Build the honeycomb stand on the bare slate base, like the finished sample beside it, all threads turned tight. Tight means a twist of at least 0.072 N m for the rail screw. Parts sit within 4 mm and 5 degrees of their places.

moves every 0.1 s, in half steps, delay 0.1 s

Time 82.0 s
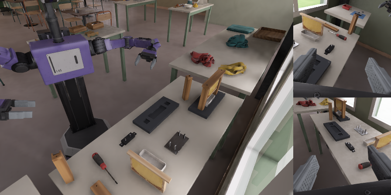C538 R380619389588531536543479412094e293563433 L495622495466530411406493534094e460623607

hold
B500500502
B500500508
B500500517
B500500527
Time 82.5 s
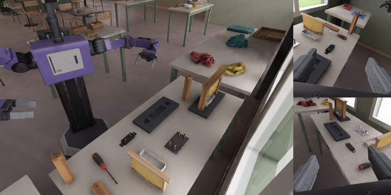C538 R381619389588531537544479413094e294563433 L495622497467530411406493533094e460623607

L502500504 B500500535
R503500501 B500500543
R503500501 B500500550
B500500557
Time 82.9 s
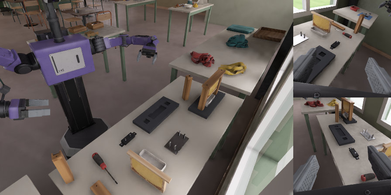C538 R397619393583531547554479418094e304563428 L498622514477530407403493522094e452623618

L501500502 B500500563
B500500569
R501498502 L499500503 B500500573
B500500577
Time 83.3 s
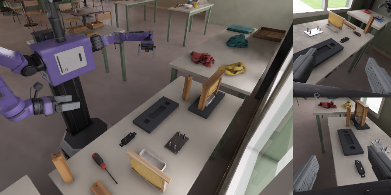C538 R423619405573531562568479430094e324563421 L500622542495530405400493503094e435623634

R501500502 B500500580
R501500502 B500500583
B500500584
B500500585
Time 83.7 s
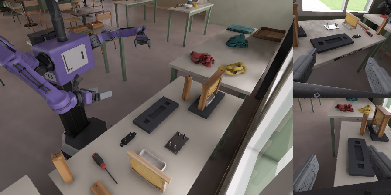C538 R452619425556531577583479448094e351563417 L493622577518530406402493479094e408623651

B500500584
B500500583
B500500580
B500500577
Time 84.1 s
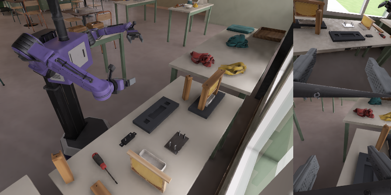C538 R475619453535531588593479470094e380563421 L478622610540530414410493456094e377623661

B500500573
B500500569
B500500563
R499500498 B500500556
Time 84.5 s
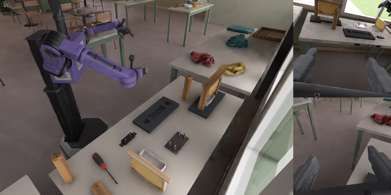C538 R489619481516531594597479491094e404563429 L459622635558530424422493438094e349623663

B500500549
R498500496 B500500542
L502500499 B500500534
B500500525
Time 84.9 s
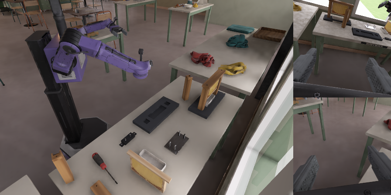C538 R495619501502531595598479504094e419563438 L443622649568530433431493428094e329623661

R501500497 B500500516
R500500496 L503500496 B500500508
B503500497
B511500484
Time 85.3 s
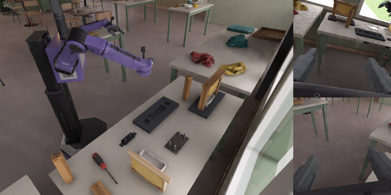C538 R496619506498531595597479508094e424563442 L439622653571530436434493425094e322623660

B520499468
R508504498 L508502498 B530499454
R507504496 L511502496 B537498443
R504502495 B543498435
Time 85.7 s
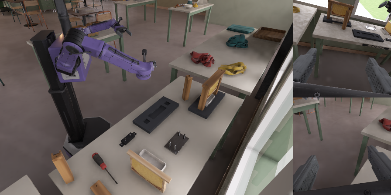C538 R502619493508531595598479498094e423563437 L460622644564530429427493432094e341623663

B547497428
B549497426
R501502497 B549497426
B546497430
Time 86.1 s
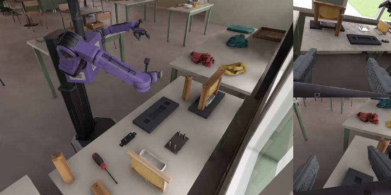C538 R510619464528531591595479478094e422563427 L502622621547530417414493449094e387622665

B542497436
B535498447
B527498460
B518499473
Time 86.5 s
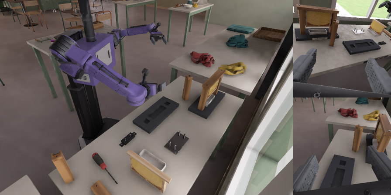C538 R513620438544531585590480461094e418563417 L532622594531530410407493465094e430622658

R496496505 L494498506 B509499487
R498496505 L495498507
hold
hold
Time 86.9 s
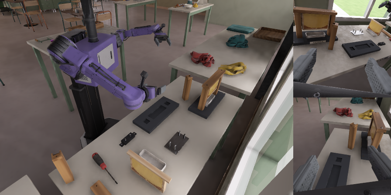C538 R513620434547531583588480458094e417563415 L537622589528530409405493469094e441622655

hold
L501500497
hold
hold
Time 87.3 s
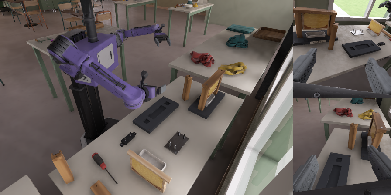C538 R513619434547531583588479458094e417563415 L537622589528530409405493468094e440622655

hold
hold
hold
L511508478493494508472 B500500500
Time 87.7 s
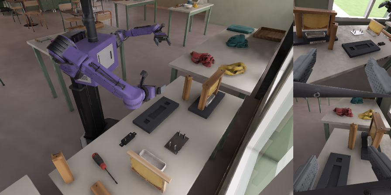C538 R512619434547531583588479458094e417563415 L537622589528530409405493468094e440622655

L523518455486488517500
L538532424479480528500
L551542401472474536500
L555546383464468543500
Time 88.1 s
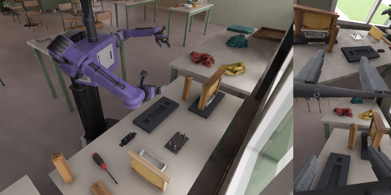C538 R512619434547531583588479458094e417563415 L541625582532526409409482463066e442622655

L556548373460462547500
L556546369457454551500
L552542374458450553500
L539534401467456543500
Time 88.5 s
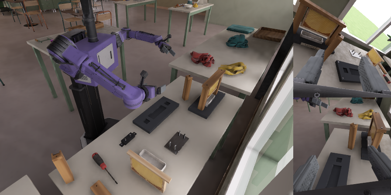C538 R512619434547531583588479458094e417563415 L550632562544516412425452454066e452619654

L525522434479466532500
L515514460489476522500
L511508474494482517500
L510502476493484513500
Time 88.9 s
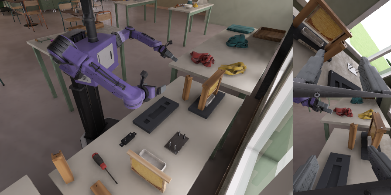C538 R512619434547531583588479458094e417563415 L554635551557514419444434449066e461616652

L512500475493484513500
L512502475493486513500
L511504474496486514500
L510506476496486514500
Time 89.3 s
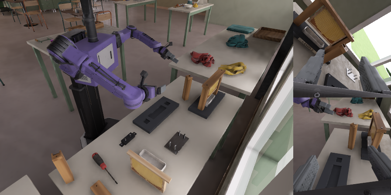C538 R512619434547531583588479458094e417563415 L556636548563515423453429448066e465614651

L510506476496486514500
L510504476497484515500
Re500500500 L519504464501476522500e548504476
L530504447511466533500
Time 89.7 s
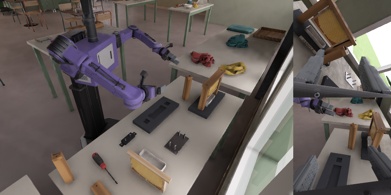C538 R512619434547531583588479458094e417563415 L558636544567518428463424446066e469613649

L538510431521458543500
L542510415542456552500
L545508403563458557500
L538506390582466562500
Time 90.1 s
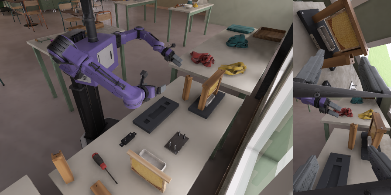C538 R512619434547531583588479458094e417563415 L565638534575542448493427432066e483613640

L529504382594472563500
L511502380592476559500
L496500384586476553500
L486494403570478539500
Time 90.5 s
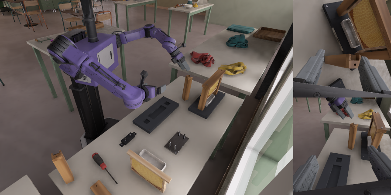C538 R513619434547531583588479458094e417563415 L571640516558581488524469408066e506599606

L482490426550482525500
L485490456530488513500
hold
L499496494
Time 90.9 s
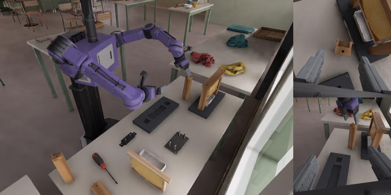C538 R512619434547531583588479458094e417563415 L568639504544588516535499406066e507590572

hold
hold
hold
L508516502
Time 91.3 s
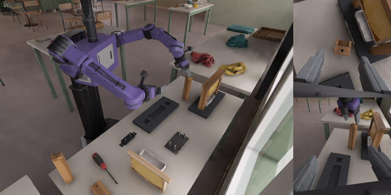C538 R512619434547531583588479458094e417563415 L568639504544588517536501407066e506590569

L516532507499502498500
L522544511
L525548512
L524546510
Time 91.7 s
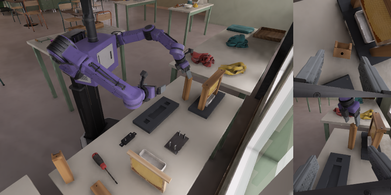C538 R512619434547531583588479458094e417563415 L570644505545588517535500406066e507592570

L524544510
L523544508
L523544508
L523546508
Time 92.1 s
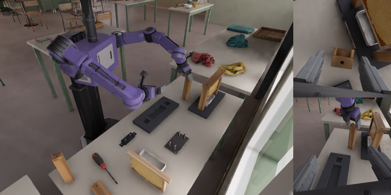C538 R512619434547531583588479458094e417563415 L574651506545588517535500406066e508596570

L523544508
L520542507
L517534506
L512524505
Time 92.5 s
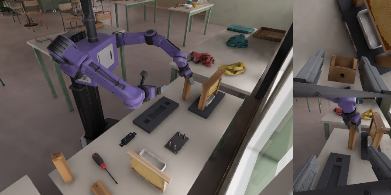C538 R512619434547531583588479458094e417563415 L578658507545588517535500406066e509600569

hold
hold
L500500500500500500467
L500500500
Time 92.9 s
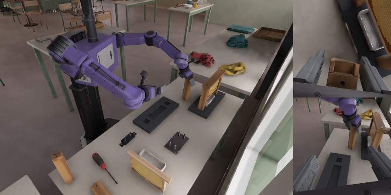C538 R512619434547531583588479458094e417563415 L579660508545588517535500406066e509602569

hold
hold
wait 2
L499476498500512500490
L498452496500526500500
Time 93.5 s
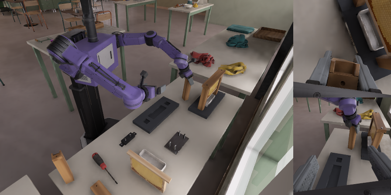C538 R512619434547531583588479458094e417563415 L579660508545588517535500406040e509602569

L492430490500546500500
L482422485500562500500
L472430479500574500500
L467444473500580500500
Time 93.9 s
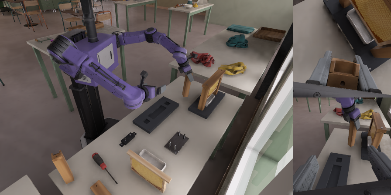C538 R512619434547531583588479458094e417563415 L577650506548588505511500401040e509598574

L459462470500582500500
L454474466498582501500
L448484464498582501500
L446492464498582501500
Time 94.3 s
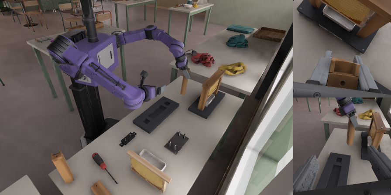C538 R512619434547531583588479458094e417563415 L571644501545588484467500406040e509596584

L442498466500582500500
L440500465500582500500e502524529
L441502466500582500500
L438504466500584500500
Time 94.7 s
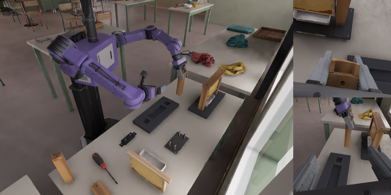C538 R512619434547531583588479458094e417563415 L562644495534588467430500429040e509598590

L439502467500584500500
L437502468500584500500
L437502468500582500500
L438502470498582501500
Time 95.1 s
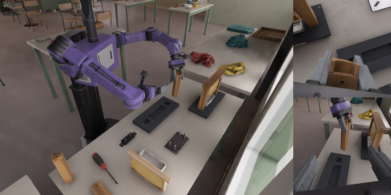C538 R512619434547531583588479458094e417563415 L553645490516588456406500467040e510601591

L438504470498582501500
L437504473498584501500
L441506475500584500500
L445510478499582498500
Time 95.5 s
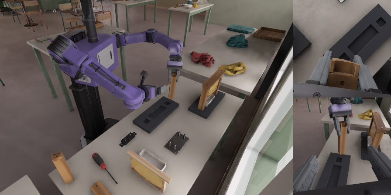C538 R512619434547531583588479458094e417563415 L543645485494588453401499511040e510603588

L455520484499580498500
L465530490500574500500
L477532496500560500500
L488528500500544500500
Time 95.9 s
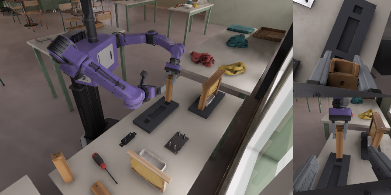C538 R512619434547531583588479458094e417563415 L536649483476588459414500551040e510604580

L494518501500526500500
hold
L498504501500506500500
hold
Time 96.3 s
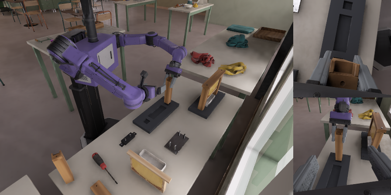C538 R512619434547531583588479458094e417563415 L535652483470588463423500563040e510605576

hold
hold
L498506501
L498514501
L498520501
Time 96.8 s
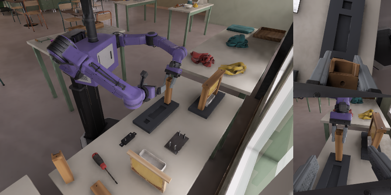C538 R512619434547531583588479458094e417563415 L535652483469588464423500564040e510606576

L500522500
L500522500
L500520500
L498516501
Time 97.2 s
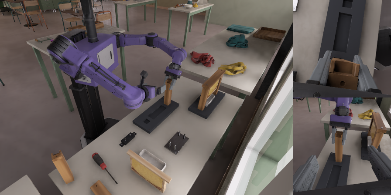C538 R512619434547531583588479458094e417563415 L535656483469588464423500564040e510607576

hold
hold
hold
hold
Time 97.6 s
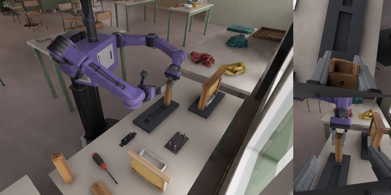C538 R512619434547531583588479458094e417563415 L535657483470588463423500564040e510608576

L500502500501500502522
hold
hold
hold
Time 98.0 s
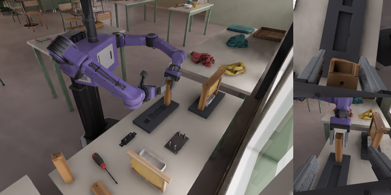C538 R512619434547531583588479458094e417563415 L535658483469588464423499564062e510608576

R500502500497500499484 L501496502
R507518496482500496500 L508478510
R515538490464502492500 L517456518
R523562476438502486500 L527426533500496500500
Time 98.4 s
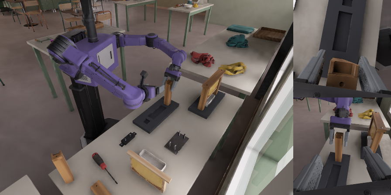C538 R513620434547532582588478458078e417563416 L535657483469588464423499564062e510608576

R528578460418504479500 L533404548500490500500
R532584437406506470500 L528404564499470498500
R532584421402510463500 L521416575501450497500
R536582412408520457500e497488511 L510440577502436499500
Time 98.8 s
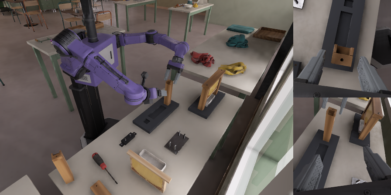C538 R517631429553554565584455469078e421558422 L540645489471588462420499560062e510602581

R536580412419532453500e469516464 L502456574502430499500
R528564426445542462500e452538437 L498472563503436501500
R517546447473546476500 L497480549503448501500
R509526466495548487500 L497484540503456501500
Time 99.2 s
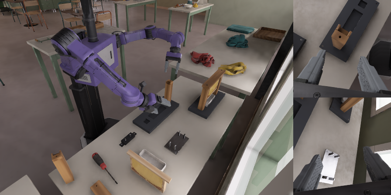C538 R523643416574560530565426485078e419559420 L541636501487589455404500528062e508599598

R508516482509546491500 L500488537502462499500
R502504478520552496500 L498488542502458499500
R488490461535566501500 L498484554502446499500
R471474434548580508500 L497478565503434501500
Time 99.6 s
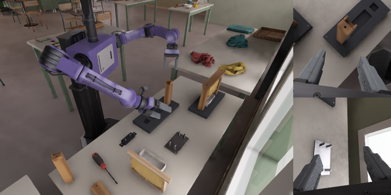C538 R525646412583554510555422469078e407573405 L541634508498589455400500505062e505598607

R451466415557588512500 L496476575503424501500
R438462404562590516500e438540486 L495474583503422501500e465494565
R427464401562592518500e442552486 L496476584503420501500
R418468401562592521500e451564486 L497476582504422503500
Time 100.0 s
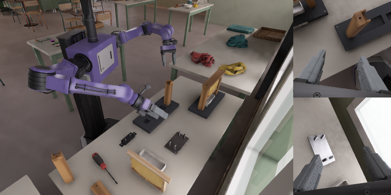C538 R519642400580559489536439429078e395587398 L540631518514590458405500468062e500597618

R414470406563594523500e465564487 L496478575504424503500
R415468419560594522500e484548491 L495480566504434503500
R421462436557596521500e503524494 L496484555501448502500
R434460459554596520500e520494498 L499490539501464502500
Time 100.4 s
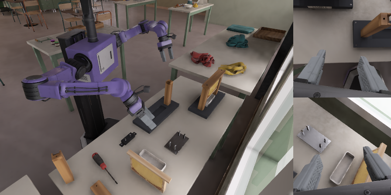C538 R509637387566572477504466406078e388597396 L539627529527590467423500436062e495596625

R451460481551592518500e534464504
R470464500543582515500e543448508 L500498509
R485472510532564512500
R496482514521544509500
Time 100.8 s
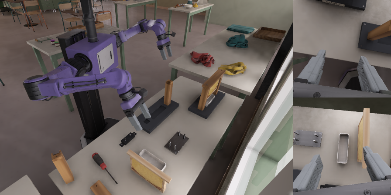C538 R498631380542586472454494411078e392595396 L539626535533591473437500422062e493595627

R500490512512524505500
hold
R501498502
hold
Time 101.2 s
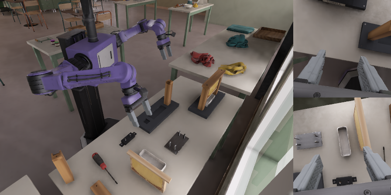C538 R498628382533590473438500421078e396590397 L539626535533591473437500422062e493595627

hold
hold
R500520500
R500542500
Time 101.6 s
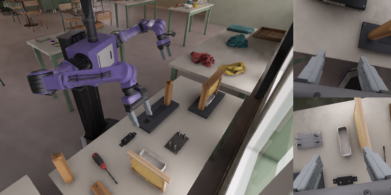C538 R498628382533591474438500422078e396590397 L539626535533591473437500422062e493595627

R499574498
R500596500
R498614501
R498624501
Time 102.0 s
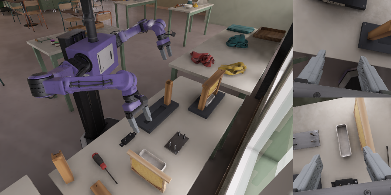C538 R498640382533591474438500422078e396593396 L539626535533591473437500422062e493595627

R498628501
R498628501
R500620500
R498608501
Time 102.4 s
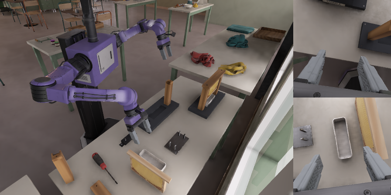C538 R498659382533591473438500422078e396598395 L539626535533591473437500422062e493595627

R498586501
R498562501
R498536501
hold
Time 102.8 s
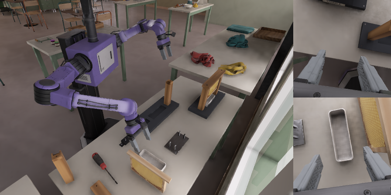C538 R498673382533591474438500422078e398600394 L539626535533591473437500422062e493595627

hold
hold
hold
R509520495
R515538490
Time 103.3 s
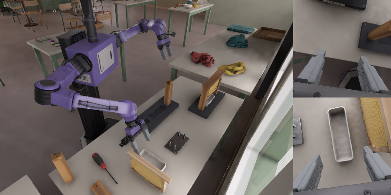C538 R497674382533590474438500422078e399601394 L539626535533591473437500422062e493595627

R523558483
R525566479
R524564482
R521556484
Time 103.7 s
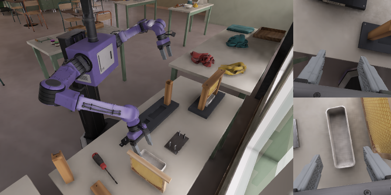C538 R500682380533591474438500422078e404601395 L539626535533591473437500422062e493595627

R517546489
R513538491
R508524493
hold
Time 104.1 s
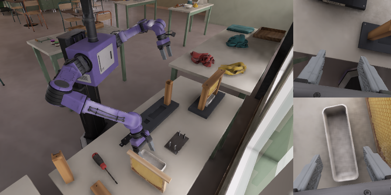C538 R503690378533591474438500422078e410602395 L539626535533591473437500422062e493595627

R502504499
R500500500500500500466
R500500500
hold
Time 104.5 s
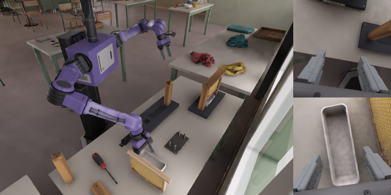C538 R504691377533591474438500421072e411602395 L539626535533591473437500422062e493595627

hold
hold
R500500500500500500495
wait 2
R501476502500494500500
R502450504500486500500
R504414516500472500500
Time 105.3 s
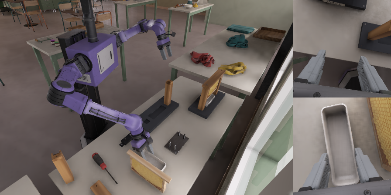C538 R504691377533591474438500421048e411602395 L539626535533591473437500422062e493595627

R507392533500460500500
R512392564500446500500
R518408595500436500500
R524442623500428500500
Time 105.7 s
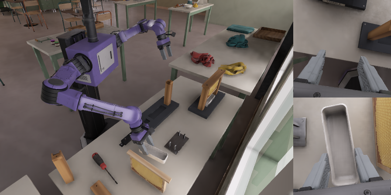C538 R505677381537591480454500411048e405599395 L539626535533591473437500422062e493595627

R524472640500428500500
R525496649500428500500
R524508651500430500500
R525516653502432499500
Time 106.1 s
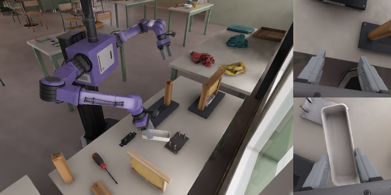C538 R508670398541591494486500401048e405597395 L539626535533591474437500422062e493595627

R523518654502432499500
R523520654502434499500
R521520655502432499500
R521520655502434499500
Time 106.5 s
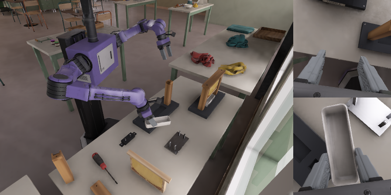C538 R512673425540591511527500404048e413595397 L539626535533591474437500422062e493595627

R519522651500432500500
R518528641502434499500
R515536622502438499500
R510544586502450499500
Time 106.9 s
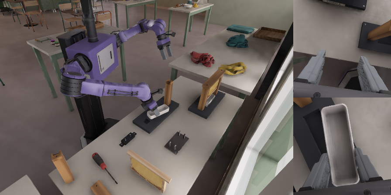C538 R515676448534591524559500419048e426594401 L539626535533591474437500422062e493595627

R505544550502464499500
R501532522
R499518507
hold
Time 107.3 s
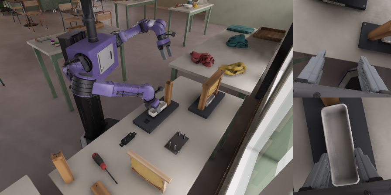C538 R516682459527591532576500435048e434598404 L539626535533591473437500422062e493595627

hold
hold
R499508503500498500500
R498516505
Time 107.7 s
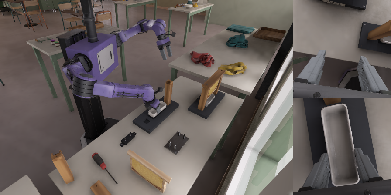C538 R516683459527591533577500436048e434598404 L539626535533591473437500422062e493595627

R498522505
R499524503
R500524500
R500522500
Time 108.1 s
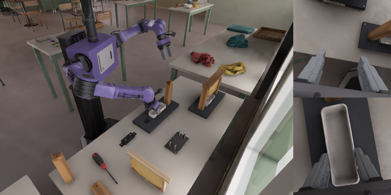C538 R516687460526591533577500437048e435600404 L539626535533591473437500422062e493595627

R500516500
hold
hold
hold
hold
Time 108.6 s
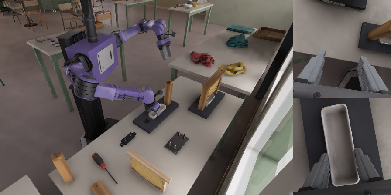C538 R516689460527591533577500437048e436601405 L539626535533591473437500422062e493595627

R500502500500500500522
hold
hold
hold
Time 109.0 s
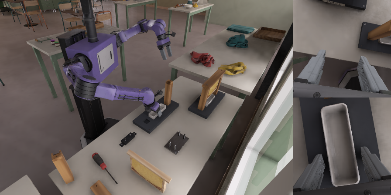C538 R516689460527591533577500437070e436601405 L539626535533591473437500422062e493595627

R495488496
R489468488
R471452468500502500495
R447444445500504500500
R424444423500506500500
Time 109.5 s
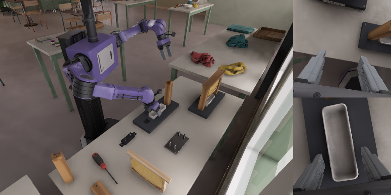C538 R515687459527591533577500437070e433599403 L539626535533591473437500422062e493595627

R407448410500508500500
R400452405500508500500
R398454401498508501500
R397456404499508503500
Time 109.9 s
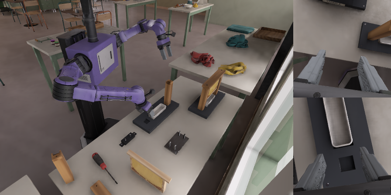C538 R502677445529590531575499433065e413598396 L539626535533591473437500422062e493595627

R397456404501508502500
R397458404501508502500
R397458404501508502500
R396458402499510503500
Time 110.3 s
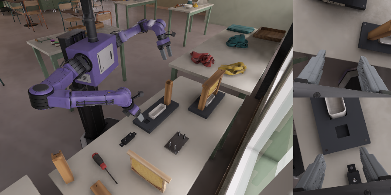C538 R486670429530590530572499430065e388608394 L539626535533591473437500422062e493595627

R396456402499510503500
R395456400499510503500
R394456398501510502500
R394456398501510502500
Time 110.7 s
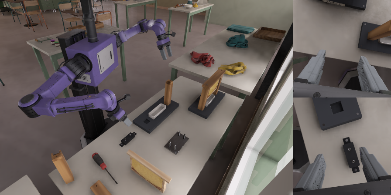C538 R471663413532590528568499427065e370625401 L539626535533591473437500422062e493595627

R394456398499510503500
R394456398499508503500
R394456398499508503500
R394454398499508503500
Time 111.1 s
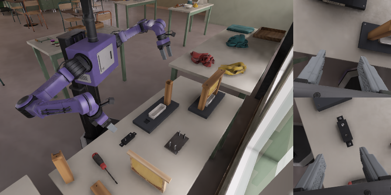C538 R455656398533590527564499423065e360631407 L539626535533591473437500422062e493595627

R396454398499510503500
R396454398499510503500
R397454399501510502500
R397454399501510502500
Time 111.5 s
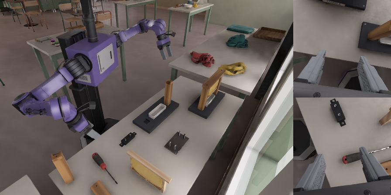C538 R439649381534591525560499420065e355630411 L539626535533591473437500422062e493595627

R397454399500508500500
R397454399498508501500
R397454399498508501500
R400458402499510503500
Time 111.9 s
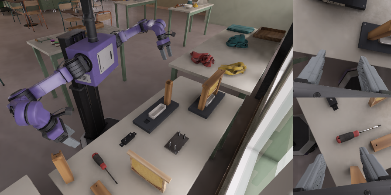C538 R423642366535590524556500417065e353624411 L539626535533591473437500422062e493595627

R405464406499510503500
R426482424500508500500
R457506451500506500500
R482520476
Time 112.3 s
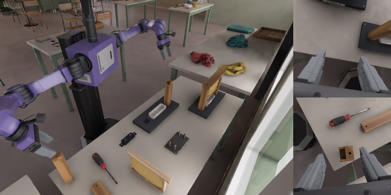C538 R408636351536591522552500415065e354616409 L539626535533591473437500422062e493595627

R497520490498504501500
hold
hold
hold
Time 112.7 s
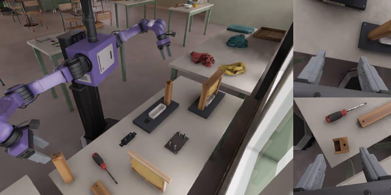C538 R406639348537591521550500414065e354616409 L539626535533591473437500422062e493595627

hold
R506516506
R512534509
R517546514
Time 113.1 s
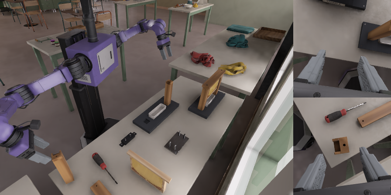C538 R407640348536591521550500413065e354617409 L539626535533591473437500422062e493595627

R518548513
R518548513
R520546512
R519546510
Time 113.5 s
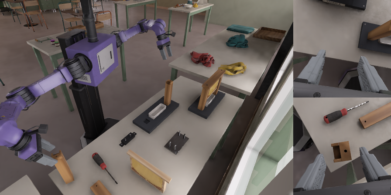C538 R410648350536591521550500413065e353621410 L539626535533591473437500422062e493595627

R519546510
R517546511
R517544511
R517540511
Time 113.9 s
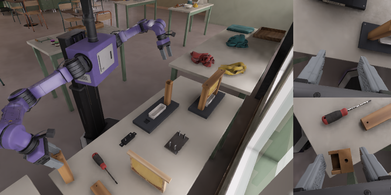C538 R412655352536591521550500413065e353624411 L539626535533591473437500422062e493595627

R515536510
R511524508
hold
R503504501
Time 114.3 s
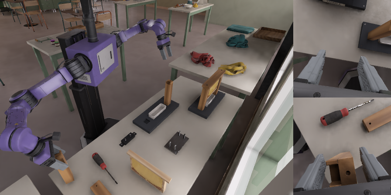C538 R415660353536591521550500413065e352627412 L539626535533591473437500422062e493595627

R500502500500500500465
hold
hold
hold
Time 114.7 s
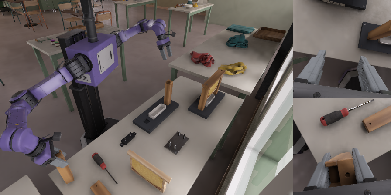C538 R415660353536591521550500413038e352627412 L539626535533591473437500422062e493595627

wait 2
R500478500500502500490
R504452503500506500500
R517420514500514500500
R532404530500520500500
R557414553500528500500
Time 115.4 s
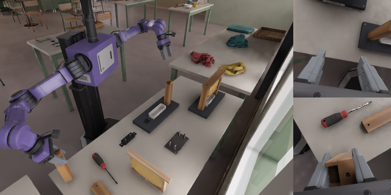C538 R415655353537591520547500412038e352626412 L539626535533591474437500422062e493595627

R578438571500532500500
R593466586502536499500
R601486593501536497500
R603496596501536497500
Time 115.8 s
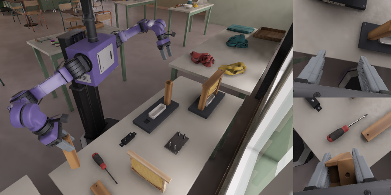C538 R426644363539591513533500405038e353628412 L539626535533591474437500422062e493595627

R604500598499536498500
R605502600500536500500
R605502600502536499500
R605502600502536499500
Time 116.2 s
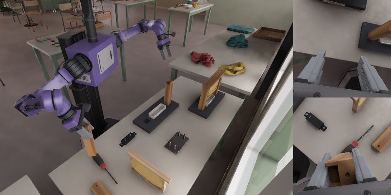C538 R442644378541591505513499401038e355635412 L539626535533591474437500422062e493595627

R605502600501536497500
R605502600499536498500
R603502601499536498500
R602502599500534500500
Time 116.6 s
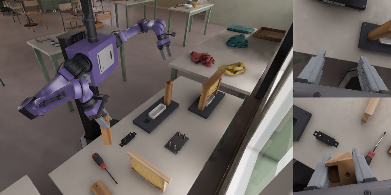C538 R458644394542591497493500400038e362634407 L539626535533591474437500422062e493595627

R602504599502534499500
R602504599502536499500
R602504599502536499500
R601502597499536498500
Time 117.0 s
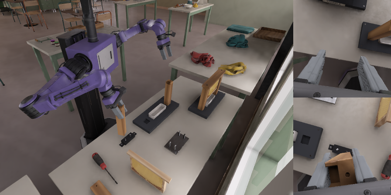C538 R474645409540591489474500403038e374622398 L539626535533591474437500422062e493595627

R601504597500536500500
R601504597500536500500e655344513
R600506598500536500500
R595516594502534499500
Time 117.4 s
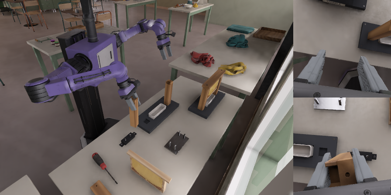C538 R489645424537591481455499410038e395595395 L539626535533591474437500422062e493595627

R583526585502532499500
R558536560502526499500
R533538535501520497500
R514530513
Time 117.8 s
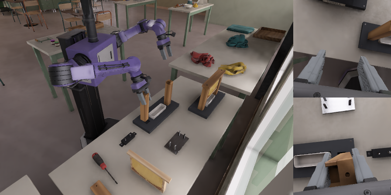C538 R502649437533591475440499420038e418583402 L539626535533591474437500422062e493595627

hold
hold
hold
hold
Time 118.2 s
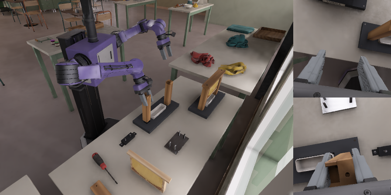C538 R504652439533591473436500423038e422583403 L539626535533591474437500422062e493595627

hold
R498508501501500502500
R498516501
R498522501
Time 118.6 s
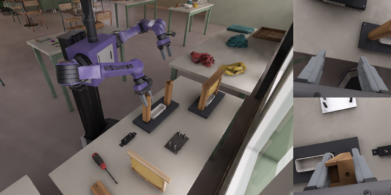C538 R504653439532591473436500423038e422583403 L539626535533591473437500422062e493595627

R500522500
R498522501
R498522501
hold
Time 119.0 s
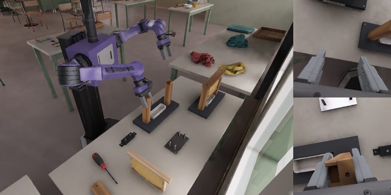C538 R504656439532591473436500423038e423584403 L539626535533591473437500422062e493595627

hold
hold
hold
R500502500500498500522
hold
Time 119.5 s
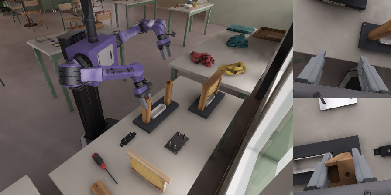C538 R504658439532591473436500423038e423585403 L539626535533591473437500422062e493595627

hold
hold
R496488505
R488466511
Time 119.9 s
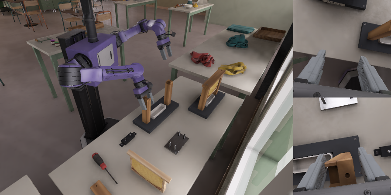C538 R504658439532591474437500422060e423585403 L539626535533591473437500422062e493595627

R478434519
R466402525
R459382516498500501494
R453376494497498499500
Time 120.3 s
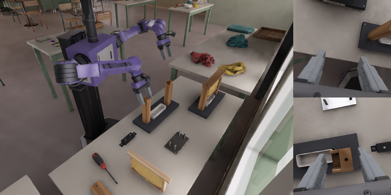C538 R501648442533591474437500422060e420582403 L539626535533591473437500422062e493595627

R459396454
R470434412499498498500
R483476377
R493510358
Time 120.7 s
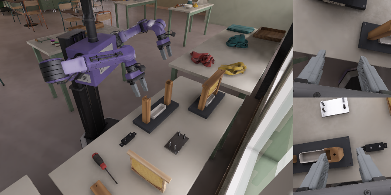C538 R495633435534590473438500422054e409580402 L539626536533591473437500422062e493595627

R501528351497498499500
R502538350
R504540349
R504542349
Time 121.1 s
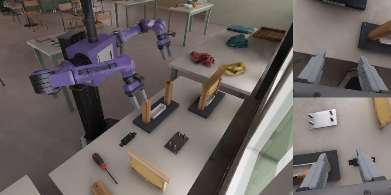C538 R495636412534590473439500421054e399589397 L539626535533591473437500422062e493595627

R504542349497500499500
R504544349496498497500
R504544349
R504544349
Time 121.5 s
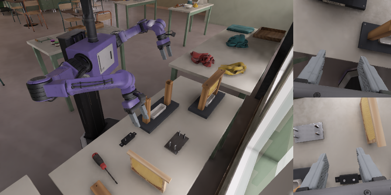C538 R496643389535590473439500420054e394597395 L539626535533591473437500422062e493595627

R505542351
R504540358498500496500
R503534377
R502526403
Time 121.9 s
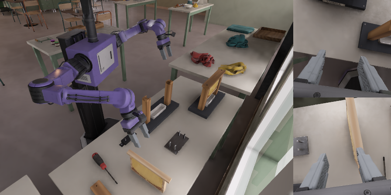C538 R497649367536589473440500420054e394599395 L539626535533591473437500422062e493595627

R500516434497498499500
R500508463
hold
hold
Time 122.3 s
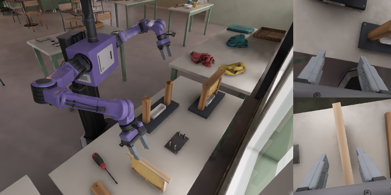C538 R498652357537589473441500420054e397599395 L539626535533591473437500422062e493595627

R501500497
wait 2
R508518493
R517536489
R523552483
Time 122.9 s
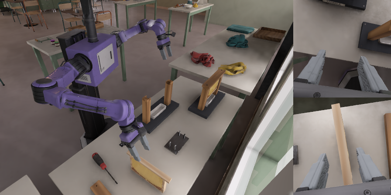C538 R498653356537589473441500420054e397599395 L539626535533591473437500422062e493595627

R525556479499502498500
R523554480
R521548484
R517542486
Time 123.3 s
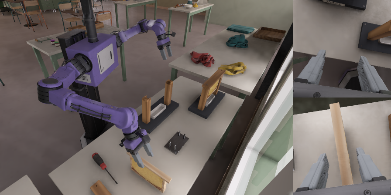C538 R502661353537589472440500420054e403599395 L539626535533591473437500422062e493595627

R515536490
R510524492
hold
hold
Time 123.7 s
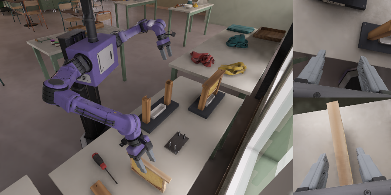C538 R504667351537589472440500420054e407600395 L539626535533591473437500422062e493595627

R500500500500500500461
hold
hold
hold
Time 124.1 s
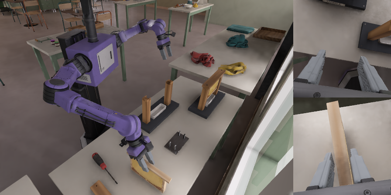C538 R504667351537589472440500420021e407600395 L539626535533591473437500422062e493595627

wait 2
R498478501500500500490
R501452506500498500500
R506418527500490500500
R511398553499480498500
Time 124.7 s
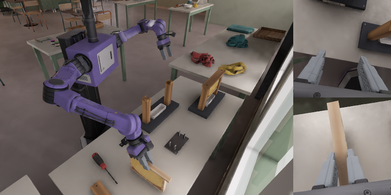C538 R505664351537589473440500420022e407600395 L539626535533591474437500422062e493595627

R514394588499468498500
R519402610499458498500
R521412625500452500500
R524418631500450500500
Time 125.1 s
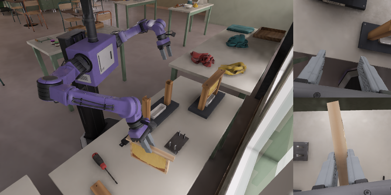C538 R507649364541589479455500411022e403596395 L539626535533591474437500422062e493595627

R523420633500450500500
R522420636500448500500
R521422637500448500500
R521422637500448500500
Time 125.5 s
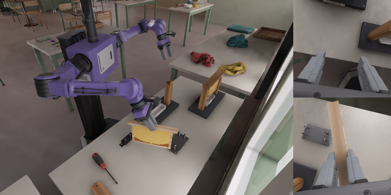C538 R510637384545589491480500402022e402593396 L539626535533591474437500422062e493595627

R521422637499448498500
R521422634499448498500
R521420637499448498500
R520420635500450500500
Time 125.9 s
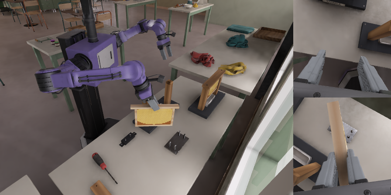C538 R513626405546589504508500400022e404588398 L539626535533591474437500422062e493595627

R518420636502450499500
R518422636502450499500
R517422635500448500500
R519422634499448498500
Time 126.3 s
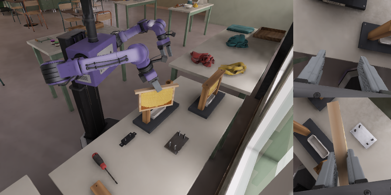C538 R516614426543589516534500406022e410581401 L539626535533591474437500422062e493595627

R517422635499448498500
R517426635501450497500
R516442637500448500500
R516468633500448500500
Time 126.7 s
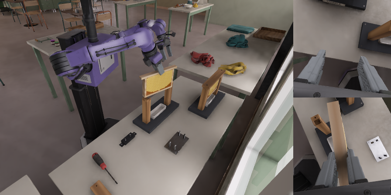C538 R519603447537589527559500419022e419574407 L539626535533591474437500422062e493595627

R512514610500458500500
R509556579502470499500
R504572545
R501564518500492500500
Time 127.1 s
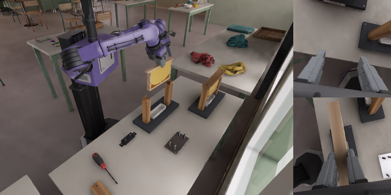C538 R521605464530589535576500434022e427572413 L539626536533591473437500422062e493595627

R498540505
hold
hold
hold
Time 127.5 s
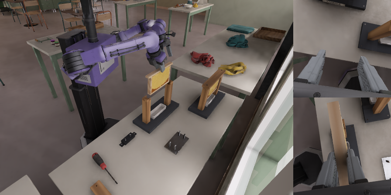C538 R521612465529589535577500436022e429575412 L539626535533591474437500422062e493595627

hold
hold
R498514501502500499500
R499532503
R499556503
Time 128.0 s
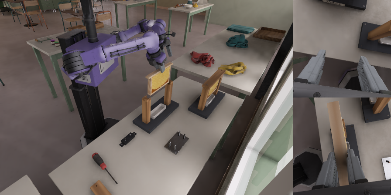C538 R521613465529589535577500436022e429575411 L539626535533591473437500422062e493595627

R499572503
R498582501
R498586501
R498588501
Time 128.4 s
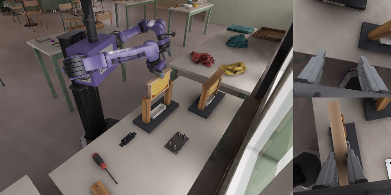C538 R521625466530589536577500436022e429579409 L539626535533591473437500422062e493595627

R497586499
R496576500500500500500
R497562499
R497546499
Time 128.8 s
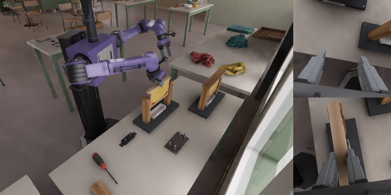C538 R521639466530589536577500436022e430584407 L539626535533591473437500422062e493595627

R498534501
R498524501
R498520501
R498518501
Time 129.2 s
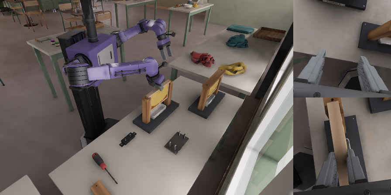C538 R521645466530589536577500436022e431586406 L539626535533591473437500422062e493595627

R498518501
hold
hold
hold
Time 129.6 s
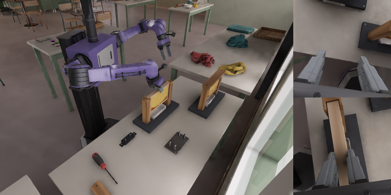C538 R521647466530589536577500436022e432587406 L539626535533591474437500422062e493595627

hold
hold
R500502500500500500522
hold
hold
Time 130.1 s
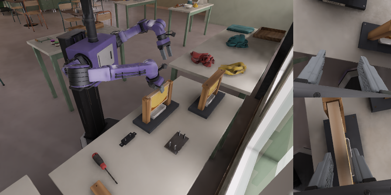C538 R521647466530588536577500436044e431587406 L539626535533591473437500422062e493595627

hold
R494488494500502500500
R488468486500506500500
R476440470500514500500
R465418449500522500500
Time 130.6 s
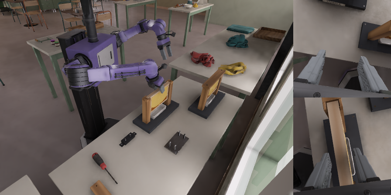C538 R520646465530588536576500435044e430587406 L539626535533591473437500422062e493595627

R453414423500530500532
R444428398500538500500
R439460381500542500500
R439494369501546502500
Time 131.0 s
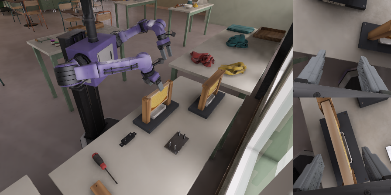C538 R514634455535588531566500425076e419585402 L539626536533591473437500422062e493595627

R441522364501546502500
R445542363501546502500
R445550363498546501500
R445556363498546501500
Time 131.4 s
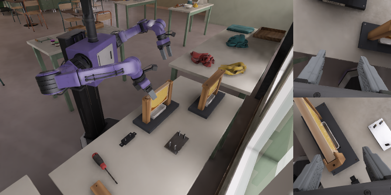C538 R507634437541588523549500413076e403591397 L539626535533591473437500422062e493595627

R445556363498546501500
R445556362501544502500
R445558362501544502500
R445558362499546503500
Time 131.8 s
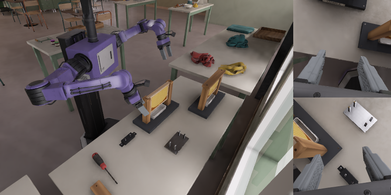C538 R498643413546588511523500403076e390603395 L539626535533591473437500422062e493595627

R445558362498546501500
R445558362498546501500
R444558360498546501500
R442558361499546503500
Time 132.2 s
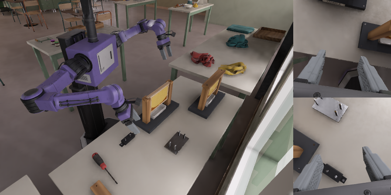C538 R490651391547588500500501400076e380614396 L539626535533591473437500422062e493595627

R442558361499546503500
R442558361498546501500
R442556361498546501500
R439558360498546501500
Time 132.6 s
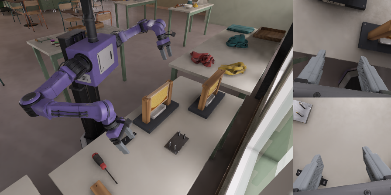C538 R481660370545588489475501403076e376620398 L539626535533591473437500422062e493595627

R439556360498546501500
R439556360498546501500
R442554365498544501500
R444550373498542501500
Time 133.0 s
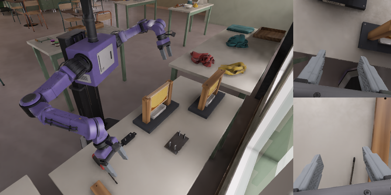C538 R473669348541588478453501412076e375621398 L539626535533591473437500422062e493595627

R451542390498536501500
R461534412498530501500
R473522438498520501500
hold
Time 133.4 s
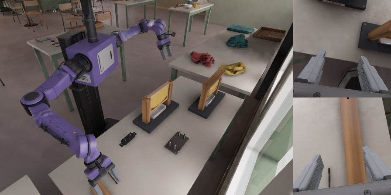C538 R466675332536589471437501422076e379618396 L539626535533591473437500422062e493595627

hold
hold
hold
hold
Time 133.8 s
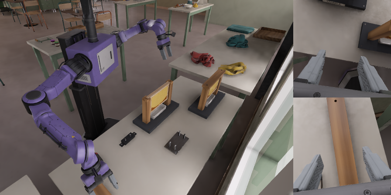C538 R463677325534589468432500427076e381616396 L539626535533591473437500422062e493595627

R508520493
R515538485
R521556477500502500500
R524562473
R524560473
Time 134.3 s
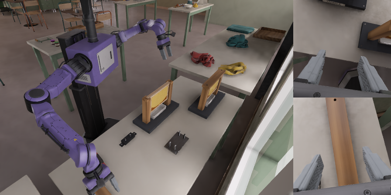C538 R465682324534589469432500427076e385612395 L539626535533591473437500422062e493595627

R521552477
R517544481
R514536488
R510524492
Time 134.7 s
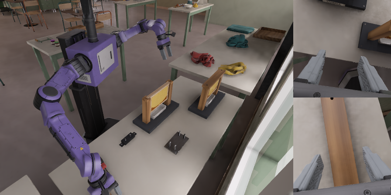C538 R468691320534589468432500427076e397608394 L539626535533591473437500422062e493595627

hold
hold
R502500499500500500464
hold
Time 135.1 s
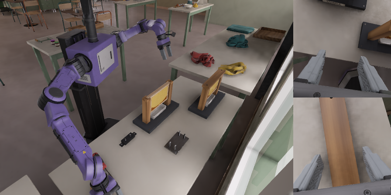C538 R470694319534589468432500427076e401609393 L539626535533591473437500422062e493595627

hold
hold
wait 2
R498476501500498500500
R501452506500496500500
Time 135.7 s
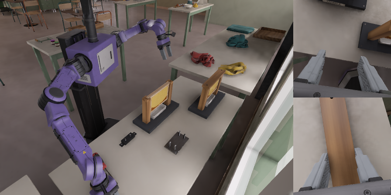C538 R470694319534589468432500427048e401609393 L539626535533591473437500422062e493595627

R511424528500490500500
R522408556500482500500
R534412586500474500500
R543422611500468500500
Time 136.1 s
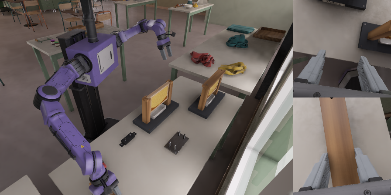C538 R470687321535589469434500425048e395607394 L539626535533591474437500422062e493595627

R550432625499464498500
R552438631499462498500
R553438633500462500500
R551438634500462500500
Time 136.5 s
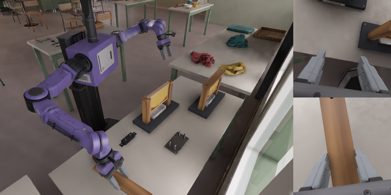C538 R477675337539589475447500415048e384612395 L539626535533591474437500422062e493595627

R551438634500462500500
R549440635500462500500
R549440635500460500500
R549440635500460500500
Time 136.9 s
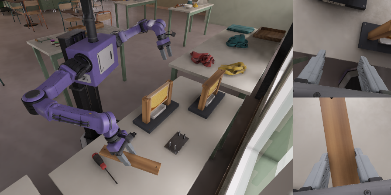C538 R485664361544588484468499405048e381615396 L539626535533591474437500422062e493595627

R549440635502460499500
R549442635503462501500
R549442635503462501500
R547442636500460500500
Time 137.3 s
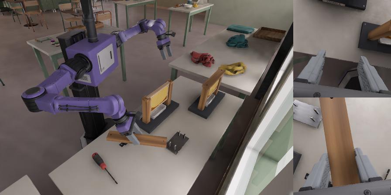C538 R493655381546588494488500401048e384610395 L539626535533591474437500422062e493595627

R548442638500460500500
R548442638500460500500
R547440636502460499500
R547442636503460501500
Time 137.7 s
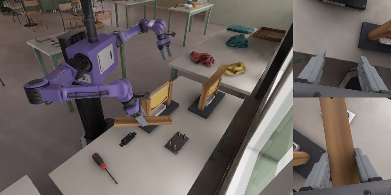C538 R500646402546589503509499400048e391599395 L539626535533591474437500422062e493595627

R547442636502462499500
R547442636502462499500
R548440638502462499500
R547440636502460499500
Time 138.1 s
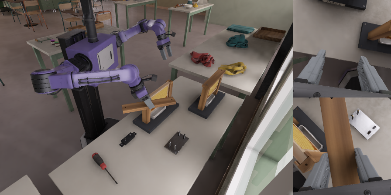C538 R507637423545589513529499404048e401588398 L539626535533591474437500422062e493595627

R547442636500460500500
R547446639500460500500
R547464639503456501500
R545488635503450501500
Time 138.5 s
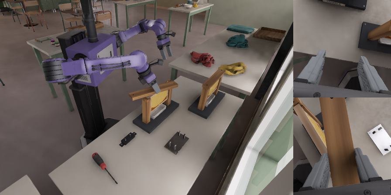C538 R514628444541589521548499412048e413578403 L539626535533591474437500422062e493595627

R537532612502448499500
R525568582502452499500
R513578548502464499500
R506568524502476499500
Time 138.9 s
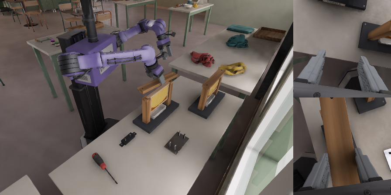C538 R520630462533589531569499428048e426577409 L539626536533591473437500422062e493595627

R501544511502486499500
hold
hold
hold
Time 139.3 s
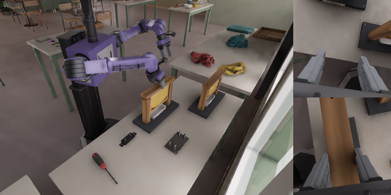C538 R521638465530589535576500436048e429580408 L539626535533591474437500422062e493595627

hold
R499506503
R500514504
R500520504501500502500
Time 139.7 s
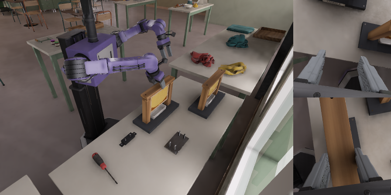C538 R521639465530588536577500436048e430581408 L539626535533591473437500422062e493595627

R499522503
R498520501
R498518501
R500512500
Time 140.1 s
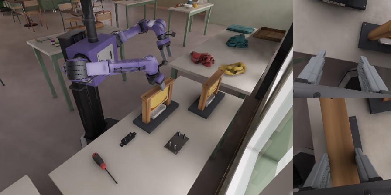C538 R521642466529589536577501436048e430582408 L539626535533591473437500422062e493595627

hold
R500502500
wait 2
R500502500500500500522
hold
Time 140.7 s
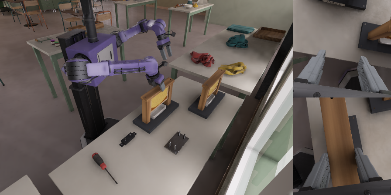C538 R521643466530589536577500436048e431582408 L539626535533591473437500422062e493595627

hold
hold
R495488496
R489468488498498501500
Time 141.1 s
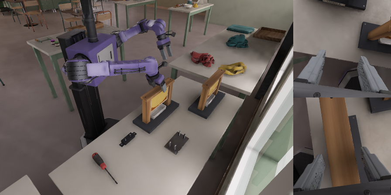C538 R521644466529589536577501436070e431582408 L539626535533591473437500422062e493595627

R475446471496496502460
R457428451494492506460
R438430429492488507467
R421450411489484508500
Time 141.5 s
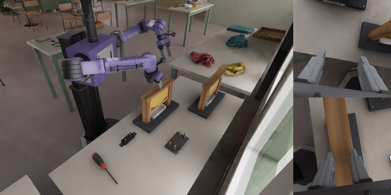C538 R518637462528589535578500437030e427581407 L539626535533591473437500422062e493595627

R410478399487482509500
R404502391485480510500
R402518387483480511500
R402530387483478511500
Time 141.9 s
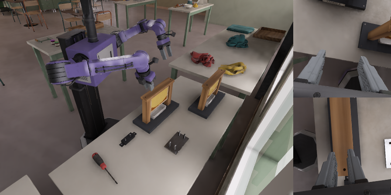C538 R503632445521593531584499445022e414581402 L539626535533591473437500422062e493595627

R403540389482478512500
R406550392482476512500
R411564396482476512500
R416578400479476512500
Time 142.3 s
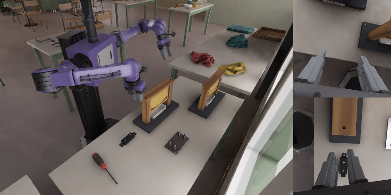C538 R489638427513596524590499456022e401588398 L539626535533591473437500422062e493595627

R423594410479474512500
R433608420478474510500
R444622435478474510500
R455632447477476508500
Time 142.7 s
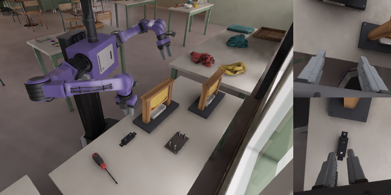C538 R478652413505599515595500468022e392597395 L539626535533591473437500422062e493595627

R467636461479478507500
R477630471482480505500
R486614483486484503500
R492588490489488501500
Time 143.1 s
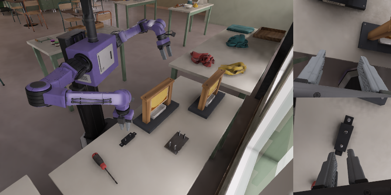C538 R473673407501600504598500480022e390603395 L539626535533591473437500422062e493595627

R495560496491492500500
R499532498496496500500
hold
hold
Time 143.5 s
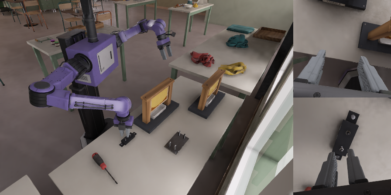C538 R472682406500600500599500484022e392603394 L539626535533591473437500422062e493595627

hold
hold
R498514501
R497528504
R496538502
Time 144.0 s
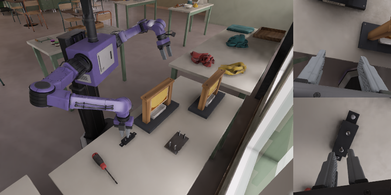C538 R472684406500600500599500484022e393603394 L539626535533591473437500422062e493595627

R498540501
R498538501
R498532501
R500520500
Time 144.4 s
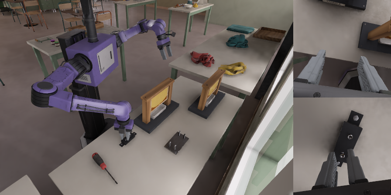C538 R471690406500600500599500484022e394603394 L539626535533591473437500422062e493595627

hold
hold
R500500500500500500478
hold
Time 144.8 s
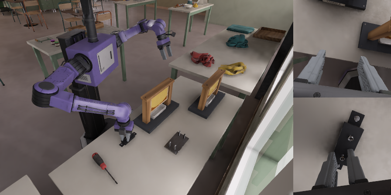C538 R471692406500600500599500484022e395603394 L539626535533591473437500422062e493595627

hold
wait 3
R500476500
R501450502500498500500
R506414506500494500500
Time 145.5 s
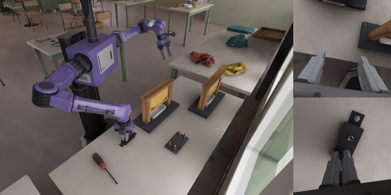C538 R471691406500600500599500484008e395603394 L539626535533591473437500422062e493595627

R509388513500488500500
R519372522500478500500
R527366533501468502500
R537368546499454503500
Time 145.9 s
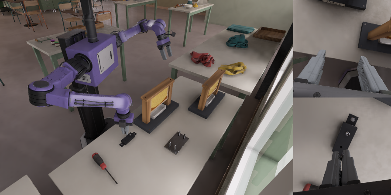C538 R473676408500600500599500489008e392601395 L539626535533591473437500422062e493595627

R547372556499444503500
R555380568500434500500
R563388573500426500500
R566392578502422499500
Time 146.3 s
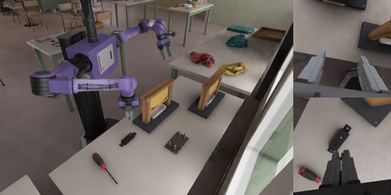C538 R479656416499600499599501517008e399590397 L539626535533591474437500422062e493595627

R567396580502420499500
R568396582502418499500
R568404582502418499500
R566438578500422500500
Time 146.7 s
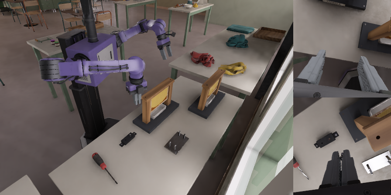C538 R490639428500600500583500556008e410577403 L539626535533591474437500422062e493595627

R558480568500432500500
R539516547500452500500
R522532524
R508528510
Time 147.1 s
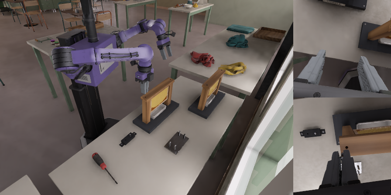C538 R499632439499600499556501583008e421571410 L539626536533591473437500422062e493595627

R501518502
hold
hold
hold
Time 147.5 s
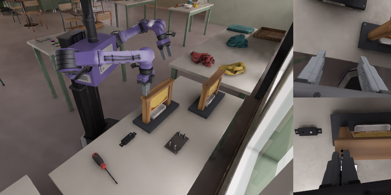C538 R500636440500600500552500586008e422572410 L539626535533591473437500422062e493595627

R500500500
hold
R500500500500494500500
R500502500500486500500
R498504501500476500500
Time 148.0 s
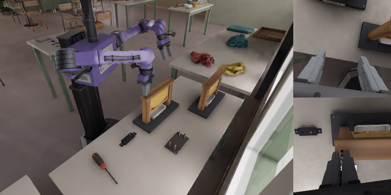C538 R500636440500600500551500586008e422573410 L539626535533591473437500422062e493595627

R498506501500472500500
R497506499500472500500
R497506499500478500500
R497508499500486500500
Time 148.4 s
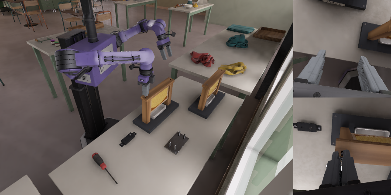C538 R500637440500600500538500593008e422573410 L539626535533591473437500422062e493595627

R500510500
R500510500
hold
hold
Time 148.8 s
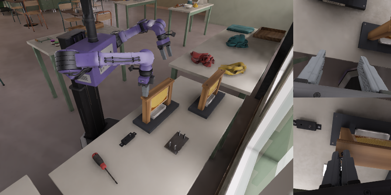C538 R500638440500600500534500594008e422573409 L539626535533591473437500422062e493595627

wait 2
R498504501
R498508501
R498512501
R498512501
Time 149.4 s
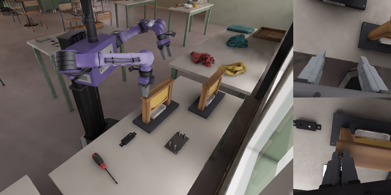C538 R499639440500600500534500594008e422574409 L539626535533591473437500422062e493595627

hold
hold
R500502500
hold
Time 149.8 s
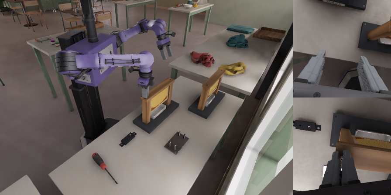C538 R499641440500600500534500594008e422574409 L539626535533591473437500422062e493595627

hold
R500502500
R500502500500506500500
R500502500500548500500
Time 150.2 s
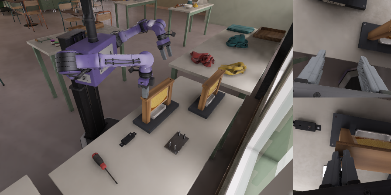C538 R499641440500600500534500594008e422574409 L539626535533591473437500422062e493595627

R500502500500594500500
R500500500502632499500
R500500500502650499500
R500500500502658499500
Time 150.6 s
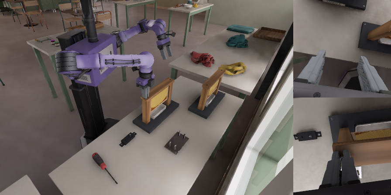C538 R499641440500600500566501575008e423574409 L539626535533591473437500422062e493595627

R500500500500662500500
R500500500500662500500
R498500501500662500500
R498500501499662498500
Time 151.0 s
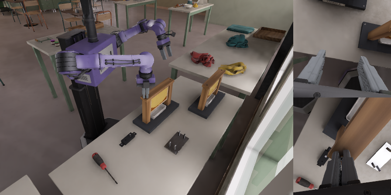C538 R499641440500600500600500499008e423574409 L539626535533591473437500422062e493595627

R498500501499662498500
R499500498500662500500
R499500498500662500500
R500500500500662500500
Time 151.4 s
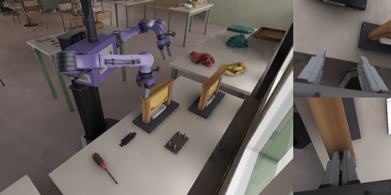C538 R499641440500600500563500422008e422574409 L539626535533591473437500422062e493595627

R500500500500660500500
R500500500500660500500
R499500498500662500500
R499500498500662500500
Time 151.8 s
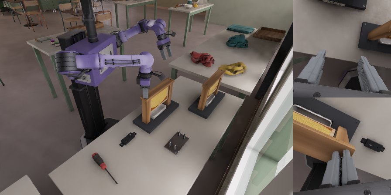C538 R499641440500600500481500402008e422574409 L539626535533591473437500422062e493595627

R498500501500662500500
R498500501500662500500
R498500501501662502500
R500500500501662502500
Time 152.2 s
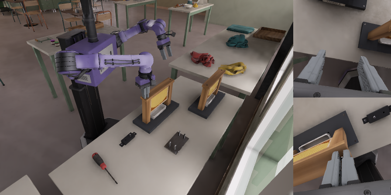C538 R499641440501600500413501451008e422574409 L539626535533591473437500422062e493595627

R500500500501662502500
R500500500501662502500
R498500501501662502500
R498500501501662502500
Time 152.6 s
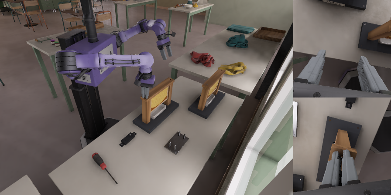C538 R499641440500600500407500536008e422574409 L539626535533591473437500422062e493595627

R498500501501654502500e500492504
R500500500501620502500
R500500500500572500510
R500500500500494500507
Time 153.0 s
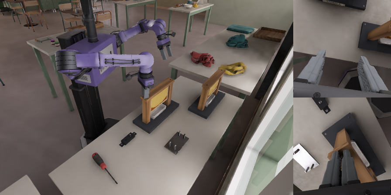C538 R499641440500600500463500593008e422573409 L539626535533591473437500422062e493595627

R498500501500422500500
R500500500500370500500
R500500500500346500500
R500500500500338500500
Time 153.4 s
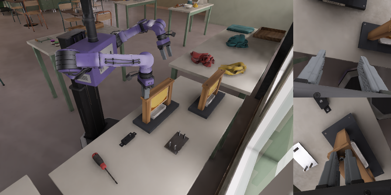C538 R499641440500600500444500583015e422573409 L539626535533591473437500422062e493595627

R500500500500336500500
R500500500500334500500
R500500500500334500500
R500498500500334500500
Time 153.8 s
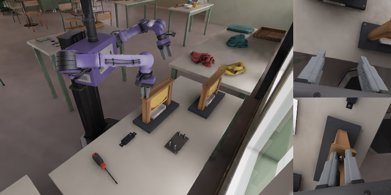C538 R499641440500600500400500510015e423574409 L539626535533591473437500422062e493595627

R500498500500334500500
R500500500500334500500
R500500500500334500500
R500500500500334500500
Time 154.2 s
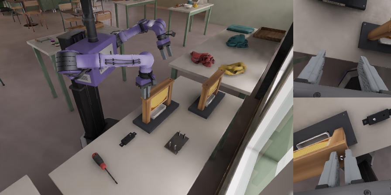C538 R499641440500600500430500428015e423574409 L539626535533591473437500422062e493595627

R498500501500334500500
R498500501500334500500
R498500501500334500500
R500500500500334500500
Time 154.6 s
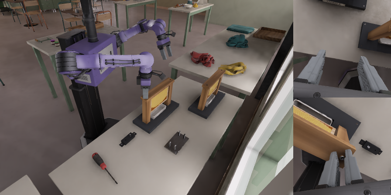C538 R499641440500600500513500401015e423574409 L539626535533591473437500422062e493595627

R500500500500334500500
R500500500500334500500
R500500500500334500500
R500500500500334500500
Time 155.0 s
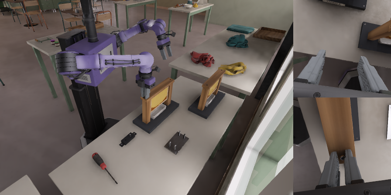C538 R499641440500600500585500448015e423575408 L539626535533591473437500422062e493595627

R499500498500334500500
R499500498500334500500
R500500500500334500500
R500498500500334500500
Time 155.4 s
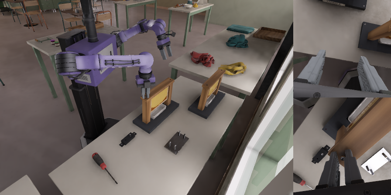C538 R499641440500600500594500534015e422575408 L539626535533591473437500422062e493595627

R500498500500342500500
R500500500500384500500
R500500500498432501500
hold
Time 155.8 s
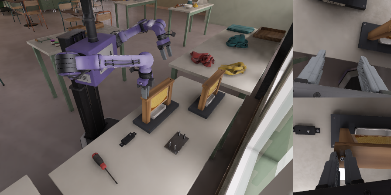C538 R499641440500600500538500593015e422575408 L539626535533591473437500422062e493595627

hold
R500500500500498500500
hold
R500500500500508500485
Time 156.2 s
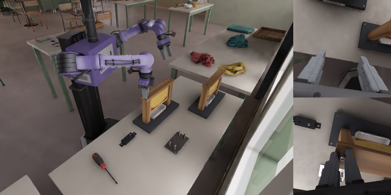C538 R499641440500600500526500597015e423575408 L539626535533591473437500422062e493595627

R500500500500550500500
R500500500500596500500
R500500500500634500500
R500500500500654500500
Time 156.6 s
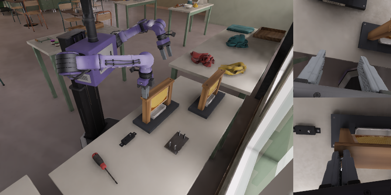C538 R499641440500600500552500585008e423575408 L539626535533591473437500422062e493595627

R500500500502660499500
R500500500502664499500
R500500500500664500500e499494503
R500500500500664500500
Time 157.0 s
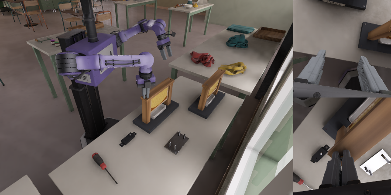C538 R499641440500600500599500516008e423575408 L539626535533591473437500422062e493595627

R500500500500664500500
R499500498500664500500
R499500498500664500500
R499500498500664500500
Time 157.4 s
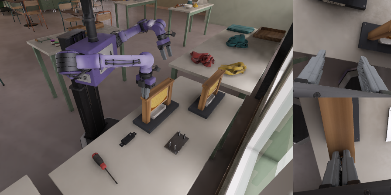C538 R500641440500600500575500433008e423575408 L539626535533591473437500422062e493595627

R498500501500664500500
R498500501500664500500
R498500501500664500500
R500500500500664500500
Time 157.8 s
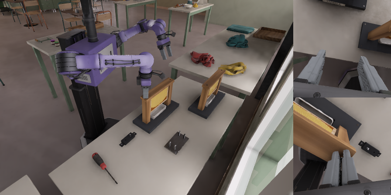C538 R499641440500600500496500400008e422575408 L539626535533591473437500422062e493595627

R500500500500664500500
R500500500500664500500
R500500500500664500500
R500500500500664500500e500492504
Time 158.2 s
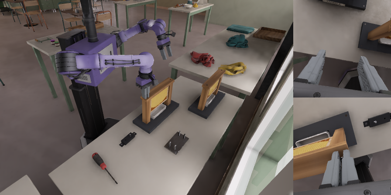C538 R499641440500600500420500440008e422575408 L539626535533591473437500422062e493595627

R500500500500664500500
R500500500500664500500
R498500501502664499500
R498500501502664499500
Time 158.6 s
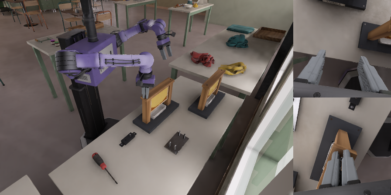C538 R499641440500600499403500524008e423574409 L539626535533591473437500422062e493595627

R498500501502664499500
R500500500503656501500
R500500500501622502500
R500500500501572502510
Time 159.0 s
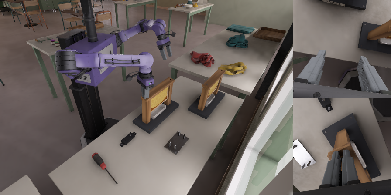C538 R499641440500600500455500589008e422573409 L539626535533591473437500422062e493595627

R500498500500494500507
R500498500500422500500
R500498500500370500500
R500500500500346500500
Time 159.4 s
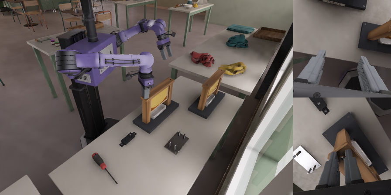C538 R499641440500600500452500588015e422573409 L539626535533591473437500422062e493595627

R500500500500338500500
R500500500500336500500
R500500500500334500500
R500500500500334500500
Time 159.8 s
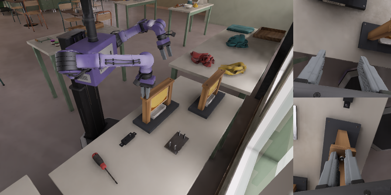C538 R499641440500600500402500521015e423574409 L539626535533591473437500422062e493595627

R500500500500334500500
R500500500500334500500
R500500500500334500500
R500500500500334500500
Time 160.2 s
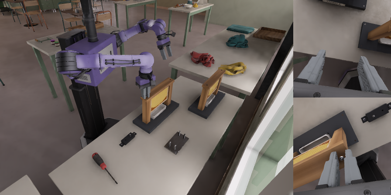C538 R499641440500600500423500436015e423574409 L539626535533591473437500422062e493595627

R498500501500334500500
R498500501500334500500
R500500500500334500500
R500498500500334500500
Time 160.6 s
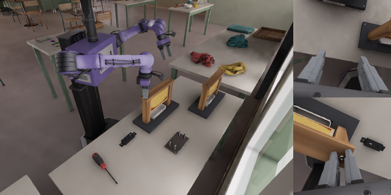C538 R499641440500600500501500400015e423574408 L539626535533591473437500422062e493595627

R500498500500334500500
R500500500500334500500
R500500500500334500500
R500500500500334500500
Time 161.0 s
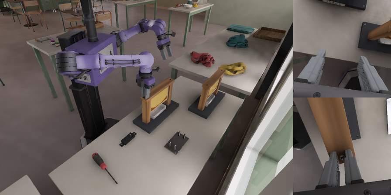C538 R499641440500600500579500439015e423575408 L539626535533591473437500422062e493595627

R500500500500334500500
R500500500500334500500
R500500500500334500500
R500500500500334500500
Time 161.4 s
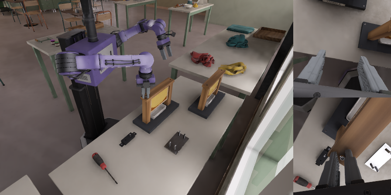C538 R499641440500600500597500524015e423575408 L539626535533591473437500422062e493595627

R500500500500334500500
R500500500500342500500
R500500500500384500500
R500500500500432500500
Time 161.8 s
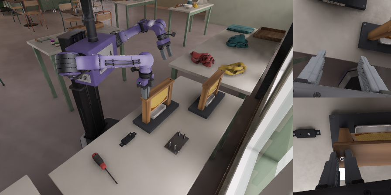C538 R499641440500600500544500590015e422575408 L539626535533591473437500422062e493595627

hold
hold
hold
hold
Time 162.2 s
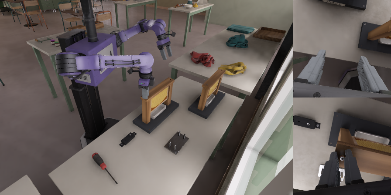C538 R499641440500600500525500597015e423575408 L539626535533591473437500422062e493595627

R500500500500548500485
R500500500500598500500
R500500500500638500500
R500500500500656500500
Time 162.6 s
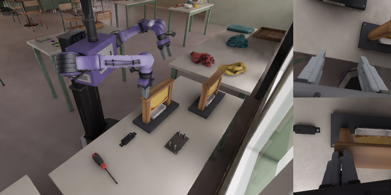C538 R500641440500600500552500586008e423575408 L539626535533591473437500422062e493595627

R500500500500662500500
R500500500500664500500
R500500500500664500500
R500500500500664500500e498494505
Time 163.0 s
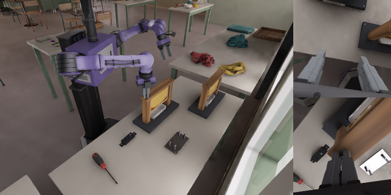C538 R500641440500600500599500516008e423575408 L539626535533591473437500422062e493595627

R500500500502664499500
R499500498502664499500
R497500499500664500500
R498500501500664500500
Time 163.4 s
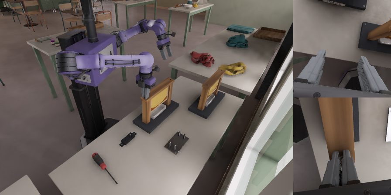C538 R500641440500600500575500434008e423575408 L539626535533591473437500422062e493595627

R498500501500664500500
R500500500500664500500
R500500500500664500500
R500500500500664500500
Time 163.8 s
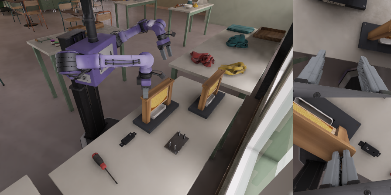C538 R499641440500600500496500400008e422575409 L539626535533591473437500422062e493595627

R500500500500664500500
R500500500500664500500
R500500500502664499500
R500500500502664499500
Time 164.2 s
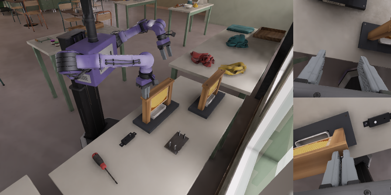C538 R500642440500600500420500440008e423574409 L539626535533591473437500422062e493595627

R498500501500664500500
R498500501500664500500
R500500500500664500500e500492504
R500500500500664500500
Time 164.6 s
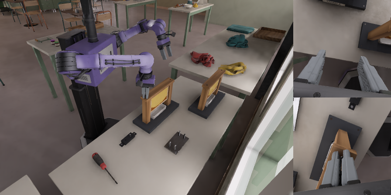C538 R499642440500600500403500524008e422574409 L539626535533591473437500422062e493595627

R500500500500664500500
R500500500500658500500
R500500500500622500500
R500500500500572500510
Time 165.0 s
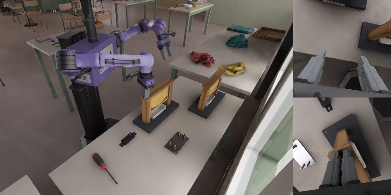C538 R499642440500600500455500589008e422573409 L539626535533591473437500422062e493595627

R500498500500492500507
R500498500500422500500
R500498500500372500500
R500500500500348500500
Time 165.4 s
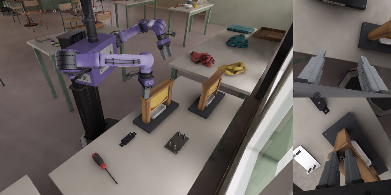C538 R499641440500600500452500588015e422573409 L539626535533591473437500422062e493595627

R500500500500338500500
R500500500500334500500
R500500500500334500500
R500500500500334500500
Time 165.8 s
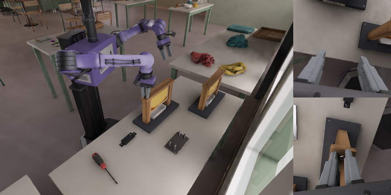C538 R500641440500600500402500520015e423574409 L539626535533591473437500422062e493595627

R500500500500334500500
R500500500500334500500
R500498500500334500500
R498498501500334500500
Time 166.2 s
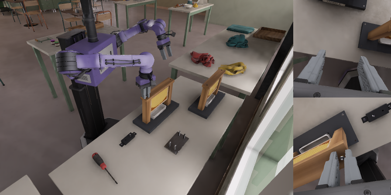C538 R500641440500600500423500436015e423574409 L539626535533591473437500422062e493595627

R498500501500334500500
R498500501500334500500
R500500500500334500500
R500500500500334500500
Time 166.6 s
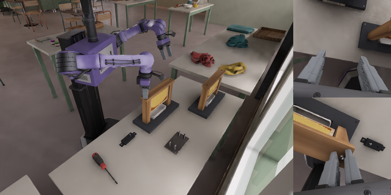C538 R499641440500600500502500400015e423575409 L539626535533591473437500422062e493595627

R500500500500334500500
R500500500500334500500
R500500500500334500500
R500500500500334500500
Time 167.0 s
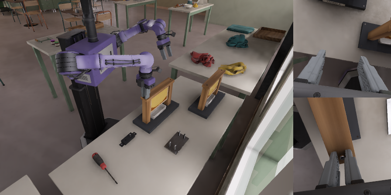C538 R499641440500600500579500439015e423575408 L539626535533591473437500422062e493595627

R500500500500334500500
R500500500500334500500
R499500498500334500500
R499500498500334500500
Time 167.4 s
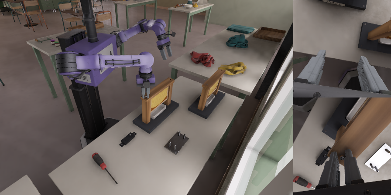C538 R499641440500600500597500524015e423575408 L539626535533591473437500422062e493595627

R500500500500334500500
R500500500500342500500
R500500500500384500500
R500500500500432500500
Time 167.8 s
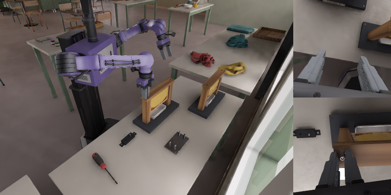C538 R499641440500600500544500590015e422575408 L539626535533591473437500422062e493595627

hold
hold
hold
hold
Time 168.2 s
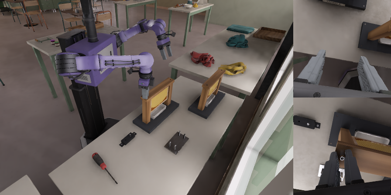C538 R499641440500600500525500597015e422576408 L539626535533591473437500422062e493595627

R500498500500550500485
R500500500500598500500
R500500500500638500500
R500500500500654500500
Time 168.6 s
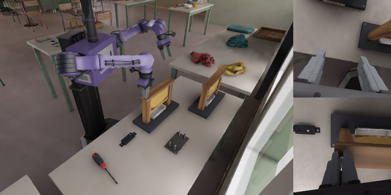C538 R500641440500600500552500586008e422576408 L539626535533591473437500422062e493595627

R500500500500662500500
R500500500500664500500
R500500500500664500500e500494504
R500500500500664500500
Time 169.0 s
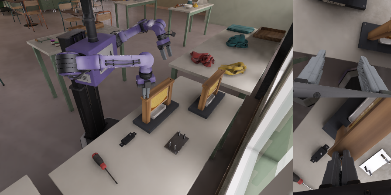C538 R500641440500600500599500516008e423575408 L539626535533591473437500422062e493595627

R499500498500664500500
R499500498500664500500
R500500500502664499500
R500500500502664499500
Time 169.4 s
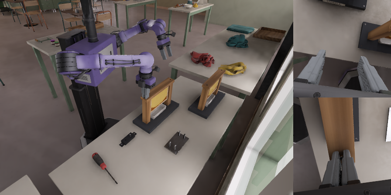C538 R500641440500600500575500434008e423575409 L539626535533591473437500422062e493595627

R498500501500664500500
R498500501500664500500
R498500501500664500500
R500500500500664500500
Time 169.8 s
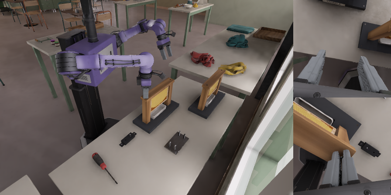C538 R500641440500600500496500400008e423575408 L539626535533591473437500422062e493595627

R500500500500664500500
R500500500500664500500
R500500500500664500500
R500500500500664500500e497492504
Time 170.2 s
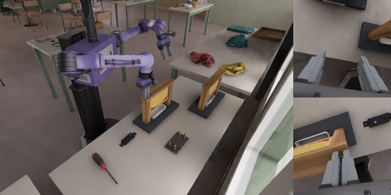C538 R500642440500600500420500440008e423575409 L539626535533591473437500422062e493595627

R500500500500664500500
R500500500500664500500
R500500500500664500500
R500500500500664500500
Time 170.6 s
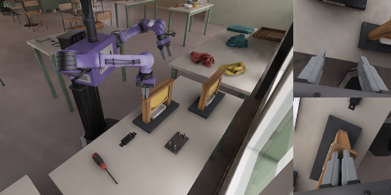C538 R499642440500600500403500524008e423574409 L539626535533591473437500422062e493595627

R500500500500664500500
R500500500500658500500
R500500500500624500500
R500500500500574500510
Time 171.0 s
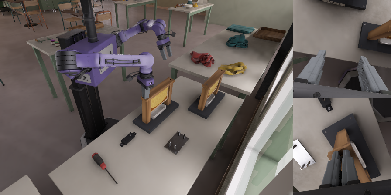C538 R499642440500600500455500589008e423573409 L539626535533591473437500422062e493595627

R500498500500494500507
R500498500500422500500
R500498500500370500500
R498500501500346500500
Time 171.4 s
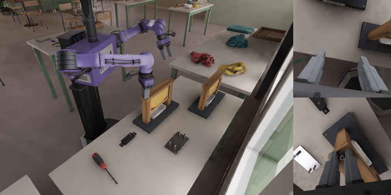C538 R500641440500600500452500588015e423573409 L539626535533591473437500422062e493595627

R500500500500338500500
R500500500500336500500
R500500500500334500500
R500500500500334500500
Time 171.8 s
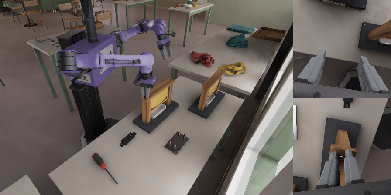C538 R500641440500600500402500521015e423574409 L539626535533591473437500422062e493595627

R500500500500334500500
R500500500500334500500
R500498500500334500500
R498498501500334500500
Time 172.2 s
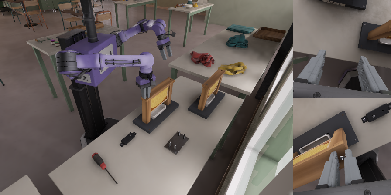C538 R500641440500600500423500436015e423574409 L539626535533591473437500422062e493595627

R498500501500334500500
R498500501500334500500
R500500500500334500500
R500500500500334500500
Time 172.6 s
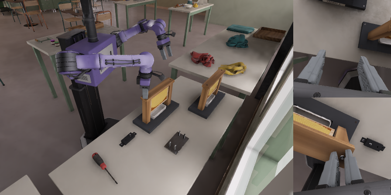C538 R499641440500600500501500400015e423575409 L539626535533591473437500422062e493595627

R500500500500334500500
R500500500500334500500
R500500500500334500500
R500500500500334500500
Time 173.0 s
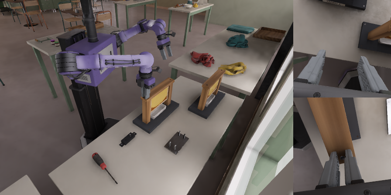C538 R499641440500600500579500439015e423575408 L539626535533591473437500422062e493595627

R500500500500334500500
R500500500500334500500
R499500498500334500500
R499500498500334500500
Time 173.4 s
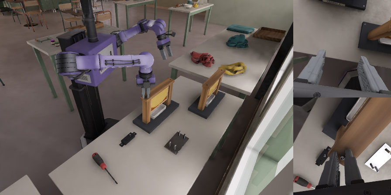C538 R499641440500600500597500524015e423575408 L539626535533591473437500422062e493595627

R500500500500334500500
R500500500500342500500
R500500500500384500500
R500500500500432500500
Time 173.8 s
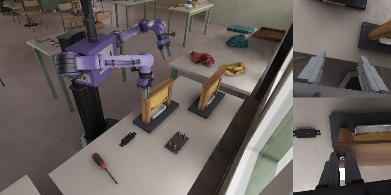C538 R499641440500600500544500590015e422576408 L539626535533591473437500422062e493595627

hold
hold
hold
hold
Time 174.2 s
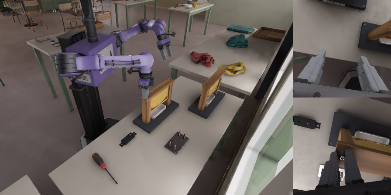C538 R499641440500600500526500597015e422576408 L539626535533591473437500422062e493595627

R500498500500548500485
R500498500500598500500
R500500500500638500500
R500498500500656500500
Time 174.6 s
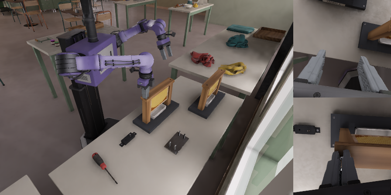C538 R500641440500600500552500586008e422576408 L539626535533591473437500422062e493595627

R500500500500662500500
R500500500500664500500
R500500500500664500500e500492504
R500498500500664500500
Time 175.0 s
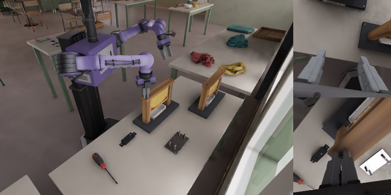C538 R500641440500600500596500527008e423576408 L539626535533591473437500422062e493595627

R500498500500664500500
R500500500500664500500
R500500500500664500500
R498498501500664500500
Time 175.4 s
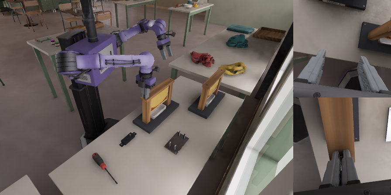C538 R500641440500600500575500434008e423575409 L539626535533591473437500422062e493595627

R498498501500664500500
R500500500500664500500
R500500500500664500500
R500500500500664500500
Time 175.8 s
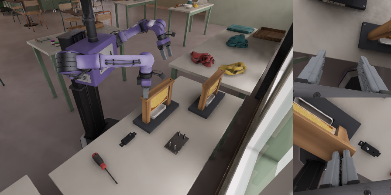C538 R500642440500600500496500400008e423574409 L539626535533591473437500422062e493595627

R498500501500664500500
R500500500500664500500
R500500500500664500500
R500500500500664500500
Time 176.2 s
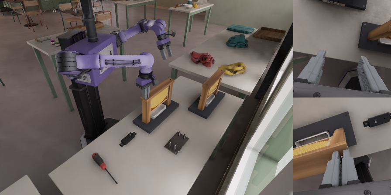C538 R500642440500600500420500440008e423574409 L539626535533591473437500422062e493595627

R500500500500664500500
R500500500500664500500
R500500500500664500500
R500500500500664500500
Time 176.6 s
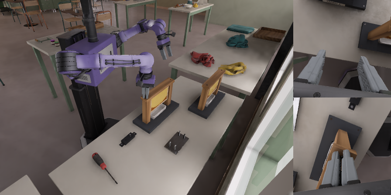C538 R500642440500600500403500524008e423574409 L539626535533591473437500422062e493595627

R500500500500664500500e497492504
R500500500500658500500
R500500500500624500500
R500500500500574500510
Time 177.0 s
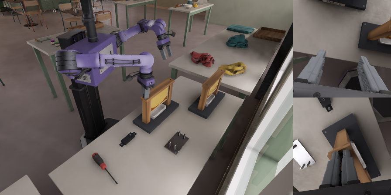C538 R500642440500600500455500589008e423574409 L539626535533591473437500422062e493595627

R500498500500492500507
R500498500500420500500
R500498500500370500500
R500500500500348500500
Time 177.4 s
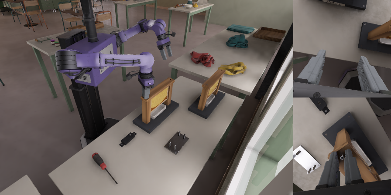C538 R500641440500600500452500588015e423573409 L539626535533591473437500422062e493595627

R500500500500338500500
R500500500500336500500
R500500500500334500500
R500500500500334500500
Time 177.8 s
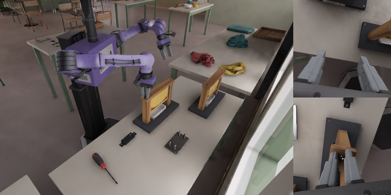C538 R500641440500600500402500521015e423574409 L539626535533591473437500422062e493595627

R498500501500334500500
R498500501500334500500
R498500501500334500500
R500500500500334500500
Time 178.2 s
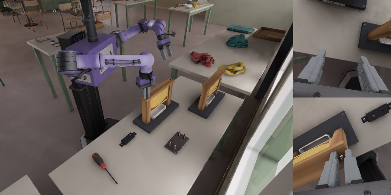C538 R500641440500600500416500445015e423574409 L539626535533591473437500422062e493595627

R500500500500334500500
R500500500500334500500
R500500500500334500500
R500500500500334500500
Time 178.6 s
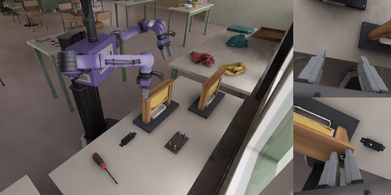C538 R500641440500600500502500400015e423574409 L539626535533591473437500422062e493595627

R500500500500334500500
R500500500500334500500
R499500498500334500500
R499498498500334500500
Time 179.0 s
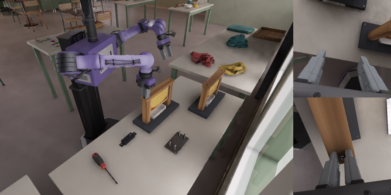C538 R500641440500600500579500439015e423575408 L539626535533591473437500422062e493595627

R500498500500334500500
R500500500500334500500
R500500500500334500500
R500500500500334500500
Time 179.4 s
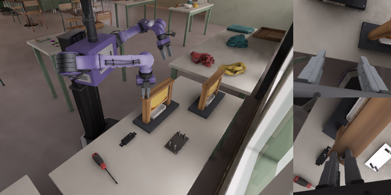C538 R500641440500600500597500524015e423575408 L539626535533591473437500422062e493595627

R500500500500334500500
R500500500500342500500
R500500500500384500500
R500500500500432500500
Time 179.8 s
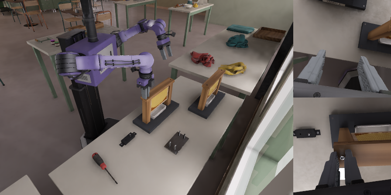C538 R500641440500600500544500590015e422575408 L539626535533591473437500422062e493595627

hold
hold
hold
hold
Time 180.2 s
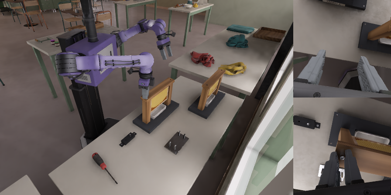C538 R500641440500600500525500597015e423575408 L539626535533591473437500422062e493595627

R500500500498500501485
hold
hold
R500500500500500500500
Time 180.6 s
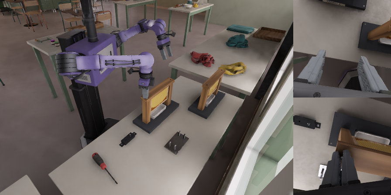C538 R500641440500600500525500597008e423575408 L539626535533591473437500422062e493595627

R500500500500508500500
R500500500500548500500
R500500500500596500500
R500500500500634500500
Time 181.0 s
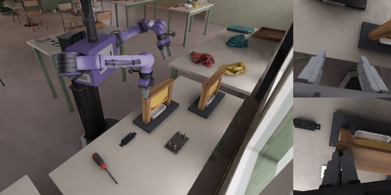C538 R500641440500600500537500593008e423575408 L539626535533591473437500422062e493595627

R500500500500654500500
R500500500500660500500
R500500500500662500500
R500500500500662500500
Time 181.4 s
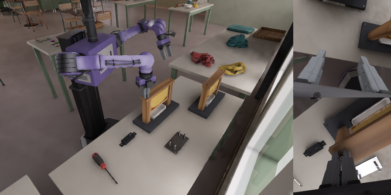C538 R500641440500600500593500538008e423575408 L539626535533591473437500422062e493595627

R500500500500664500500
R498500501500664500500e497494504
R498500501500664500500
R500500500500662500500
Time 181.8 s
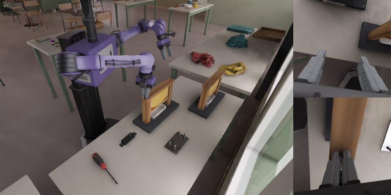C538 R500642440500600500588500452008e423575408 L539626535533591473437500422062e493595627

R500500500500662500500
R500500500500664500500
R500500500500664500500
R500500500500664500500
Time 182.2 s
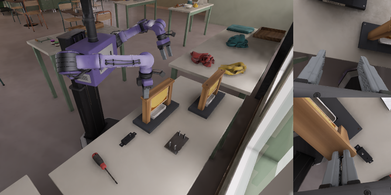C538 R500642440500600500519500402008e423575409 L539626535533591473437500422062e493595627

R500500500500664500500
R500500500500664500500
R500500500500664500500
R500500500500664500500
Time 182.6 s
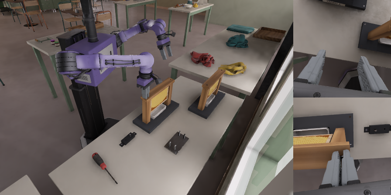C538 R500642440500600500437500423008e423575409 L539626535533591473437500422062e493595627

R500500500500656500500
R498500501500622500500
R500500500500582500510
R500500500500544500500
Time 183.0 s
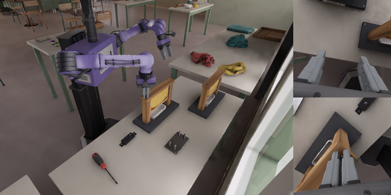C538 R500642440500600500401500489008e423574409 L539626535533591473437500422062e493595627

hold
hold
hold
hold
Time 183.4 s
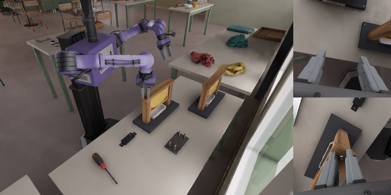C538 R500642440500600500400500502018e423574409 L539626535533591473437500422062e493595627

hold
R497476499500498500500
R494456494500490500504
R476446472500466500500
R455458447500438500500
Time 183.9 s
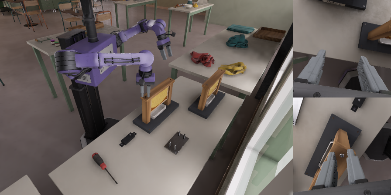C538 R499638440500600500400500500022e422574409 L539626535533591473437500422062e493595627

R435494424500410500500
R426532411500390500500
R427568412500380500500
R433594420498374501500
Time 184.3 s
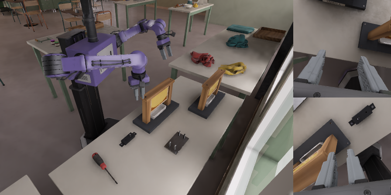C538 R490637428501600500411501454022e411576404 L539626535533591473437500422062e493595627

R444612435498374501500
R452624446498376501500
R463634458498382501500
R472638470500388500500
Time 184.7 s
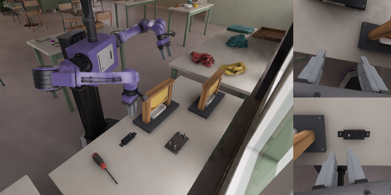C538 R481654417500600500459500409022e401586398 L539626535533591473437500422062e493595627

R482636480500400500500
R489626488500412500500
R494602494500432500500
R496574497499450498500
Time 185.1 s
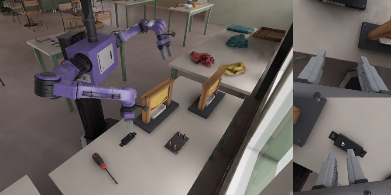C538 R479675414500600500512500401022e401593396 L539626535533591473437500422062e493595627

R497544499499470498500
R498522501
hold
hold
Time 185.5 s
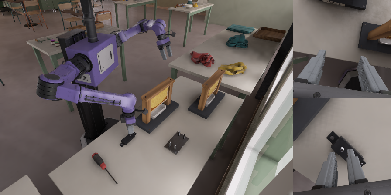C538 R478683414500600500529500404022e403594396 L539626535533591473437500422062e493595627

hold
R500514500
R500528500
R500538500
R500540500
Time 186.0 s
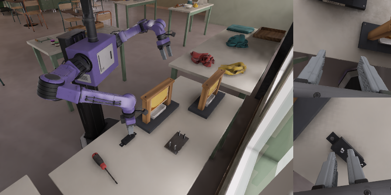C538 R478684414500600500529500404022e404595396 L539626535533591473437500422062e493595627

R500536500
R500530500
hold
R500510500
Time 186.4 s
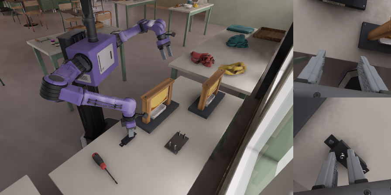C538 R478690414500600500529500404022e406596396 L539626535533591473437500422062e493595627

hold
R500502500500500500478
hold
hold
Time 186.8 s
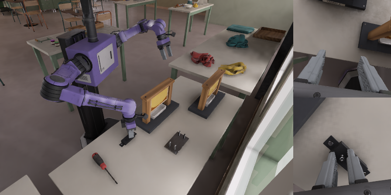C538 R478692414500600500529500404013e407596396 L539626535533591473437500422062e493595627

R498500501
hold
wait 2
R500474500500492500500
R500446500500484500500
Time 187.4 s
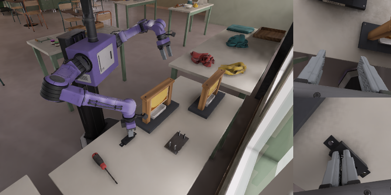C538 R478692414500600500529500404008e407596396 L539626535533591473437500422062e493595627

R504410503500474500500
R506386506500464500500
R509368513500456500500
R515360519500452500500
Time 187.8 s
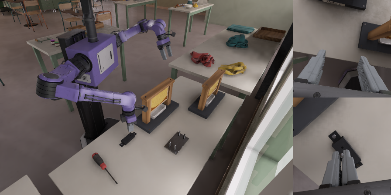C538 R479678414501600500543499409008e403594396 L539626535533591473437500422062e493595627

R522358527501448502500
R528358535499444503500
R536362544499440503500
R543366554500438500500
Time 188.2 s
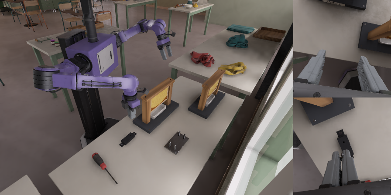C538 R482656418500600500566500425008e401586398 L539626535533591474437500422062e493595627

R551374563500438500500
R560382572500436500500
R567394580500436500500
R573404588500436500500
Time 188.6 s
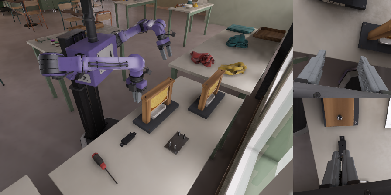C538 R489638427500600500585500448008e408575405 L539626535533591474437500422062e493595627

R579416594502436499500
R583424601502436499500
R586434603502436499500
R588442607500438500500
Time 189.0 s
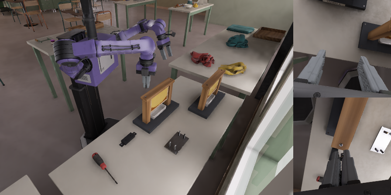C538 R502623443500600500599500484008e421566414 L539626535533591474437500422062e493595627

R592452609500440500500
R593458611502440499500
R594466613502442499500
R594472613502440499500
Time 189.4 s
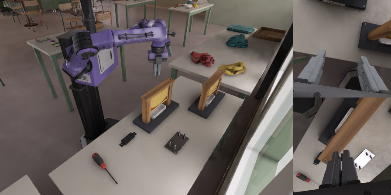C538 R514615458499600500599501513008e436563428 L539626535533591474437500422062e493595627

R596488612501436497500
R595508610499428498500
R585544597499424498500
R571578584499422498500
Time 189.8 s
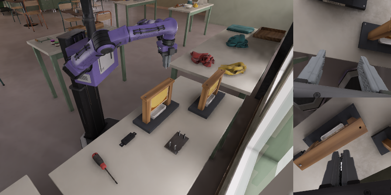C538 R531613478499600500586501551008e451566446 L539626535533591474437500422062e493595627

R552604558501426497500
R533614535501436497500
R518602515501452497500
R507578505500468500500
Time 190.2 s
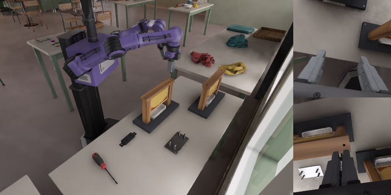C538 R539628488500600500561500580008e461576455 L539626536533591473437500422062e493595627

R503546501500482500500
hold
hold
hold
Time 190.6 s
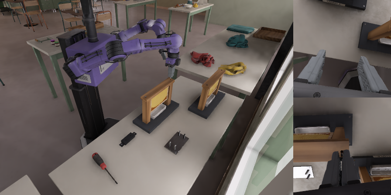C538 R539636488500600500552500586008e463580454 L539626535533591473437500422062e493595627

hold
R500502500500494500500
R500504500500486500500e499496503
R500506500500478500500
R500506500500472500500
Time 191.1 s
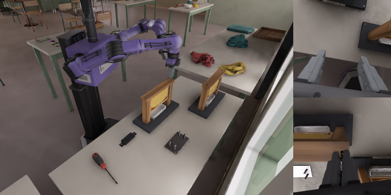C538 R539636488500600500548500588008e463580454 L539626535533591473437500422062e493595627

R500506500500474500500
R500508500500478500500
R500510500
R500512500
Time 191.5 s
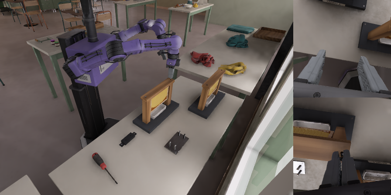C538 R539637488500600500536500593008e463580454 L539626535533591473437500422062e493595627

hold
hold
hold
hold
R498504501
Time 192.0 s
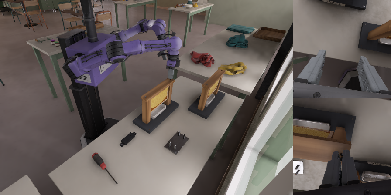C538 R539639488500600500534500594008e463580453 L539626535533591473437500422062e493595627

R496508502
R496512502
R498512501
hold
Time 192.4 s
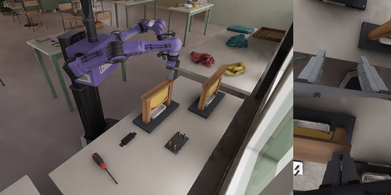C538 R539640488500600500534500594008e463580453 L539626535533591473437500422062e493595627

hold
hold
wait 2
R500502500
R500502500500508500500
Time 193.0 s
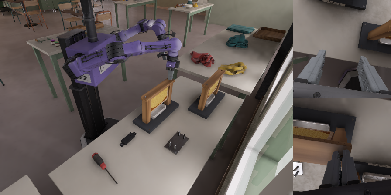C538 R539641488500600500534500594008e463581453 L539626535533591473437500422062e493595627

R500504500500548500500
R500502500500594500500
R500500500500632500500
R498500501500650500500
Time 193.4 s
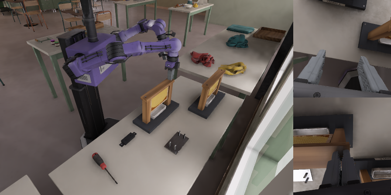C538 R539641488500600500559500580008e463581453 L539626535533591473437500422062e493595627

R497500499500658500500e498492505
R497500499500660500500
R499500498500662500500
R498500501500662500500
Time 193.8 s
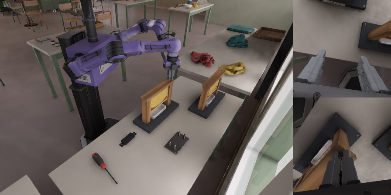C538 R539641488500600500600500509008e463580453 L539626535533591473437500422062e493595627

R498500501501662502500
R498500501501662502500e497492511
R500500500501660502500
R500500500500660500500
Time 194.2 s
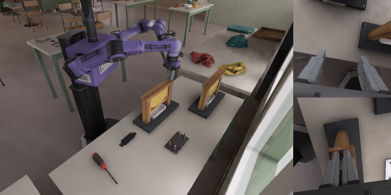C538 R539641488500600500571500429008e463579454 L539626535533591473437500422062e493595627

R500500500500662500500
R498500501500662500500
R498500501500662500500
R498500501500662500500e497488511
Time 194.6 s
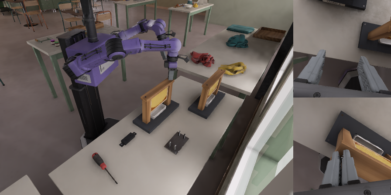C538 R539641488500600500491500400008e462578455 L539626535533591473437500422062e493595627

R498500501500662500500
R500500500500662500500
R499500503502662499500
R501500502502662499500
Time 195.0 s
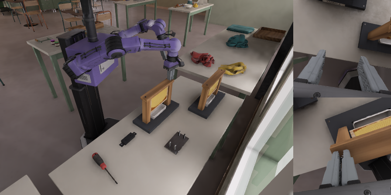C538 R539641488500600499418500443008e462576457 L539626535533591473437500422062e493595627

R501500502502660499500e495490516
R501500502501660502500
R501500502501662502500
R501500502500662500500
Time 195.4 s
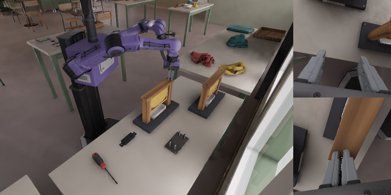C538 R539641488500600500403500525008e461575459 L539626535533591474437500422062e493595627

R501500502500662500500
R501500502500654500500
R501500502502620499500e495490516
R501500502502572499510
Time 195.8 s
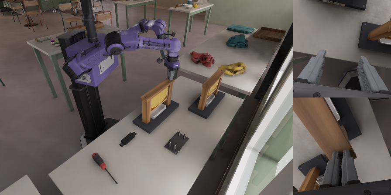C538 R539641488500600500456500590008e461574462 L539626535533591474437500422062e493595627

R501500502500492500507
R500500500500422500500
R499498498500370500500
R499500498500348500500
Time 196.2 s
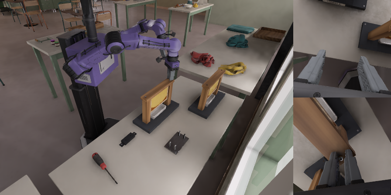C538 R539641489500600500460500592015e460573463 L539626536533591473437500422062e493595627

R499500498500338500500
R500500500500336500500
R500500500500334500500
R500498500500334500500
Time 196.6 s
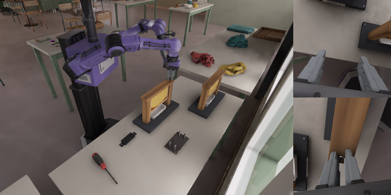C538 R539641488500600500402500521015e461575459 L539626535533591473437500422062e493595627

R499498498500334500500e501506490
R500500500500334500500
R500500500500334500500
R500500500500334500500
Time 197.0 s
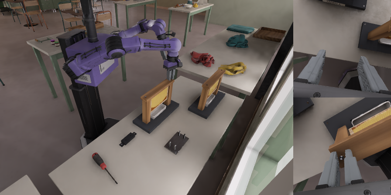C538 R539641488500600500423500437015e462577457 L539626535533591473437500422062e493595627

R500500500500334500500
R500500500500334500500
R500500500500334500500
R500498500502334499500e501502493
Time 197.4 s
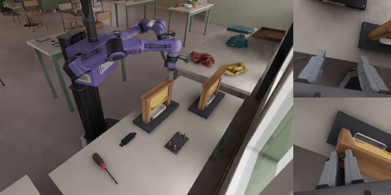C538 R539641488500600500501500400015e462578456 L539626535533591473437500422062e493595627

R499500498502334499500
R500500500500334500500
R500500500500334500500
R500500500500334500500
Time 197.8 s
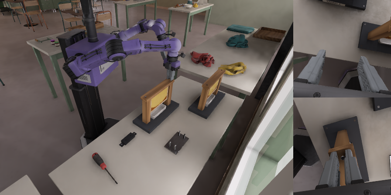C538 R539641488500600500579500439015e462579454 L539626535533591473437500422062e493595627

R500500500500334500500
R500500500500334500500
R499500498500334500500
R500500500500334500500
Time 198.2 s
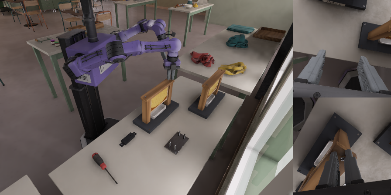C538 R539641488500600500597500523015e463580453 L539626535533591473437500422062e493595627

R500500500500334500500
R500500500500342500500e500500500
R500498500500384500500
R499498498500432500500
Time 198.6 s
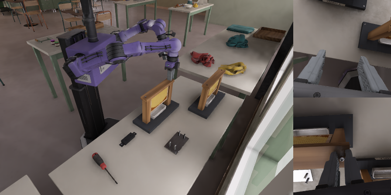C538 R539641488500600500544500590015e463581452 L539626535533591473437500422062e493595627

hold
R500500500
hold
hold
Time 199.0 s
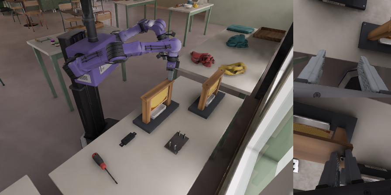C538 R539641488500600500526500597015e463581452 L539626535533591473437500422062e493595627

R500500500500550500485
R499500498500598500500
R499500498500640500500
R499500498500656500500
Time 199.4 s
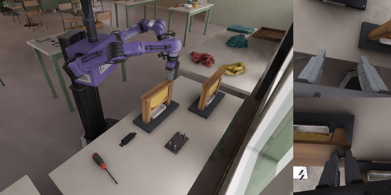C538 R539641488500600500552500585015e463581453 L539626535533591473437500422062e493595627

R500500500500660500500
R500500500500662500500
R500500500500664500500e498492508
R500500500500664500500
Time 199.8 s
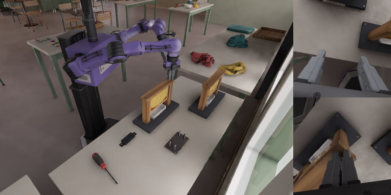C538 R539641488500600500599500516008e463581453 L539626535533591473437500422062e493595627

R500500500500664500500
R499500498500664500500
R499500498500664500500
R497500499500664500500e496490509
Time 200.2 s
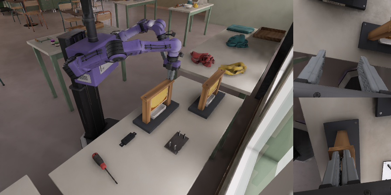C538 R539641488500600500575500434008e463579454 L539626535533591473437500422062e493595627

R498500501500664500500
R498500501500664500500
R498500501500664500500
R500500500500664500500
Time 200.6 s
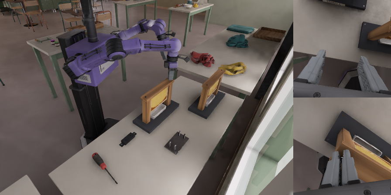C538 R539641488500600500496500400008e462578455 L539626535533591473437500422062e493595627

R500500500500664500500
R500500500502664499500e498488513
R499500503502664499500
R499500503502664499500
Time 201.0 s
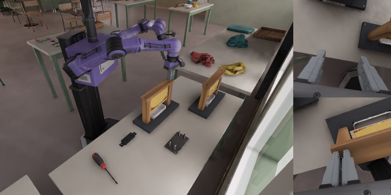C538 R539641488500600500420500440008e462577457 L539626535533591473437500422062e493595627

R499500503500664500500
R501500502501664502500
R501500502500664500500
R501500502502664499500e496488518
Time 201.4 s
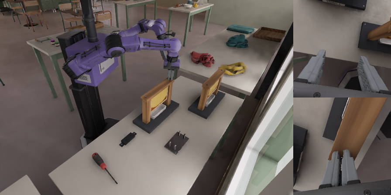C538 R539641488500600500403500524008e461575459 L539626535533591474437500422062e493595627

R501500502502664499500
R501500502502658499500
R501500502500622500500
R500500500500574500510
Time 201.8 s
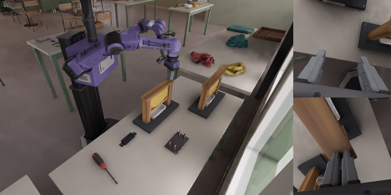C538 R539641488500600500456500590008e460574461 L539626535533591473437500422062e493595627

R500500500500492500507
R500498500500422500500
R500498500500370500500
R500498500500346500500
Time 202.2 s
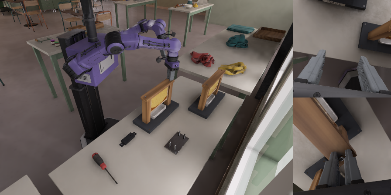C538 R539641488500600500453500588015e460573462 L539626536533591473437500422062e493595627

R502500499500338500500
R500500500500336500500
R500500500500334500500e503508489
R499498498500334500500
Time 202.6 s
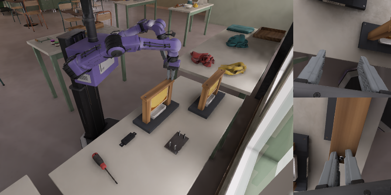C538 R539641488500600500402500521015e461575459 L539626535533591473437500422062e493595627

R499500498500334500500
R500500500500334500500
R500500500500334500500
R500500500500334500500
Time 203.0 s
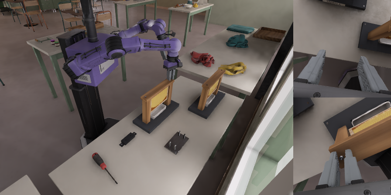C538 R539641488500600500423500437015e462577457 L539626535533591473437500422062e493595627

R500500500500334500500
R500500500500334500500
R500500500500334500500e502504495
R500500500500334500500
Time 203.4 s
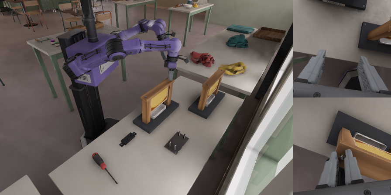C538 R539641488500600500501500400015e462579455 L539626535533591473437500422062e493595627

R500500500500334500500
R500500500500334500500
R499500498500334500500
R499500498500334500500
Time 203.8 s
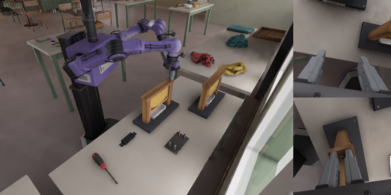C538 R539641488500600500579500439015e463579454 L539626535533591473437500422062e493595627

R500498500500334500500
R500500500500334500500
R500500500500334500500
R500500500500334500500e500502500
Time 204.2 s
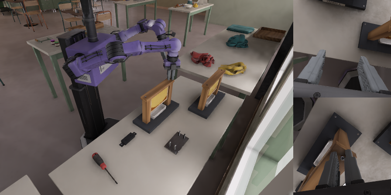C538 R539641488500600500597500523015e463580453 L539626535533591473437500422062e493595627

R500500500500334500500
R500498500500342500500
R500498500500384500500
hold
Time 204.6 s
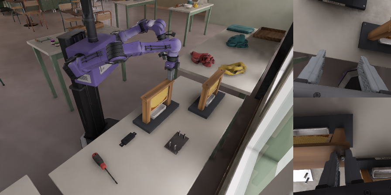C538 R539641488500600500544500590015e463581453 L539626535533591473437500422062e493595627

R500500500500472500500
hold
hold
hold
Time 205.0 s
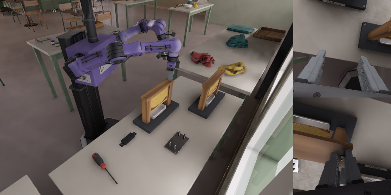C538 R539641488500600500526500597015e463581452 L539626535533591473437500422062e493595627

R500500500500548500485
R499500498500598500500
R499500498500638500500
R500500500500656500500
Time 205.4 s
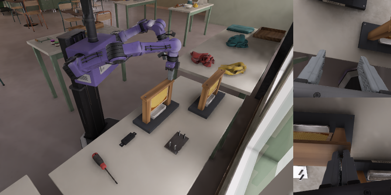C538 R539641488500600500544500590008e463581452 L539626535533591473437500422062e493595627

R500500500500662500500e499492507
R500500500500664500500
R500500500500664500500
R500500500500664500500
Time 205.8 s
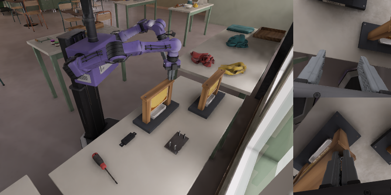C538 R539641488500600500599500515008e463580453 L539626535533591473437500422062e493595627

R500500500500664500500
R499500498502664499500e498492505
R497500499502664499500
R498500501500662500500
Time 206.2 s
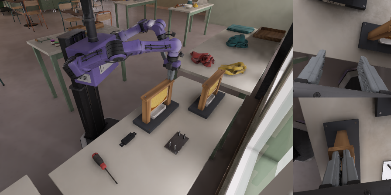C538 R539641488500600500574500433008e463580454 L539626535533591473437500422062e493595627

R498500501500662500500
R500500500500664500500
R500500500502664499500e496490509
R500500500502664499500
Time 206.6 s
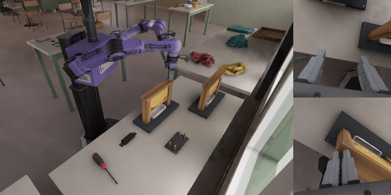C538 R539641488500600500496500400008e462579455 L539626535533591473437500422062e493595627

R500500500502664499500
R500500500500664500500
R501500502500664500500
R501500502500664500500
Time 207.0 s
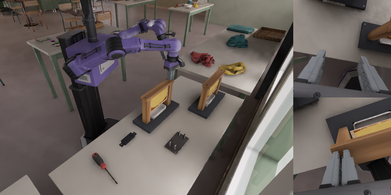C538 R539641488500600500420500440008e462577457 L539626535533591473437500422062e493595627

R501500502500664500500e496490514
R501500502502664499500
R501500502502664499500
R501500502500664500500
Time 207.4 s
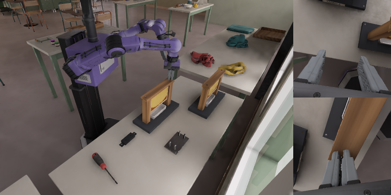C538 R539641488500600500403500524008e461576458 L539626535533591473437500422062e493595627

R500500500500664500500e494488519
R500500500500656500500
R500500500500622500500
R500500500500572500510
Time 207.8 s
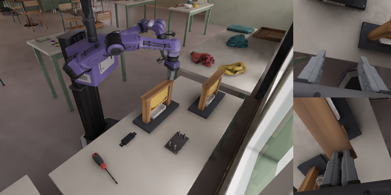C538 R539641488500600500455500589008e461574461 L539626535533591473437500422062e493595627

R500498500500494500507
R500498500500422500500
R500498500500370500500
R500500500500346500500
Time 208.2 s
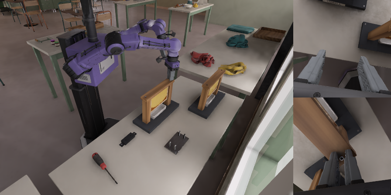C538 R539641488500600500452500588015e461574461 L539626536533591473437500422062e493595627

R500500500500338500500
R500500500500336500500e502508487
R500500500500334500500
R500500500500334500500
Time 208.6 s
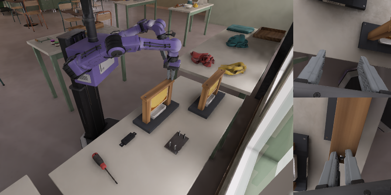C538 R539641488500600500402500521015e461576459 L539626535533591473437500422062e493595627

R500500500500334500500
R500500500500334500500
R499500498500334500500
R499500498500334500500
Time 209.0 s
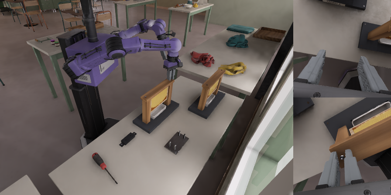C538 R539641488500600500423500436015e462577457 L539626535533591473437500422062e493595627

R500500500500334500500e501504493
R500500500500334500500
R500498500500334500500
R500500500500334500500
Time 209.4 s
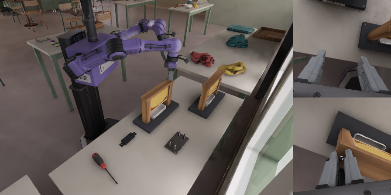C538 R539641488500600500502500400015e462578455 L539626535533591473437500422062e493595627

R500500500500334500500
R500500500500334500500
R500500500500334500500
R500498500500334500500
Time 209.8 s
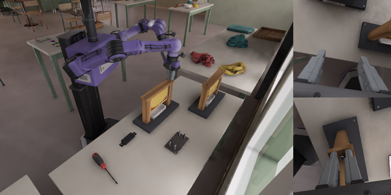C538 R539641488500600500579500439015e463579454 L539626535533591473437500422062e493595627

R500500500500334500500
R500500500500334500500e499502498
R500500500500334500500
R499500498500334500500
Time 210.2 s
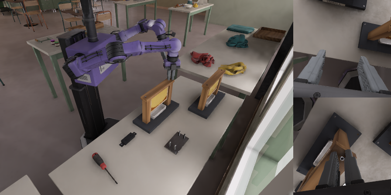C538 R539641488500600500597500524015e463581453 L539626535533591473437500422062e493595627

R500500500500334500500
R499500498500342500500
R500500500500384500500
hold
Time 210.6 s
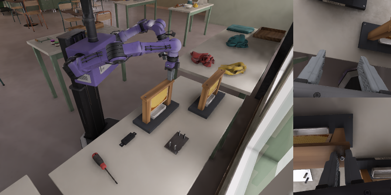C538 R539641488500600500544500590015e463581452 L539626535533591473437500422062e493595627

R498500501498472501500
hold
hold
hold
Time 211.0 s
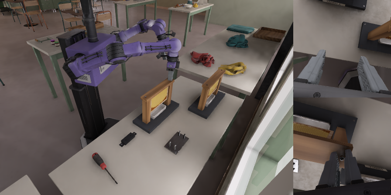C538 R539641488500600500525500597015e463582452 L539626535533591473437500422062e493595627

R500498500500548500485
R500498500500598500500
R500500500500638500500
R500500500502656499500e497492504
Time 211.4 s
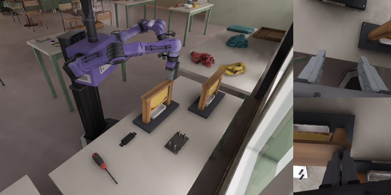C538 R539641488500600500552500586008e463582452 L539626535533591473437500422062e493595627

R500500500502662499500
R499500498500664500500
R499500498500664500500
R500498500500664500500
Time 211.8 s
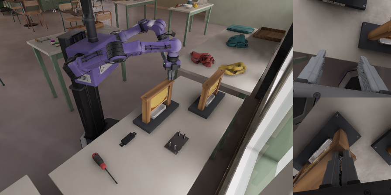C538 R539641488500600500599500516008e463581453 L539626535533591473437500422062e493595627

R500500500500664500500
R500500500500664500500
R500500500500664500500e496490509
R498498501500664500500
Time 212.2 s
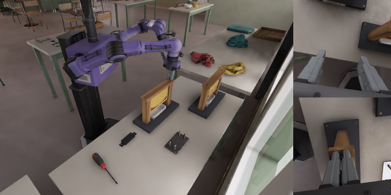C538 R539641488500600500575500434008e463580454 L539626535533591473437500422062e493595627

R498498501500664500500
R500500500500664500500
R500500500500664500500
R500500500500664500500
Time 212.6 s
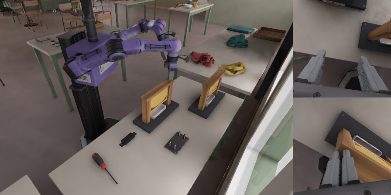C538 R539642488500600500496500400008e462579455 L539626535533591473437500422062e493595627

R498500501500664500500e497488511
R498500501500664500500
R498500501500664500500
R498500501500664500500
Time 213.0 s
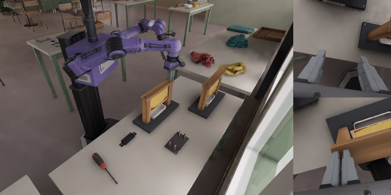C538 R539642488500600500420500440008e462577456 L539626535533591473437500422062e493595627

R500500500500664500500
R501500502500664500500
R501500502500664500500e496492518
R501500502500664500500
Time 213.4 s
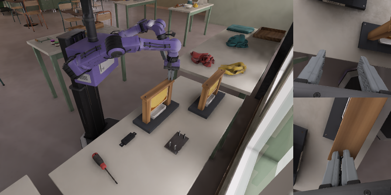C538 R539642488500600500403500524008e461576458 L539626535533591474437500422062e493595627

R501500502500664500500
R501500502500658500500
R501500502500624500500
R500500500500574500510
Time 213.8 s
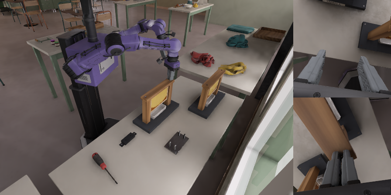C538 R539642488500600500455500589008e461575460 L539626535533591473437500422062e493595627

R500498500500492500507e497498504
R500498500500420500500e501502497
R500498500500370500500
R500498500500348500500
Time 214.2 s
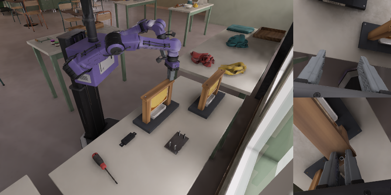C538 R539641488500600500452500588015e461574461 L539626536533591473437500422062e493595627

R500500500500338500500
R500500500500336500500
R500500500500334500500
R500500500500334500500
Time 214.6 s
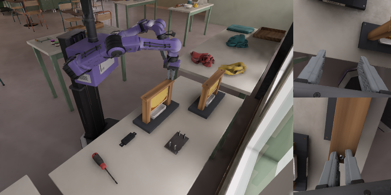C538 R539641488500600500402500520015e461576459 L539626535533591473437500422062e493595627

R499500498500334500500
R499500498500334500500e500504491
R499500498500334500500
R500500500500334500500
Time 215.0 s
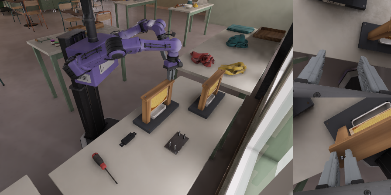C538 R539641488500600500423500436015e462577457 L539626535533591473437500422062e493595627

R500500500500334500500
R500500500500334500500
R500500500502334499500
R500500500502334499500
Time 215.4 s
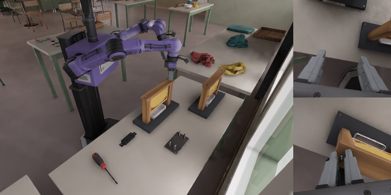C538 R539641488500600500502500400015e462578455 L539626535533591473437500422062e493595627

R500500500500334500500
R500500500500334500500
R500500500500334500500e501502497
R500500500500334500500
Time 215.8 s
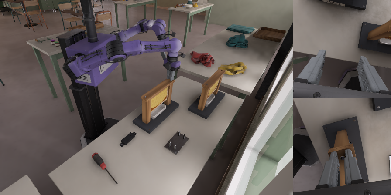C538 R539641488500600500579500439015e463580454 L539626535533591473437500422062e493595627

R500500500500334500500
R500500500500334500500
R500500500500334500500
R500500500500334500500
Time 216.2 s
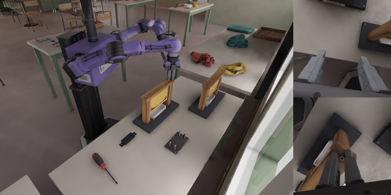C538 R539641488500600500597500524015e463580453 L539626535533591473437500422062e493595627

R499500498500334500500
R499498498500342500500
R500498500500384500500
hold
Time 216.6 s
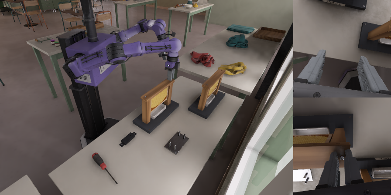C538 R539641488500600500544500590015e463581452 L539626535533591473437500422062e493595627

R500500500500472500500
hold
hold
hold
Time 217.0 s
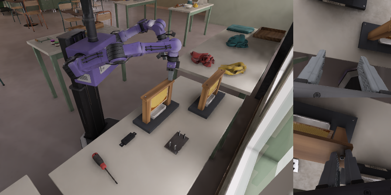C538 R539641488500600500525500597015e463582452 L539626535533591473437500422062e493595627

R498500501500548500485
R500500500500598500500e497494506
R500500500500638500500
R500500500500656500500
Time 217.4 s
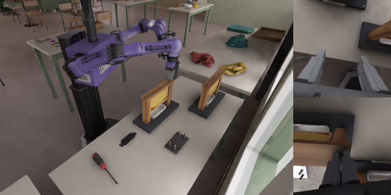C538 R539641488500600500552500586008e463582452 L539626535533591473437500422062e493595627

R500500500500662500500
R500500500500664500500
R500500500500664500500
R500500500500664500500e495490507
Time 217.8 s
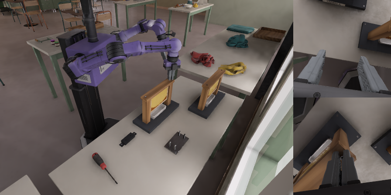C538 R539641488500600500599500516008e463581453 L539626535533591473437500422062e493595627

R500500500500664500500
R500500500500664500500
R498500501500664500500
R498500501500664500500
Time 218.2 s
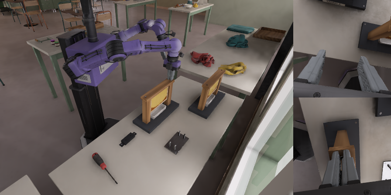C538 R539641488500600500575500434008e463580454 L539626535533591473437500422062e493595627

R498500501500664500500
R500500500500664500500
R500500500500664500500e496490509
R500500500500664500500
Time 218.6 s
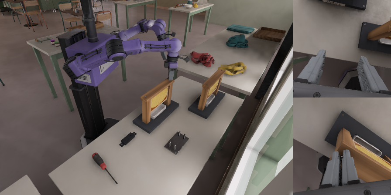C538 R539641488500600500496500400008e463579455 L539626535533591473437500422062e493595627

R500500500500664500500
R500500500500664500500
R500500500500664500500
R500500500500664500500
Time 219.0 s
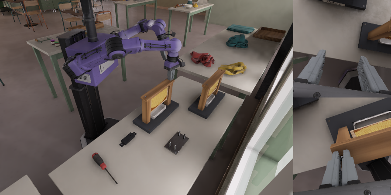C538 R539641488500600500427500431008e462577456 L539626535533591473437500422062e493595627

R498500501500664500500e494488515
R500500500500664500500
R498500501500664500500
R500500500500664500500
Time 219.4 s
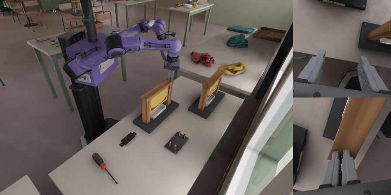C538 R539642488500600500403500524008e461576458 L539626535533591473437500422062e493595627

R500500500500664500500
R500500500500656500500
R500500500500622500500
R500500500500572500510
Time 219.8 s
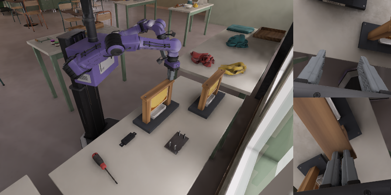C538 R539642488500600500455500589008e461575460 L539626535533591473437500422062e493595627

R500500500500494500507
R500498500500422500500e501502497
R500498500500370500500
R500500500500346500500
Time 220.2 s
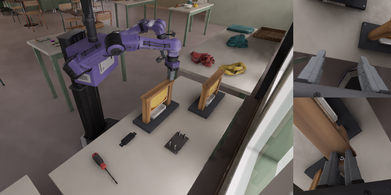C538 R539641488500600500452500588015e461574461 L539626535533591473437500422062e493595627

R500500500500338500500
R500500500500336500500
R500500500500334500500
R500500500500334500500
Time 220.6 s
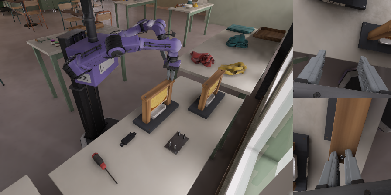C538 R539641488500600500402500520015e461576458 L539626535533591473437500422062e493595627

R500500500500334500500
R500500500500334500500e500506491
R499500498500334500500
R500500500500334500500
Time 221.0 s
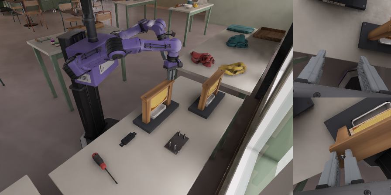C538 R539641488500600500423500436015e462578456 L539626535533591473437500422062e493595627

R500500500500334500500
R500500500500334500500
R500498500500334500500
R499500498500334500500
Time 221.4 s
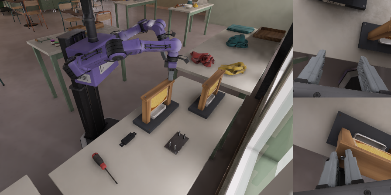C538 R539641488500600500502500400015e463579455 L539626535533591473437500422062e493595627

R500500500500334500500
R499500498500334500500e500502496
R500500500500334500500
R498500501500334500500
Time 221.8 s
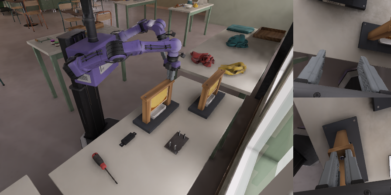C538 R539642488500600500579500439015e463580454 L539626535533591473437500422062e493595627

R498498501500334500500
R500500500500334500500
R500500500500334500500
R500500500500334500500
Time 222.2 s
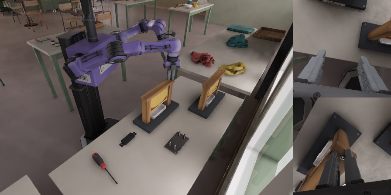C538 R539641488500600500597500524015e463581453 L539626535533591473437500422062e493595627

R500500500500334500500
R500498500500342500500
R500500500500384500500
hold
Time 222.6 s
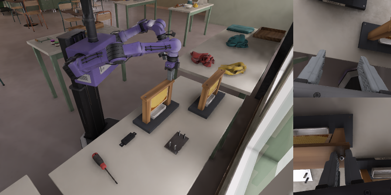C538 R539641488500600500544500590015e463582452 L539626535533591473437500422062e493595627

hold
hold
hold
hold
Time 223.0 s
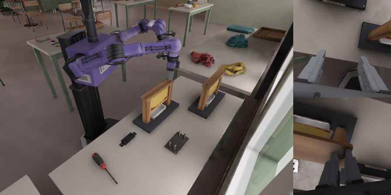C538 R539641488500600500526500597015e463582452 L539626535533591473437500422062e493595627

R499500498500500500485
hold
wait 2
R500500500500506500500
R500500500500546500500e499492507
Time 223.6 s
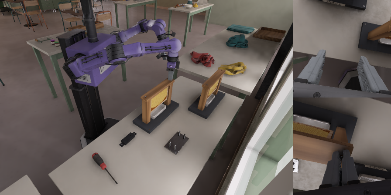C538 R539642488500600500526500597008e463582451 L539626535533591473437500422062e493595627

R500500500500592500500
R500500500500630500500
R500500500500648500500
R500500500500654500500
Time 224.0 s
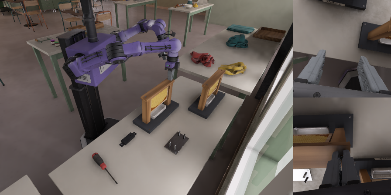C538 R539642488500600500559500581008e463581452 L539626535533591473437500422062e493595627

R500500500501656502500
R500500500501656502500
R500500500500656500500
R498500501500656500500e497490506
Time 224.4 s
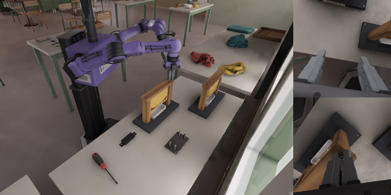C538 R539642488500600500599500510008e463581453 L539626535533591473437500422062e493595627

R498500501500658500500
R500500500500658500500
R500500500500658500500
R500500500500658500500
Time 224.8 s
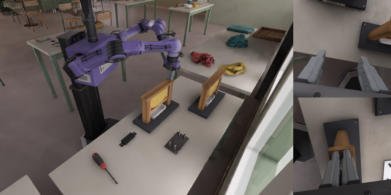C538 R539642488500600500580500440008e463580454 L539626535533591473437500422062e493595627

R500500500500658500500
R500500500500658500500
R500500500500658500500e496490509
R498500501500656500500
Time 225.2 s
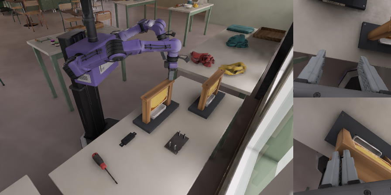C538 R539642488500600500497500400008e463579455 L539626535533591473437500422062e493595627

R498500501500656500500
R500500500500658500500
R500500500500658500500
R500500500500658500500e497490515
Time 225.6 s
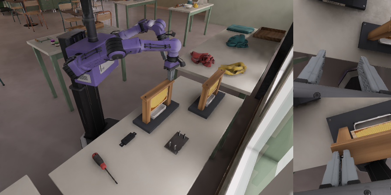C538 R539642488500600500424500436008e462577456 L539626535533591473437500422062e493595627

R500500500500652500500
R500500500500618500500
R500500500500580500510
R499500498500542500500
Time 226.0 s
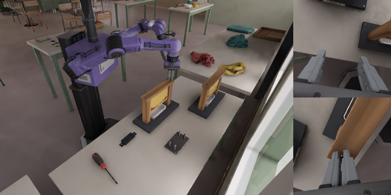C538 R539642488500600500401500510008e461576458 L539626536533591473437500422062e493595627

hold
hold
R500500500
hold
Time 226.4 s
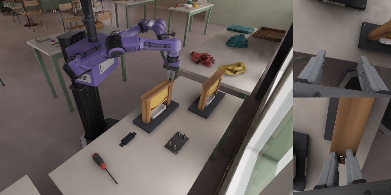C538 R539642488500600500404500528018e461576458 L539626535533591473437500422062e493595627

hold
R498476501500498500512
R493450499499492498540
R479430495492474490540
R463428491489454483500
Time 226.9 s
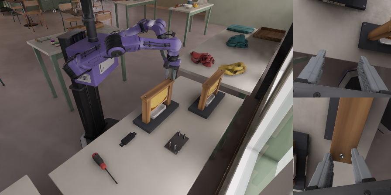C538 R539639488500600500404500527051e461575458 L539626535533591473437500422062e493595627

R451440490485438476500
R444452490486430474500
R442464491488426470500
R442468493492426468500
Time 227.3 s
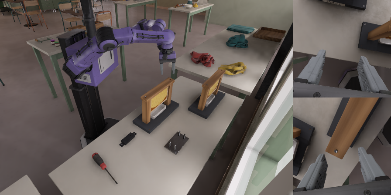C538 R533629486512599495401512499060e452564452 L539626535533591473437500422062e493595627

R443472495494428469500e414462422
R446472498497432470500
R453478498498446476500
R466484500500460484500
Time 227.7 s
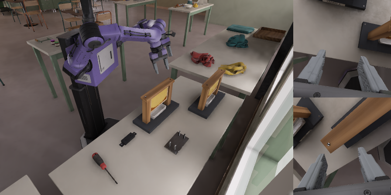C538 R524624485530595499412527461060e439557440 L539626535533591473437500422062e493595627

R479492500501476490500
R491496500
hold
hold
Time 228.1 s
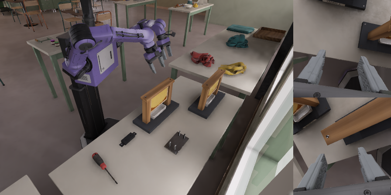C538 R520622485537593506423534446060e433557433 L539626535533591473437500422062e493595627

hold
L500498500
R500492500e501492502 L500492500e500492500
R500478500e501478502 L500478500e500478500
R500460500e501460502 L500460500e500460500
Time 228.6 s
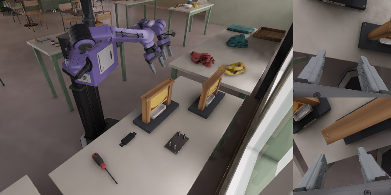C538 R520622485537593506423534446060e432557433 L539626535533591473437500422062e493595627

R500444500e501448502 L498444501e500446500
R500432500e498440501 L498432501e499438498
R500430500e498440501 L500430500e499438498
R500436500e498442501 L500436500e499440498
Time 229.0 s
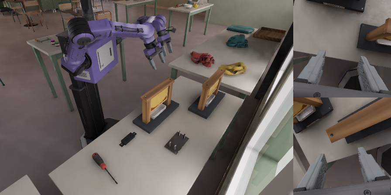C538 R520614485537593506423534446060e432550433 L539618536533591473437500422062e493588627

R500442500e500444500 L500442500e500444500
R500446500e500444500 L500446500e500444500
R500446500e500444500 L500446500e500444500
R498446501e500444500 L500446500e500444500
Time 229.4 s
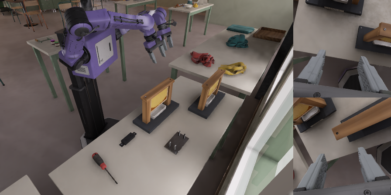C538 R520605485537593506423534446060e432541433 L539608535533591473437500422062e493578627

R498446501e500444500 L500446500e500446500
R500450500e502446499 L500450500e500448500
R499462498e504452498 L500462500e501454502
R499478498
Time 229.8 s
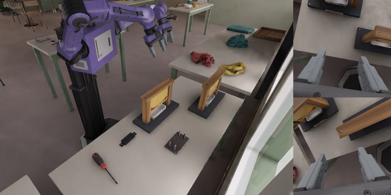C538 R520596485537593506423534446060e432532433 L539600536533591473437500422062e493570627

hold
hold
hold
hold
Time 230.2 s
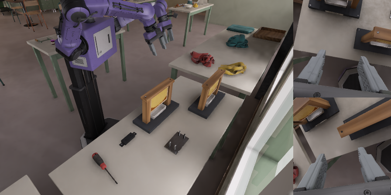C538 R520594485537593506423534446060e432528433 L539597536533591473437500422062e493566627

B500500497
B500500490
B500500479
B500500469
L500498496 B500500460
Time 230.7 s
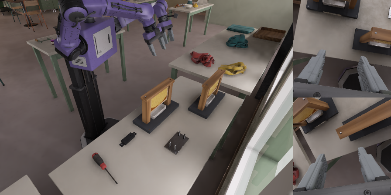C538 R518593482537593505422534448060e430528432 L539597532532591472435500424062e496566625

B500500451
R498500496 L498498496 B500500443
B500500437
B500500432
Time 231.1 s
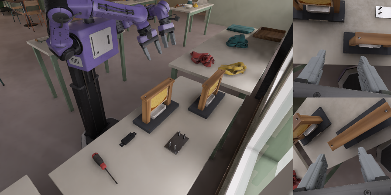C538 R511593466538593500415534459060e416528429 L538597513528591468425500434062e508566610

L498500496 B500500426
B500500422
B500500419
R497498499 B500500418
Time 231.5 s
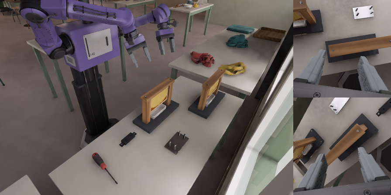C538 R497594447537593493409534476060e394528428 L532597487521591464414500449062e523566586

B500500417
B500500418
B500500419
B500500423
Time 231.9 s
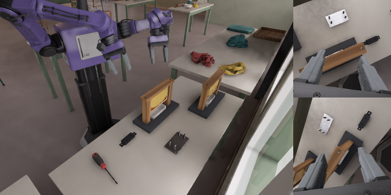C538 R470593424534593483406534501060e369528433 L516597453511591459404500474062e533566554

B500500427
B500500433
R501500502 L501498502 B500500440
B500500447
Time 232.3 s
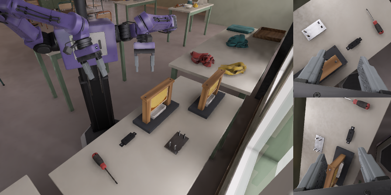C538 R445593412529593476409534522060e349528443 L496597431502591458400500495062e535566525

R503500501 B500500455
L502500504 B500500464
B500500473
L504500503 B500500483
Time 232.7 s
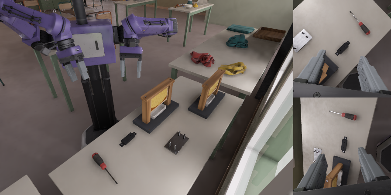C538 R429593407526593472413534534060e337528451 L481597419496591458400500509062e533566507

R504500503 L504500503 B500500492
B497500499
B492500501
B492500501
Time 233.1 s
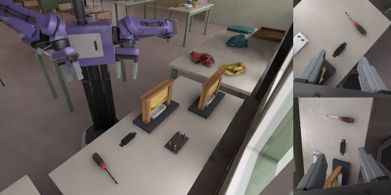C538 R425594406525593472414534537060e335528453 L478597416495591458401500512062e532566504

R498496505 B496500503
L498498501 B499500512
B500500525
R506502494 L504502495 B501500539
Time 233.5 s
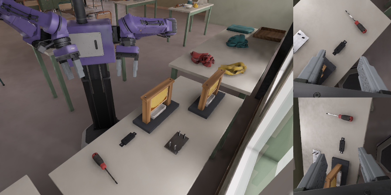C538 R426593410525592472413535536060e335528455 L479597421495591458401500511062e532566508

B501500550
R506498506 L506498506 B500500560
B499500567
B500500573
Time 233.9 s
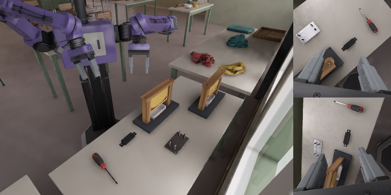C538 R444593413529593476409534523060e347528446 L494597432501591458400500497062e534566526

R500500500 L498500501500498500500 B500500576
B500500578
L501500502 B500500576
B500500572
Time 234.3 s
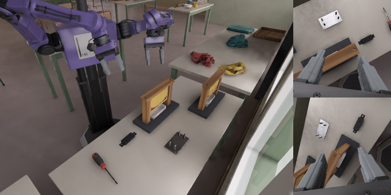C538 R469594426533593483406534503060e368528436 L514597455511591459403500475062e532566556

B500500566
L497500499 B500500558
B500500548
R498500496 B500500536
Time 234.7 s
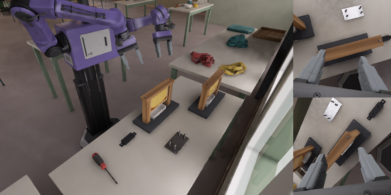C538 R489593442536593489407534484060e388528432 L528597480518591462410500456062e525566581

L498500496 B500500523
R496500497 B500500510
R495500496 L497498495500502500500
hold
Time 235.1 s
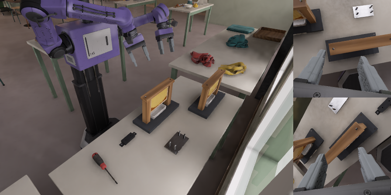C538 R496593449537593492409534477060e395528431 L531597489521591464414500449062e521566591

hold
hold
hold
R487516489496498502503 L514500517
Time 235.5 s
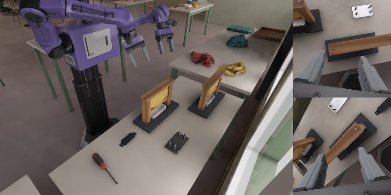C538 R495593448537593492409534477060e395528431 L531597488521591463414500450062e521566590

R473536472492496502500 L529500536
R453562453489494504500 L552500561
R441578439484492504500 L567500580
R430592431481490506500 L580500595
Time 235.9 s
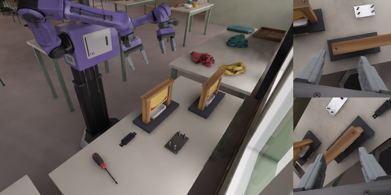C538 R492598444536593490409533475063e393529429 L535597493521591463413500450062e520567594

R426600427479488507500 L586500603
R424602423478486505500 L590500606
R424604423478486505500 L589500604
R423604422480486504500e468512483 L584500600
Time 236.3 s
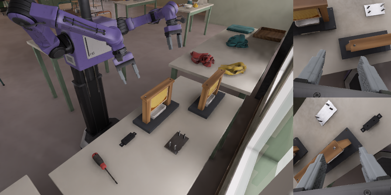C538 R481613433534592482410527466063e386531424 L547597508521590463413499450062e515572606

R422604424480486504500e473512485 L576500593
R424602423479486503500 L561500574
R424602423477486504500 L544500556
R424602423476486502500 L526500531
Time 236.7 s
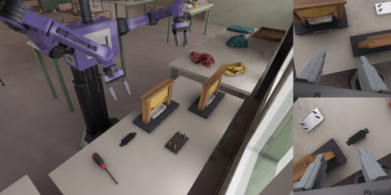C538 R469629420535590474413521456063e381533421 L560597523521591463413499450062e511576613

R423602422476486502500
R424602423478486501500
R424602423478486501500
R424602423477484499500 L500500500
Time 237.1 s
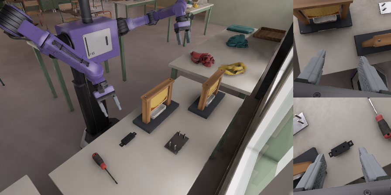C538 R458645408536587466416514447063e379538417 L563597527521591463413499450062e510576614

R425602422477484499500
R425602422476484497500
R426600424476484497500
R430594427477484496500
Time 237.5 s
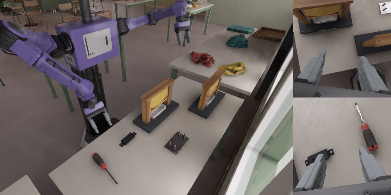C538 R446661396540582459421508439063e373551409 L563597527521591463414500450062e510576614

R435586435480484497500
R446572447483486498500
R457554460486490499500
R475532475
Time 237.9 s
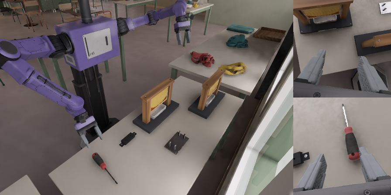C538 R436675385545576454427502432063e363565405 L563597527521591463414500450062e510576614

R488516486
hold
hold
hold
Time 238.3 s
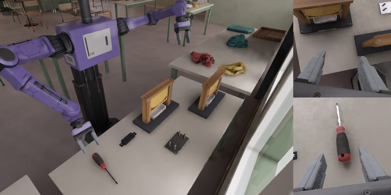C538 R433680381547574452428500430063e359570404 L563597527521591463414500450062e510576614

R509516488
R521532475
R530546468
R532548467
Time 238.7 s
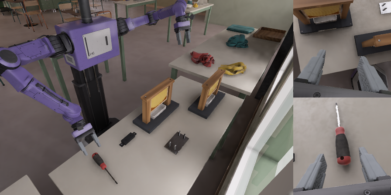C538 R435682379546574452428500430063e361571404 L563597527521591463414500450062e510576614

R531546469
R528542471
R525538475
R521532480
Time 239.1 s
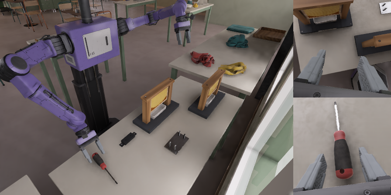C538 R440690374546574452428500430063e369577402 L563597527521591463414500450062e510576614

R515522485
R507512492
hold
R500502500500500500460
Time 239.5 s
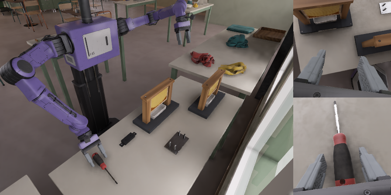C538 R442693372546574452428500430063e373580401 L563597527521591463414500450062e510576614

R500500500500500500460
R500500500500500500471
hold
hold
hold
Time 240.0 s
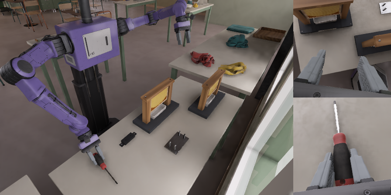C538 R442693372546574452428500430032e373581401 L563597527521591463414500450062e510576614

R501476502501488502500e492474502
R503450505505474504500
R508412511508454510500
R513386523510438515500
R521370534511424519500
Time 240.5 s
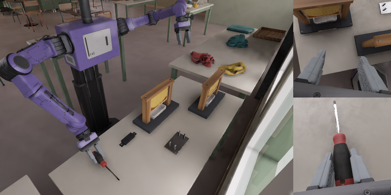C538 R443688373550576459437500423032e371574402 L563597527521591463414500450062e510576614

R527364545511416524500
R533368552508410527500
R540376560505408529500
R545390569501406531500e558412548
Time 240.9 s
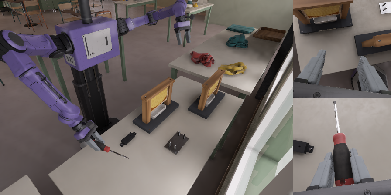C538 R446670378553583482469499405032e373554408 L563597527521591463414500450062e510576614

R550402575498404530500e561432544
R556412581496404530500e566448541
R562422587491402530500e573458542
R568428590488402527500
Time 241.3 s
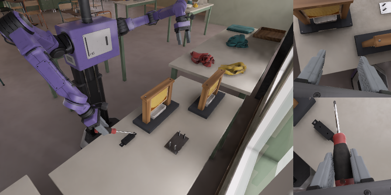C538 R454651390539591509526499403032e382541415 L563597527521591463414500450062e510576614

R571432591484402525500
R572434590482404521500
R573436588478404519500
R575436587476404515500
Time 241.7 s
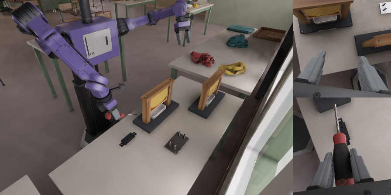C538 R465640404518597517571499430032e394536422 L563597527521591463414500450062e510576614

R576436584475404513500e566482553
R578436585474406510500e558486552
R579436582472406506500
R580436584471406502500
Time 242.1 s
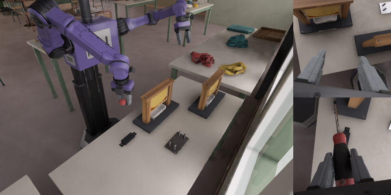C538 R476630417503600509597499475032e405532431 L563597527521591463414500450062e510576614

R582436583471404498500
R584434582474404494500
R586434583474406489500e527492540
R587434584474406487500e522494531
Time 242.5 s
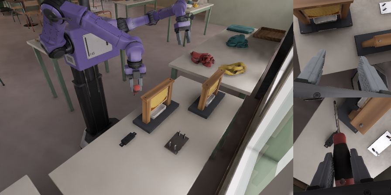C538 R489620430502600494596500527032e412530440 L563597527521591463414500450062e510576614

R587434584475406484500e518498524
R588434586478404480500
R591432587481404478500
R591432591485404476500
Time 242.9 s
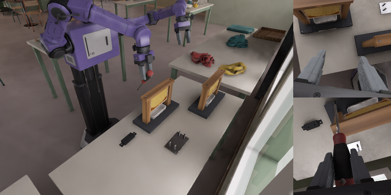C538 R503610444515598485570500571032e415530445 L563597527521591463414500450062e510576614

R591432591488406474500
R590432594492406473500e522528481
R590432594495404471500
R589430595499404469500
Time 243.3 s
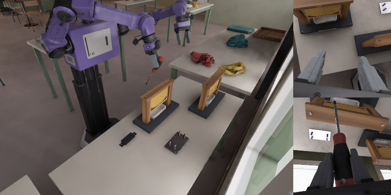C538 R517600458534594491525500597032e418532445 L563597527521591463414500450062e510576614

R586434594503404469500
R581446593508406468500
R572462586511406471500
R560488576515406473500
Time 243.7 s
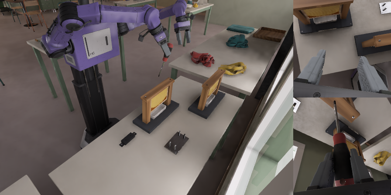C538 R531589474548587513473500596032e424540441 L563597527521591463414500450062e510576614

R546514564518406474500e562616489
R531544549520408478500e561624499
R518564536521414480500e555622509
R505566522517432486500e544600517
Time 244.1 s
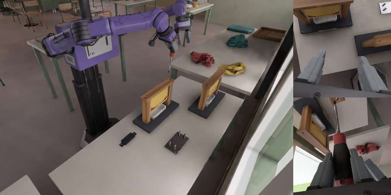C538 R538588485545580541434499575032e434557440 L563597527521591463414500450062e510576614

R499558514515450490500
R498538508508470493500
hold
hold
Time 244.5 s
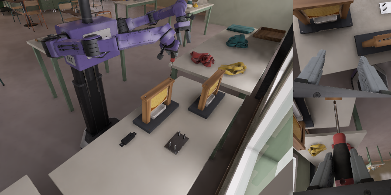C538 R540599488531571563411499545032e440570443 L563597527521591463414500450062e510576614

hold
hold
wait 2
Re502510499
hold
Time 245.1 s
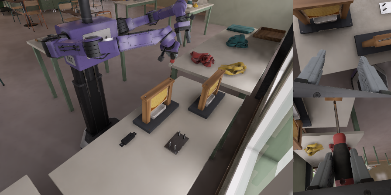C538 R540600489530571564409500542032e440571443 L563597527521591463414500450062e510576614

R497504499e505518497
R497514499
R497520499
R499520498
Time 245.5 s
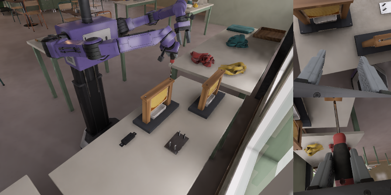C538 R539600489530571564409500542032e440573443 L563597527521591463414500450062e510576614

R499518498
R500514500
R500512500500510500500
R500508500500534500500
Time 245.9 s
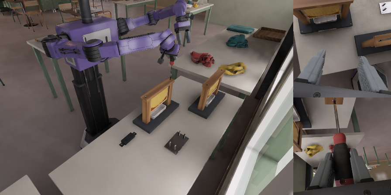C538 R539603488530571564409500542032e440575442 L563597527521591463414500450062e510576614

R500506500502556499500
R500506500502570499500
R499506498502576499500
R500506500500578500500
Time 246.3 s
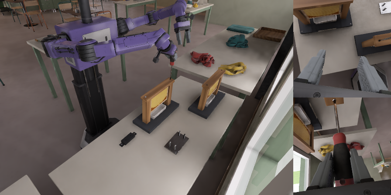C538 R540604488542571557419500559032e435571434 L563597527521591463414500450062e510576614

R500506500499580503500e472382527
R500506500499580503500
R498506501499580503500
R499506498502580504500e491378626
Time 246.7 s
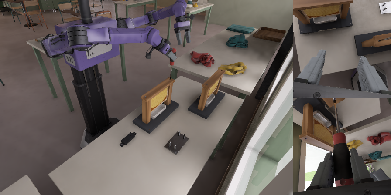C538 R540604488564570532454501589032e430554435 L563597527521591463414500450062e510576614

R499506498502570504500e496410621
R501506497502550504500
hold
hold
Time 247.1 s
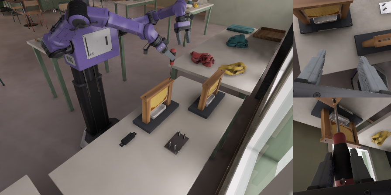C538 R540604488571570507490500599032e428538452 L563597527521591463414500450062e510576614

R499506498
hold
hold
R499504503499494503500
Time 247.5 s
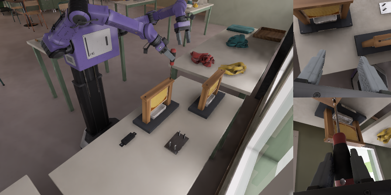C538 R540604488572570504494499600032e428537455 L563597527521591463414500450062e510576614

R499502503499488503500
R500500500499484503500
R500498500499482503500
R499490498
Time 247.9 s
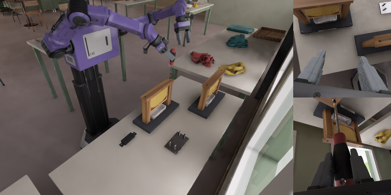C538 R540604488571570507490500600032e428538452 L563597527521591463414500450062e510576614

R497480499
R497462499
R493450495500492500500
R476454472500472500500e474526419
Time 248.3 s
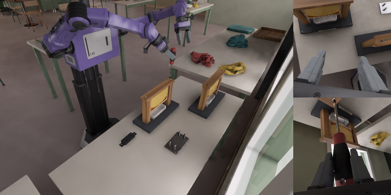C538 R540602488570571511485500599032e427539449 L563597527521591463414500450062e510576614

R454470445500448500500e458566366
R435486419500428500500e447606337
R421496402502416499500
R414500394502410499500
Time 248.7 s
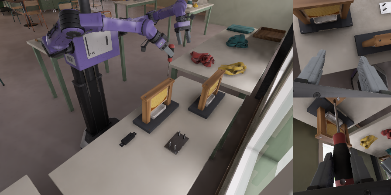C538 R534596483566571525464500593032e423546433 L563597527521591463414499450062e510576614

R411502396501408497500
R410502399501406497500
R408502400502406499500e483582466
R406502396502406499500
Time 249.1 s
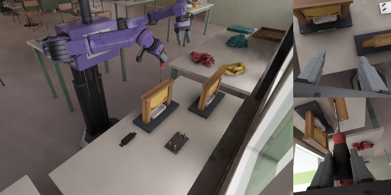C538 R521596466547571552425500567032e415565416 L563597527521591463414500450062e510576614

R407504393502408499500
R412504398502412499500
R420506409502418499500
R442514436502434499500
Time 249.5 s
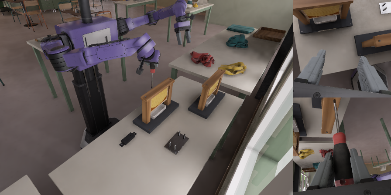C538 R507597449517571569403500524032e415572414 L563597527521591463414500450062e510576614

R464522463499452498500
R482520485
R492514493
R496506497500494500500
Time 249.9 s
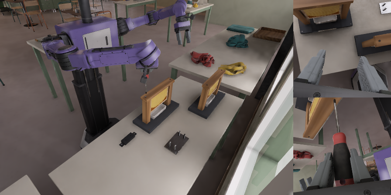C538 R500599441496570571400500494032e420573418 L563597527521591463414500450062e510576614

hold
hold
hold
R501508502
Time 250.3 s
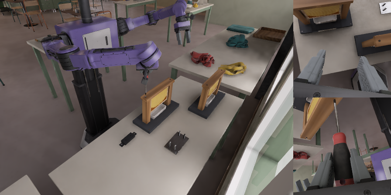C538 R500600441494570571400501491032e421573418 L563597527521591463414500450062e510576614

R501514502501500502500
R499518503
R500518500
R500516500
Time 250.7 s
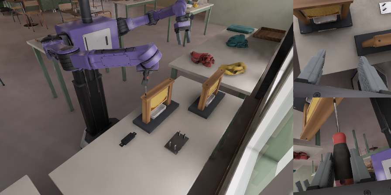C538 R500602441494570571400500491032e421574418 L563597527521591463414500450062e510576614

R500514500500504500500
R500510500500526500500e460514469
R500506500500550500500e425518447
R500506500499568498500
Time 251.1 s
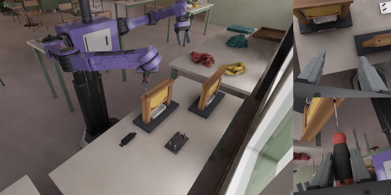C538 R500604441496570571400499495032e420575417 L563597527521591463414500450062e510576614

R501504497502578499500
R501504497502580499500
R501504497500582500500
R502504499499582503500e400488471
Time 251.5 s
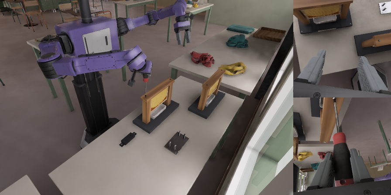C538 R500604441524569568405501533032e404577407 L563597527521591463414500450062e510576614

R502504499499584503500
R501504497499584503500
R501504497501584502500
R501504497501584502500e450452500
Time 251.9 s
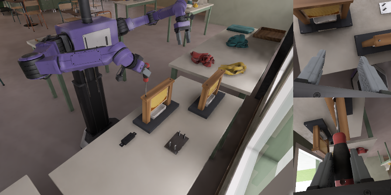C538 R500604441551570551429501570032e390575403 L563597527521591463414500450062e510576614

R499504498501578502500
R499504498501558502500
R499504498501534502500
hold
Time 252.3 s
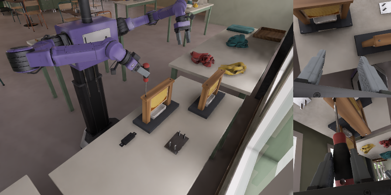C538 R500604441566569529459501591032e383568403 L563597527521591463414500450062e510576614

hold
hold
hold
R500502500499496503500
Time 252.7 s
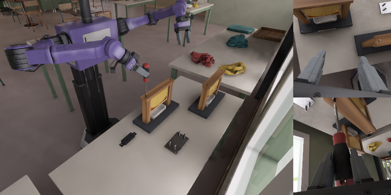C538 R500604441569569522468501595032e382566404 L563597527521591463414500450062e510576614

R500500500499488503500
R500498500499484503500
R498496501501484502500
R497488499
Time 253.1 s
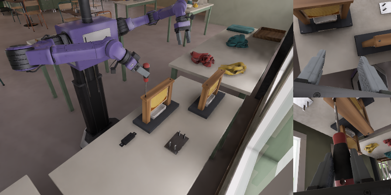C538 R501604441567570526463501593032e383567403 L563597527521591463414500450062e510576614

R497480499500494500500
R495464498499494503500
R492458493496492505500
R474492478491478516500
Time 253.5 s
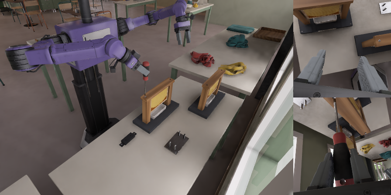C538 R500601440565570529459500591032e383567403 L563597527521591463414500450062e510576614

R453540460485462527500e503518496
R432580444480448534500e503530494
R422600433475440537500e506532494
R419608428470438537500e511526496
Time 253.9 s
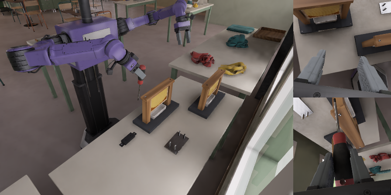C538 R493606434549581534442501582032e383568403 L563597527521591463414500450062e510576614

R418610426466436537500e512522498
R419610423461436533500e512520498
R418610422458436532500e508520498
R421610418455438527500
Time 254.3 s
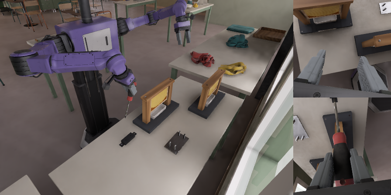C538 R481623423522593529418501557032e385572403 L563597527521591463414500450062e510576614

R421610418453438523500
R423608414453438519500
R426606415451436515500
R429606416451436511500e460538494
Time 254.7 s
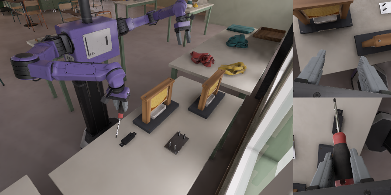C538 R469640410504599510403501526032e384575402 L563597527521591463414500450062e510576614

R430604415448436506500e451546495
R433604416448438501500
R435602415448438497500
R436600417450436493500
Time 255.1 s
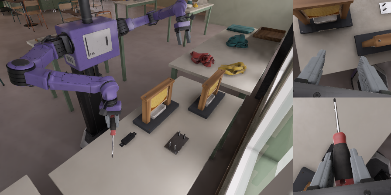C538 R459657396502599483400501492032e377581401 L563597527521591463414500450062e510577614

R440600419452436488500
R442598420452436483500
R443596422454438479500
R447592429457440476500
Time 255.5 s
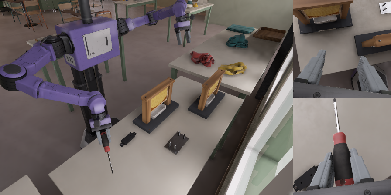C538 R450673383518591462409500459032e365588402 L563597527521591463414500450062e510577614

R452584437461444476500
R465570457471452480500
R480554479480464484500
R492534493
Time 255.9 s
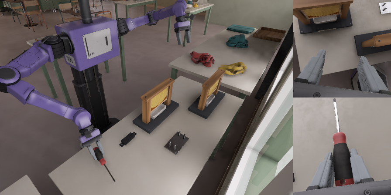C538 R443685373540579453424500435032e354592405 L563597527521591463414500450062e510577614

hold
hold
hold
hold
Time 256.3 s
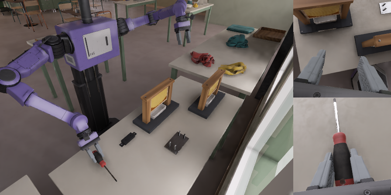C538 R442689372546576454429500430032e352594406 L563597527521591463414500450062e510577614

hold
R500514500
R500526500501498502500
R497532499e509514500
R499526498e509514500
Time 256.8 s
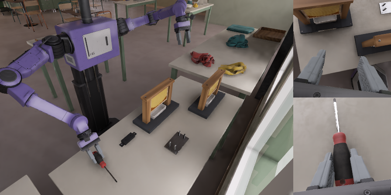C538 R442691372546576454429500430032e353594405 L563597527521591463414500450062e510577614

R500516500e507514501
R500508500
hold
hold
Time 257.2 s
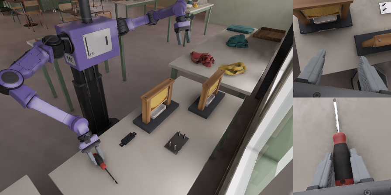C538 R442694372546576454429500429032e354596405 L563597527521591463414500450062e510576614

hold
R498502501503500501523
hold
R500502500
hold
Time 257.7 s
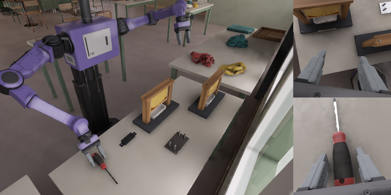C538 R442694372546577455429500429055e354596405 L563597527521591463414500450062e510576614

R501496502
R495476507
R485450515
R474420532503502505500
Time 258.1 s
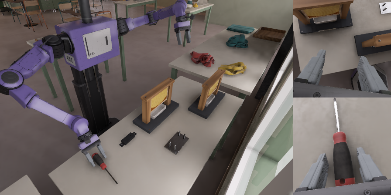C538 R442694372546577455429500429055e354596405 L563597527521591463414500450062e510576614

R464402552509500509500
R459394566515500515500
R458396573518500515500
R467414564515498515500
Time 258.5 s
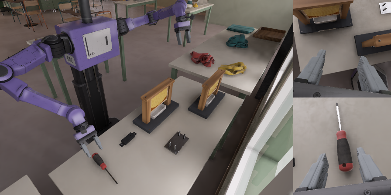C538 R437680379542580457429500430055e344590409 L563597527521591463414500450062e510576614

R474436548511498512500
R484462529
R492482514505500504500
hold
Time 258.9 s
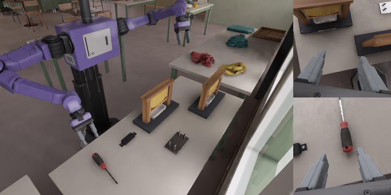C538 R432668387537585463429500429055e335587413 L563597527521591463414500450062e510576614

hold
hold
hold
hold
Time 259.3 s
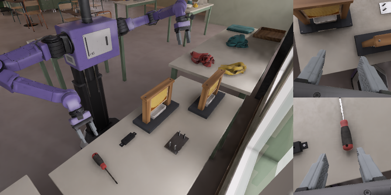C538 R432667388536586464429500429055e335587414 L563597527521591463414500450062e510576614

hold
hold
hold
hold
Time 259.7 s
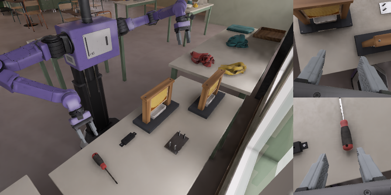C538 R432667388536586464429500430055e335587414 L563597527521591463414500450062e510576614

hold
hold
hold
hold
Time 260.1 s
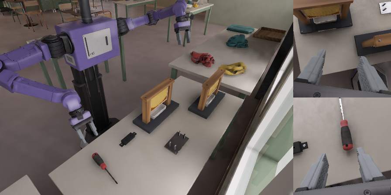C538 R432667388536586464429500430055e335587414 L563597527521591463414500450062e510576614

done
